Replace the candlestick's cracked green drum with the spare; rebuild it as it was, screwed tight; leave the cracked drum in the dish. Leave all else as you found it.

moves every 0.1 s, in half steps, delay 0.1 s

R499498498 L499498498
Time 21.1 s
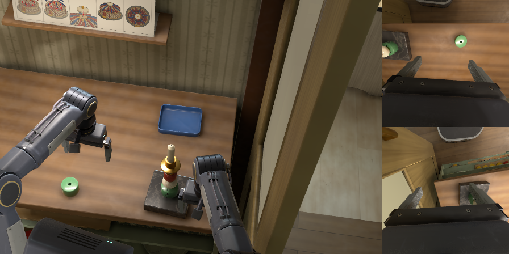C554 R530874451500600500403500522110e544798376 L448866493500600500402500522110e408802425

R499494498 L499494498
R499482498e501482502 L499482498e501482502
R499464498e501464502 L501464497e501464502
R501450497e500454500 L501450497e500456500
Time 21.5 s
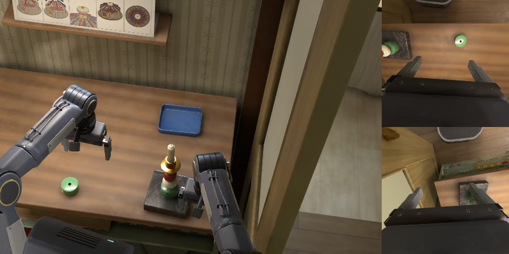C554 R530872451500600500402500522110e544797376 L448863493500600500402500522110e408801425

R501446497e499458498 L498446497e500458500
R499452498e500458500 L499452498e500458500
R499458498e499458503 L499456498e501458502
R499458498e499458503 L499458498e501458502
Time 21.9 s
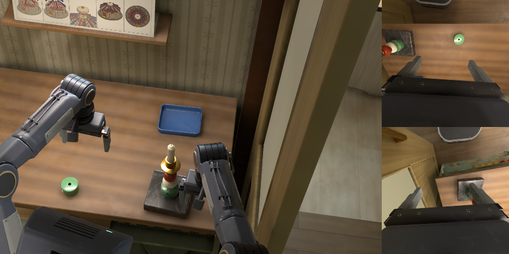C554 R530861451500600500403500522110e543787375 L448853493500600500402500522110e408791425

R499460498e499460503 L499460498e501460502
R499472498e500460504 L499472498e501460502
L499486498
hold
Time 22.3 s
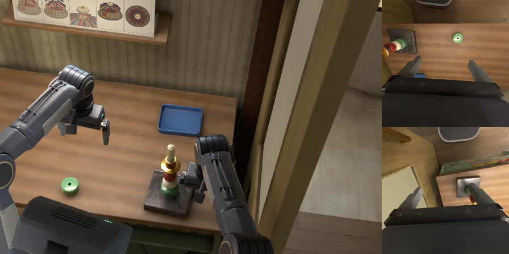C554 R530854451500600500402500522110e543778376 L448846493500600500402500522110e408782425

hold
hold
hold
L501498497 B501501501
B507509507
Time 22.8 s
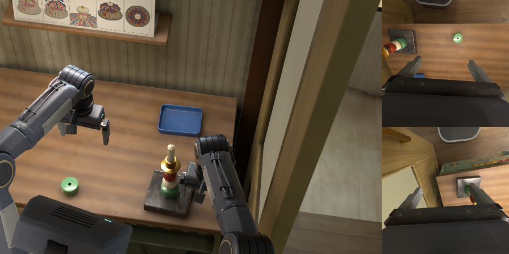C554 R530854451500600500402500522110e543778376 L448846493500600500402500522110e408781425

R499498498 B516521516
B523532523
B526536526
B522531522
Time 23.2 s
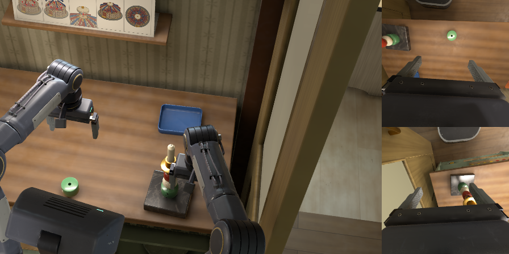C554 R520854461499600500402499518110e536778387 L436846499500600500402500518110e399781431

B514520514
hold
hold
hold
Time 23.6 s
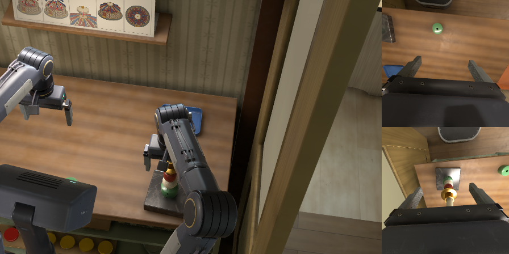C554 R506854473500600499401500514110e527777398 L421846507500600500401500513110e388781436

hold
hold
hold
hold
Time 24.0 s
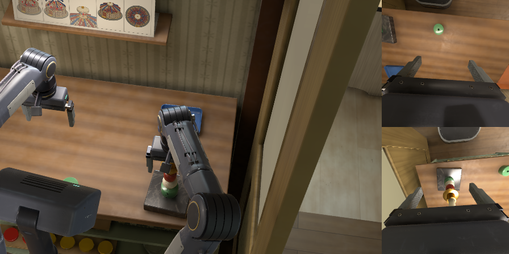C554 R508854472500600500401500514110e528778398 L422846507500600500401500513110e389781436

hold
R493498499500500500460 L505502493499494498470
R488500502 L509508488496486493500
R485500502502498499500 L518516478491474489500
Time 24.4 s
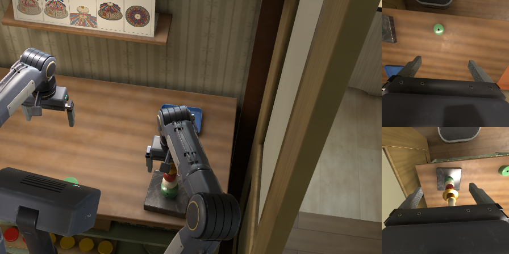C554 R507854472500600500401500514110e528778398 L423846506500600499401500512110e389781436

R485498502 L529522470488462484500
L539528459486454480500
L545534454483444475500
L548536454481440474500
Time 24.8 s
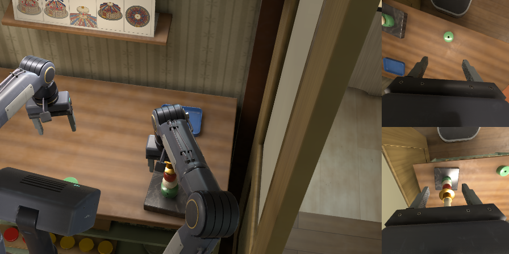C554 R505854473500600500401500513070e527778399 L429851500513599493402512485080e388781434

L546534455481440474500
L545534458482442473500
L547534457482442473500
L547534457481440474500
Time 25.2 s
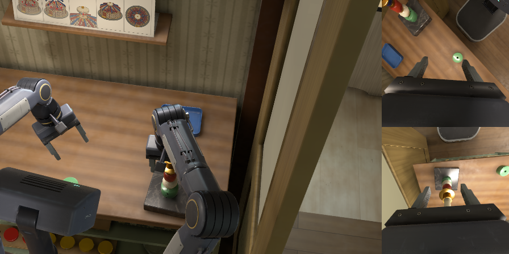C554 R505854473500600500401500513070e527778399 L439859491536593490422524442080e385779430

L545532458481440474500
L543532459483442475500
L544532461482442473500
L544532461482442473500
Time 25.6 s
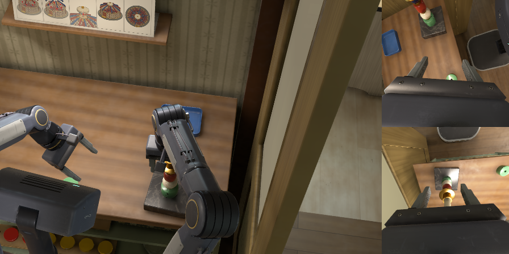C554 R505854473500600500401500513070e527778399 L449867482555583499461525411080e382778425

L543532462481442474500
L537526468485450478500
L531524473487456482500
L526522476488462484500
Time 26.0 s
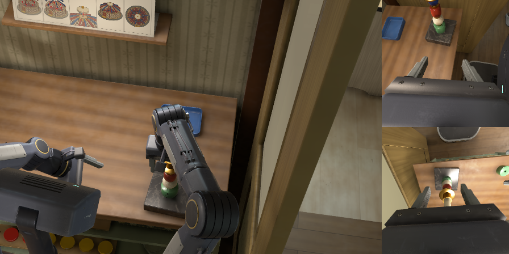C554 R505854473500600500401500513070e527778399 L459874474568572516508515401080e380778424

L518514483492472486500
L510508490495482491500e480514521
L509504492496488493500e485512518
L508504491497488495500e493508516
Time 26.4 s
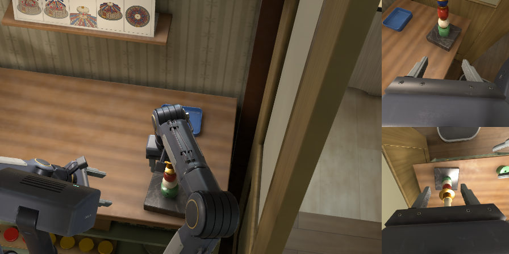C554 R505854473500600500401500513070e527778399 L463878471570567525528507404080e377781428

L507506489495488496500e506502510
L506508487495488496500e523494503
L508506491497488495500e533490497
L509506492496486493500e536490495
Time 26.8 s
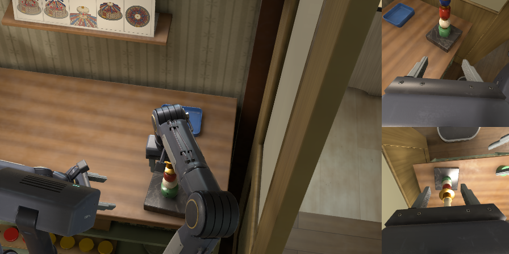C554 R505854473500600500401500513070e527777399 L464879469569566529535504406080e379781429

L508506493497486495500e536490495
L504502495498492497500e521494497
hold
hold
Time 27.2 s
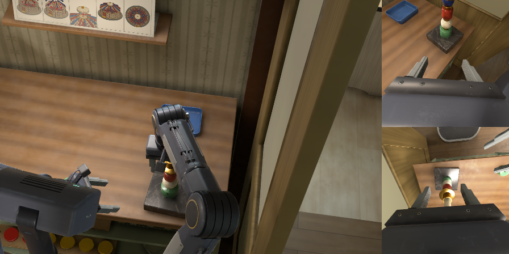C554 R505854473500600500401500513070e527777399 L466880468569564533543500410080e385779428

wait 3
R498498497
hold
L498498497
hold
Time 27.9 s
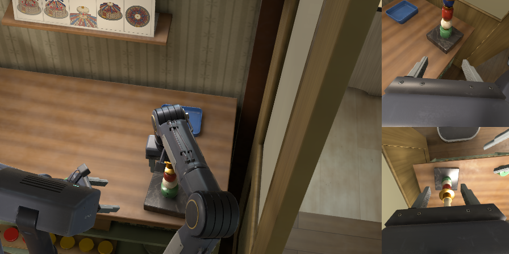C554 R505854473500600500401500513070e527777399 L466880468569564533543500410080e385779428

hold
R500498500500500500476
R501502506
R503506517
R505510536
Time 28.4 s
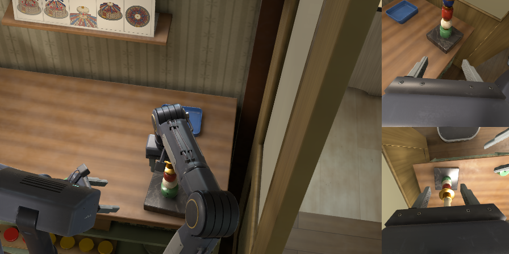C554 R505854473500600500401500513062e527778400 L466880468569564533543500410080e385779428

R505516550
R505522550
R505526541
R503526526
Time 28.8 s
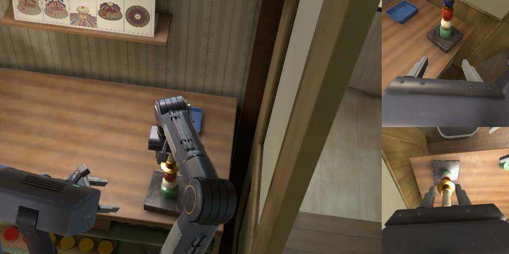C554 R506859484500600500401500513046e526780412 L466880468569564533543500410080e385779428

R502524515
R501522506
R501518502
R500510500
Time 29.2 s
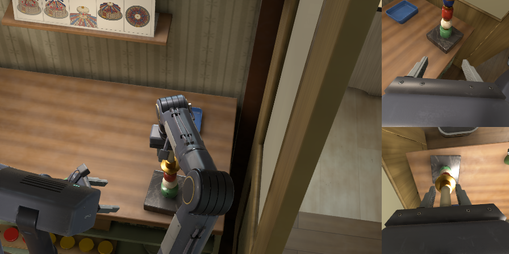C554 R507864487500600500401500513046e526781415 L466880468569564533543500410080e385779428

R499502498
hold
hold
R498498501500516500492
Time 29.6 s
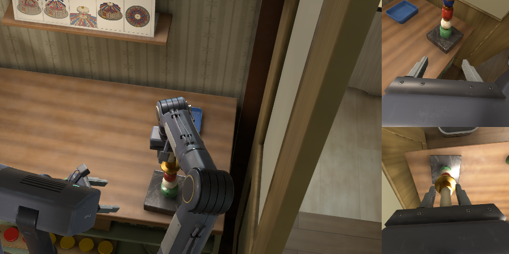C554 R507865487500600500401500513046e526782415 L466880468569564533543500410080e385779428

R498498501500534500500
R500498500500550500500
R499498498500566500500
R499498498501582502500
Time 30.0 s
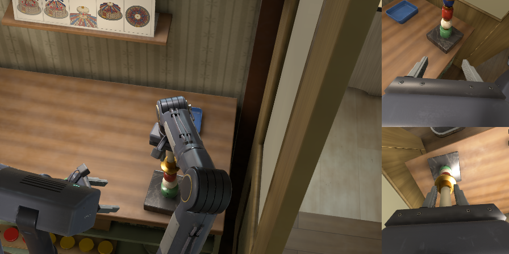C554 R507865488500600500409500541038e525781416 L466880468569564533543500410080e385779428

R499500498500594500500
R499498498500600500500
R499498498500602500500
R501498497500600500500
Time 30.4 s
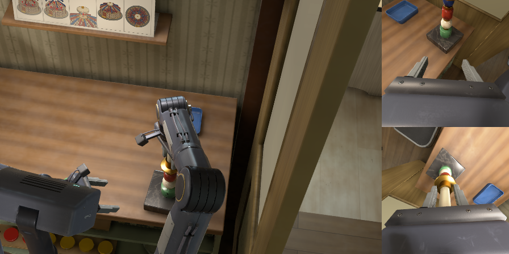C554 R506865488500600500456500590038e522780415 L466880468569564533543500410080e385779428

R499500498500602500500
R499500498502602499500
R499498498502598499500
R501498497500590500500
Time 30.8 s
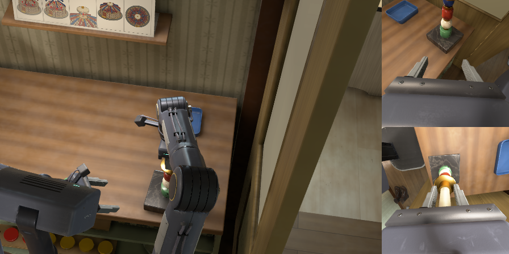C554 R506865488500600500530500595038e518779415 L466880468569564533543500410080e385779428

R501498497501572502500
R501500497500542500500
R499498498500514500500
hold
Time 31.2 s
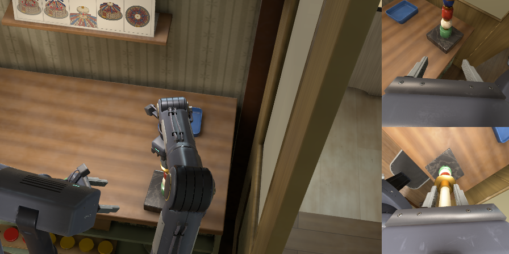C554 R507865488500600500567500574038e516779415 L466880468569564533543500410080e385779428

R499498498500500500462
hold
hold
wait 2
R501500497
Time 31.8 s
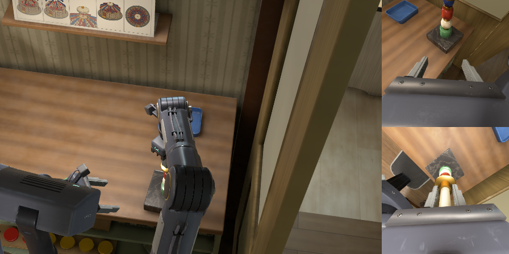C554 R506865488500600500568500574030e515779415 L466880468569564533543500410080e385779428

R501500497502494499500
R501500497502466499500
R501500497500436500500
R501498497500410500500
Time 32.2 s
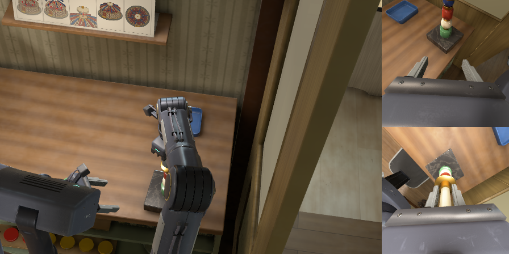C554 R506865488500600500560500580029e516779415 L465880468569564533543500410080e385779428

R501498497500394500500
R502498499500388500500
R502498499500386500500
R502498499500388500500
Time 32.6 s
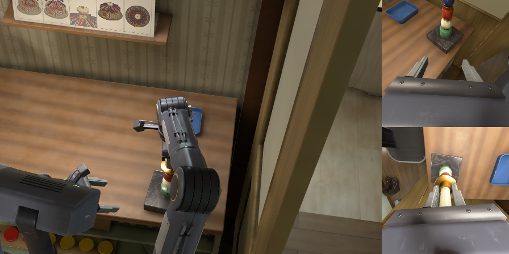C554 R506865488500600500480500598029e520780415 L465880468569564533543500410080e385779428

R502498499500388500500
R500498500500388500500
R500498500500386500500
R500498500500388500500
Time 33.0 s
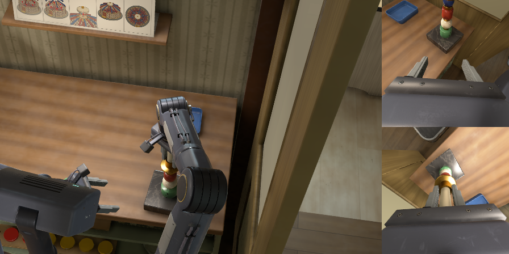C554 R506865488500600500419500559029e523781415 L466880468569564533543500410080e385779428

R500498500500388500500
R500498500502390499500
R500498500502388499500
R500498500500388500500
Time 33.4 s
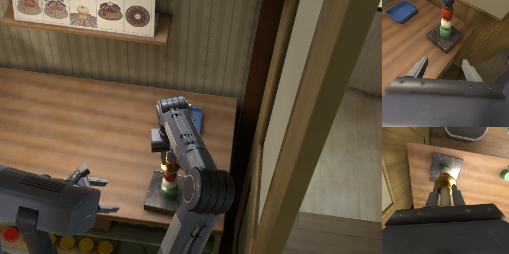C554 R507865488500600500402500480029e526782416 L466880468569564533543500410080e385779428

R498498501500388500500
R498498501500388500500e522512506
R498498501500386500500
R497498499500388500500
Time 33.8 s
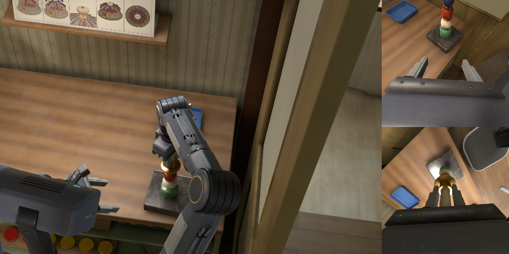C554 R507865488500600500449500414029e530784416 L466880468569564533543500410080e385779428

R497498499500388500500
R497498499500402500500
R497498499500418500510
R497498499500452500509
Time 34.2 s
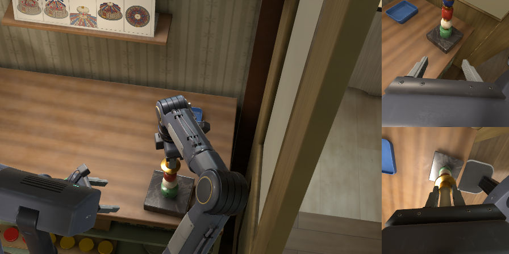C554 R507865488500600500526500403029e534786417 L466880468569564533543500410080e385779427

hold
R499500498500498500500
R500500496500506500500
R500498496500534500500
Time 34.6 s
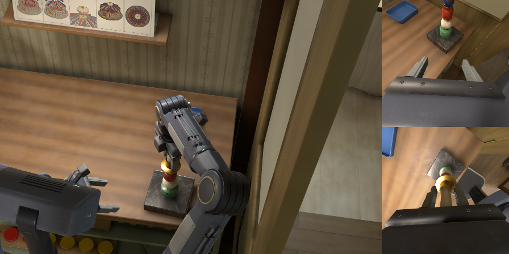C554 R506865488500600500546500411039e534786417 L466880468569564533543500410080e385779427

R499498498500564500500
R499498498500590500500
R499498498500606500500
R499498498500612500500
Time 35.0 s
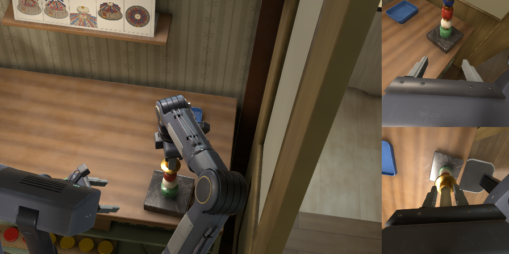C554 R507865488500600500495500400038e532785417 L466880468569564533543500410080e385779427

R499498498500612500500
R499498498502614499500
R499500498502610499500
R501500497501612502500
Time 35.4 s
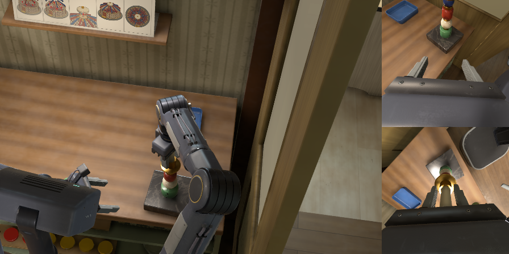C554 R507864488500600500429500429038e529783416 L466880468569564533543500410080e385779427

R501498497501612502500
R499498498500612500500
R498498497500612500500
R499498498500612500500
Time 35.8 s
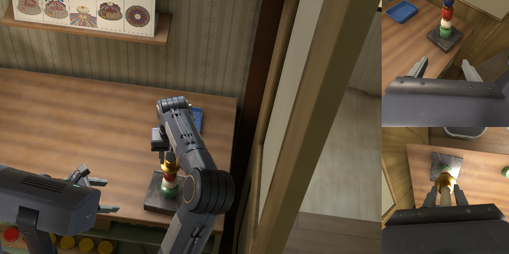C554 R507865488500600500400500505038e525782415 L466880468569564533543500410080e385779427

R499498498500612500500
R499500498500612500500
R501500497501610502500
R501498497500614500500
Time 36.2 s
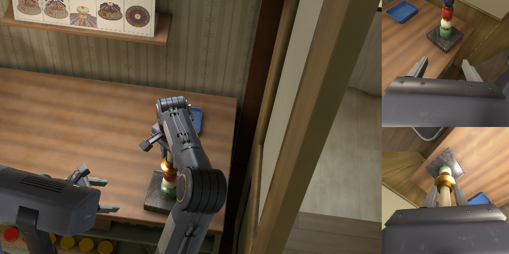C554 R507865488500600500445500584038e521780415 L466880468569564533543500410080e385779427

R499498498500612500500
R499500498500612500500
R499500498500610500500
R499498498500598500500
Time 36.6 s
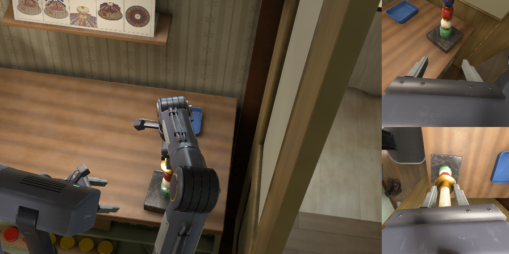C554 R507865488500600500515500599038e518779415 L466880468569564533543500410080e385779427

R499498498502580499500
R501498497502548499500e500498500
hold
hold
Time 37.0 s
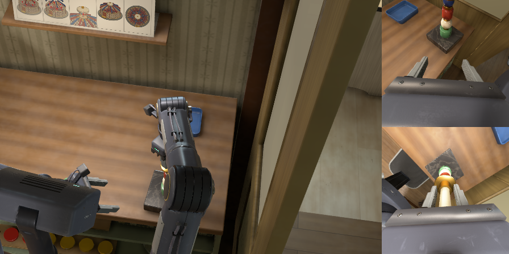C554 R506864488500600500568500574038e516779415 L465880468569564533543500410080e385778428

R499500498500500500500
hold
R499498498500500500462
hold
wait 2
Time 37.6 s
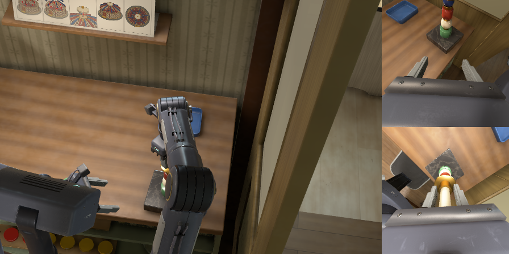C554 R507865488500600500568500573038e516779415 L466880468569564533543500410080e385778428

hold
hold
R501498497500494500500
R501498497500466500500
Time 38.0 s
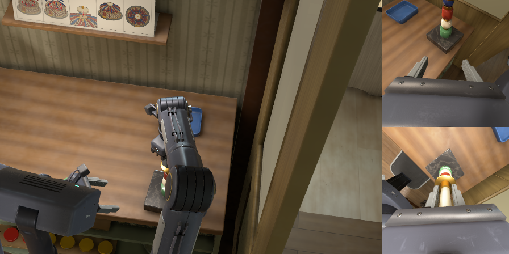C554 R506865488500600500568500573029e516779415 L465880468569564533543500410080e385778428

R501498497500436500500
R501498497500410500500
R501498497500394500500
R502498499500388500500
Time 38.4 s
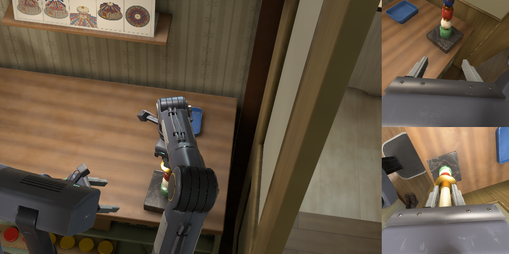C554 R506865488500600500532500595029e518779415 L465880468569564533543500410080e385778428

R502498499500390500500
R502498499500386500500
R502498499500386500500
R500498500500388500500
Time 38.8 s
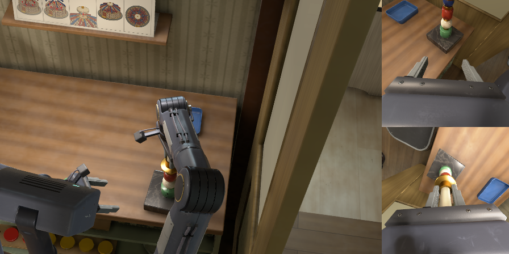C554 R506864488500600500451500587029e522780415 L465880468569564533543500410080e385778428

R500498500500386500500
R500498500500386500500
R500498500502386499500
R500498500502390499500
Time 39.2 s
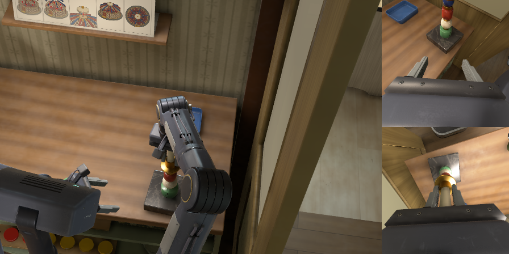C554 R507864488500600500402500521029e525781416 L466880468569564533543500410080e385778428

R500498500502388499500
R500498500500388500500
R498498501500386500500
R498498501500386500500
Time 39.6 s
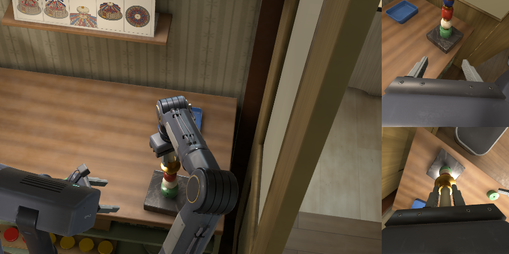C554 R507864488500600500418500442029e528783416 L466880468569564533543500410080e385778428

R498498501500386500500
R497498499500388500500
R497498499500390500500
R497498499500400500500
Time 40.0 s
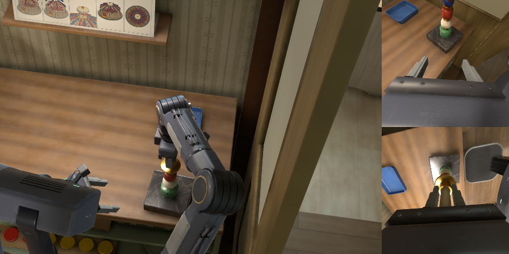C554 R507864488500600500488500401029e532784417 L466880468569564533543500410080e385778428

R497498499500420500510
R499498498500452500509
hold
hold
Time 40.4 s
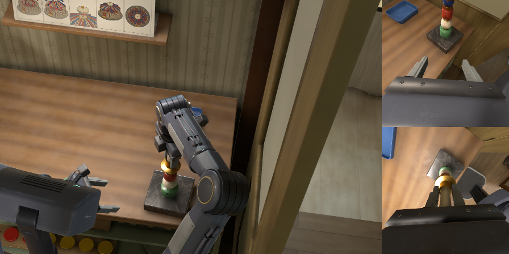C554 R507864488500600500545500411029e534786417 L466880468569564533543500410080e385778428

hold
R498498497500500500500
R498498497500506500500
R499498498500532500500
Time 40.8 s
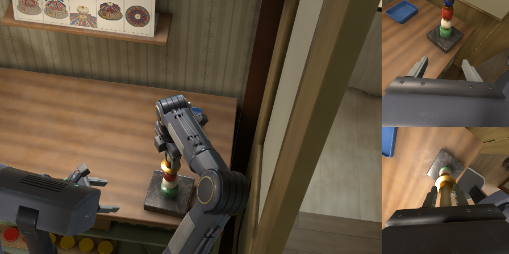C554 R507864488500600500546500411038e534785417 L466880468569564533543500410080e385778428

R499500498500564500500
R499500498501590502500
R499498498500604500500
R499498498500610500500
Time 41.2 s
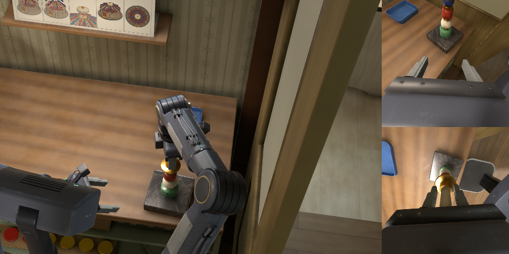C554 R507864488500600500505500400038e532784417 L466880468569564533543500410080e385778428

R499498498500612500500
R499498498500610500500
R499498498500612500500e490498499
R501500497500614500500
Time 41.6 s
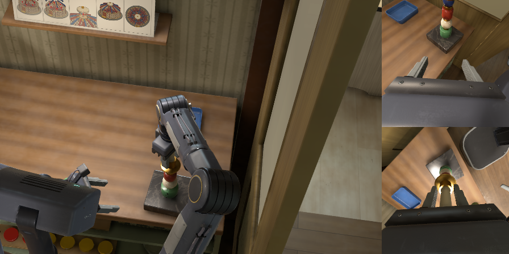C554 R507864488500600500430500428038e529783416 L466880468569564533543500410080e385778428

R501500497500614500500
R499498498500610500500
R498498497500614500500
R499498498500612500500
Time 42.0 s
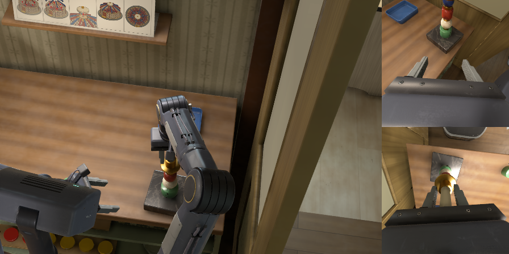C554 R507864488500600500400500505038e526782416 L466880468569564533543500410080e385779427

R499498498500612500500
R501500497500612500500
R499500498500614500500
R499498498502612499500
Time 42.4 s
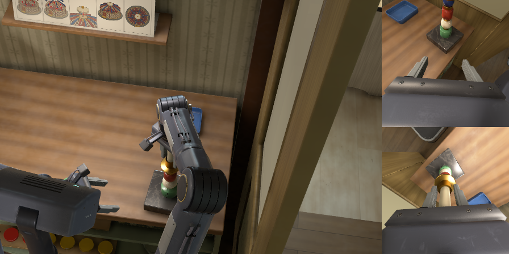C554 R507864488500600500437500577038e522781415 L466880468569564533543500410080e385779427

R499498498502612499500
R501498497500610500500
R499498498501610502500
R499498498500600500500
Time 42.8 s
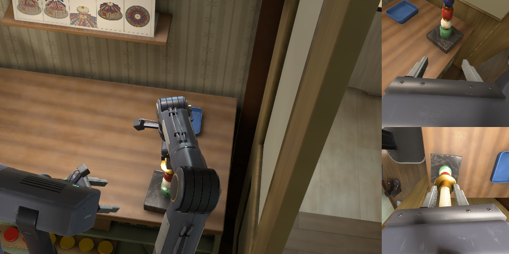C554 R507864488500600500515500599038e518779415 L466880468569564533543500410080e385779427

R500500496500580500500
R501500497500546500500
R499498498500516500500
R499498498
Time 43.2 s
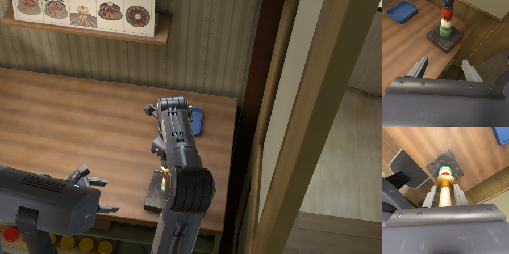C554 R507864488500600500567500575038e516779415 L465880468569564533543500410080e385779427

R499498498500500500462
hold
hold
hold
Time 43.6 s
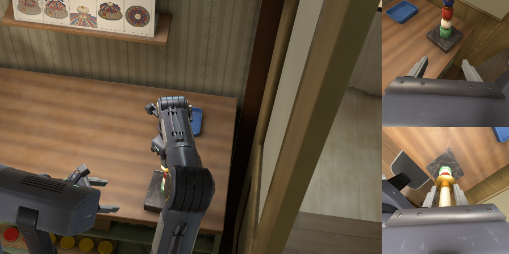C554 R507864488500600500568500573032e515779415 L466880468569564533543500410080e385779427

hold
hold
R501500497502494499500
R501500497502466499500
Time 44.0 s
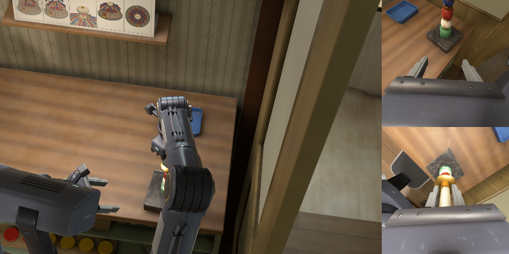C554 R506864488500600500567500574029e515779415 L465880468569564533543500410080e385779427

R501500497500436500500
R501500497500410500500
R501500497500394500500
R501500497500390500500
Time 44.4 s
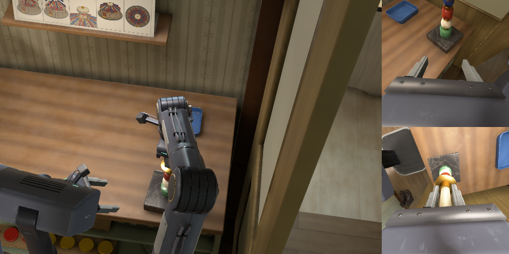C554 R506864488500600500521500598029e518779415 L465880468569564533543500410080e385779427

R502500499500388500500
R502500499500388500500
R500500500500388500500
R500500500502386499500
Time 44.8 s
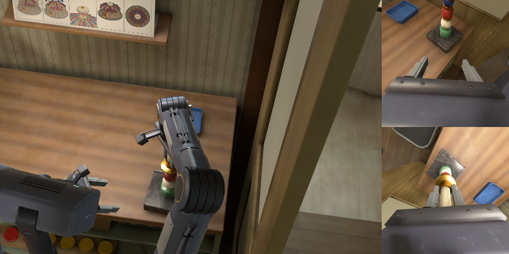C554 R506864488500600500434500575028e522780415 L465880468569564533543500410080e385779427

R500500500502386499500
R500498500500390500500
R500498500500388500500
R500498500502388499500
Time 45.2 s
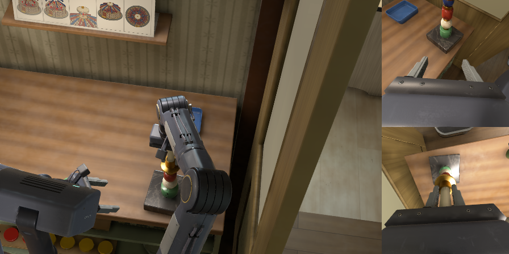C554 R507864488500600499401500511028e525781415 L466880468569564533543500410080e385779427

R500498500502388499500
R500498500502388499500e522510506
R500498500500388500500
R500498500500390500500
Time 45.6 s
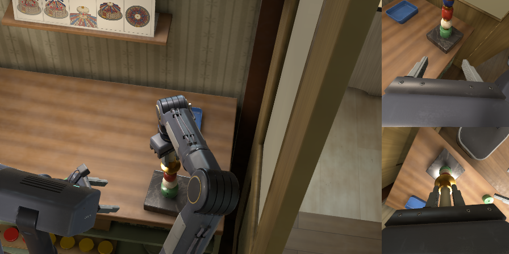C554 R507864488500600500425500434028e529783416 L466880468569564533543500410080e385779427

R500498500500388500500
R499498498500388500500
R499498498500388500500
R499498498500400500500
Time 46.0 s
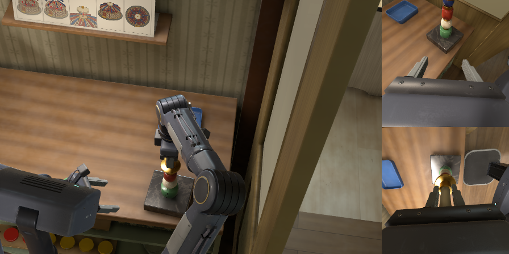C554 R507864488500600500508500400028e533785417 L466880468569564533543500410080e385779427

R499498498500418500500
R499498498500452500500
R499498498500482500500
hold
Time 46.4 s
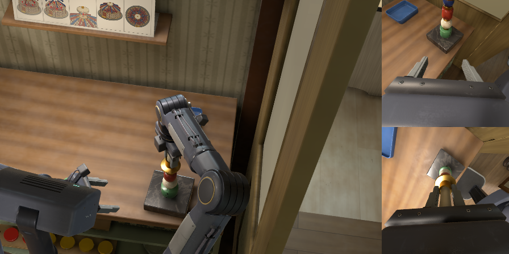C554 R507864488500600500546500411028e534786417 L466880468569564533543500410080e385779427

hold
R499498498500500500510
hold
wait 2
R499500498500506500500
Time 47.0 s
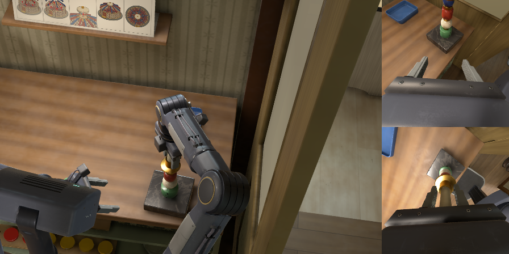C554 R507864488500600500546500411038e534786417 L466880468569564533543500410080e385779427

R499500498500534500500
R499498498500564500500
R499498498500590500500
R499498498500606500500
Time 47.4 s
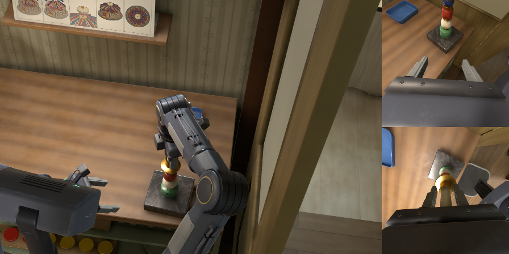C554 R507864488500600500523500403038e533785417 L466880468569564533543500410080e385779427

R498498497500612500500
R500498496502610499500
R501500497502612499500
R499500498500612500500
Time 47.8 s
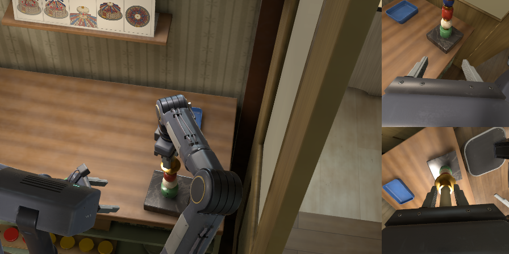C554 R507864488500600500446500416038e530783416 L466880468569564533543500410080e385779427

R499498498501610502500
R499498498501612502500
R499498498500612500500
R499498498500612500500
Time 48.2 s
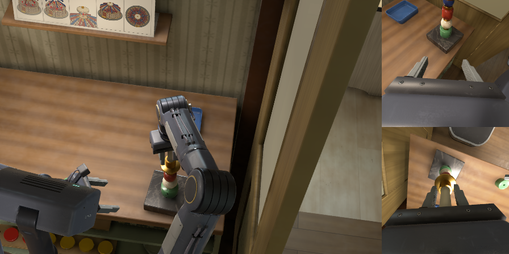C554 R507864488500600500401500484038e526782415 L466880468569564533543500410080e385779427

R499500498500612500500
R501500497500612500500
R501498497500610500500
R499498498501610502500
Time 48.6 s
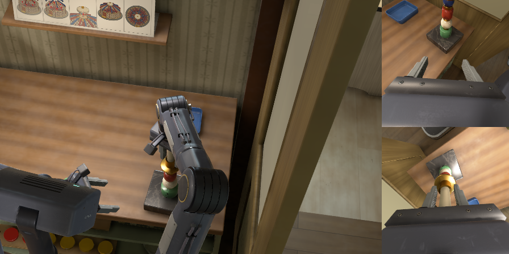C554 R507864488500600500422500563038e523781415 L466880468569564533543500410080e385779427

R499498498500612500500
R499498498500614500500
R499498498500612500500
R498500497500610500500
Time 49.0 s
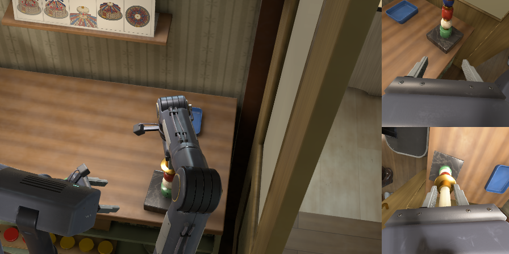C554 R507864488500600500494500600038e519780415 L466880468569564533543500410080e385779427

R501500497500600500500
R501500497500580500500e495498499
R499498498502548499500
hold
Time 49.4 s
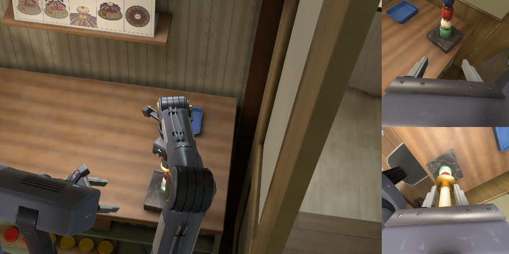C554 R507864488500600500562501578038e516779415 L465880468569564533543500410080e385779427

R499498498500502500500
R501498497500500500462
hold
hold
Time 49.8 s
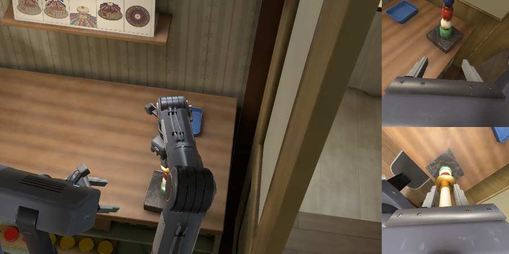C554 R506864488500600500568500573038e516779414 L466880468569564533543500410080e385779427

hold
R499500498500494500500
R499500498500466500500
R499500498500436500500
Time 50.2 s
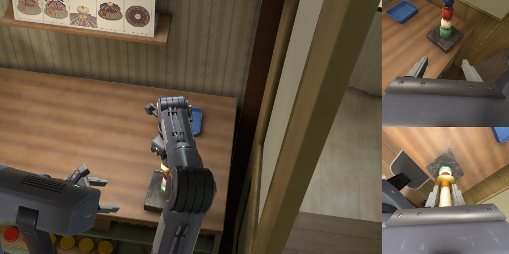C554 R506864488500600500567500575029e516779414 L466880468569564533543500410080e385779427

R499500498500410500500
R499500498500396500500
R499500498500386500500
R499500498500388500500
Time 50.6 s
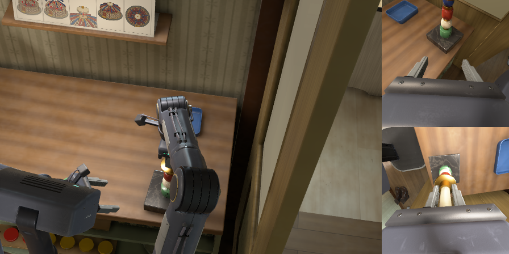C554 R506864488500600500511500599029e519779415 L466880468569564533543500410080e385779428

R500500500500388500500
R500500500500388500500
R500500500500386500500
R500500500500386500500
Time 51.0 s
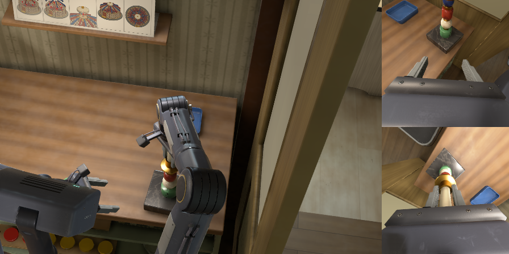C554 R506864488500600500426500567029e523781415 L466880468569564533543500410080e385779428

R500500500500388500500
R500498500502388499500
R500498500502390499500
R500498500502388499500
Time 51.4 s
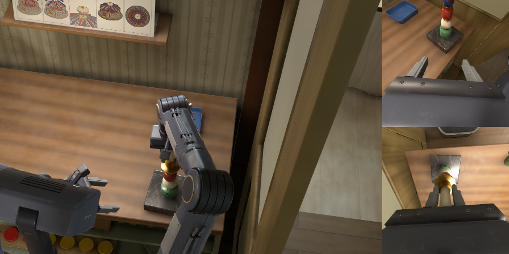C554 R507864488500600500400500500029e526782415 L466880468569564533543500410080e385779428

R500498500502386499500
R500498500502388499500
R500498500502386499500
R499498498502388499500
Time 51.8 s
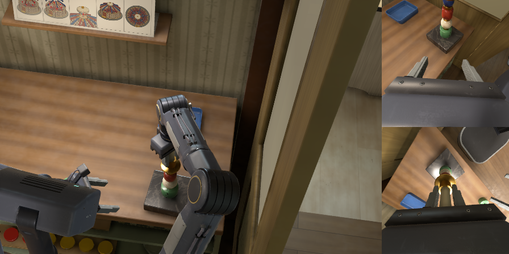C554 R507864488500600500433500426029e529783416 L466880468569564533543500410080e385779428

R499498498502388499500
R499498498500390500500
R499498498500404500500
R499498498502418499510
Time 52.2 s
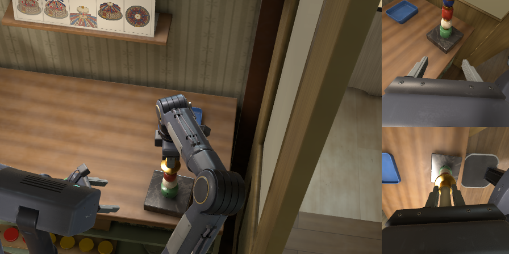C554 R507864488500600499508500400029e532785417 L466880468569564533543500410080e385779427

R499498498500450500509
R499498498500482500500
hold
hold
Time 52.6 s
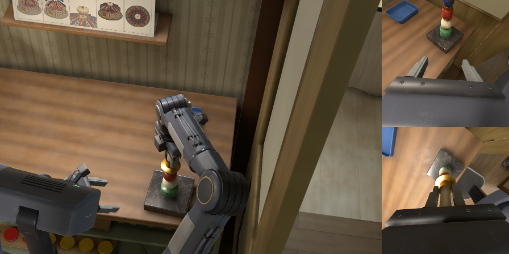C554 R507864488500600500546500411036e534786417 L466880468569564533543500410080e385779427

R499500498
R499500498500506500500
R499500498500532500500
R499498498500564500500
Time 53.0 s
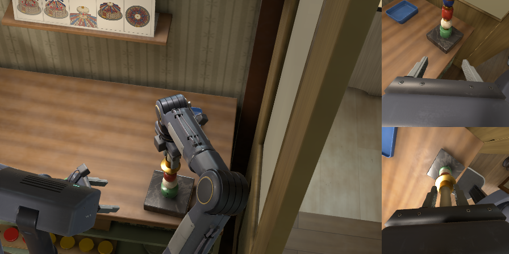C554 R507864488500600500542500409038e533785417 L466880468569564533543500410080e385779427

R499498498500590500500
R499498498500604500500e492496498
R501498497500612500500
R501498497502614499500
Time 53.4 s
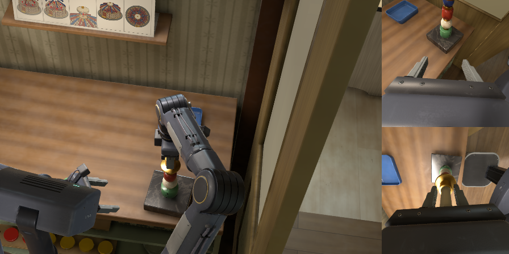C554 R506864488500600500486500401038e531784417 L466880468569564533543500410080e385779427

R499498498502612499500
R498500497501612502500
R499500498501614502500
R499498498500612500500
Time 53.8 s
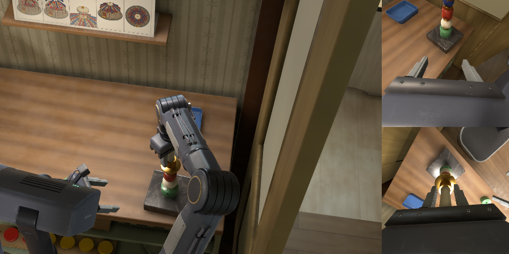C554 R507864488500600500416500445038e528783416 L466880468569564533543500410080e385779427

R499498498500612500500
R499498498500612500500
R501498497500614500500
R501498497501610502500
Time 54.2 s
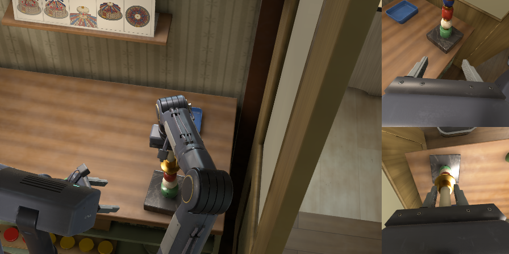C554 R507864488500600500403500526038e525781415 L466880468569564533543500410080e385779427

R499500498501612502500
R499500498500612500500
R499498498500612500500
R499498498500614500500
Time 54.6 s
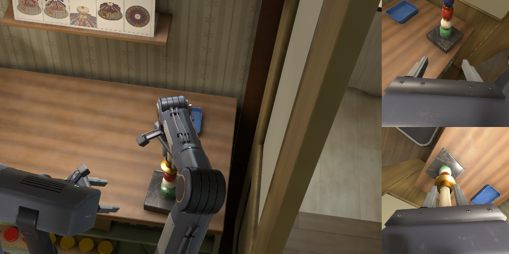C554 R507864488500600500463500593038e520780415 L466880468569564533543500410080e385779427

R501498497500614500500
R499498498500608500500
R499498498500596500500
R499500498500580500500
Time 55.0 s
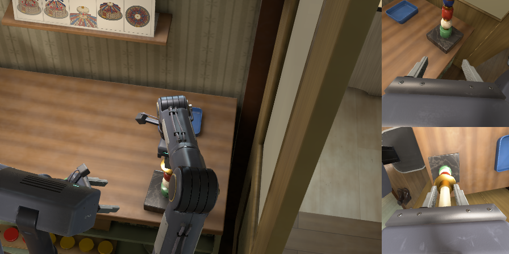C554 R507864488500600500536500593038e517779415 L466880468569564533543500410080e385779427

R501500497500548500500
hold
hold
R499498498502500499500
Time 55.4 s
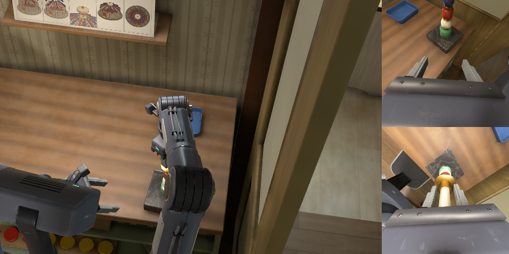C554 R507864488500600500568500574038e515779415 L466880468569564533543500410080e385779427

hold
hold
R498498497500500500462
hold
hold
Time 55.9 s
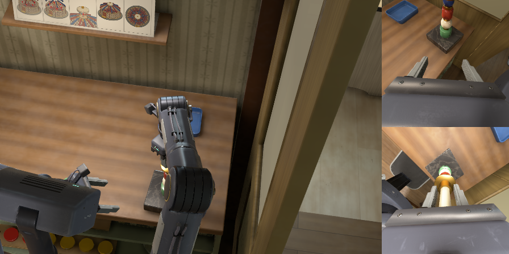C554 R507864488500600500568500573038e515779414 L466880468569564533543500410080e385779427

R501500497
hold
hold
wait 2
R501500497500466500500
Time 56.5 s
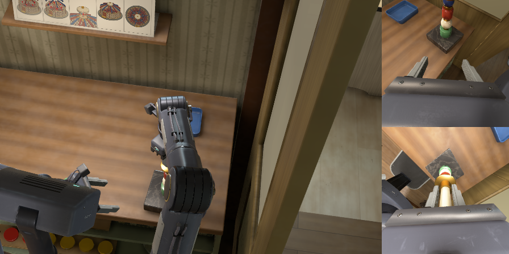C554 R506864488500600500568500573029e515779414 L465880468569564533543500410080e385779427

R501500497500432500500
R501500497500408500500
R501500497500394500500
R501500497500390500500
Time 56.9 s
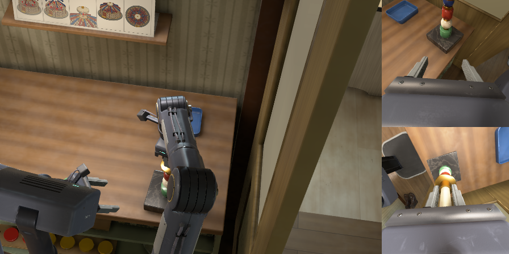C554 R506864488500600500530500595029e518779414 L465880468569564533543500410080e385779427

R502500499500388500500
R502500499500388500500
R500500500500390500500
R500500500500390500500
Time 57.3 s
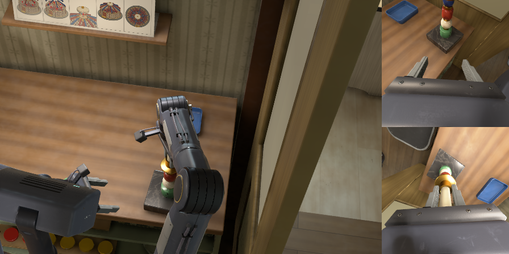C554 R506864488500600500450500587029e521780415 L465880468569564533543500410080e385779427

R500500500500386500500
R500500500502386499500
R500500500502388499500e521508504
R500500500502388499500
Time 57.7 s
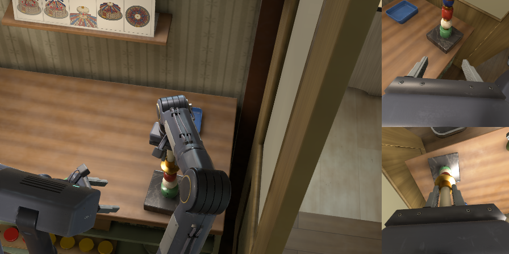C554 R507864488500600500401500511029e526782415 L466880468569564533543500410080e385779428

R500498500502388499500
R500498500502386499500
R500498500502388499500
R500498500502388499500
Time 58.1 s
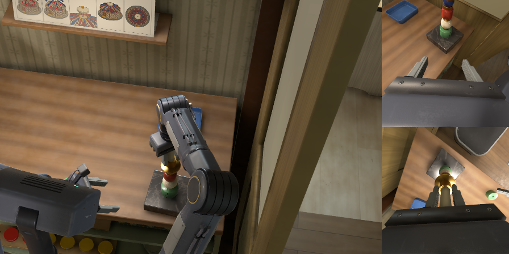C554 R507863488499600500419499442029e529783416 L466880468569564533543500410080e385779428

R500498500502388499500
R499498498502388499500
R497498499502390499500
R499498498502400499500
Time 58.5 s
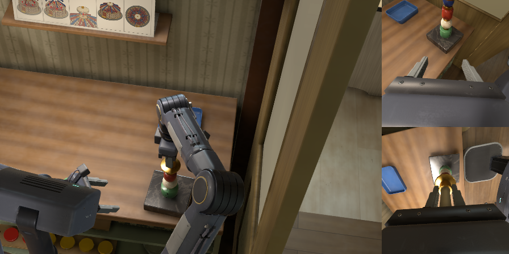C554 R507863488500600500488499401029e532784416 L466880468569564533543500410080e385779427

R499498498502418499510
R499498498500454500509
hold
R499498498501498502500
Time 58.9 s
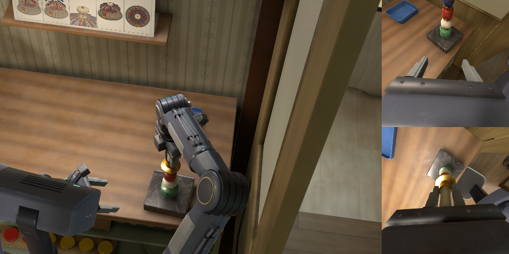C554 R507863488500600500545500411029e534786417 L466880468569564533543500410080e385779427

hold
R499500498
R499500498500506500500
R499500498499532498500
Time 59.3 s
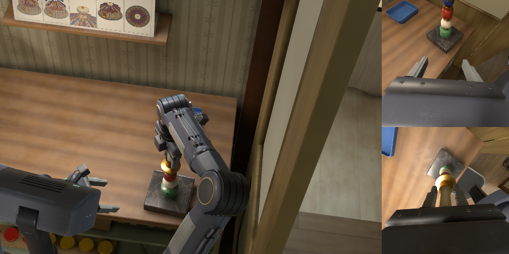C554 R507863488499600500546500411038e534786417 L466880468569564533543500410080e385779427

R499498498500564500500
R499498498502590499500
R501498497500606500500
R498498497500612500500
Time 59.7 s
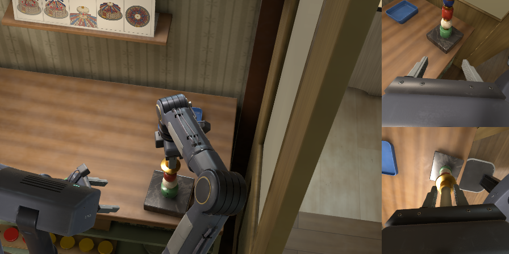C554 R507863488500600500505500400038e532785416 L466880468569564533543500410080e385779427

R499498498500612500500
R499500498500610500500
R499500498500614500500
R499498498500610500500
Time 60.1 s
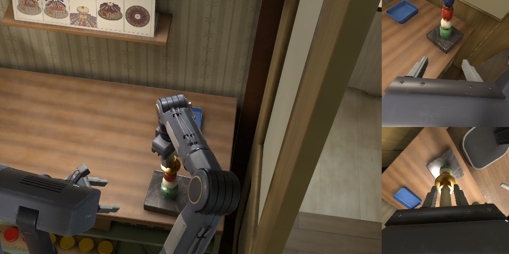C554 R507864488500600500422500437038e528783416 L466880468569564533543500410080e385779427

R501498497500612500500
R501498497500614500500
R499498498500612500500
R499498498500612500500
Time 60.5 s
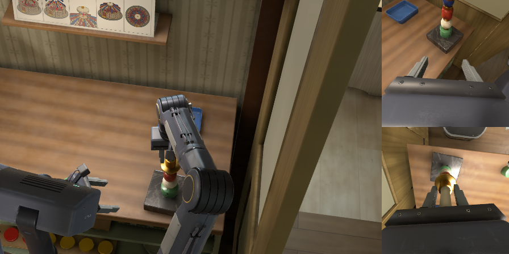C554 R507864488500600500400500505038e525781415 L466880468569564533543500410080e385779427

R499498498500610500500e492496498
R499498498502610499500
R501500497502612499500
R498500497501612502500
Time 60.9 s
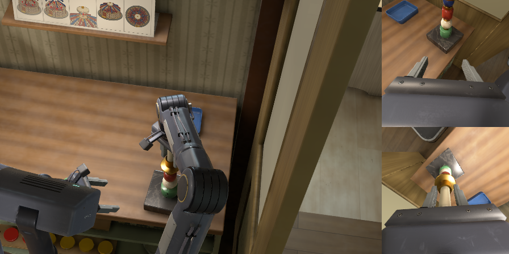C554 R507863488500600500437500577038e522780415 L466880468569564533543500410080e385779428

R499498498501610502500
R499498498500610500500
R501498497500610500500
R501500497500598500500
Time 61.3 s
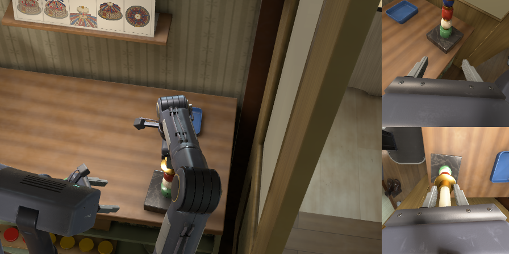C554 R507863488500600500515500599038e519779415 L466880468569564533543500410080e385779428

R499500498500578500500
R499498498500546500500
R499498498500516500500
hold
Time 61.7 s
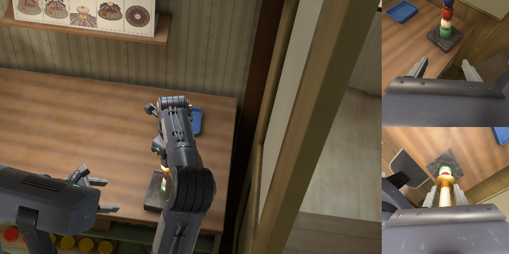C554 R506863488500600500567500575038e516779414 L466880468569564533543500410080e385779428

R501500497500500500462
hold
hold
R499498498
hold
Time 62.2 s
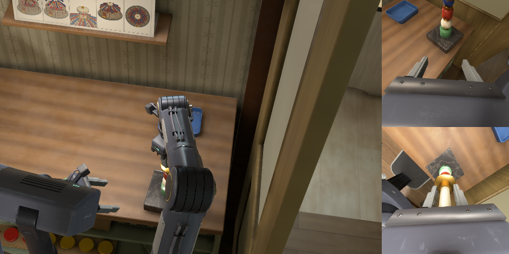C554 R507864488500600500568500574030e516779414 L466880468569564533543500410080e385779428

hold
R499498498502494499500
R499498498502468499500
R499498498500436500500
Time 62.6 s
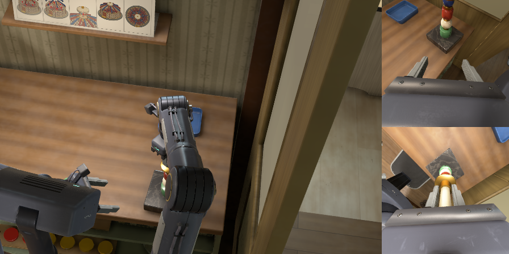C554 R507864488500600500566500575029e516779414 L466880468569564533543500410080e385779428

R499498498500408500500
R499498498500394500500
R499498498500390500500
R499498498500390500500
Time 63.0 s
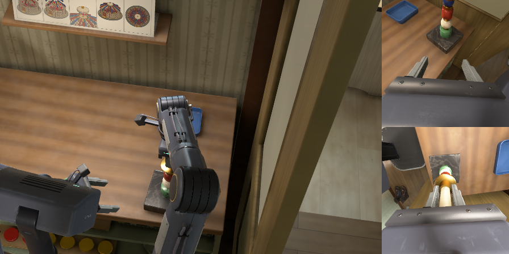C554 R507864488500600500510500599028e519779415 L466880468569564533543500410080e385779428

R499498498500390500500
R499498498500386500500
R499498498500388500500
R499498498500386500500
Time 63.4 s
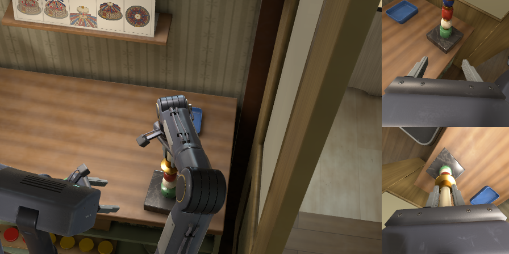C554 R507863488500600500434500575028e522780415 L466880468569564533543500410080e385779428

R499498498500388500500
R499498498500390500500
R499498498500388500500
R499498498500386500500
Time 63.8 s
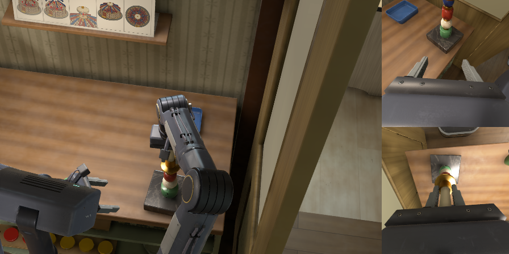C554 R507863488500600500400500501028e526782415 L466880468569564533543500410080e385779428

R499498498500388500500
R499498498500386500500
R499498498500386500500
R499498498500388500500
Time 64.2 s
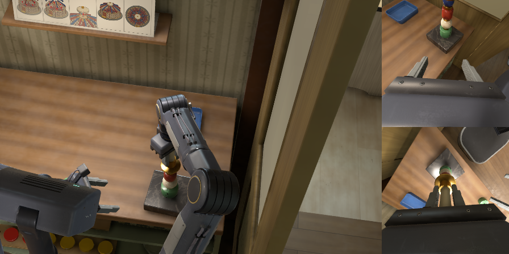C554 R507863488500600500433500426028e529783416 L466880468569564533543500410080e385779428

R499498498500388500500e522512506
R499498498500390500500
R499498498502400499500
R499496498502416499500
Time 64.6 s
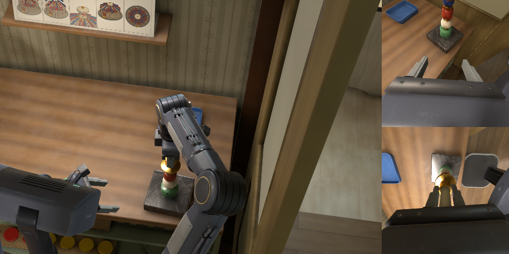C554 R507863488500600500508500400028e533785417 L466880468569564533543500410080e385779427

R499494498500454500500
R499494498
R499494498500498500500
hold
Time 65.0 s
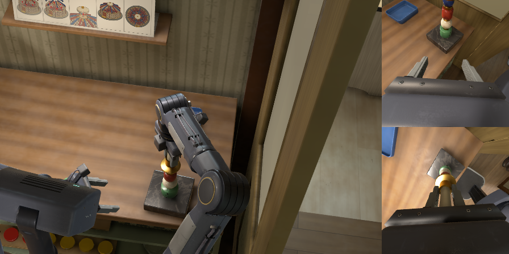C554 R506863488500600500546500411028e534786417 L466880468569564533543500410080e385779427

hold
hold
R501488497
R501476497
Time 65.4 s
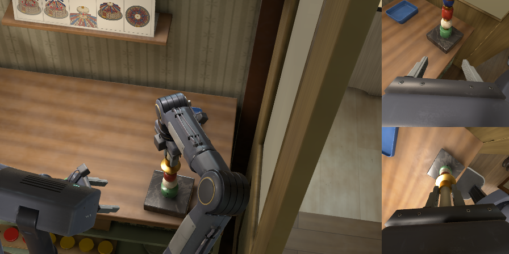C554 R506862488500600500546500411028e534786417 L466880468569564533543500410080e385779427

R505470501
R514470508
R534478520
R554492529
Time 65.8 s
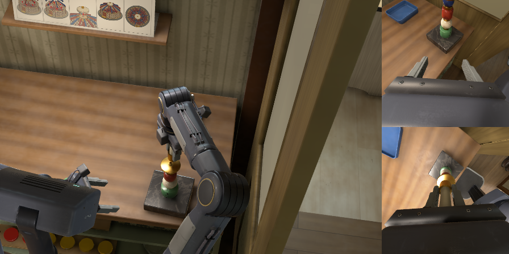C554 R509856489500600500546500411028e534785416 L466880468569564533543500410080e385779427

R572498542
R581498546 L502498499
R578498543 L511492503
R567498537 L520484507
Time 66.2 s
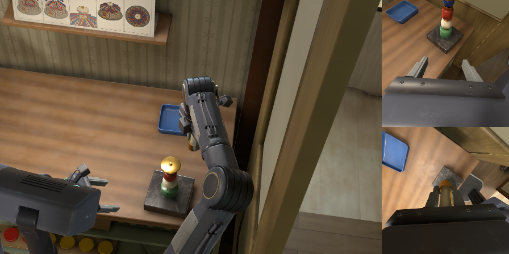C554 R525856499500600500546500411028e537789421 L466880468569564533543500410080e385779427

R545498527 L539470517
R530498515 L557454527
R513496506 L572446533
L574442534
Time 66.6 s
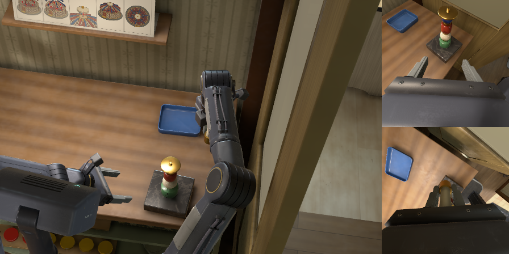C554 R534856504500600500546500411028e539793426 L476873473569564533543500410080e386779428

L574442534
L563450531
L546464520
L528476512
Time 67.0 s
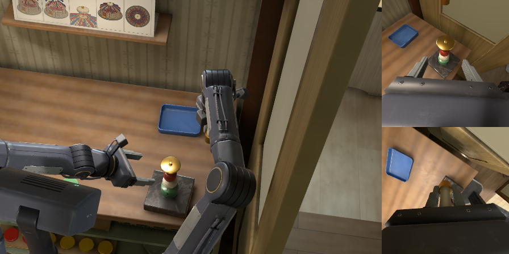C554 R534856504500600500546500411028e539793426 L491862480569564533543500410080e390780434

L511486503
hold
L499498498
hold
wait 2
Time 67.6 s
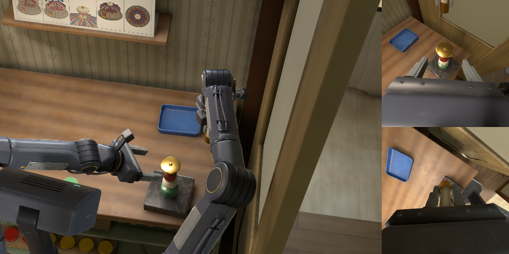C554 R534856504500600500546500411028e539793426 L494859481569564533543500410080e391781436

L496500498
R497498499
hold
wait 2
L508506502500500500494
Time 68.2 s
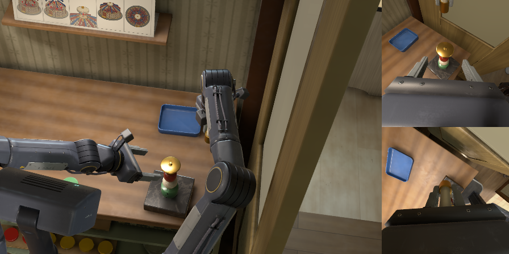C554 R534856505500600500546500411028e539793426 L494860481569564533543500410080e391781436

L520514507
L534524515
L544528521
L543524519
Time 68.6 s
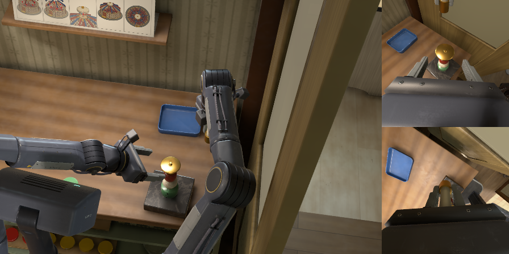C554 R534856504500600500546500411028e539793426 L498863483569564533543500410075e397782438

L537520516
L530514513
L524510509
L512504505
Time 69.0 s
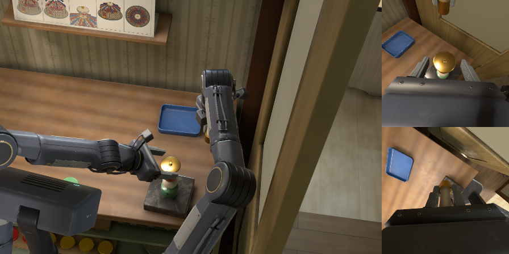C554 R534856504500600500546500411028e539793426 L507868488569564532543500410074e407784443

hold
hold
L496498498500500500460
L497498499500500500460
L497498499500500500460
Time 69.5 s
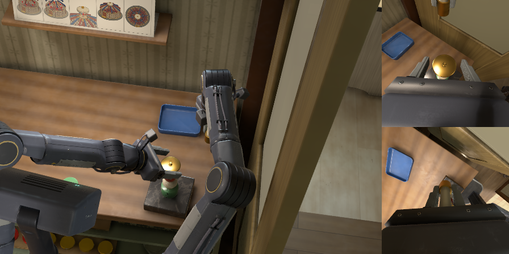C554 R534856504500600500546500411028e539793426 L508868488569564533543500410074e409785444

hold
L498498497502500499460
L498498497502500499490
L498498497500500500490
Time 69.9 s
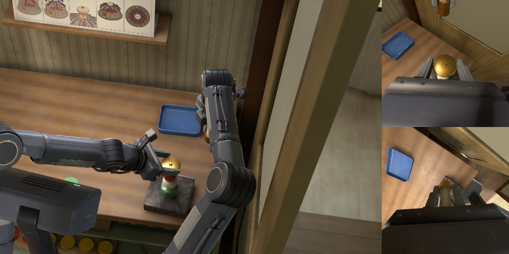C554 R534856505500600500546500411028e539793426 L508868489569564533543500410054e409785443

L498498497500500500490
hold
hold
hold
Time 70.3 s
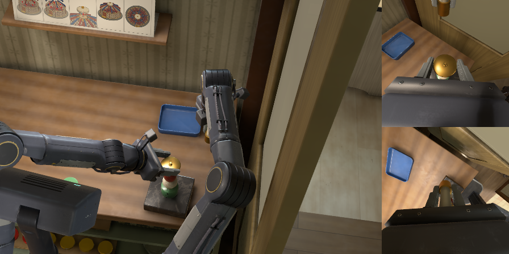C554 R534856505500600500546500411028e539793426 L508868489569564533543500410054e409785443

hold
L499486498
L498472497
L496454498e475496496
L492448498
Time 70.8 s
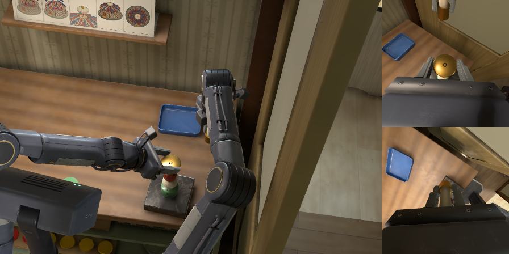C554 R534856505500600500546500411028e539793426 L508865488569564533543500410054e407785443

L476462498
L457480497
L435498495500500500500
L422514496
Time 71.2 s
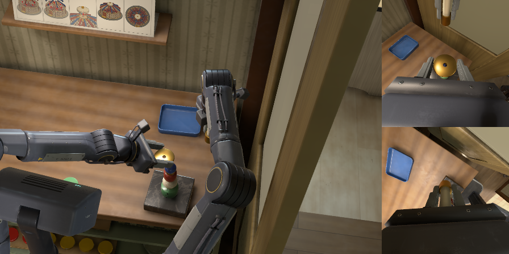C554 R534856505500600500546500411028e539793426 L502858488569564533543500410054e399783441

L425540497
L440566495
L452588497
L461596497
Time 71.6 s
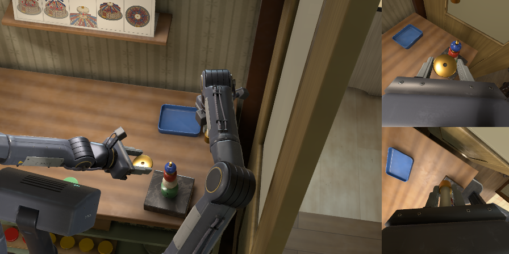C554 R534856504500600500546500411028e539793426 L487869488569564533543500410054e389784441

L466598497
L468596496
L468598497
L471596498
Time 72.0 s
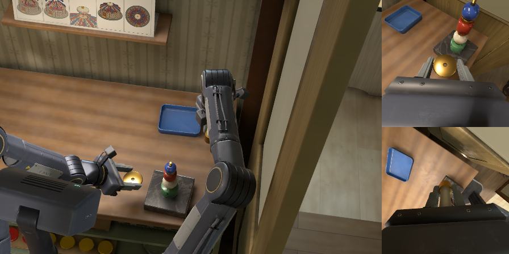C554 R534856505500600500546500411028e539793426 L480890488569564533543500410054e399787447

L478592498
L487576498
L494554497
L498532497
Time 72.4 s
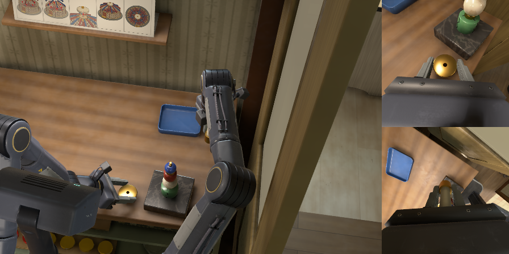C554 R534856505500600500546500411028e539793426 L476909488569564533543500410054e409797458

L499520498
L499512498
hold
L499500498
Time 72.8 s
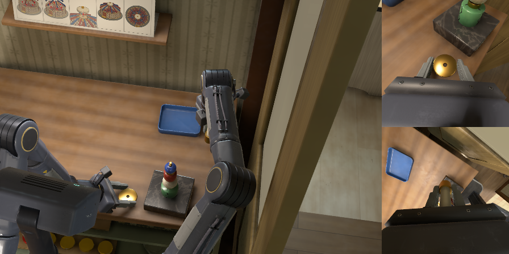C554 R534856504500600500546500411028e539793426 L476913488569564533543500410054e413801461

hold
hold
L499498498
hold
hold
hold
L499498498500500500518
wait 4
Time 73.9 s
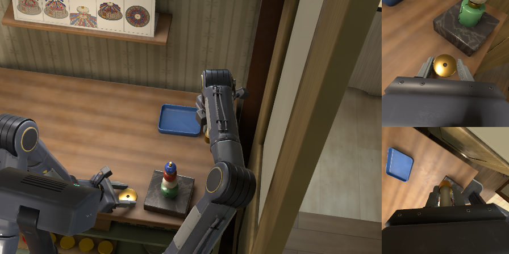C554 R534856505500600500546500411028e539793426 L476913488569565533543500410058e413801461

hold
L499494498
L499484498
L501464497
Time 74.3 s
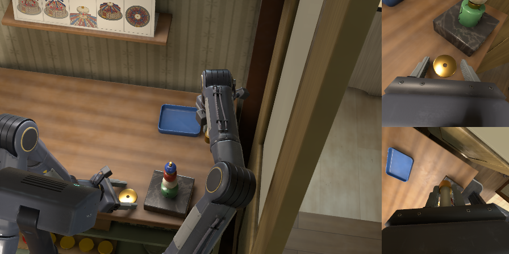C554 R534856505500600500546500411028e539793426 L476913488569564533543500410072e412800461

L509436495500500500497
L522414490
L541408483
L556412477
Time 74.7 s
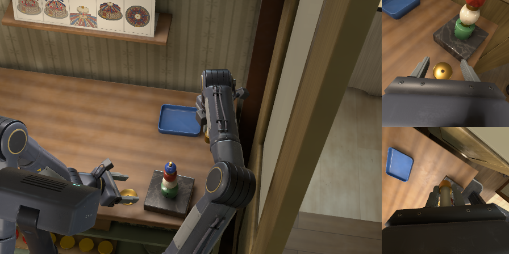C554 R534856505500600500546500411028e539793426 L479900487569564533543500410072e408792453

L561420477
L551434480e513472454
L536454486e512482465
L521472493e510490481
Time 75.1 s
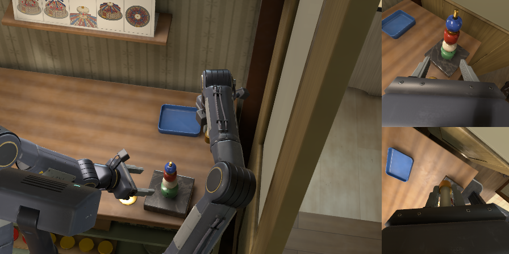C554 R534856504500600500546500411028e539793426 L491883482569565533543500410069e408783440

Le503496494
L501496497
hold
hold
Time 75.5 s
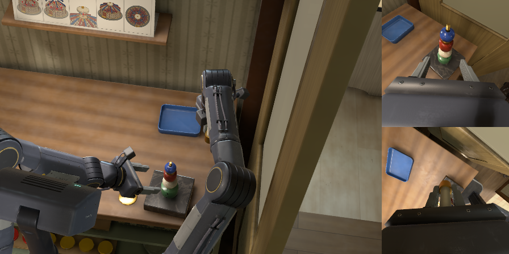C554 R534856505500600500546500411028e539793426 L494880482569565533543500410069e410782437

L503506501500500500495
L509514504
L522528510
L531538514502500499500
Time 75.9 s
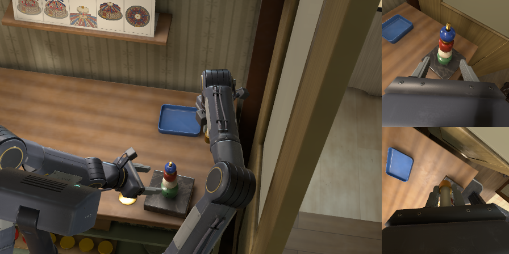C554 R534856504500600500546500411028e539793426 L496882483569565533543500410069e412783438

L536538514
L531528514
L529520514
L526516513
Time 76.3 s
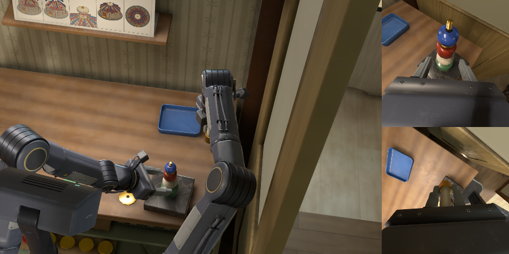C554 R534856504500600500546500411028e539793426 L503890486569564533543500410064e423788442

L524512509
L517508506
L508502502
hold
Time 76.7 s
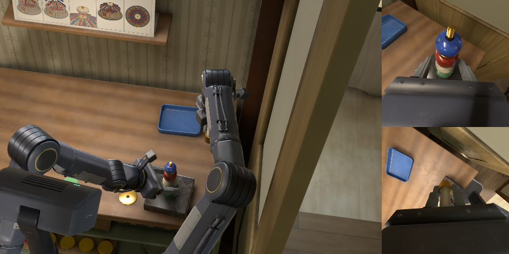C554 R534856504500600500546500411028e539793426 L508892489569564533543500410064e428791445

hold
L499498498500500500460
L499498498500500500460
L497498499500500500460
hold
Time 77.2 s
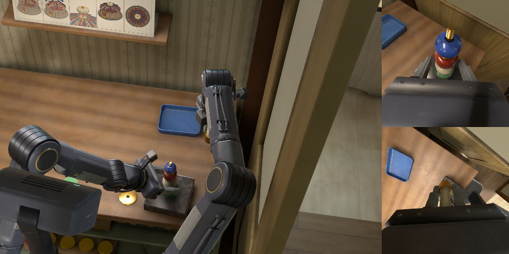C554 R534856504500600500546500411028e539793426 L508892489569564533543500410062e429791445

L498498497500500500460
L498498497500500500460
L498498497500500500490
L499498498500500500490
L499498498502500499490
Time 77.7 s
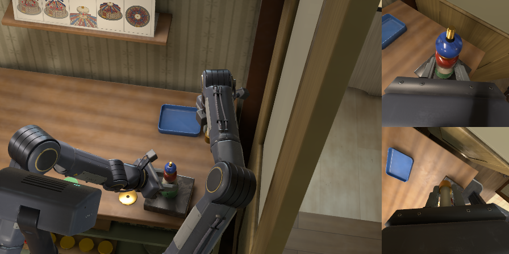C554 R534856505500600500546500411028e539793426 L508892489569565533543500410042e428791445

hold
hold
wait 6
L499484498
L499466498
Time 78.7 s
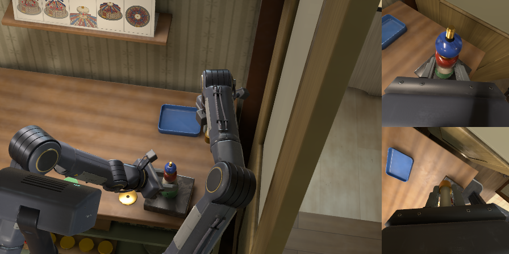C554 R534856504500600500546500411028e539793426 L508892489569564533543501410041e429791444

L499442498
L499424498
L499416498
L499412498
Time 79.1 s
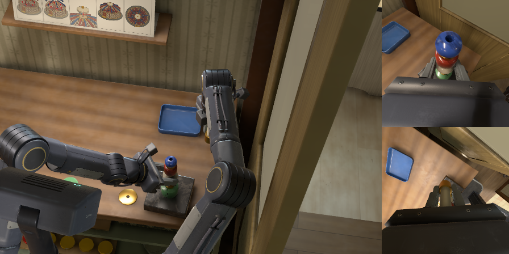C554 R534856504500600500546500411028e539793426 L508880489569564534543501410041e418786442

L498412497
L496416498
L494428501
L487444510
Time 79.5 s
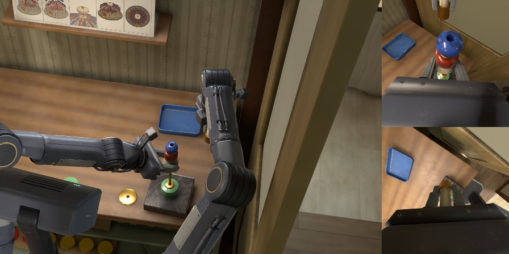C554 R534856504500600500546500411028e539793426 L508864489569564534543501410041e407784442

L471468526
L455492542
L445508552499500498500
L442520552
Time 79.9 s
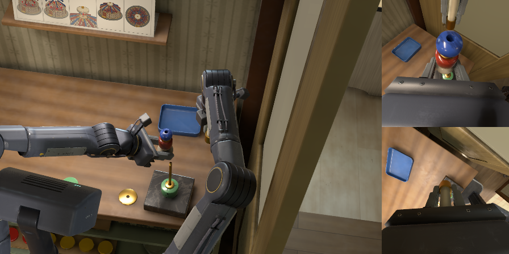C554 R534856505500600500546500411028e539793426 L501857496569564533543501410041e394788448

L445532550
L449538548
L451542547
L451542547
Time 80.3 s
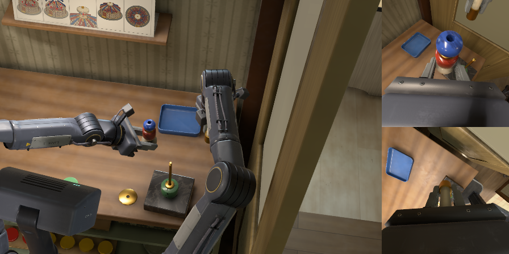C554 R534856505500600500546500411028e539793426 L490865507569564533543500410041e385796455

L450544545
L451544544
L449544548
L451542547
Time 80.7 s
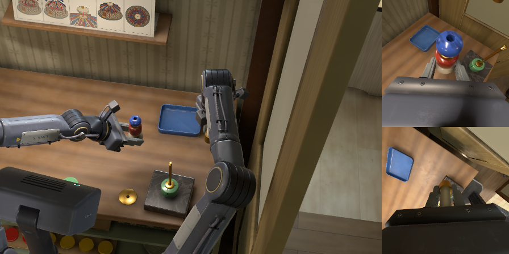C554 R534856505500600500546500411028e539793426 L479875517569564533543500410041e376807462

L450544545
L450544545
L451542547e468560521
L451542544
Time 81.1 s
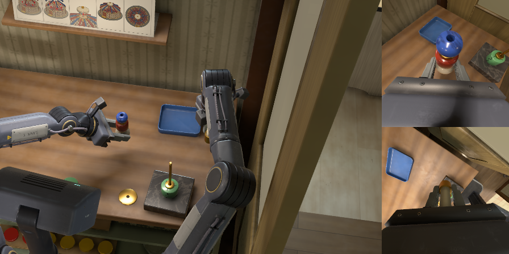C554 R534856505500600500546500411028e539793426 L470884527569564533543500410041e369817466

L451544544
L452544546
L452544546
L455544542
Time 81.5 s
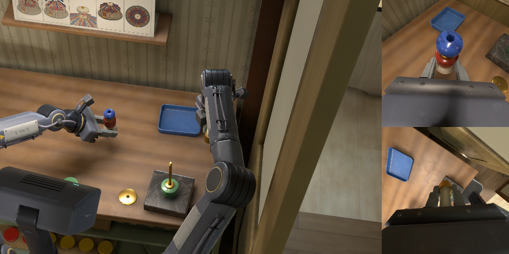C554 R534856505500600500546500411028e539793426 L460894537569564533543500410041e363830469

L462552533
L475554521
L487546510
L495534503
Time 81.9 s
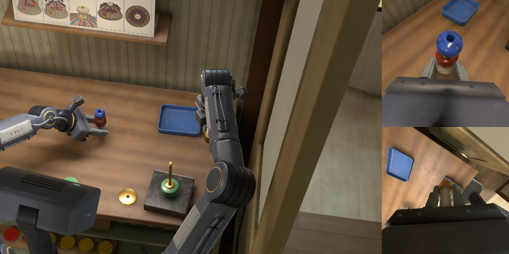C554 R534856505500600500546500411028e539793426 L452905545569564533543500410041e359843471

L499520498
L501514497
hold
hold
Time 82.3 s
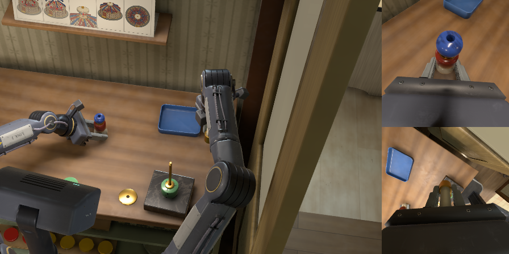C554 R534856505500600500546500411028e539793426 L451911545569564533543500410041e359848472

hold
hold
hold
L501498497
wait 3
L501498497500500500523
hold
hold
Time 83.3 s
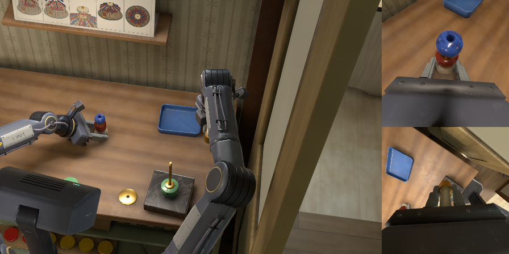C554 R534856505500600500546500411028e539793426 L452912545569564533543500410041e359848472

hold
hold
hold
L493496495
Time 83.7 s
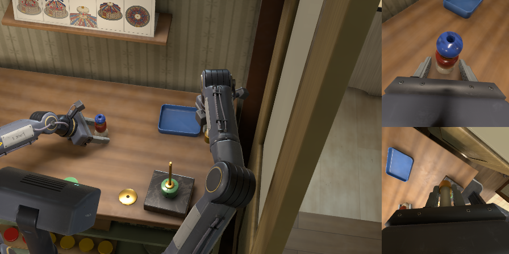C554 R534856504500600500546500411028e539793426 L452912545569564533543500410064e360848472

L483492491
L465484483e473484481
L445474472
L441470465500500500516
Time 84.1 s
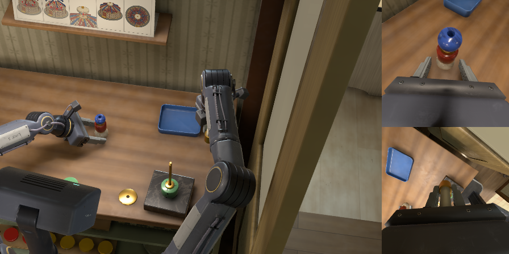C554 R534856505500600500546500411028e539793426 L448910543569564533543500410064e356846470

R498496497 L450470462
L480476456
L515480450
L547484441
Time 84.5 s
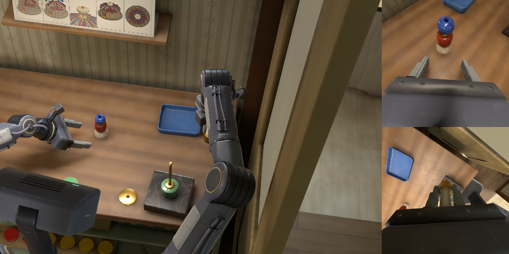C554 R534856504500600500546500411028e539793426 L438904536569564533543500410081e347840462

L569484431
L576484427
L581484424
L577486426
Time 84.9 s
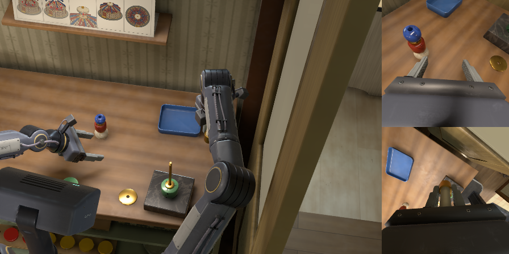C554 R534856504500600500546500411028e539793426 L451901522569564533543500410080e354827462

L579484425
L579484425
L578484423
L578484423e634426472
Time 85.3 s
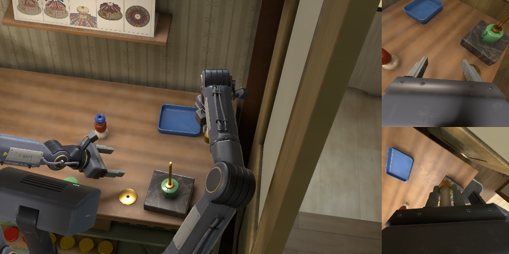C554 R534856504500600500546500411028e539793426 L470898504569564533543500410080e383802461

L576484424e636434459
L574486428e632446448
L568486434e619458442
L556488445e595470444
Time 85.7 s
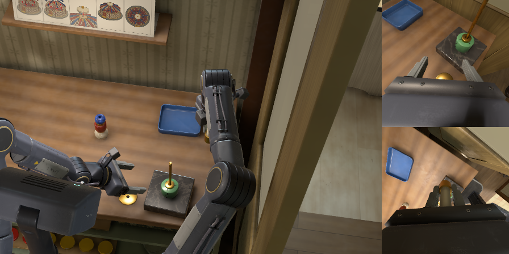C554 R534856504500600500546500411028e539793426 L485895490569564533544500410080e404792454

L536492463e564482459
L519494477e538492474
L506498490
hold
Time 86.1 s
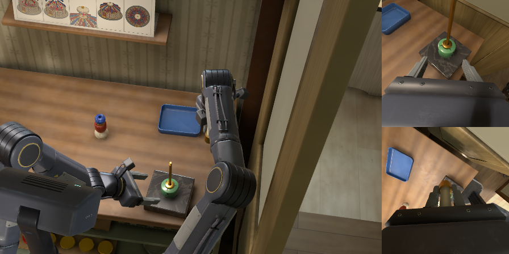C554 R534856504500600500546500411028e539793426 L494894482569564533543500410080e419787444

hold
hold
L508504502500500500490
L521512509e532512504
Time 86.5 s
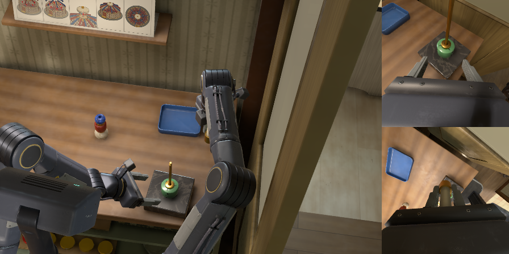C554 R534856504500600500546500411028e539793426 L494894482569564533543500410080e420787444

L534522515e547522510
L544528521e548532516
L541526520
L537520516
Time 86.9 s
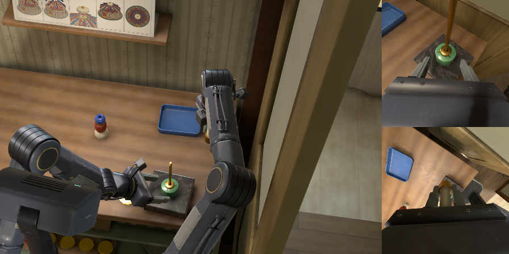C554 R534856504500600500546500411028e539793426 L502899486569565533543500410070e428792446

L528512512502502499500
L521510509
L510504506e516508500
Le511502496
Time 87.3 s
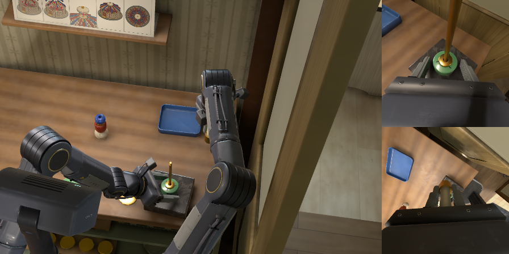C554 R534856504500600500546500411028e539793426 L508902489569564533542500409070e434797448

hold
L498498497500500500460
L499498498500500500460
L499498498500500500460
hold
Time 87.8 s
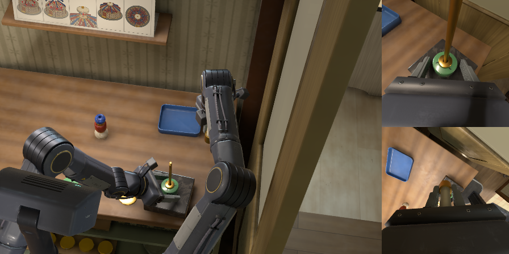C554 R534856504500600500546500411028e539793426 L509902489569564533543500410070e435797448

L496498498500500500460
L496498498500500500460
L498498497500500500490
L498498497500500500490
L498498497500500500490
hold
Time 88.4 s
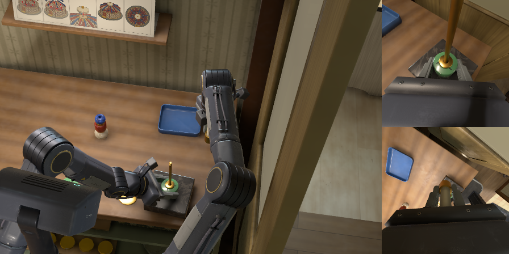C554 R534856504500600500546500411028e539793426 L509902489569564533543500410049e435797447

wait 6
L498484497
L498468497
L498442497
L498422497
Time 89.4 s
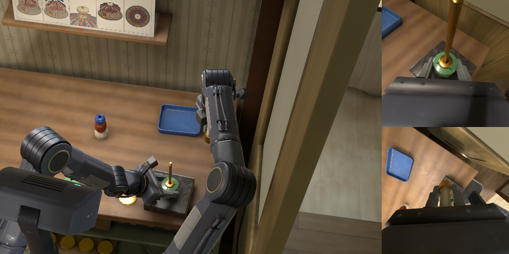C554 R534856504500600500546500411028e539793426 L509899489569565533543500410049e433795447

L498406497
L498404497
L498404497
L498406497
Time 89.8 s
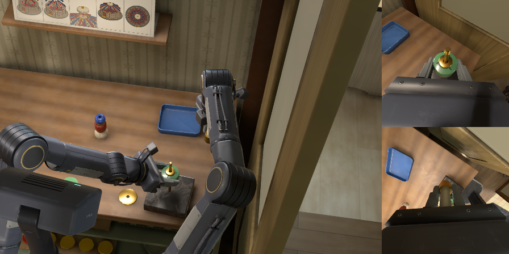C554 R534856504500600500546500411028e539793426 L509879489569565533543500410049e416786443

L498410497
L497418499
L498438513
L497462532
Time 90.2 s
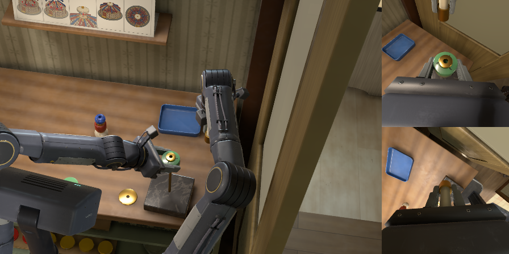C554 R534856504500600500546500411028e539793426 L509863489569565533543500410049e406785443

L498492561500498500500
L497510584502496499500
L496532594501492497500
L495548597501488497500
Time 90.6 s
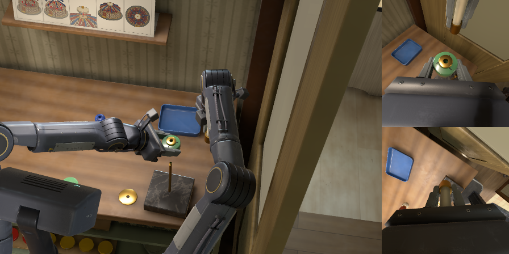C554 R534856504500600500546500411028e539793426 L509860501568565534544500410049e402791452

L495556593502488499500
L494562591500486500500
L494562591500484500500
L495564593502484499500e539558540
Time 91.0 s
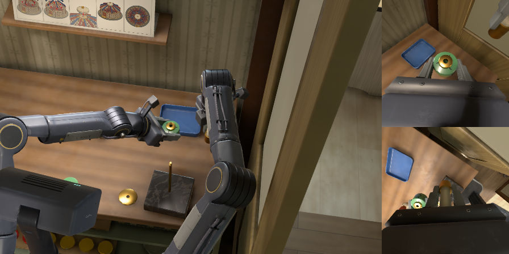C554 R534856504500600500546500411028e539793426 L508872522565565539552500414049e407802463

L496564590502486499500e538564538
L495562588502486499500e533572538
L495554581502486499500
L496548569502488499500
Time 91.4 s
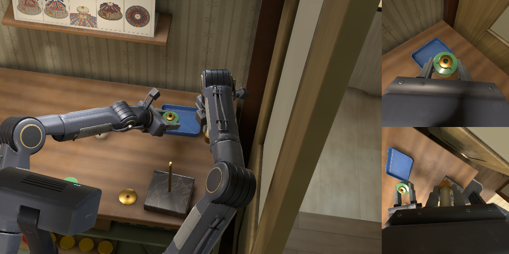C554 R534856504500600500546500411028e539793426 L507886542561564546561500420049e414816472

L498534549502492499500
L498518529500494500500
L498504513
hold
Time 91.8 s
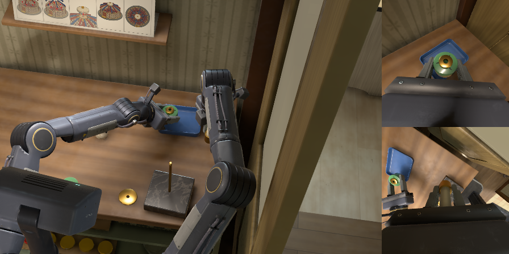C554 R534856505500600500546500411028e539793426 L507895554558564550566500425049e418827476

hold
L498498497
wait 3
L496498498
L496496498502500499500
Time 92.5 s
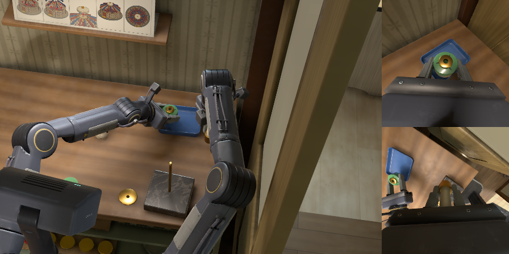C554 R534856504500600500546500411028e539793426 L507895554557564550566500425049e418828476

L496496498
L498496497
hold
L503498501
L510504506
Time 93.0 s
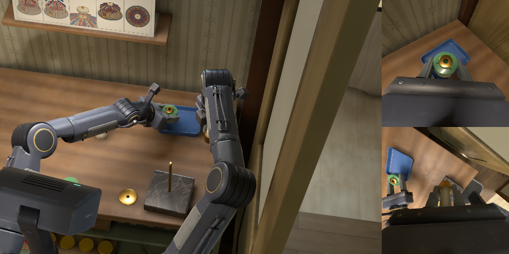C554 R534856504500600500546500411028e539793426 L507895554558564551566500425049e418827476

L524514514
L540526526
L540538526
L524546514
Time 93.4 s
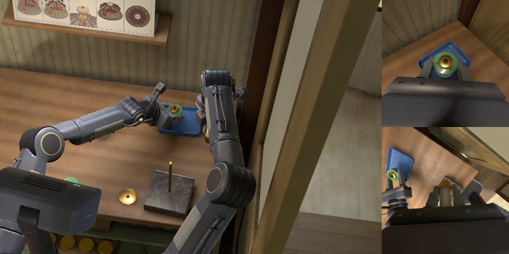C554 R534856504500600500546500411028e539793426 L512899558558564551566500425049e423836478

L510542506
L501530502
L497520499
L496512498
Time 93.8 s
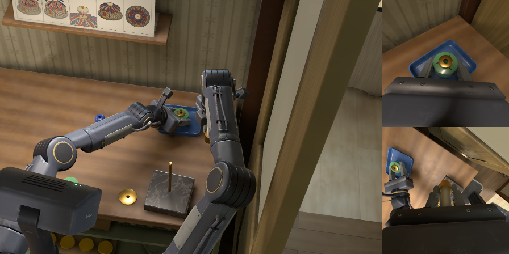C554 R534856504500600500546500411028e539793426 L516908561558564551566500425049e429847478

L498506497
L496500498
hold
hold
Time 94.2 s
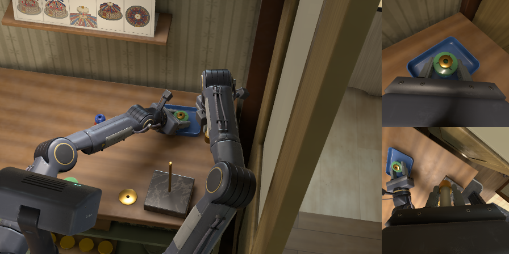C554 R534856504500600500546500411028e539793426 L516910561558564551566500425049e429848478

hold
L498498497500500500512
hold
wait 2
L498496497
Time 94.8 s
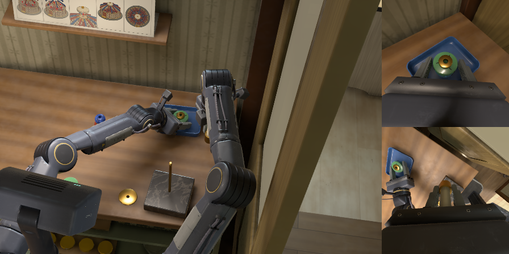C554 R534856504500600500546500411028e539793426 L516910561558564551566500425061e429848478

L496488498
L496478498
L496468498
L497464495500500500477
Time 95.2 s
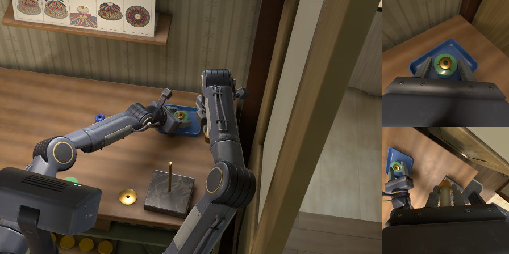C554 R534856504500600500546500411028e539793426 L516907561558564551566500425061e428847478

L497466495
L498474497
L496486498
hold
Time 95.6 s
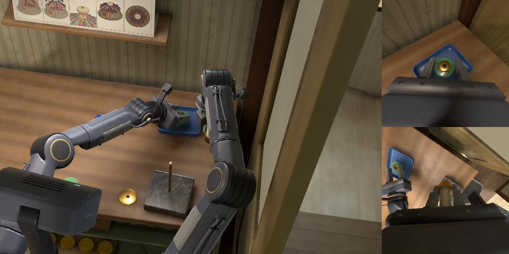C554 R534856504500600500546500411028e539793426 L516901560557564551566500425039e427842478

hold
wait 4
L499502498
L499506498
L498506497
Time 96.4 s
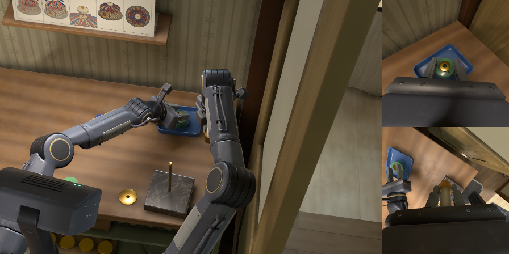C554 R534856504500600500546500411028e539793426 L516902560557564551566500425038e427842478

L496504498
L496504498
L497506499
L499504498
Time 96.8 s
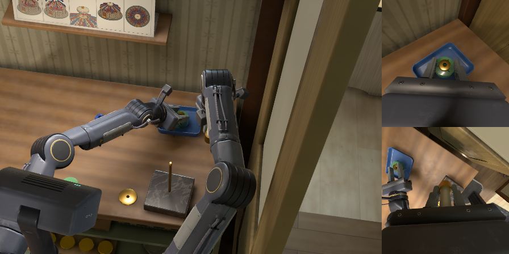C554 R534856504500600500546500411028e539793426 L516903560557564551566500425038e427843478

L498498497
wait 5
L496498498500500500462
hold
hold
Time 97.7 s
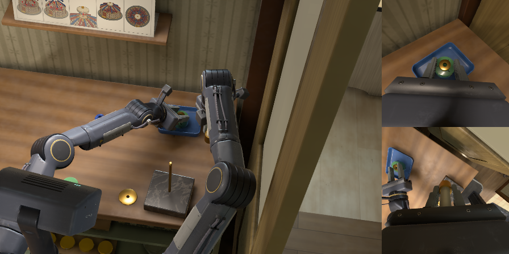C554 R534856504500600500546500411028e539793426 L515904560557564551566500425038e427843478

L499498498
hold
hold
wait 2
L498486497
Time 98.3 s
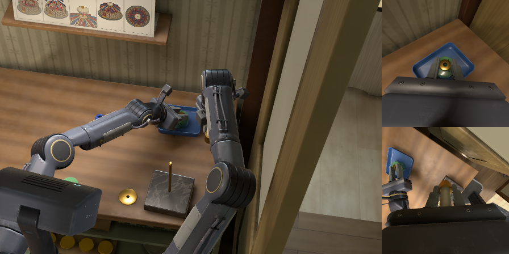C554 R534856504500600500546500411028e539793426 L516904560557564551566500425026e427844478

L494474494
L483462487500502500500
L470462476
L448472461500504500500
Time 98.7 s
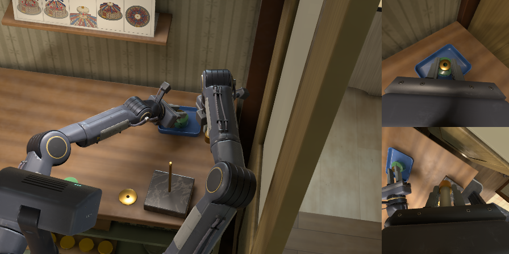C554 R534856504500600500546500411028e539793426 L514898559558564550566500425026e425839478

L430490446500506500500
L418498436500508500500
L416500433500508500500
L415498431498508501500
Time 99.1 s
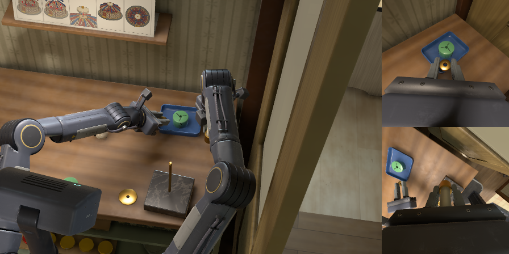C554 R534856504500600500546500411028e539793426 L499896548560564548562501422026e411824476

L415500431498508501500
L417500435500508500500
L413500432500508500500
L417498432500508500500
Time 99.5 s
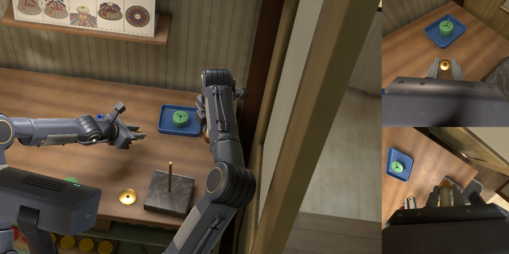C554 R534856504500600500546500411028e539793426 L480896534562564545558501419026e395813471

L415500431500508500500
L418500434500508500500
L417500435500508500500
L417500435500508500500
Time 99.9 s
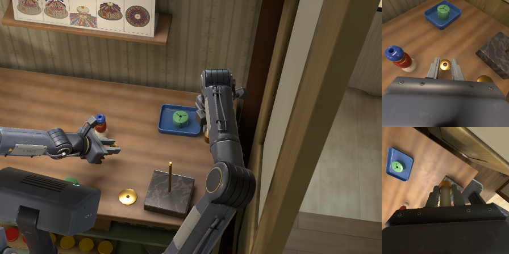C554 R534856504500600500546500411028e539793426 L462896519564564542554501416026e377807463

L415500431499508498500
L417500432499508498500e378542443
L417500435500508500500
L416500433500508500500
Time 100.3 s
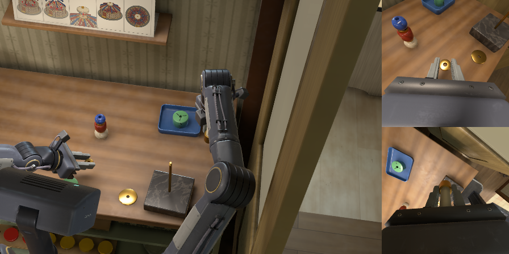C554 R534856504500600500546500411028e539793426 L444896505567564538549500413026e353811452

L417498435500508500500
L422498441500508500500
L431500447500506500500
L454500464500504500500
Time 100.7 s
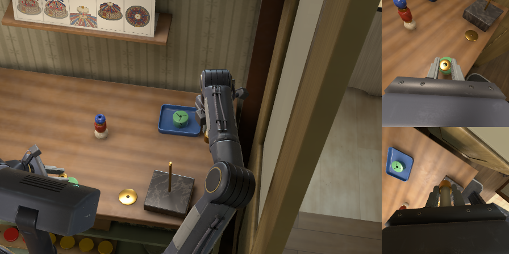C554 R534856504500600500546500411028e539793426 L426896492568565534544500410026e330824432

L474498478
L487498489500502500500
hold
hold
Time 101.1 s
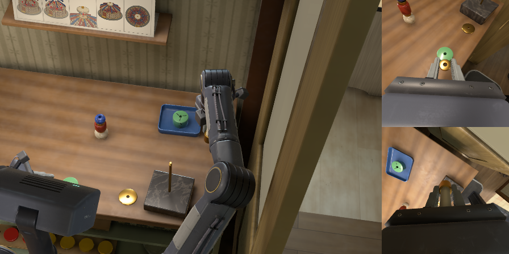C554 R534856504500600500546500411028e539793426 L421896487569565533543500410026e324831422

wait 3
L502500499
L503500501
hold
hold
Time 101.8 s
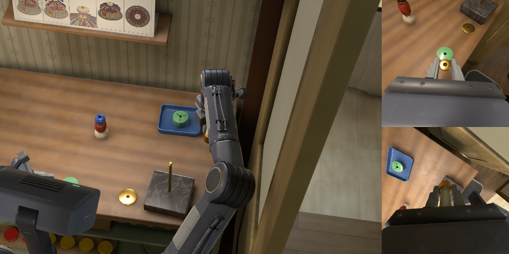C554 R534856504500600500546500411028e539793426 L421897488569565533543500410026e324831422

hold
L510502501
L523506508
L538510518
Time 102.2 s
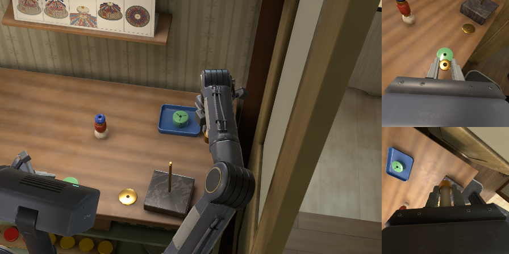C554 R534856504500600500546500411028e539793426 L423897488569565533543500410026e324831423

L547514522
L541518516
L526518508
L511516503
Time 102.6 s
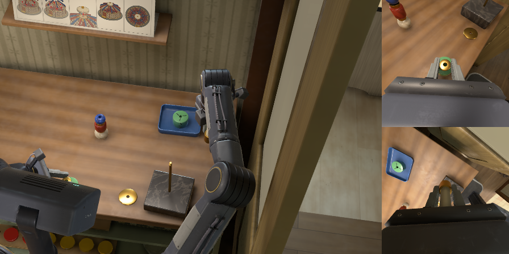C554 R534856505500600500546500411028e539793426 L431901492569565533543500410026e331826436

L504514500
L502508499
hold
hold
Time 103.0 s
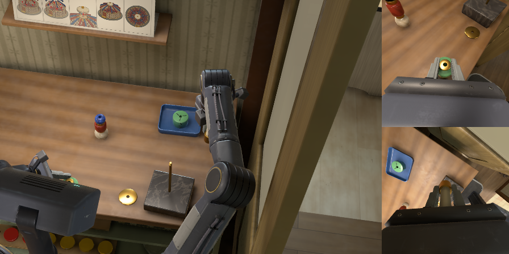C554 R534856504500600500546500411028e539793426 L432904493569565533543500410026e334826440

hold
L501500497
L501502497
L499504498
hold
L499502498
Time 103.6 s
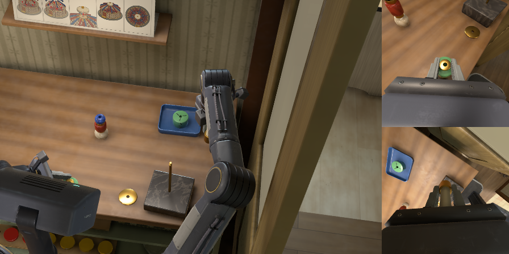C554 R534856504500600500546500411028e539793426 L432904493569565533543500410026e334826440

L501500497
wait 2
L501498497500500500540
L501498497500500500540
L499498498500500500540
L499500498500500500540
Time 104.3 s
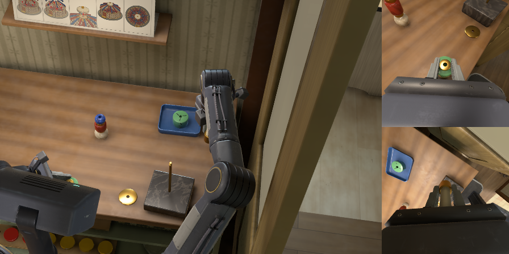C554 R534856504500600500546500411028e539793426 L432905493569565533543500410026e334826440

L502500499500500500540
L502498499500500500536
hold
hold
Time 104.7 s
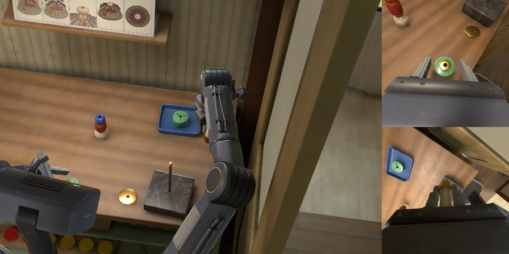C554 R534856504500600500546500411028e539793426 L432904493569565533543500410072e334826440

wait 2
L501502497
L501510497
L501518497
L502524499
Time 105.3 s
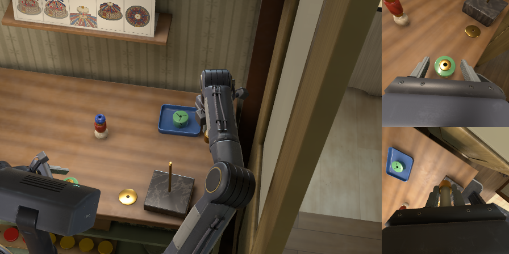C554 R534856504500600500546500411028e539793426 L432906493569565533543500410072e334827441

L502524499
L502518499
L499512498
hold
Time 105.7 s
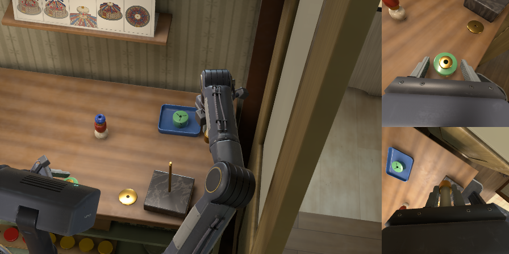C554 R534856504500600500546500411028e539793426 L432911493569565533543500410072e335827444

hold
L499498498500500500460
L499498498500500500460
L502500499500500500460
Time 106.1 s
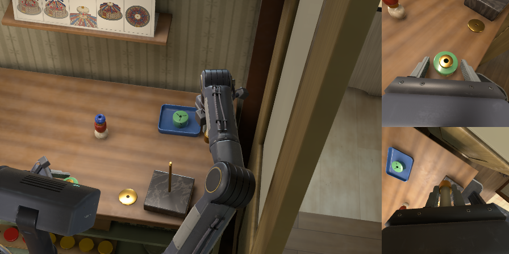C554 R534856504500600500546500411028e539793426 L432911493569565533543500410072e335828444

L502498499500500500460
L501498497500500500460
L499498498502500499490
L501498497502500499490
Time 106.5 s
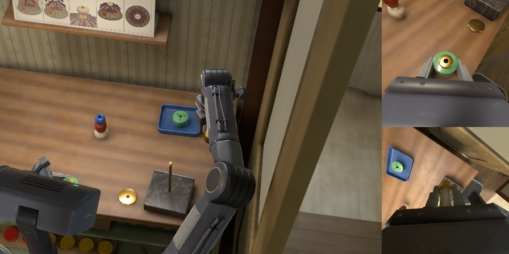C554 R534856504500600500546500411028e539793426 L432911493569565533543500410050e335828444

L501498497500500500490
hold
hold
hold
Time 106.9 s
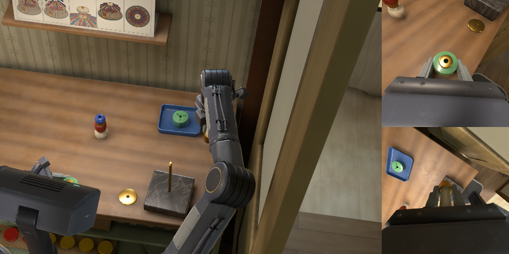C554 R534856504500600500546500411028e539793426 L432911493569564533543500410050e335828444

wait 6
L501484497
L501468497
L501448497e492484474
L499432498
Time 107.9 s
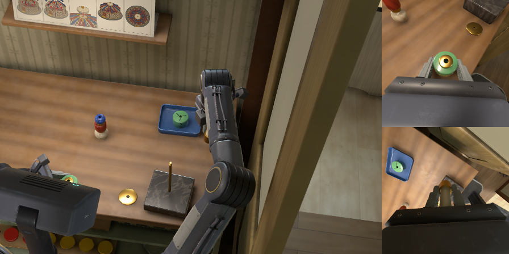C554 R534856504500600500546500411028e539793426 L432907493569565533543500410050e335827442

L501422497
L502420499
L502418499
L506420499
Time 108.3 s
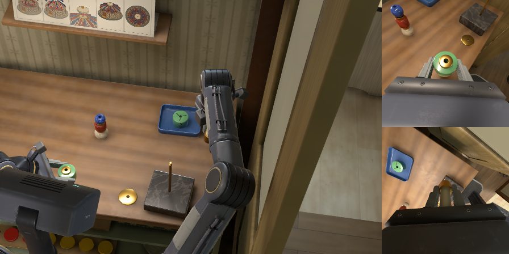C554 R534856504500600500546500411028e539794426 L432891493569565533543500410050e332822434

L515422498
L529428498
L545438495
L559448494
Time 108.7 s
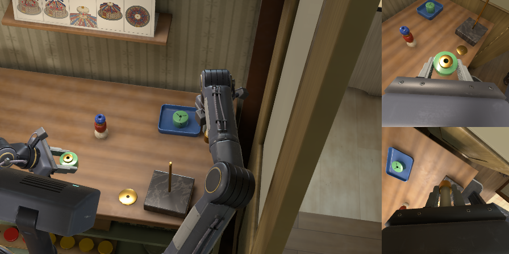C554 R534856504500600500546500411028e539794426 L437875493569565533543500410050e334816430

L568462494
L573472495e563444531
L575476494e570446529
L574476492e569454528
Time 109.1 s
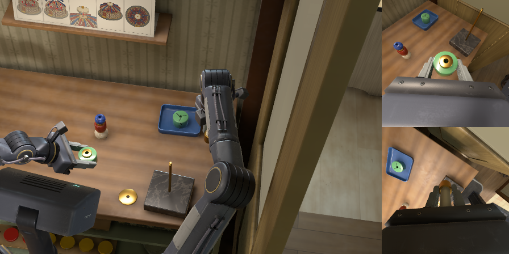C554 R534856504500600500546500411028e539793426 L454867492569565533543500410050e349802437

L576476491e569460528
L574478492e569466525
L575478494e570470522
L575478494e567476521
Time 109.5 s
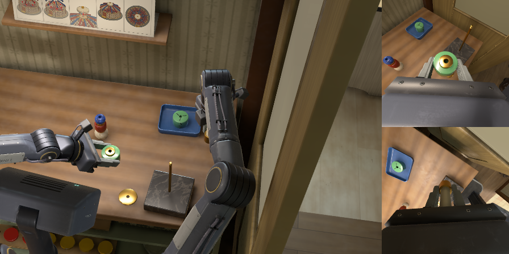C554 R534856504500600500546500411028e539793426 L468863491569565533543500410050e360796441

L574478492e566480520
L576478491e566484520
L576480491e565490521
L576482491
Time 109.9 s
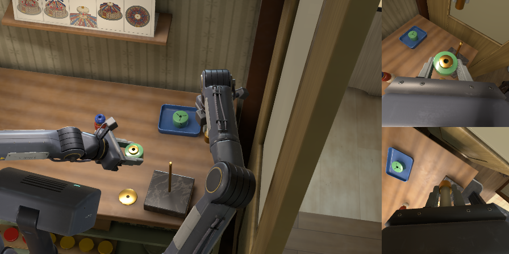C554 R534856504500600500546500411028e539793426 L485859490569565533543500410050e375791445

L576486491
L574490492
L568494494
L557500495
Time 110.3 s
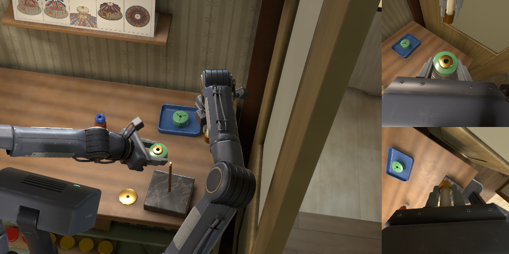C554 R534856504500600500546500411028e539793426 L502857489569565533543500410050e389790450

L535508496
L516514496
L502510496
hold
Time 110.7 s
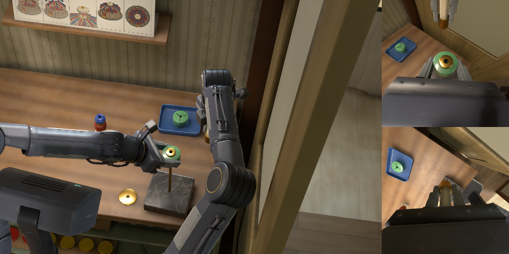C554 R534856504500600500546500411028e539793426 L509860489569565533543500410050e398791452

L496498498
hold
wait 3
L496498498
hold
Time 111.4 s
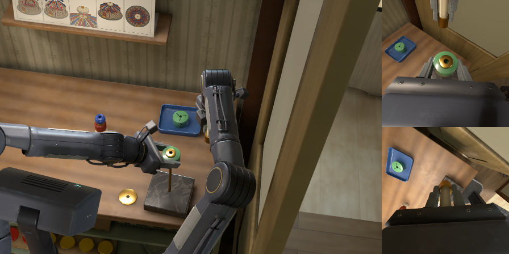C554 R534856504500600500546500411028e539793426 L508860489569564533543500410050e398791452

hold
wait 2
L499502498
L499508498
L499510498
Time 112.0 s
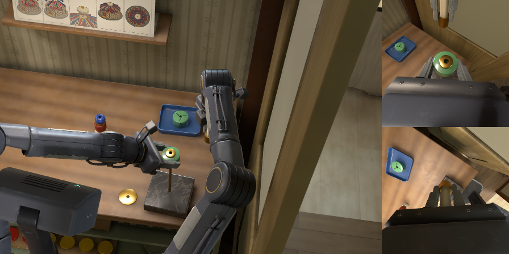C554 R534856504500600500546500411028e539793426 L508861489569564533543500410050e398791452

L497508499
L498506497
L498508497
L499508498
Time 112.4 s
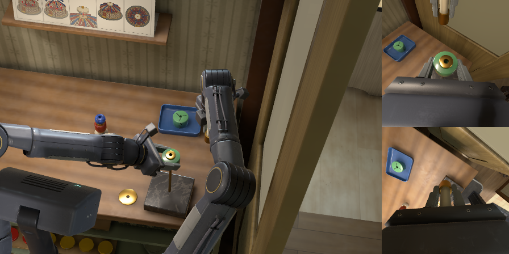C554 R534856504500600500546500411028e539793426 L508863489569564533543500410050e400791452

L499504498
L496500498
hold
hold
hold
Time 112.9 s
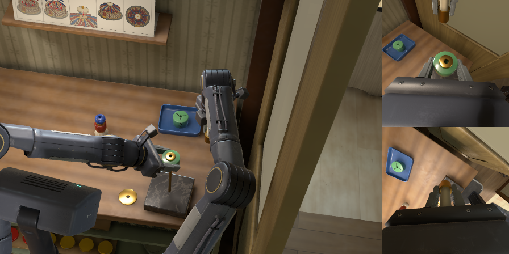C554 R534856504500600500546500411028e539793426 L508864489569564533543500410050e400791451

L499506498
L499514498
L498520497
L498522497
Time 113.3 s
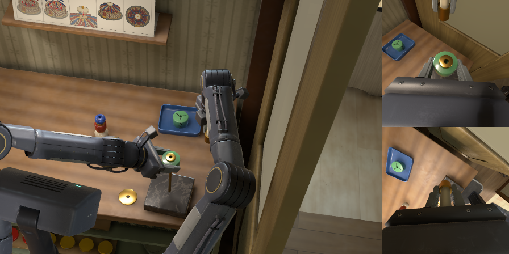C554 R534856504500600500546500411028e539793426 L508866489569564533543500410050e401791451

L499524498
L499522498
L498522497
L499526498
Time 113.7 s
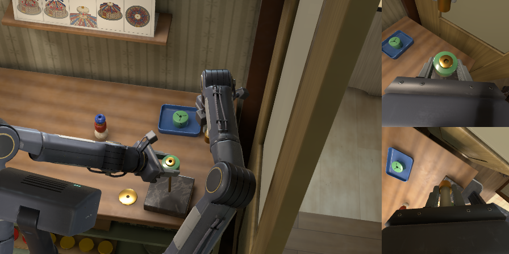C554 R534856504500600500546500411028e539793426 L508872489569564533543500410050e407789449

L498540497e509522527
L496556498e480560574
L497570499e471584595
L499574498e480590585
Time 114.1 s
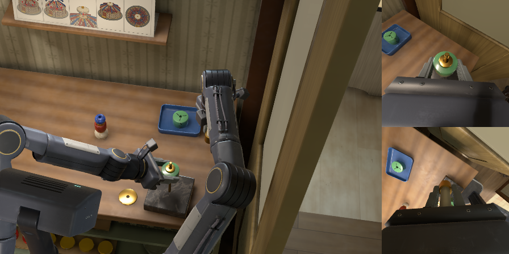C554 R534856504500600500546500411028e539793426 L508882489569565533543500410050e407794455

L499572498
L499566498
L499552498
L499534498
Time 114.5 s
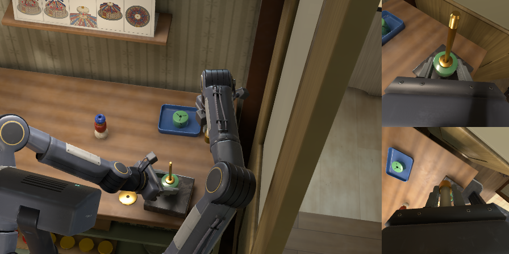C554 R534856504500600500546500411028e539793426 L508897489569564533543500410050e404812470

L498520497
L496512498
L497508499
hold
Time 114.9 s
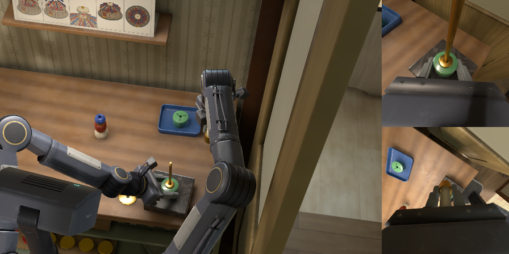C554 R534856504500600500546500411028e539793426 L508902489569564533543500410050e404819474

hold
L499498498500500500526
hold
hold
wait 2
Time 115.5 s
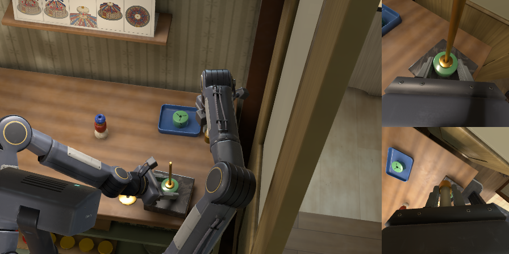C554 R534856504500600500546500411028e539793426 L508902489569565533543500410061e404819474

hold
L495498496
L487496494
L477492488
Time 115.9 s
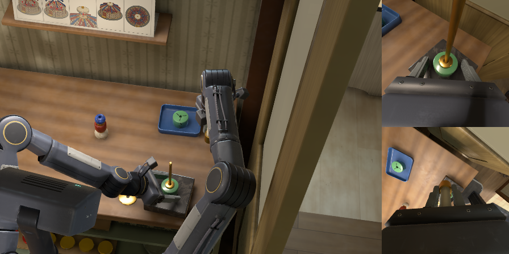C554 R534856504500600500546500411028e539793426 L508902489569565532543500410076e404819474

L455486477
L438482471500500500504
L428480474
L429484488
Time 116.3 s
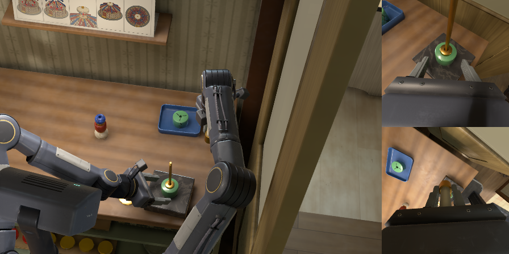C554 R534856504500600500546500411028e539793426 L500900485569565533543500410076e396816473

L429490517
L432496546
L433500564
L430500570
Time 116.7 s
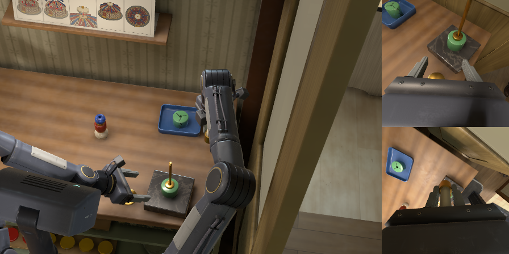C554 R534856504500600500546500411028e539793426 L483898490569565532543500410080e379812467

L427500574
L427500574
L429502573
L427502574
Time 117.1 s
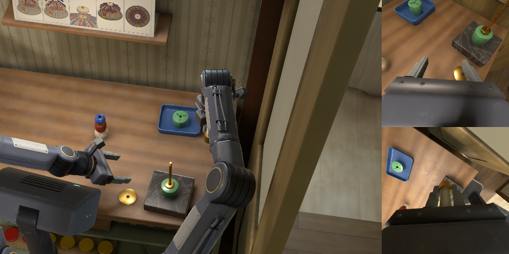C554 R534856504500600500546500411028e539793426 L469898504569565532543500409080e372810463

L430500570
L429500573
L429500573
L431502572e485518506
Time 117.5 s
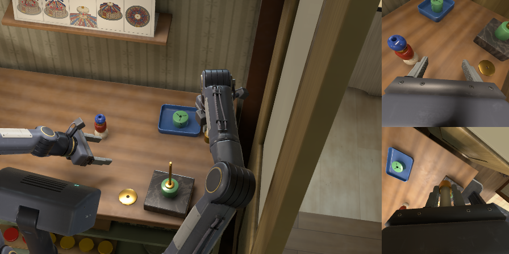C554 R534856504500600500546500411028e539793426 L454898520569565532543500410080e369809461

L435500567e487522510
L441500559e494520510
L458500540e498514508
L474500524e499510507
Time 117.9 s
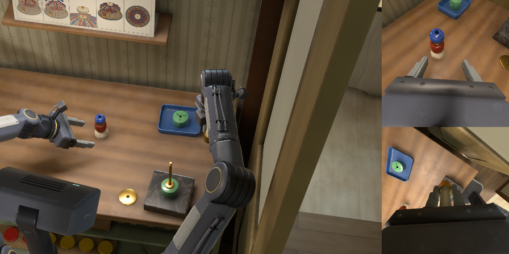C554 R534856504500600500546500411028e539793426 L440899535569565532543499409080e367813463

L489498509e500506504
Le501504502
hold
hold
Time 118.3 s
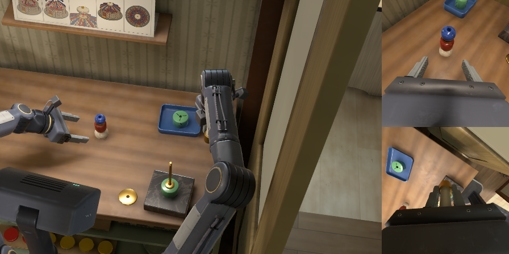C554 R534856504500600500546500411028e539793426 L436899538569565532543500410080e366814463

L502498499
hold
L504502500502500499484
L508508502
L517520506
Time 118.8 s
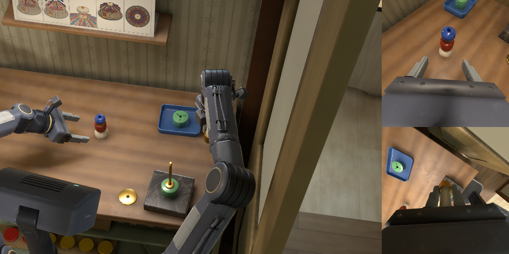C554 R534856504500600500546500411028e539793426 L437899538569564533543500410080e366814463

L529534511
L538540515500498500500
L536532514
L533524513
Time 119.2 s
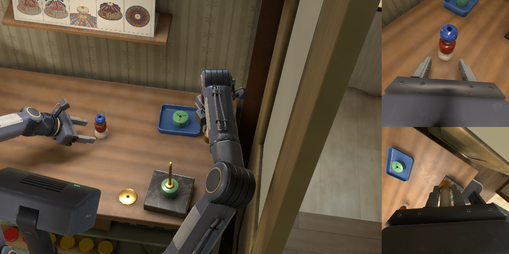C554 R534856504500600500546500411028e539793426 L443906541569564533543500410064e370820468

L530520513
L529514511
L521508509
L515504505
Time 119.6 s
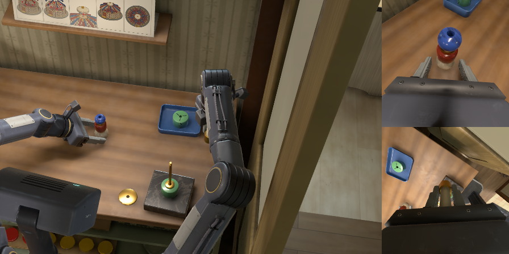C554 R534856504500600500546500411028e539793426 L449911544569564533543500410064e375825473

L505502501
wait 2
L499498498500500500460
L499498498500500500460
L501498497500500500460
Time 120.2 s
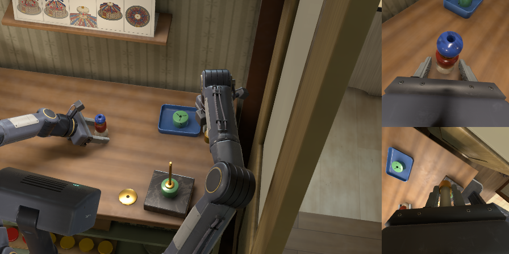C554 R534856504500600500546500411028e539793426 L451912545569564533543500410064e376826474

hold
L499498498500500500460
L499498498500500500460
L499498498500500500490
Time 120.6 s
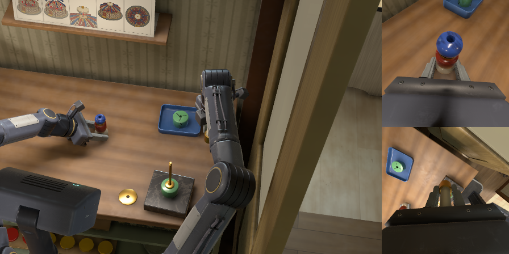C554 R534856504500600500546500411028e539793426 L452912545569564533543500410042e376826474

L499498498500500500490
L499498498500500500490
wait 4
L499484498
L499468498
L501444497
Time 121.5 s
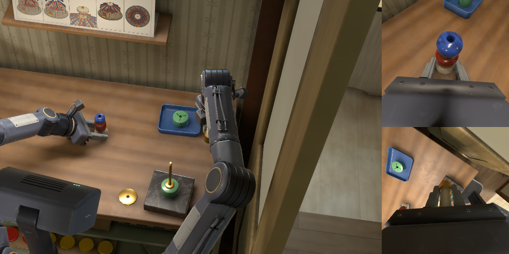C554 R534856505500600500546500411028e539793426 L451909545569564533543500410041e377823473

L501426497
L499416498
L501416497
L500416496
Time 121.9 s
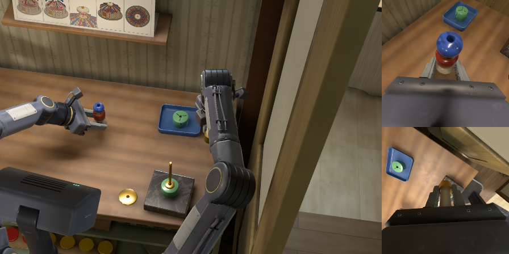C554 R534856504500600500546500411028e539793426 L451895545569564533543500410041e379815469

L503416494
L512422484
L525424474
L536438463
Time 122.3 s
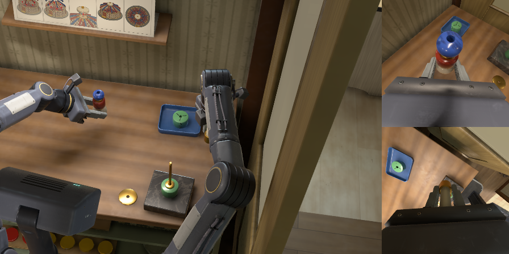C554 R534856504500600500546500411028e539793426 L453878543569564533543500410041e381804462

L545452454
L551466448
L553474444
L554476441
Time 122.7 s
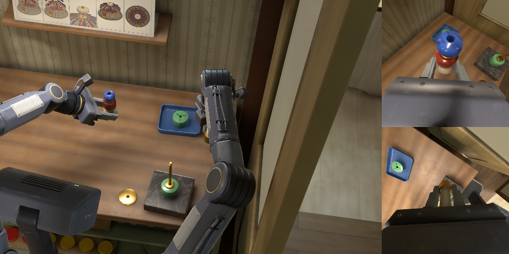C554 R534856504500600500546500411028e539793426 L464869533569564533543500410041e385796455

L554478441
L555478443
L555478443
L554478441
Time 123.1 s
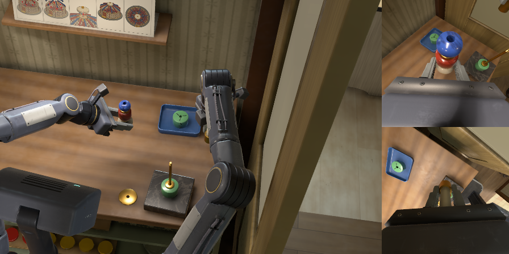C554 R534856504500600500546500411028e539793426 L476865521569564533544500410041e390790449

L554478441
L555478443
L555480443
L553480444
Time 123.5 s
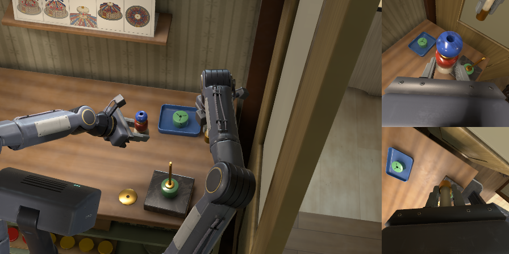C554 R534856504500600500546500411028e539793426 L488861509569564533543500410041e397785443

L556482440
L556484440
L552490442
L550494446
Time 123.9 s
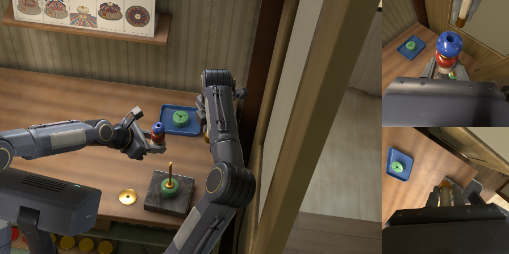C554 R534856504500600500546500411028e539793426 L500858497569564533543500410041e405781436

L542500453
L528508468
L512516484
L500510496
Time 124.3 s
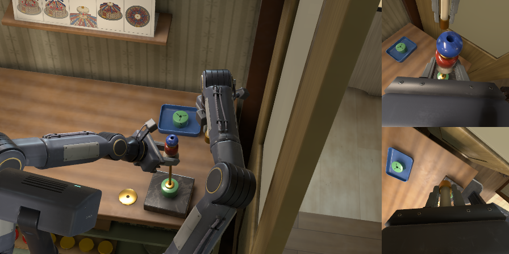C554 R534856504500600500546500411028e539794426 L509859489569565533543500410041e413780431

hold
L496496498
hold
L496498498502500499500
L496500498
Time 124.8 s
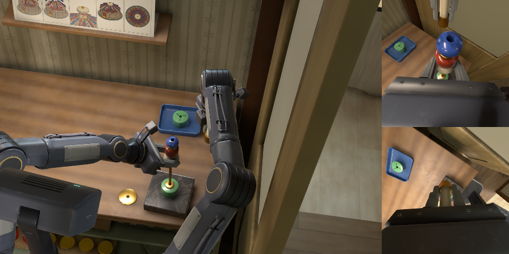C554 R534856504500600500546500411028e539794426 L509860489569564533543500410041e413780432

L496504498
L496506498
L496508498
L498508497
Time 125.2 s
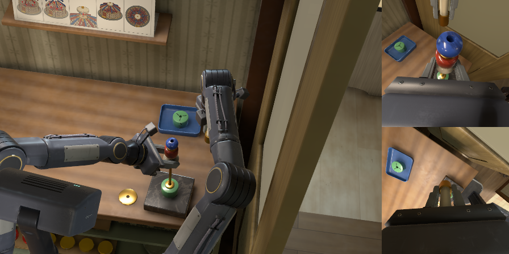C554 R534856504500600500546500411028e539794426 L508862489569564533543500410041e413781433

L499508498
L497508499
L496508498
hold
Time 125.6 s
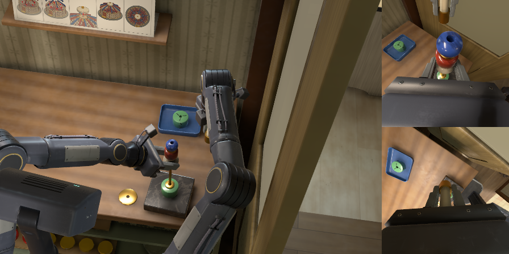C554 R534856504500600500546500411028e539793426 L508864489569564533543500410041e413781435

hold
hold
hold
L499506498
L499518498
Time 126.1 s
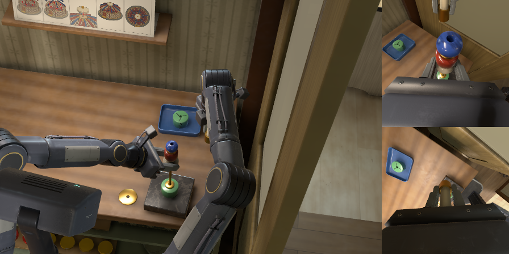C554 R534856504500600500546500411028e539793426 L508865489569564533543500410041e413782435

L497530499
L499536498
L498536497
L498534497
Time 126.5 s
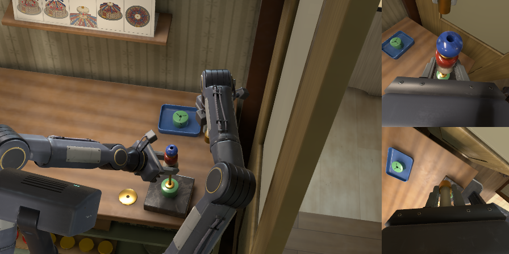C554 R534856504500600500546500411028e539794426 L508871489569564533543500410041e413784440

L499536498
L499536498
L498536497
L498536497
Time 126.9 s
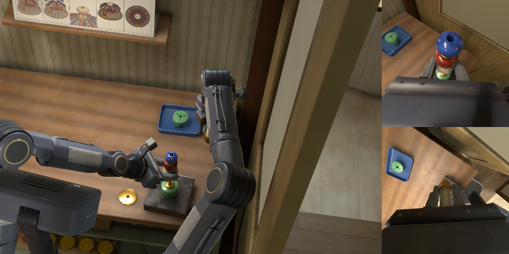C554 R534856504500600500546500411028e539793426 L508879489569564533543500410041e414789447

L499536498
L499534498
L499528498e507520521
L499522498
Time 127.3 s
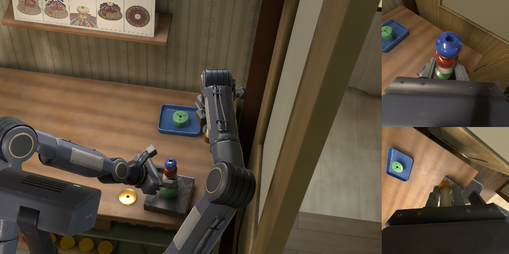C554 R534856504500600500546500411028e539793426 L508888489569564533543500410041e414794454

L498516497
L498512497
hold
L499498498
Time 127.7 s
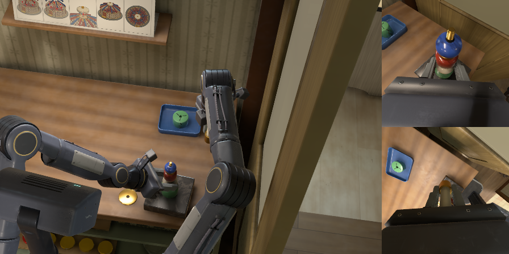C554 R534856504500600500546500411028e539793426 L508892489569564533543500410041e415797457

hold
hold
L499500498500500500529
hold
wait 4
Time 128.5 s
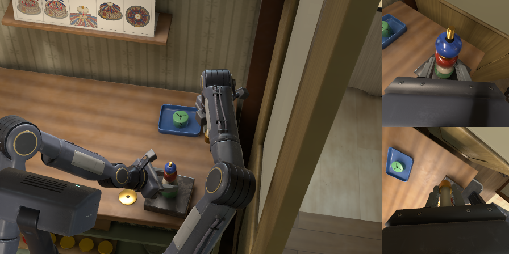C554 R534856504500600500546500411028e539793426 L508892488569564533543500410054e415797457

hold
hold
L494498497
L483498491
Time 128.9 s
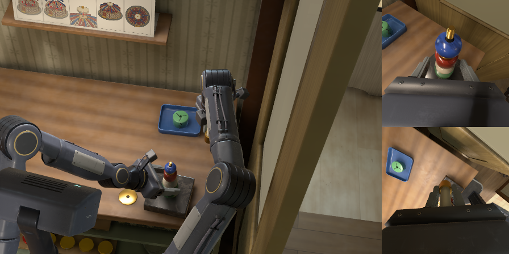C554 R534856504500600500546500411028e539793426 L508892489569564533543500410070e415797457

L465498483
L444500474
L426504471500500500510
L412512472
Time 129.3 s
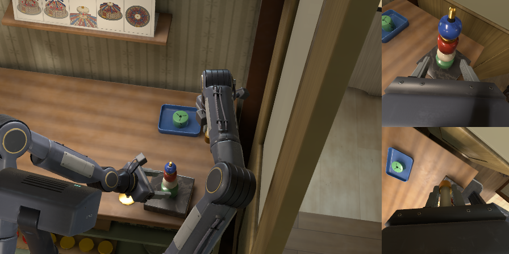C554 R534856504500600500546500411028e539793426 L499892485569564533543500410070e409796457

L406522480
L405532494e415526521
L411538505e417534520
L423536507e425538518
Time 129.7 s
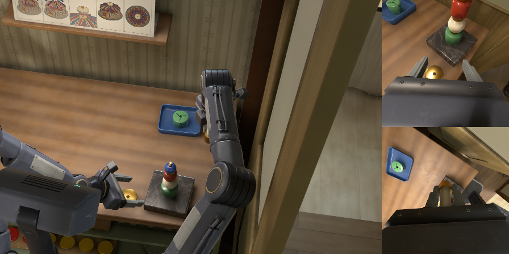C554 R534856504500600500546500411028e539793426 L479898482569564534544500410080e391799460

L440530504e440534511
L458520503e457524506
L479510500e478514501
L493502499e492504502
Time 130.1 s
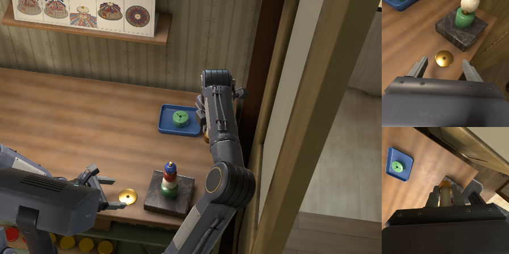C554 R534856504500600500546500411028e539793426 L468904483569564533544500410080e378806462

hold
hold
hold
hold
L502508499500500500494
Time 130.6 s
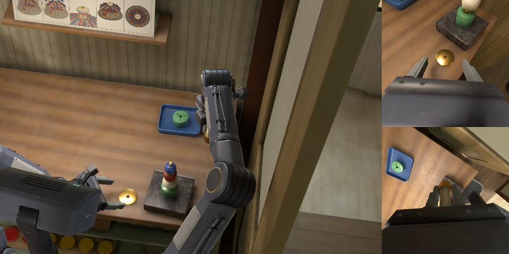C554 R534856504500600500546500411028e539793426 L468904483569564533543500410080e377806462

L505516501
L515524505
L521528509
L527526510
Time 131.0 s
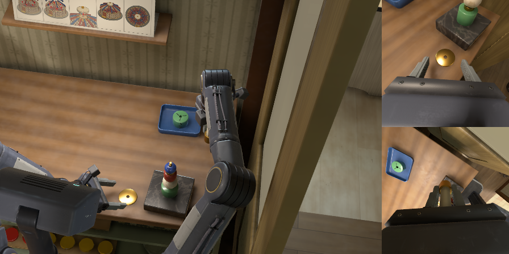C554 R534856504500600500546500411028e539793426 L469907484569564533543500410074e379809465

L527520510
L524512509
L517508506
L508504502
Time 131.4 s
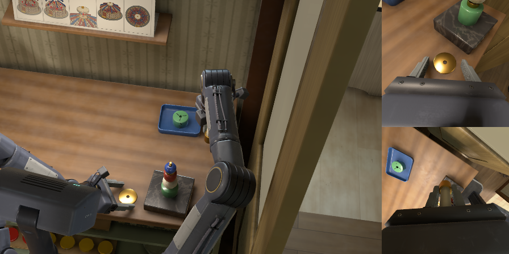C554 R534856504500600500546500411028e539793426 L475912487569564533543500410074e385814470

hold
hold
L499498498502502499460
L499498498502502499460
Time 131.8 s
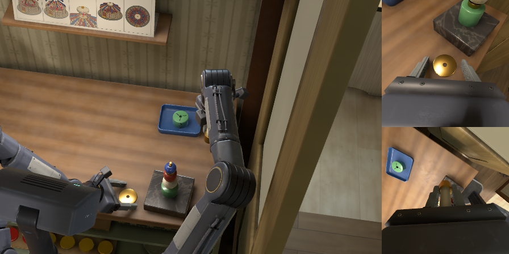C554 R534856504500600500546500411028e539793426 L476913487569564533543500410074e386815471

L499498498500500500460
hold
L499498498500500500460
L499498498500500500490
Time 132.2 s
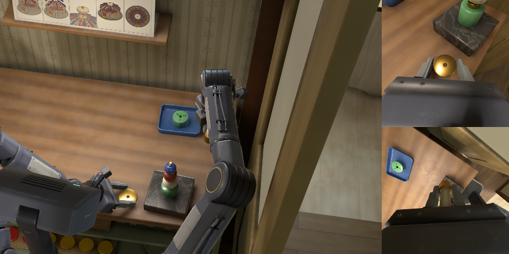C554 R534856504500600500546500411028e539793426 L476913487569564533543500410055e386815471

L499498498500500500490
L499498498500500500490
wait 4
L499486498
L499468498
L499440498
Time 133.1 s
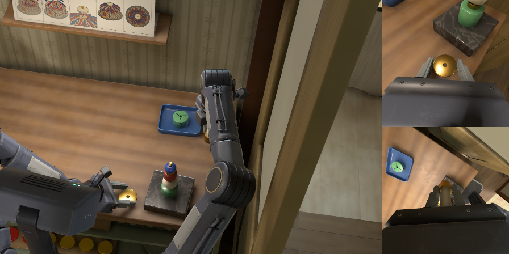C554 R534856504500600500546500411028e539793426 L476912487569564533543500410054e386814470

L499416498
L499400498
L501392497
L506390499
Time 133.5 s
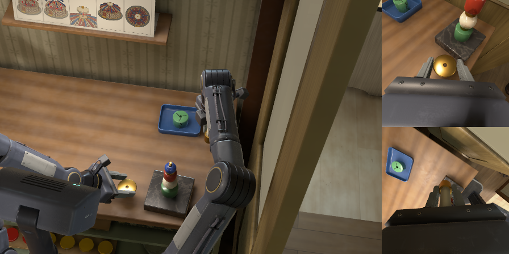C554 R534856504500600500546500411028e539793426 L476895488569564533543500410054e383800459

L513390499
L522406499
L530424499
L527448499
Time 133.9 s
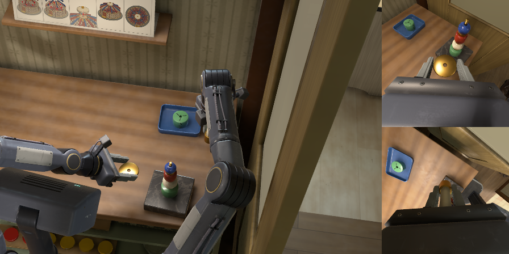C554 R534856504500600500546500411028e539793426 L479873487569564533543500410054e384785441

L521466500
L528470500
L544464500
L572466501e561492493
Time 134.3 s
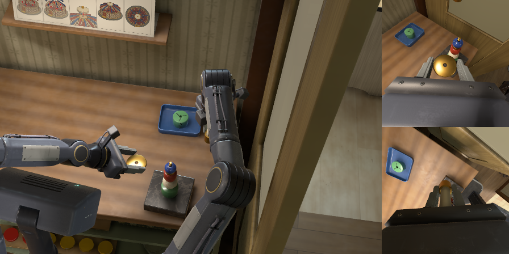C554 R534856504500600500546500411028e539793426 L485864488569564533543500410054e390781435

L591472501
L586486502
L566498499
L540510498
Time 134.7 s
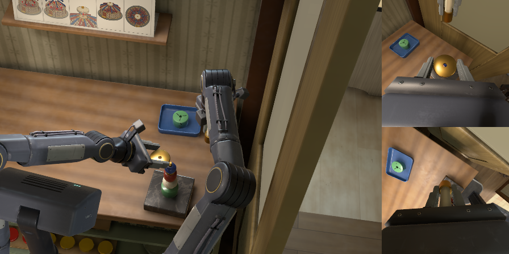C554 R534856504500600500546500411028e539793426 L504859488569565533543500410054e408780434

L515516498
L502510499
hold
hold
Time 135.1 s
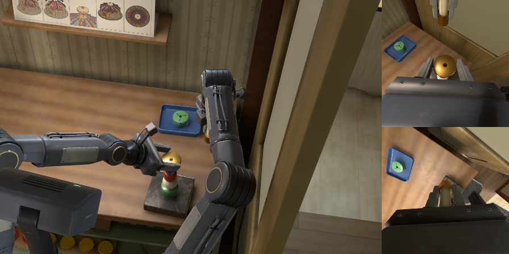C554 R534856504500600500546500411028e539793426 L508862489569564533543500410054e411781436

L498498497
L498502497
L496506498
L496508498
L496508498
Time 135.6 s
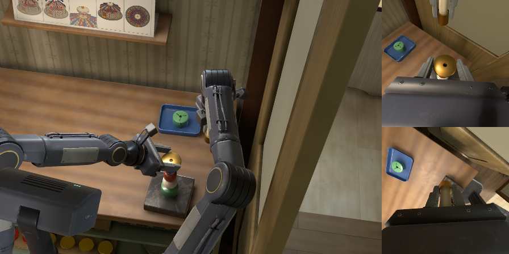C554 R534856504500600500546500411028e539793426 L508863488569564533543500410054e411782436

L497508499
L497510499
L499508498
L498508497
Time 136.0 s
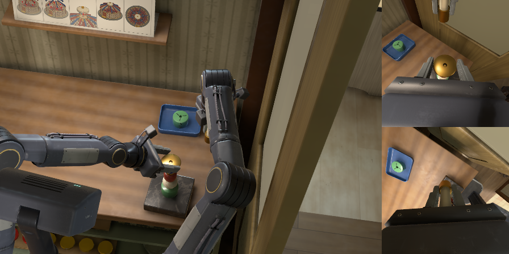C554 R534856504500600500546500411028e539793426 L508865489569564533543500410054e411782437

L498508497
L497508499
L499506498
L499506498
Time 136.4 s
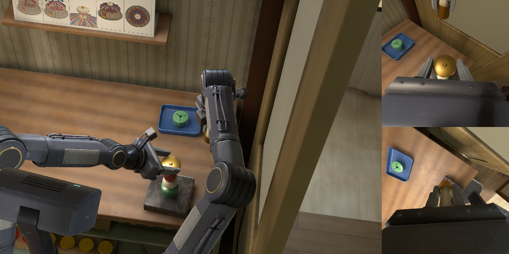C554 R534856504500600500546500411028e539793426 L508867489569564533543500410054e412783439

hold
hold
hold
R489498493 L498500497500500500522
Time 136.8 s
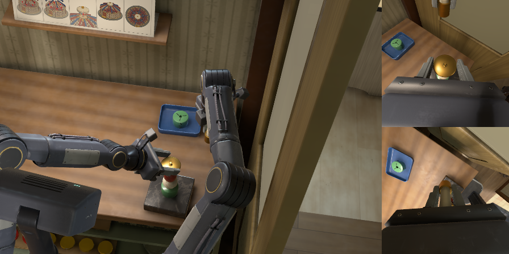C554 R534856504500600500546500411028e539793426 L508868489569564533543500410054e412783439

R478498485 L496500498
R460496474 L486496492
R443496465 L470494485
R427494457 L446488473
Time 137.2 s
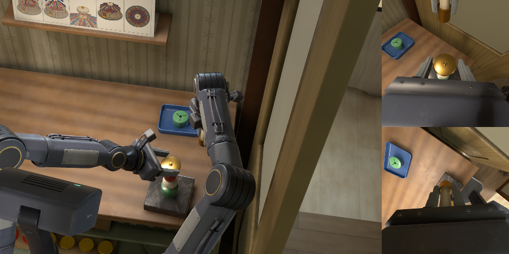C554 R527856500500600500546500411028e537790422 L506868487569564533543500410074e409782438

R419494452 L425486465
R424496451 L412498458
R432500458 L405514455
R451510470 L407532454
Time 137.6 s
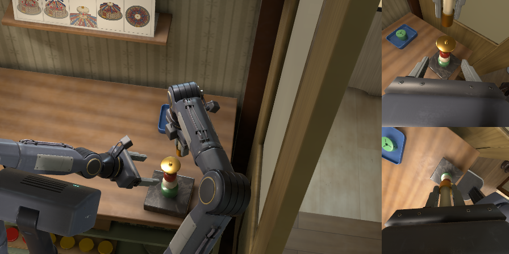C554 R512856491500600500546500411028e535786417 L490867480569564533543500410076e397780434

R469516483 L413546457
R485520490 L420550461
R494518494 L426544464e445518504
R500510496 L446530473
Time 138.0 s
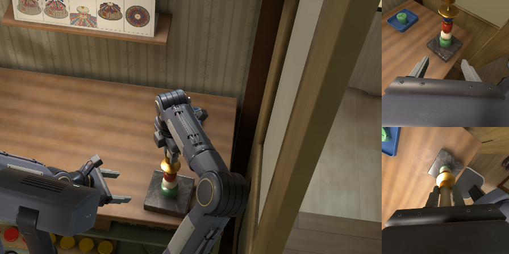C554 R506860488500600500546500411028e534785416 L472876471569564533543500410076e381782434

L467520482
R500498500 L486508492
R500498500
L499500498
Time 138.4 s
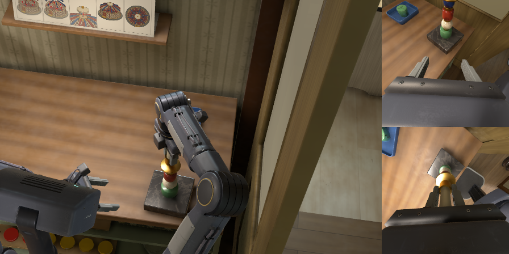C554 R506861488500600500546500411028e534785416 L466880468569564533543500410076e375784434

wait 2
R501500497
R502504499
R502508499
R499508498
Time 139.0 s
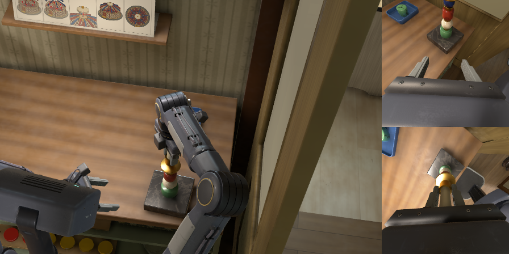C554 R506861488500600500546500411028e534785416 L466880468569564533543500410076e375784434

R499506498
R499506498
hold
hold
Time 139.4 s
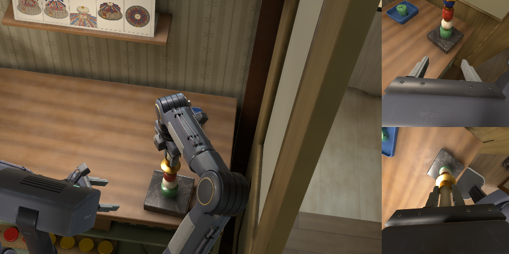C554 R506863488500600500546500411028e534786417 L466880468569564533543500410076e375784434

R499498498
hold
R499498498500504500500
R499498498500532500500
R499498498500566500500
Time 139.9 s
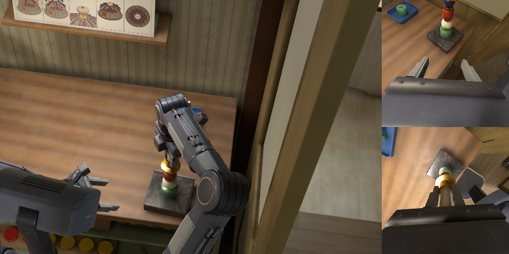C554 R507863488500600499545499411028e534786417 L466880468569564533543500410076e375784434

R499498498500590500500
R499498498502606499500
R499500498502610499500
R499500498500610500500
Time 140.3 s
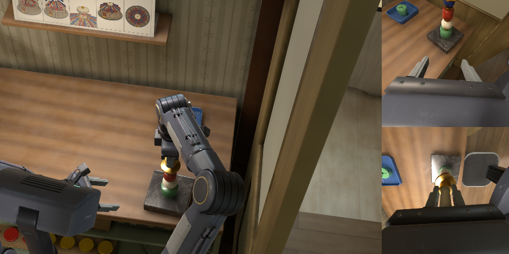C554 R507863488500600499484500401028e531784416 L466880468569564533543500410076e375784434

R499500498500614500500
R499500498502614499500
R499500498502614499500
R499500498502612499500
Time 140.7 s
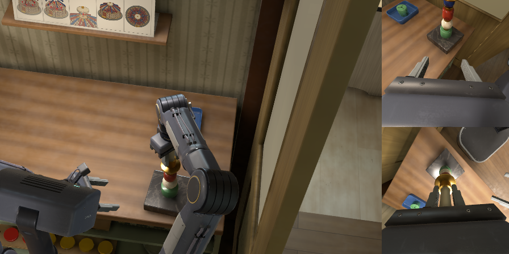C554 R507863488500600499416500445028e528783416 L466880468569564533543500410076e375784434

R499500498502612499500
R499500498500612500500
R499500498500612500500
R499500498500614500500
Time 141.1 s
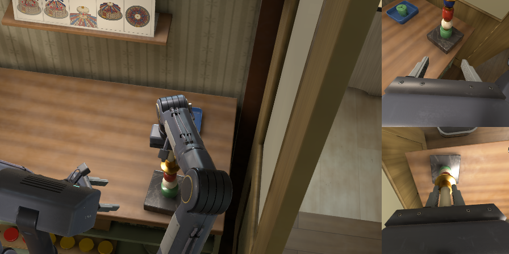C554 R507863488500600500403500525028e524781415 L466880468569564533543500410076e375784434

R499500498500612500500
R499500498500614500500
R499500498500614500500
R499500498500612500500
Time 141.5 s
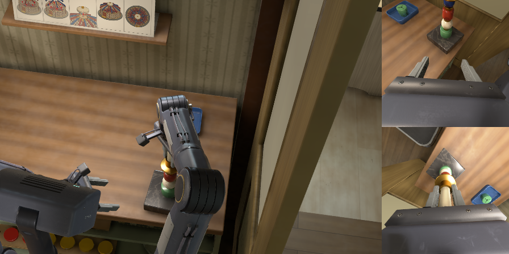C554 R507864488500600500463500593028e520780415 L466880468569564533543500410076e375784434

R499500498500614500500
R499500498500612500500
R499500498500598500500
R499500498500580500510
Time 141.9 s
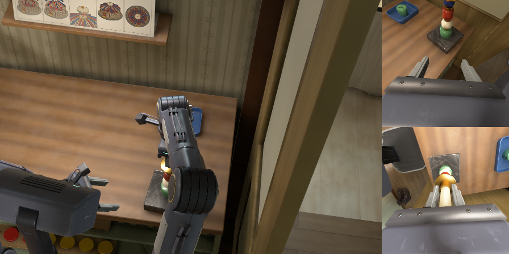C554 R507864488500600500535500594028e517779414 L466880468569564533543500410076e375784434

R499500498500548500500
R499500498500516500500
hold
R499500498500500500500
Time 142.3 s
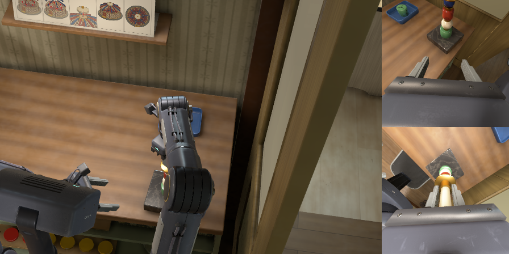C554 R507864488500600500567500574028e515779414 L466880468569564533543500410076e375784434

hold
R501498497500498500500
R501496497500484500500
R499496498500468500500
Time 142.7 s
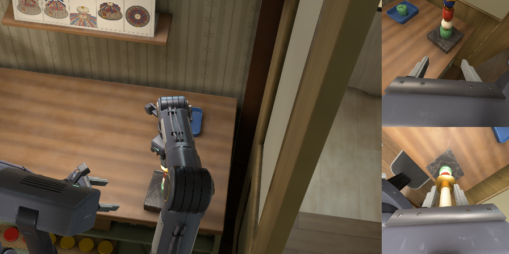C554 R506864488500600500567500574038e515779414 L466880468569564533543500410076e375784434

R499498498500448500500
R499498498500428500500
R501498497500412500500
R501498497500400500500
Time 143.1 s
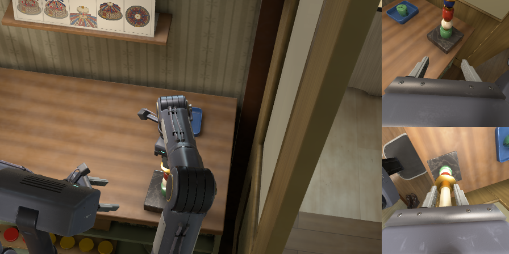C554 R506863488500600500535500594038e517779414 L466880468569564533543500410076e375784434

R501498497500392500500
R501498497500390500500
R499500498500392500500e523508503
R499500498500392500500
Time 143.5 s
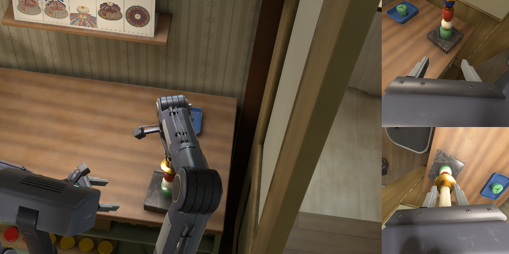C554 R506863488500600500460500592038e520780415 L466880468569564533543500410076e375784434

R501498497500392500500
R499498498500392500500
R499498498500390500500
R501500497500390500500
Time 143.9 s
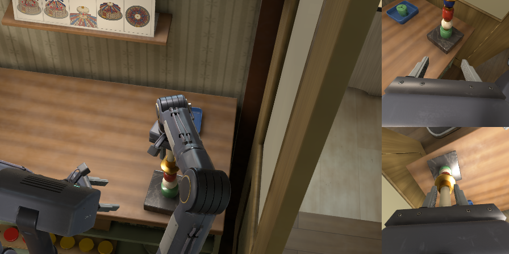C554 R506863488500600500406500534038e524781415 L466880468569564533543500410076e375784433

R501500497500392500500
R499498498500394500500
R499498498500390500500
R501498497500390500500
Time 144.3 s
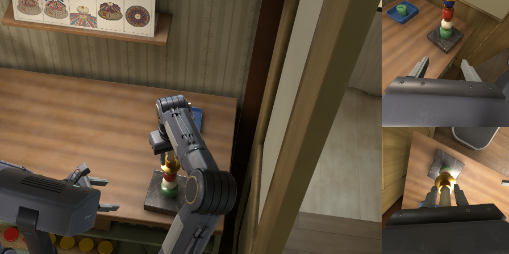C554 R506863488500600500410500456038e527783416 L466880468569564533543500410076e375784433

R501500497500390500500
R499500498500392500500
R499500498500392500500
R499498498500394500500
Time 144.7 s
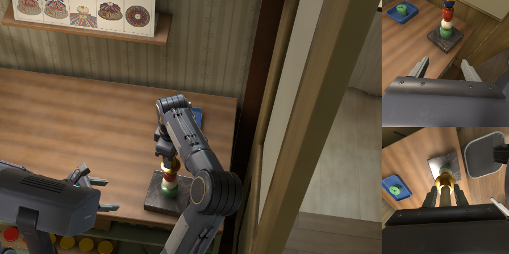C554 R506863488500600500481500402038e531785416 L466880468569564533543500410076e375784433

R499498498500404500500
R499498498500422500500
R499498498500454500500
hold
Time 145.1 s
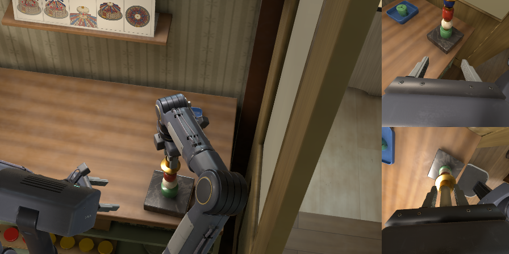C554 R506863488500600499540500408038e533786417 L466880468569564533543500410076e375784433

hold
R501498497502502499462
hold
R499500498500500500500
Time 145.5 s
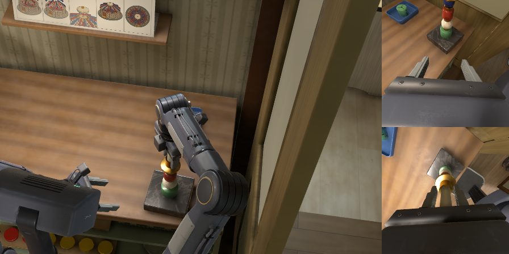C554 R507863488500600500546500411038e534786417 L466880468569564533543500410076e375784433

R499500498
hold
hold
R499498498500506500500
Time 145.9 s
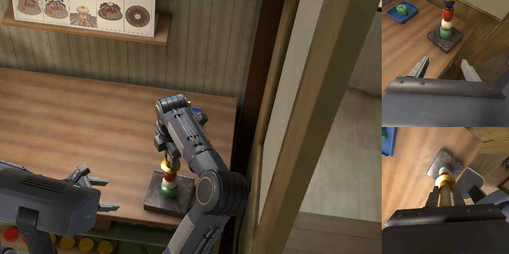C554 R507864488500600499546499411029e534786417 L466880468569564533543500410076e375784433

R499498498500532500500
R499498498502564499500
R499498498502590499500
R499498498500606500500
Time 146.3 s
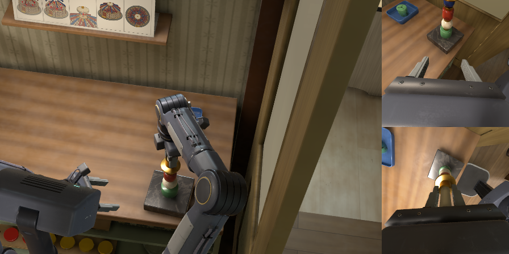C554 R507864488500600500524499403029e533785417 L466880468569564533543500410076e375784433

R499498498501610502500
R499498498503610501500
R499498498500612500500
R499498498500614500500
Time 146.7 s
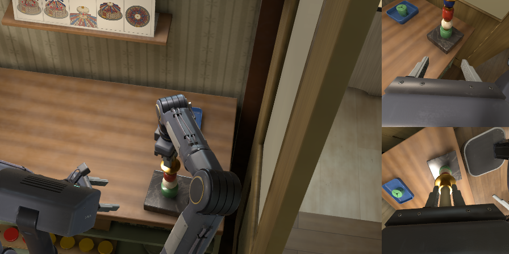C554 R507864488500600500447500415029e529783416 L466880468569564533543500410076e375784433

R499498498502612499500
R499498498500612500500
R499498498500610500500
R499498498500614500500
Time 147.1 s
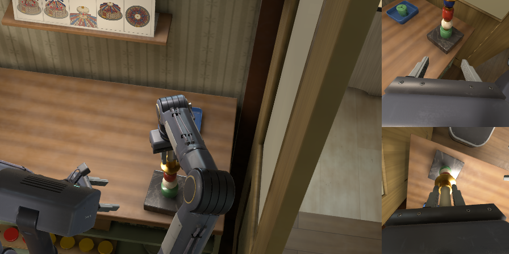C554 R507864488500600500400500493029e525782415 L466880468569564533543500410076e375784433

R499498498500614500500
R499498498500610500500
R499498498500614500500
R499498498500612500500e489496501
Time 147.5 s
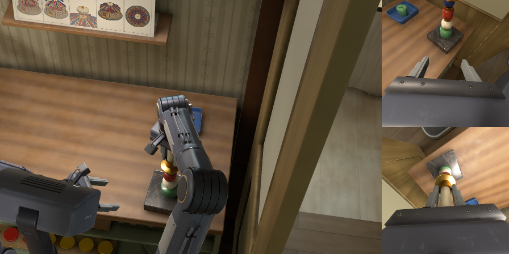C554 R507864488500600500429500570029e521780415 L466880468569564533543500410076e375784433

R499498498500614500500
R499498498500610500500
R499498498499612498500
R499498498499612498500
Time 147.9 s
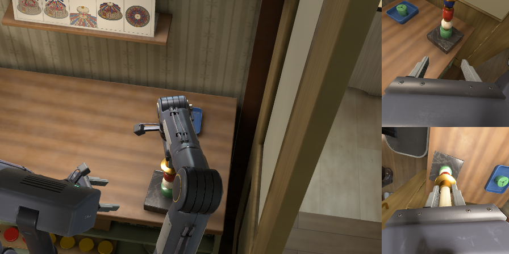C554 R507864488500600500494500600029e520780415 L466880468569564533543500410076e375784434

R499498498500598500500
R499498498500580500500
R499498498500548500500
hold
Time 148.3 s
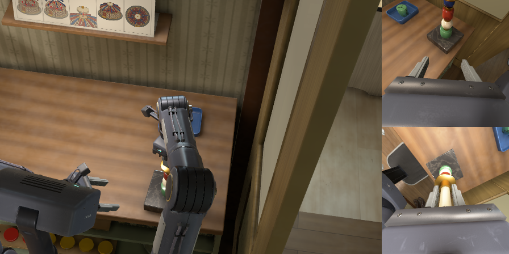C554 R507864488500600499562500579029e516779415 L466880468569564533543500410076e375784434

hold
R499498498500500500500
hold
R499498498500500500510
R499498498500500500509
hold
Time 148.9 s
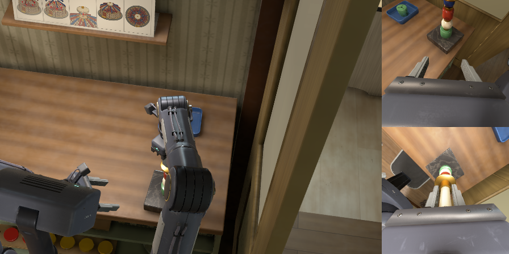C554 R507864488500600499567500574029e515779415 L466880468569564533543500410076e375784434

hold
R499500498500494500500
R499500498500468500500
R501498497500436500500
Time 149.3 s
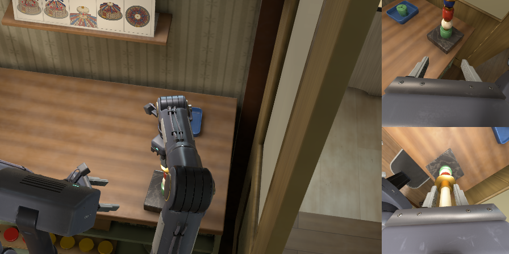C554 R506864488500600499559500581038e516779415 L466880468569564533543500410076e375784434

R501498497500412500500
R501498497500396500500
R501500497500390500500
R501500497500390500500
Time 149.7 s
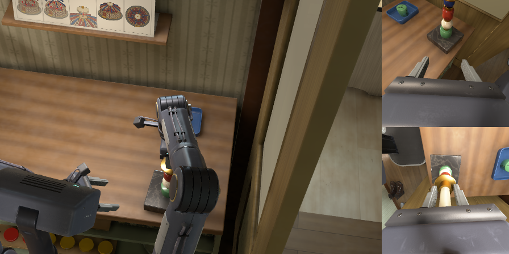C554 R506864488500600500500500600038e518779415 L466880468569564533543500410076e375784434

R499498498500388500500
R501498497500386500500
R501498497500390500500
R499498498500388500500
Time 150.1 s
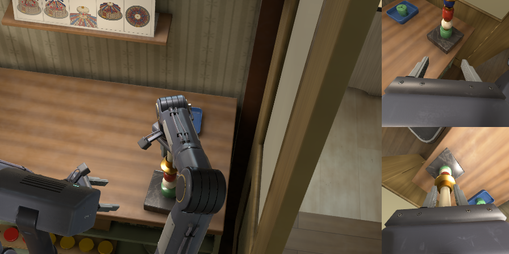C554 R506864488500600500426500567038e522780415 L466880468569564533543500410076e375784434

R499498498500388500500
R499500498500388500500
R501500497500388500500
R501498497500388500500
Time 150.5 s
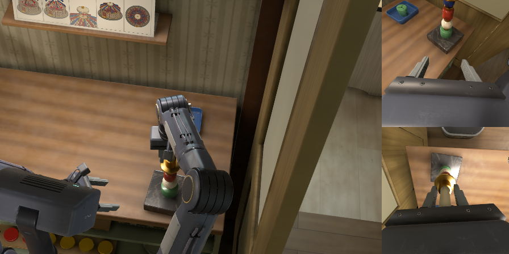C554 R506864488500600500400500490038e525782415 L466880468569564533543500410076e375784434

R499498498500388500500
R499498498500386500500
R499500498499388498500
R499500498499388498500e520512507
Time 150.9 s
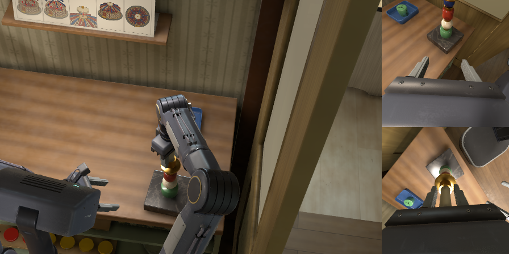C554 R507864488500600500441500420038e529783416 L466880468569564533543500410076e375784434

R499498498500386500500
R501498497500392500500
R501498497500402500500
R499500498500418500500
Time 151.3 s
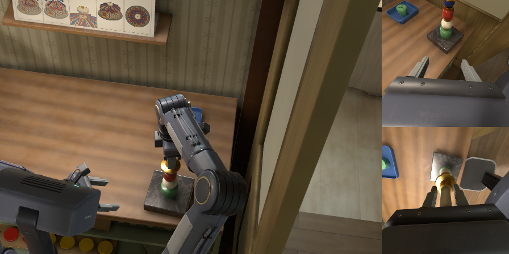C554 R506864488500600500519500402038e532785417 L466880468569564533543500410076e375784433

R499500498500454500500
hold
R499498498500498500500
R499498498500500500462
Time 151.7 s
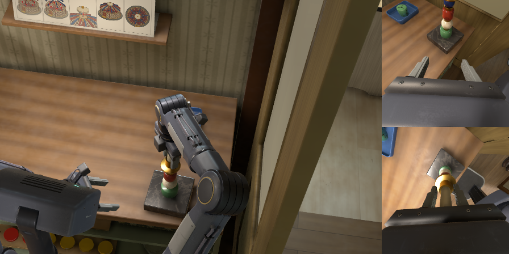C554 R506864488500600500546499411038e534786417 L466880468569564533543500410076e375784434

hold
hold
hold
R499498498501506502500
R499498498503534501500
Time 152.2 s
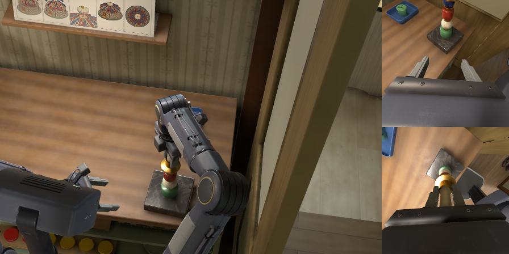C554 R507864488500600499546499411029e534786417 L466880468569564533543500410076e375784434

R499498498502564499500
R499498498500588500500
R499498498500606500500
R499498498500610500500
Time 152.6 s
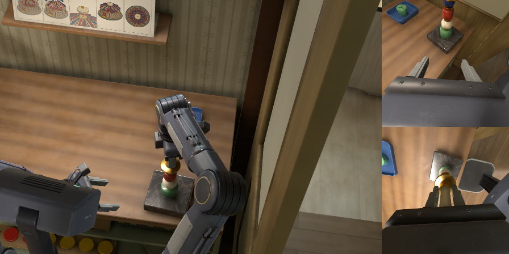C554 R506864488500600499505499400029e532785417 L466880468569564533543500410076e375784434

R499498498502614499500
R499498498502612499500
R499498498500612500500
R499498498500614500500
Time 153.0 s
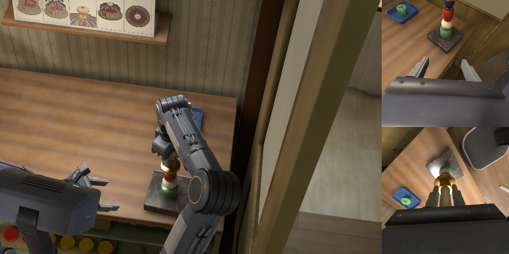C554 R507864488500600499423500436029e528783416 L466880468569564533543500410076e375784434

R499498498502614499500
R499498498502612499500
R499498498500612500500
R499498498500612500500
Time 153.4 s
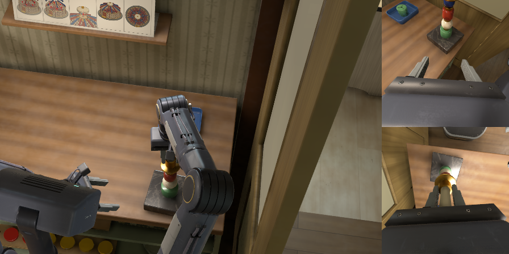C554 R507864488500600500400500505029e525782415 L466880468569564533543500410076e375784434

R499498498500612500500
R499498498500614500500
R499498498500612500500
R499498498500612500500
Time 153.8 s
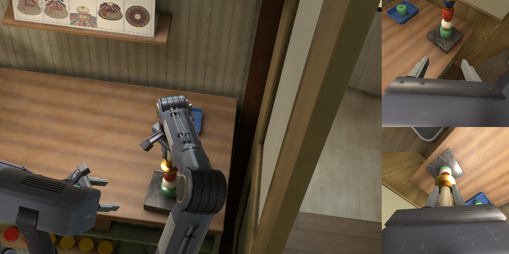C554 R507864488500600500436500577029e522781415 L466880468569564533543500410076e375784434

R499498498500612500500
R499498498500612500500
R499498498500608500500
R499498498500600500500
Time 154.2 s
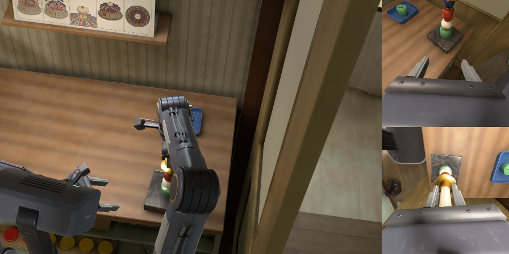C554 R507864488500600500525500597029e517779414 L466880468569564533543500410076e375784434

R499498498500582500510
R499498498500548500509
hold
hold
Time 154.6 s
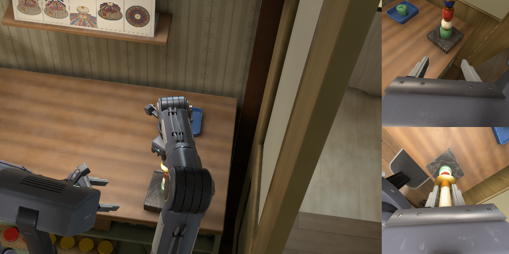C554 R507864488500600500567500574029e515779414 L466880468569564533543500410076e375784434

hold
hold
R501500497499496498500
R501500497500468500500
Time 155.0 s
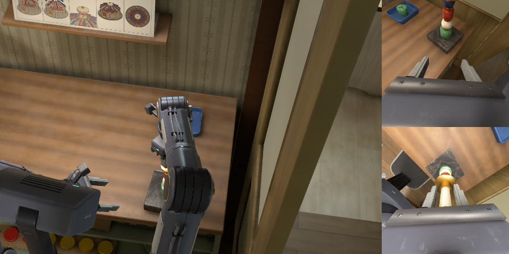C554 R506864488500600500567500574038e515779414 L466880468569564533543500410076e375784434

R499500498500434500500
R499498498500410500500
R501498497500396500500
R501498497500390500500
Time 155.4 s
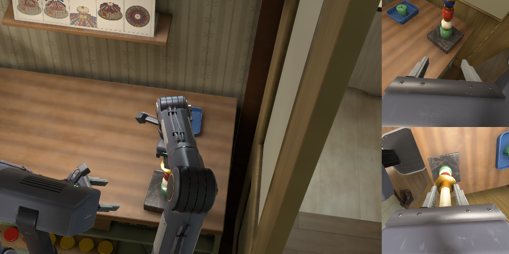C554 R506864488500600500521500598038e517779415 L466880468569564533543500410076e375784434

R499498498500388500500
R499498498500386500500
R501500497500388500500e524508505
R501500497500386500500
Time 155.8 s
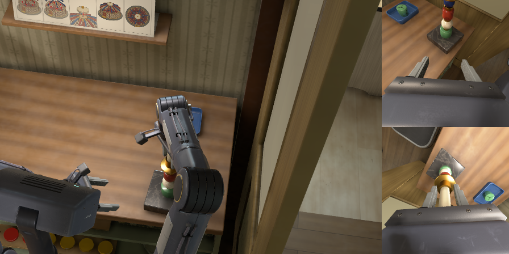C554 R506864488500600500433500574038e522781415 L466880468569564533543500410076e375784434

R501498497500390500500
R499498498500388500500
R499498498500388500500
R499498498500388500500
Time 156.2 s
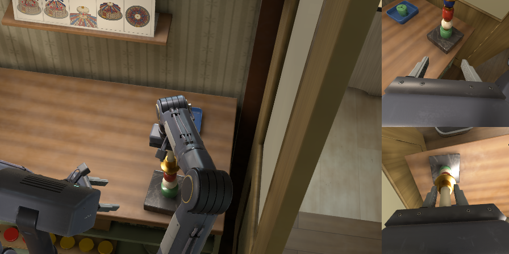C554 R506864488500600500401500511038e525782415 L466880468569564533543500410076e375784434

R499498498500390500500
R499500498500388500500
R501500497500386500500
R501500497499386498500
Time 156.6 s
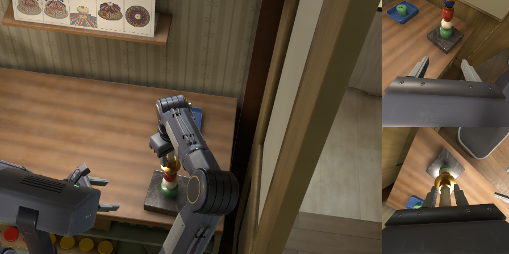C554 R506864488500600500425500434038e528783416 L466880468569564533543500410076e375784434

R499498498500388500500
R499498498500388500500
R501498497500390500500
R499500498500400500500
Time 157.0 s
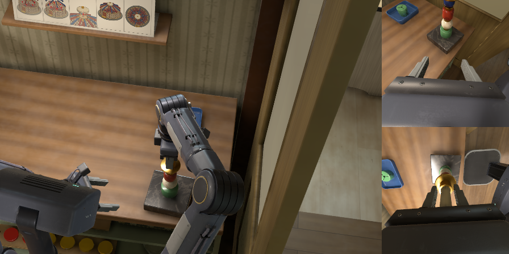C554 R506864488500600500499500400038e531785417 L466880468569564533543500410076e375784434

R499500498500418500500
R499498498500452500500
hold
hold
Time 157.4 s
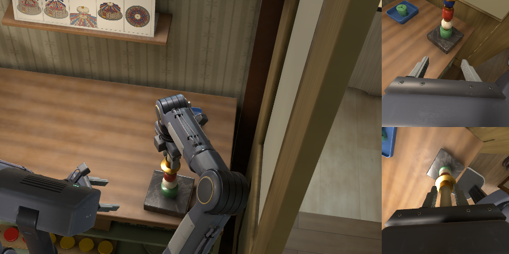C554 R506864488500600499547499412038e534786417 L466880468569564533543500410076e375784434

hold
R499498498500500500462
hold
hold
hold
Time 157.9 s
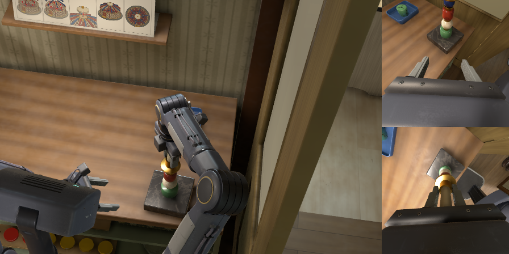C554 R507864488500600499547499412029e534786417 L466880468569564533543500410076e375784434

R499500498
hold
R499500498502518499500
R499500498502550499500
R499500498502580499500
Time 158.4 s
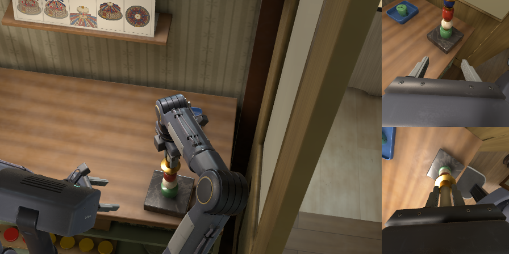C554 R507864488500600499537499407028e534786417 L466880468569564533543500410076e375784434

R499500498503598501500
R499500498503610501500
R499500498500612500500
R499500498500612500500
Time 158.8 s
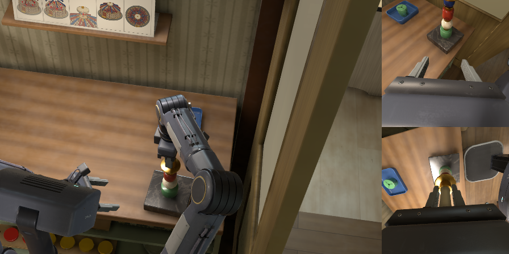C554 R507864488500600500465500406028e531784416 L466880468569564533543500410076e375784434

R499500498500614500500
R499500498500614500500
R499500498500614500500
R499500498500612500500
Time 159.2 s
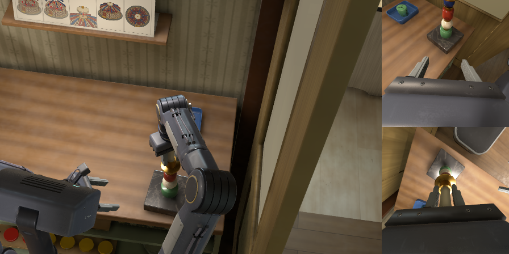C554 R507864488500600500407500463028e527783416 L466880468569564533543500410076e375784434

R499500498500614500500
R499500498500614500500
R499500498500614500500
R499500498500612500500
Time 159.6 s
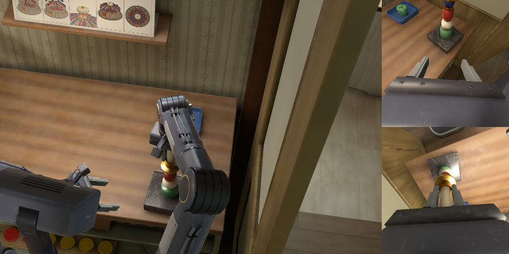C554 R507864488500600500416500554028e523781415 L466880468569564533543500410076e375784434

R499500498500612500500e489498501
R499500498500614500500
R499500498500612500500
R499500498499612498500
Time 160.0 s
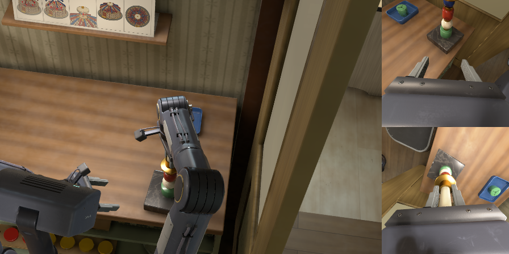C554 R507864488500600500474500597028e521780415 L466880468569564533543500410076e375784434

R499500498500610500500
R499500498500604500500
R499500498500592500500
R499500498500566500510
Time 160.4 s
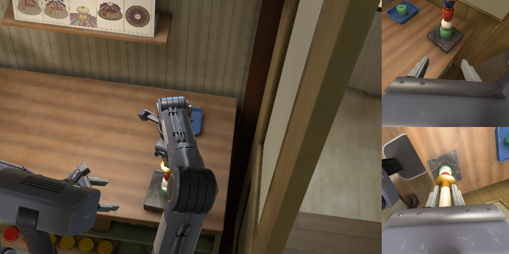C554 R507864488500600500550500586028e517779415 L466880468569564533543500410076e375784434

R499500498500532500500
hold
hold
hold
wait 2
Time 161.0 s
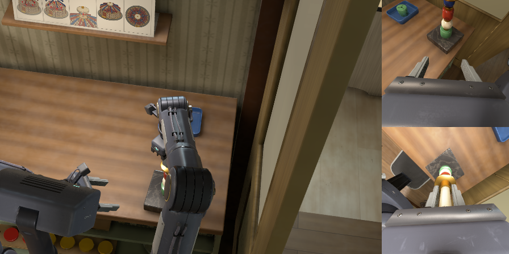C554 R507864488500600500568500573028e516779415 L466880468569564533543500410076e375784434

hold
hold
hold
R499498498500482500500
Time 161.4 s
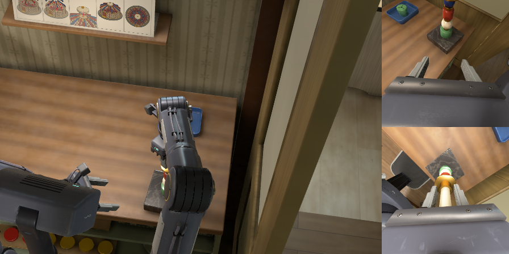C554 R506864488500600500568500574038e515779415 L466880468569564533543500410076e375784434

R499498498500450500500
R501498497500422500500
R501498497500402500500
R501500497500392500500
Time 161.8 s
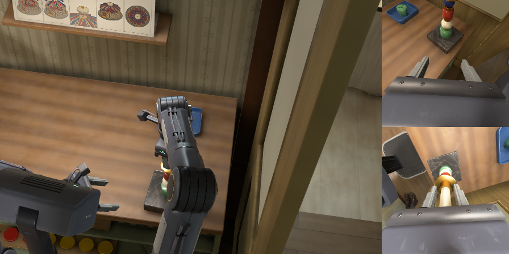C554 R506864488500600500531500595038e517779415 L466880468569564533543500410076e375784433

R501500497500390500500
R499498498500390500500
R499498498500388500500
R501498497500388500500
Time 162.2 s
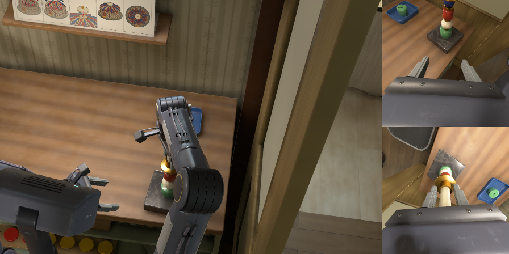C554 R506864488500600500451500587038e521780415 L466880468569564533543500410076e375784433

R501498497500386500500
R499498498500390500500
R499500498500390500500
R499500498500386500500
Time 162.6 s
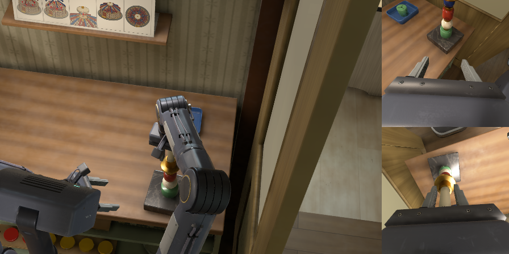C554 R506864488500600500402500522038e524781415 L466880468569564533543500410076e375784433

R499498498500386500500
R501498497500388500500
R501500497500388500500
R501500497500388500500
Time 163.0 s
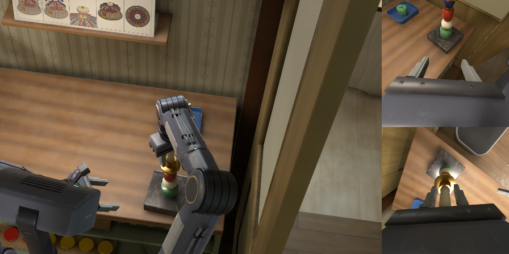C554 R506864488500600500426500433038e528783416 L466880468569564533543500410076e375784433

R499498498500388500500
R499498498500388500500
R499498498500390500500e521512509
R499500498500396500500
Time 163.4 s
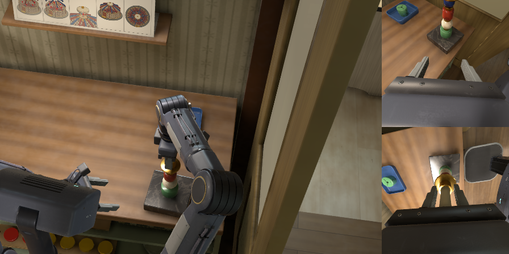C554 R506864488500600500489500401038e531784416 L466880468569564533543500410076e375784433

R501500497500408500500
R501498497500434500500
R499498498502470499500
hold
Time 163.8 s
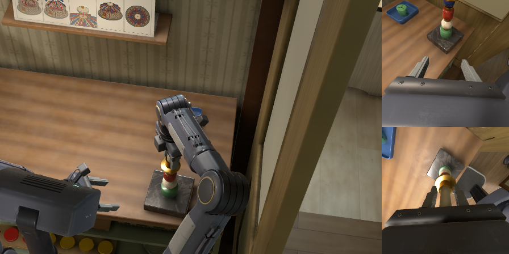C554 R507864488500600499546500411038e534786417 L466880468569564533543500410076e375784434

R499498498500500500500
R499498498500500500462
hold
hold
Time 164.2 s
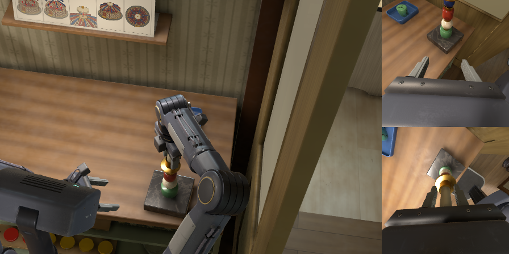C554 R506864488500600500547500412038e534786417 L466880468569564533543500410076e375784434

hold
hold
hold
R499498498500518500500
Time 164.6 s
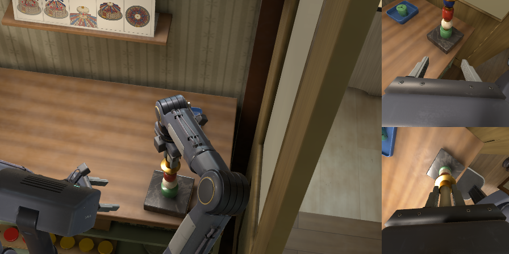C554 R506864488500600500547500411029e534786417 L466880468569564533543500410076e375784434

R499498498500550500500
R499498498500580500500
R499498498500598500500
R499498498500608500500
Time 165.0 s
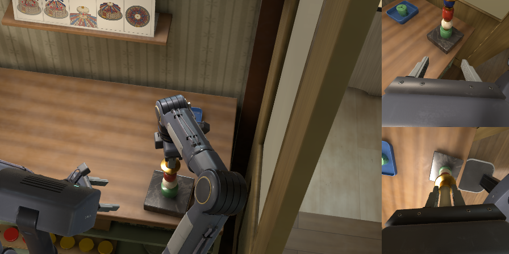C554 R506864488500600500505500400029e533785417 L466880468569564533543500410076e375784434

R499498498500610500500
R499498498500614500500
R499500498502616499500
R499500498502612499500
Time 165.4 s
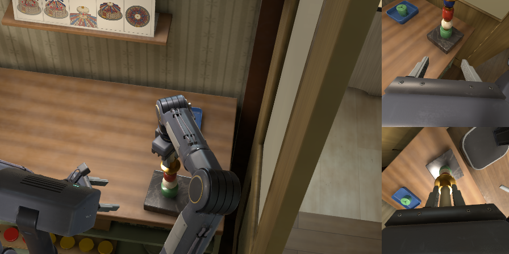C554 R506864488500600500430500429029e529783416 L466880468569564533543500410076e375784434

R499498498500612500500
R499498498500614500500
R499500498500612500500
R499500498500614500500
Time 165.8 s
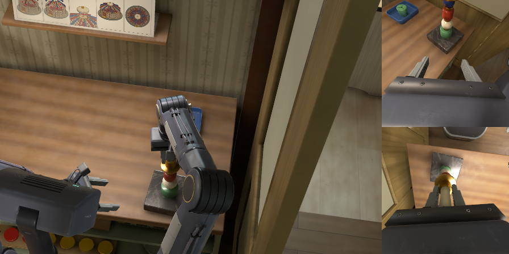C554 R507864488500600500400500504029e526782416 L466880468569564533543500410076e375784434

R499500498500614500500
R499500498502610499500
R499500498502612499500
R499500498500610500500
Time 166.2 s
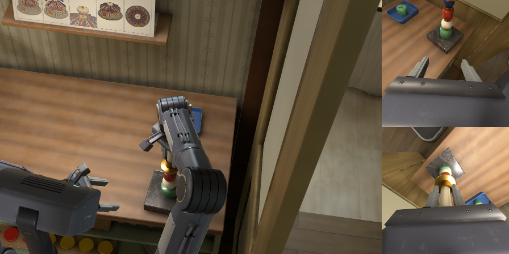C554 R507864488500600500436500577029e522781415 L466880468569564533543500410076e375784434

R499500498500612500500
R499500498500614500500
R497500499500614500500
R497500499500604500500
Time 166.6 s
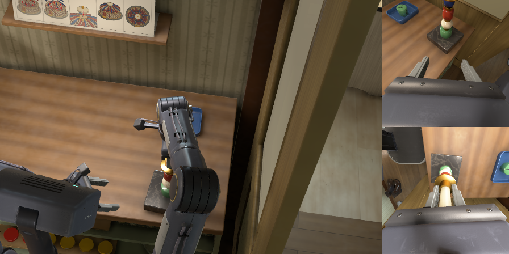C554 R507864488500600500516500599029e518780415 L466880468569564533543500410076e375784434

R497500499500590500500
R497500499500564500500
R497500499500530500500
hold
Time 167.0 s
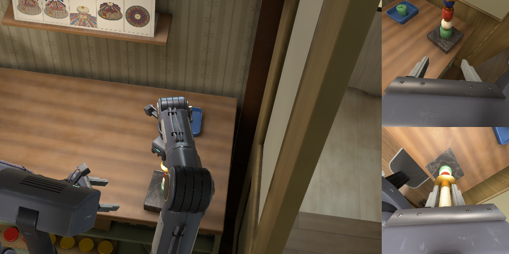C554 R507864488500600500567500574029e515779415 L466880468569564533543500410076e375784434

hold
R499498498500500500500
hold
hold
hold
R499498498500500500500
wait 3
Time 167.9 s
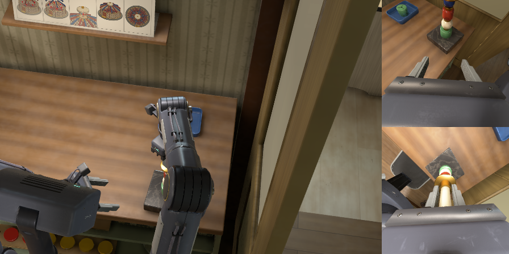C554 R507864488500600499568500573029e515779415 L466880468569564533543500410076e375784434

R499498498500500500510
R499498498500500500509
hold
hold
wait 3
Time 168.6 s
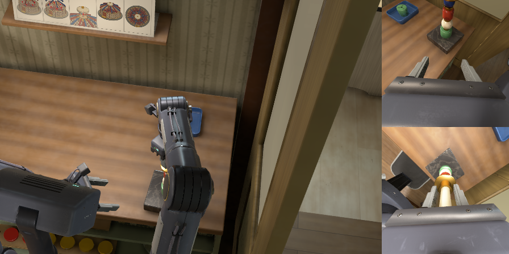C554 R506864488500600499568500573038e515779415 L466880468569564533543500410076e375784434

R501500497500478500500
R499500498500444500500
R499500498500416500500
R499498498500398500500
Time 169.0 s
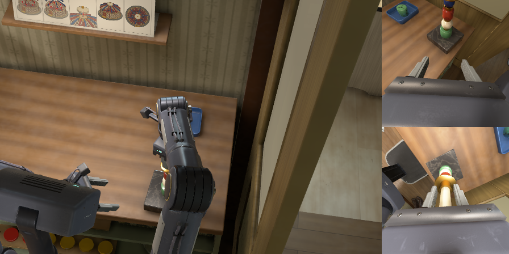C554 R506865488500600499546500589038e516779415 L466880468569564533543500410076e375784434

R501498497500392500500
R499498498500388500500
R499500498500388500500
R501500497500390500500
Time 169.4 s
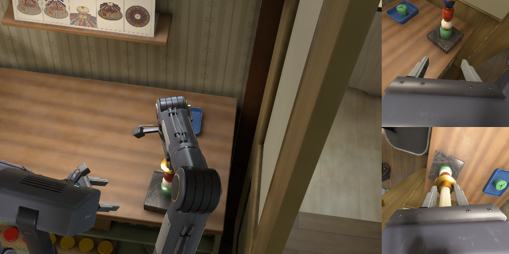C554 R506864488500600500468500595038e519780415 L466880468569564533543500410076e375784434

R501498497500386500500
R499498498498388501500
R499498498498388501500
R499500498500388500500
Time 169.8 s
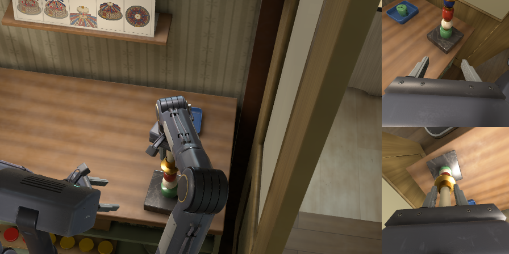C554 R506864488500600499408500539038e523781415 L466880468569564533543500410076e375784434

R501498497500390500500
R501498497500390500500
R500498500500386500500
R499500498500388500500
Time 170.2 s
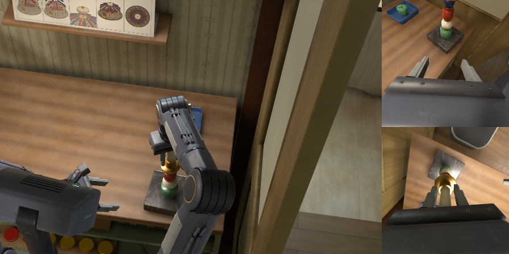C554 R507864488500600500409500458038e526782416 L466880468569564533543500410076e375784434

R499500498500386500500
R501500497500388500500
R499498498500388500500
R499498498500388500500
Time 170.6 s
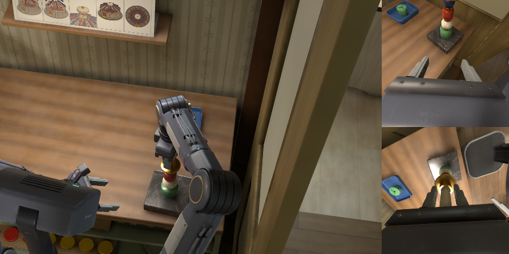C554 R507865488500600500470500404038e530784416 L466880468569564533543500410076e375784434

R499498498500396500500
R501498497500408500500
R501498497500438500500
R501500497500474500500
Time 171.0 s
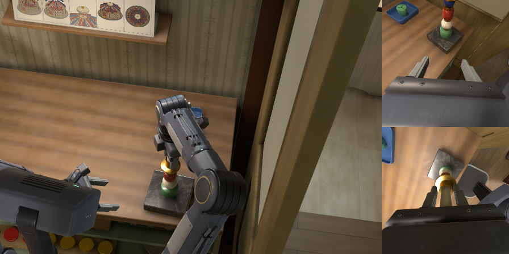C554 R507864488500600500541500409038e533785417 L466880468569564533543500410076e375784434

hold
R499498498500500500462
R499498498
hold
hold
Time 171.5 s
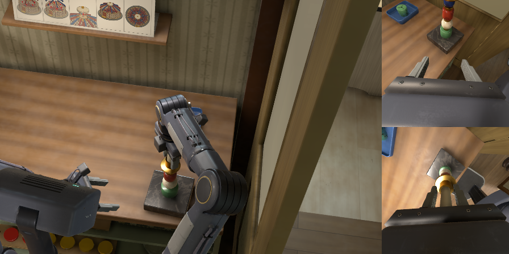C554 R506864488500600499546500411038e533785417 L466880468569564533543500410076e375784434

hold
hold
hold
R499498498502520499500
R499498498502552499500
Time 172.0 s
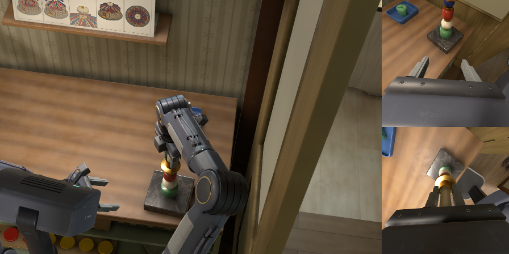C554 R507864488500600499546499411029e533786417 L466880468569564533543500410076e375784434

R499500498502582499500
R499500498500602500500
R499500498500612500500
R499500498502612499500
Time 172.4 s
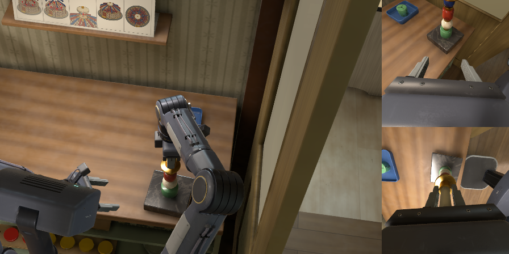C554 R507865488500600499493499400029e531784417 L466880468569564533543500410076e375784434

R499500498502610499500
R499500498502610499500
R499500498502614499500
R499500498502614499500
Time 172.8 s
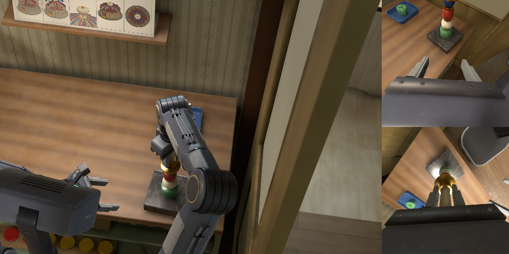C554 R507865488500600499422500437029e527783416 L466880468569564533543500410076e375784434

R499500498502612499500
R499500498502612499500
R499500498500612500500
R499500498500614500500
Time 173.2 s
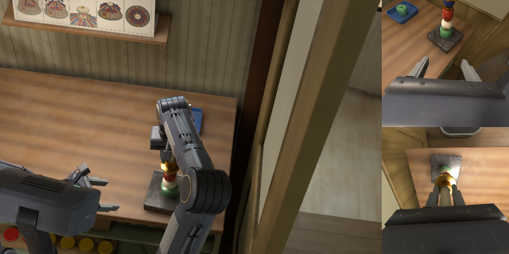C554 R507865488500600500401500516029e524781415 L466880468569564533543500410076e375784434

R499500498500614500500
R499500498500612500500
R499500498500604500500
R499500498500592500500e492498502
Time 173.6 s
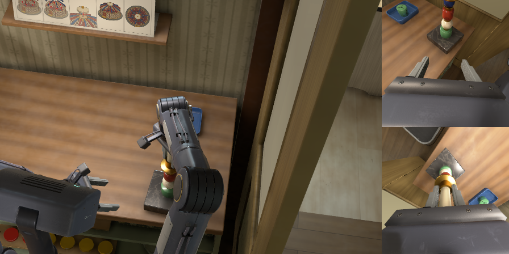C554 R507865488500600500456500590029e519780415 L466880468569564533543500410076e375784434

R499500498500582500500
R499500498500576500500
R499500498500558500500
R499500498500538500500
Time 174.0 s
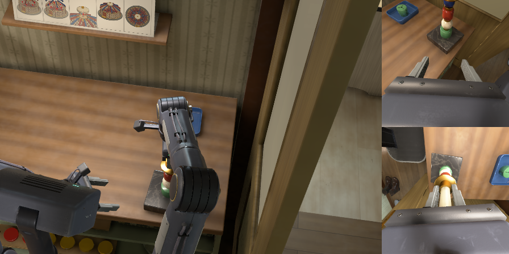C554 R507865488500600500507500600029e518779415 L466880468569564533543500410076e375784434

R499500498500526500500
R499500498500520500500
R499500498500520500500
R501498497500496500500
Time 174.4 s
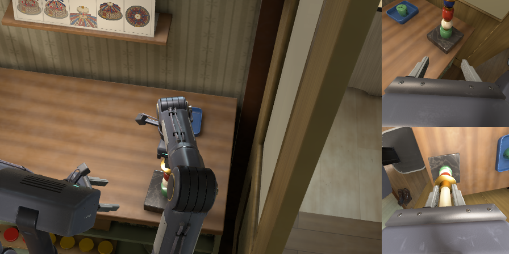C554 R506865488500600500528500596029e517779415 L466880468569564533543500410076e375784434

R501498497
hold
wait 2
R499498498500498500540
R499498498500498500540
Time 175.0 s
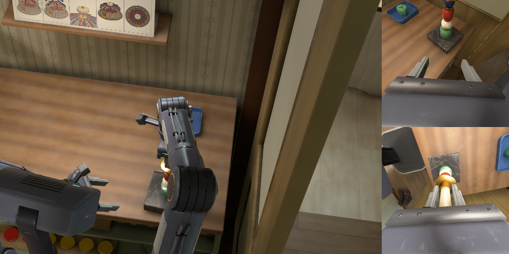C554 R506865488500600500527500596029e517779415 L466880468569564533543500410076e375784434

R499498498500498500540
R499498498500500500540
R501498497500500500537
R501500497
hold
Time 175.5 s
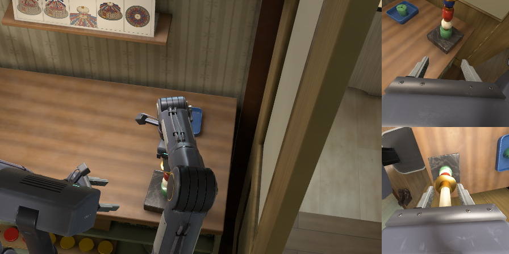C554 R506865488500600500527500596068e517779415 L466880468569564533543500410076e375784434

hold
R499496498
R499484498
R499468498
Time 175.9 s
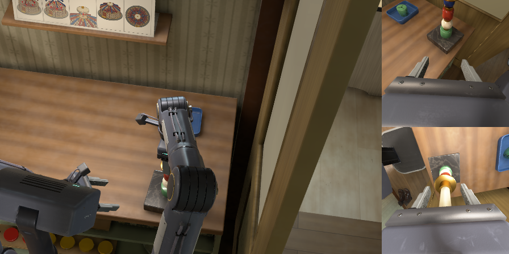C554 R506865488500600500527501596070e517779415 L466880468569564533543500410076e375784434

R501444497
R500424496
R501412490
R503418477
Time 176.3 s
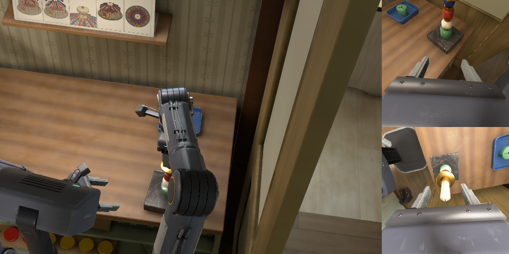C554 R506853488500600500527500596070e517778412 L466880468569564533543500410076e375784434

R508438454
R511462431
R516482410
R517496401
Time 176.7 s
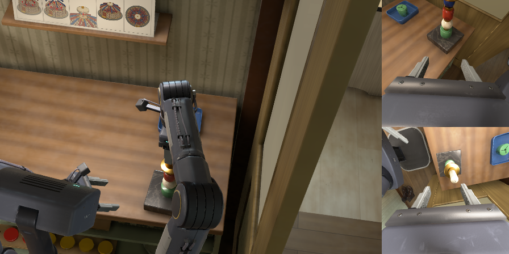C554 R508840479500600500527500596070e521776401 L466880468569564533543500410076e375784434

R517500401
R516500415
R511500438
R504500463
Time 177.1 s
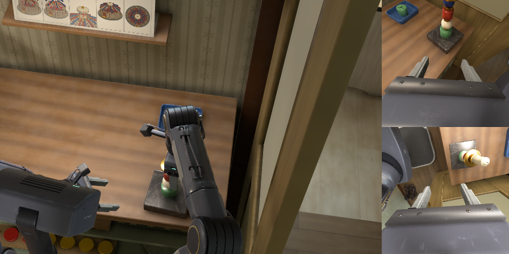C554 R512840459500600500527500596070e529777383 L466880468569564533543500410076e375784434

R502498483
hold
hold
hold
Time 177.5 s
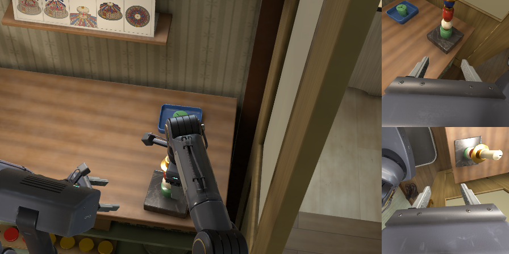C554 R512840454500600500527500596070e531778378 L466880468569564533543500410076e375784434

hold
hold
hold
hold
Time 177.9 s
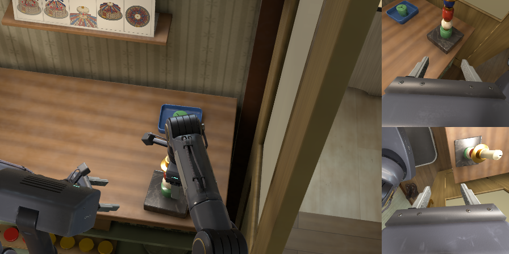C554 R512840454500600500527501596070e531778378 L466880468569564533543500410076e375784434

hold
hold
hold
hold
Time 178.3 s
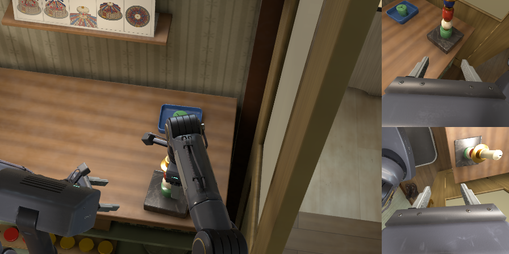C554 R512840454500600500527501596070e531778378 L466880468569564533543500410076e375784434

done
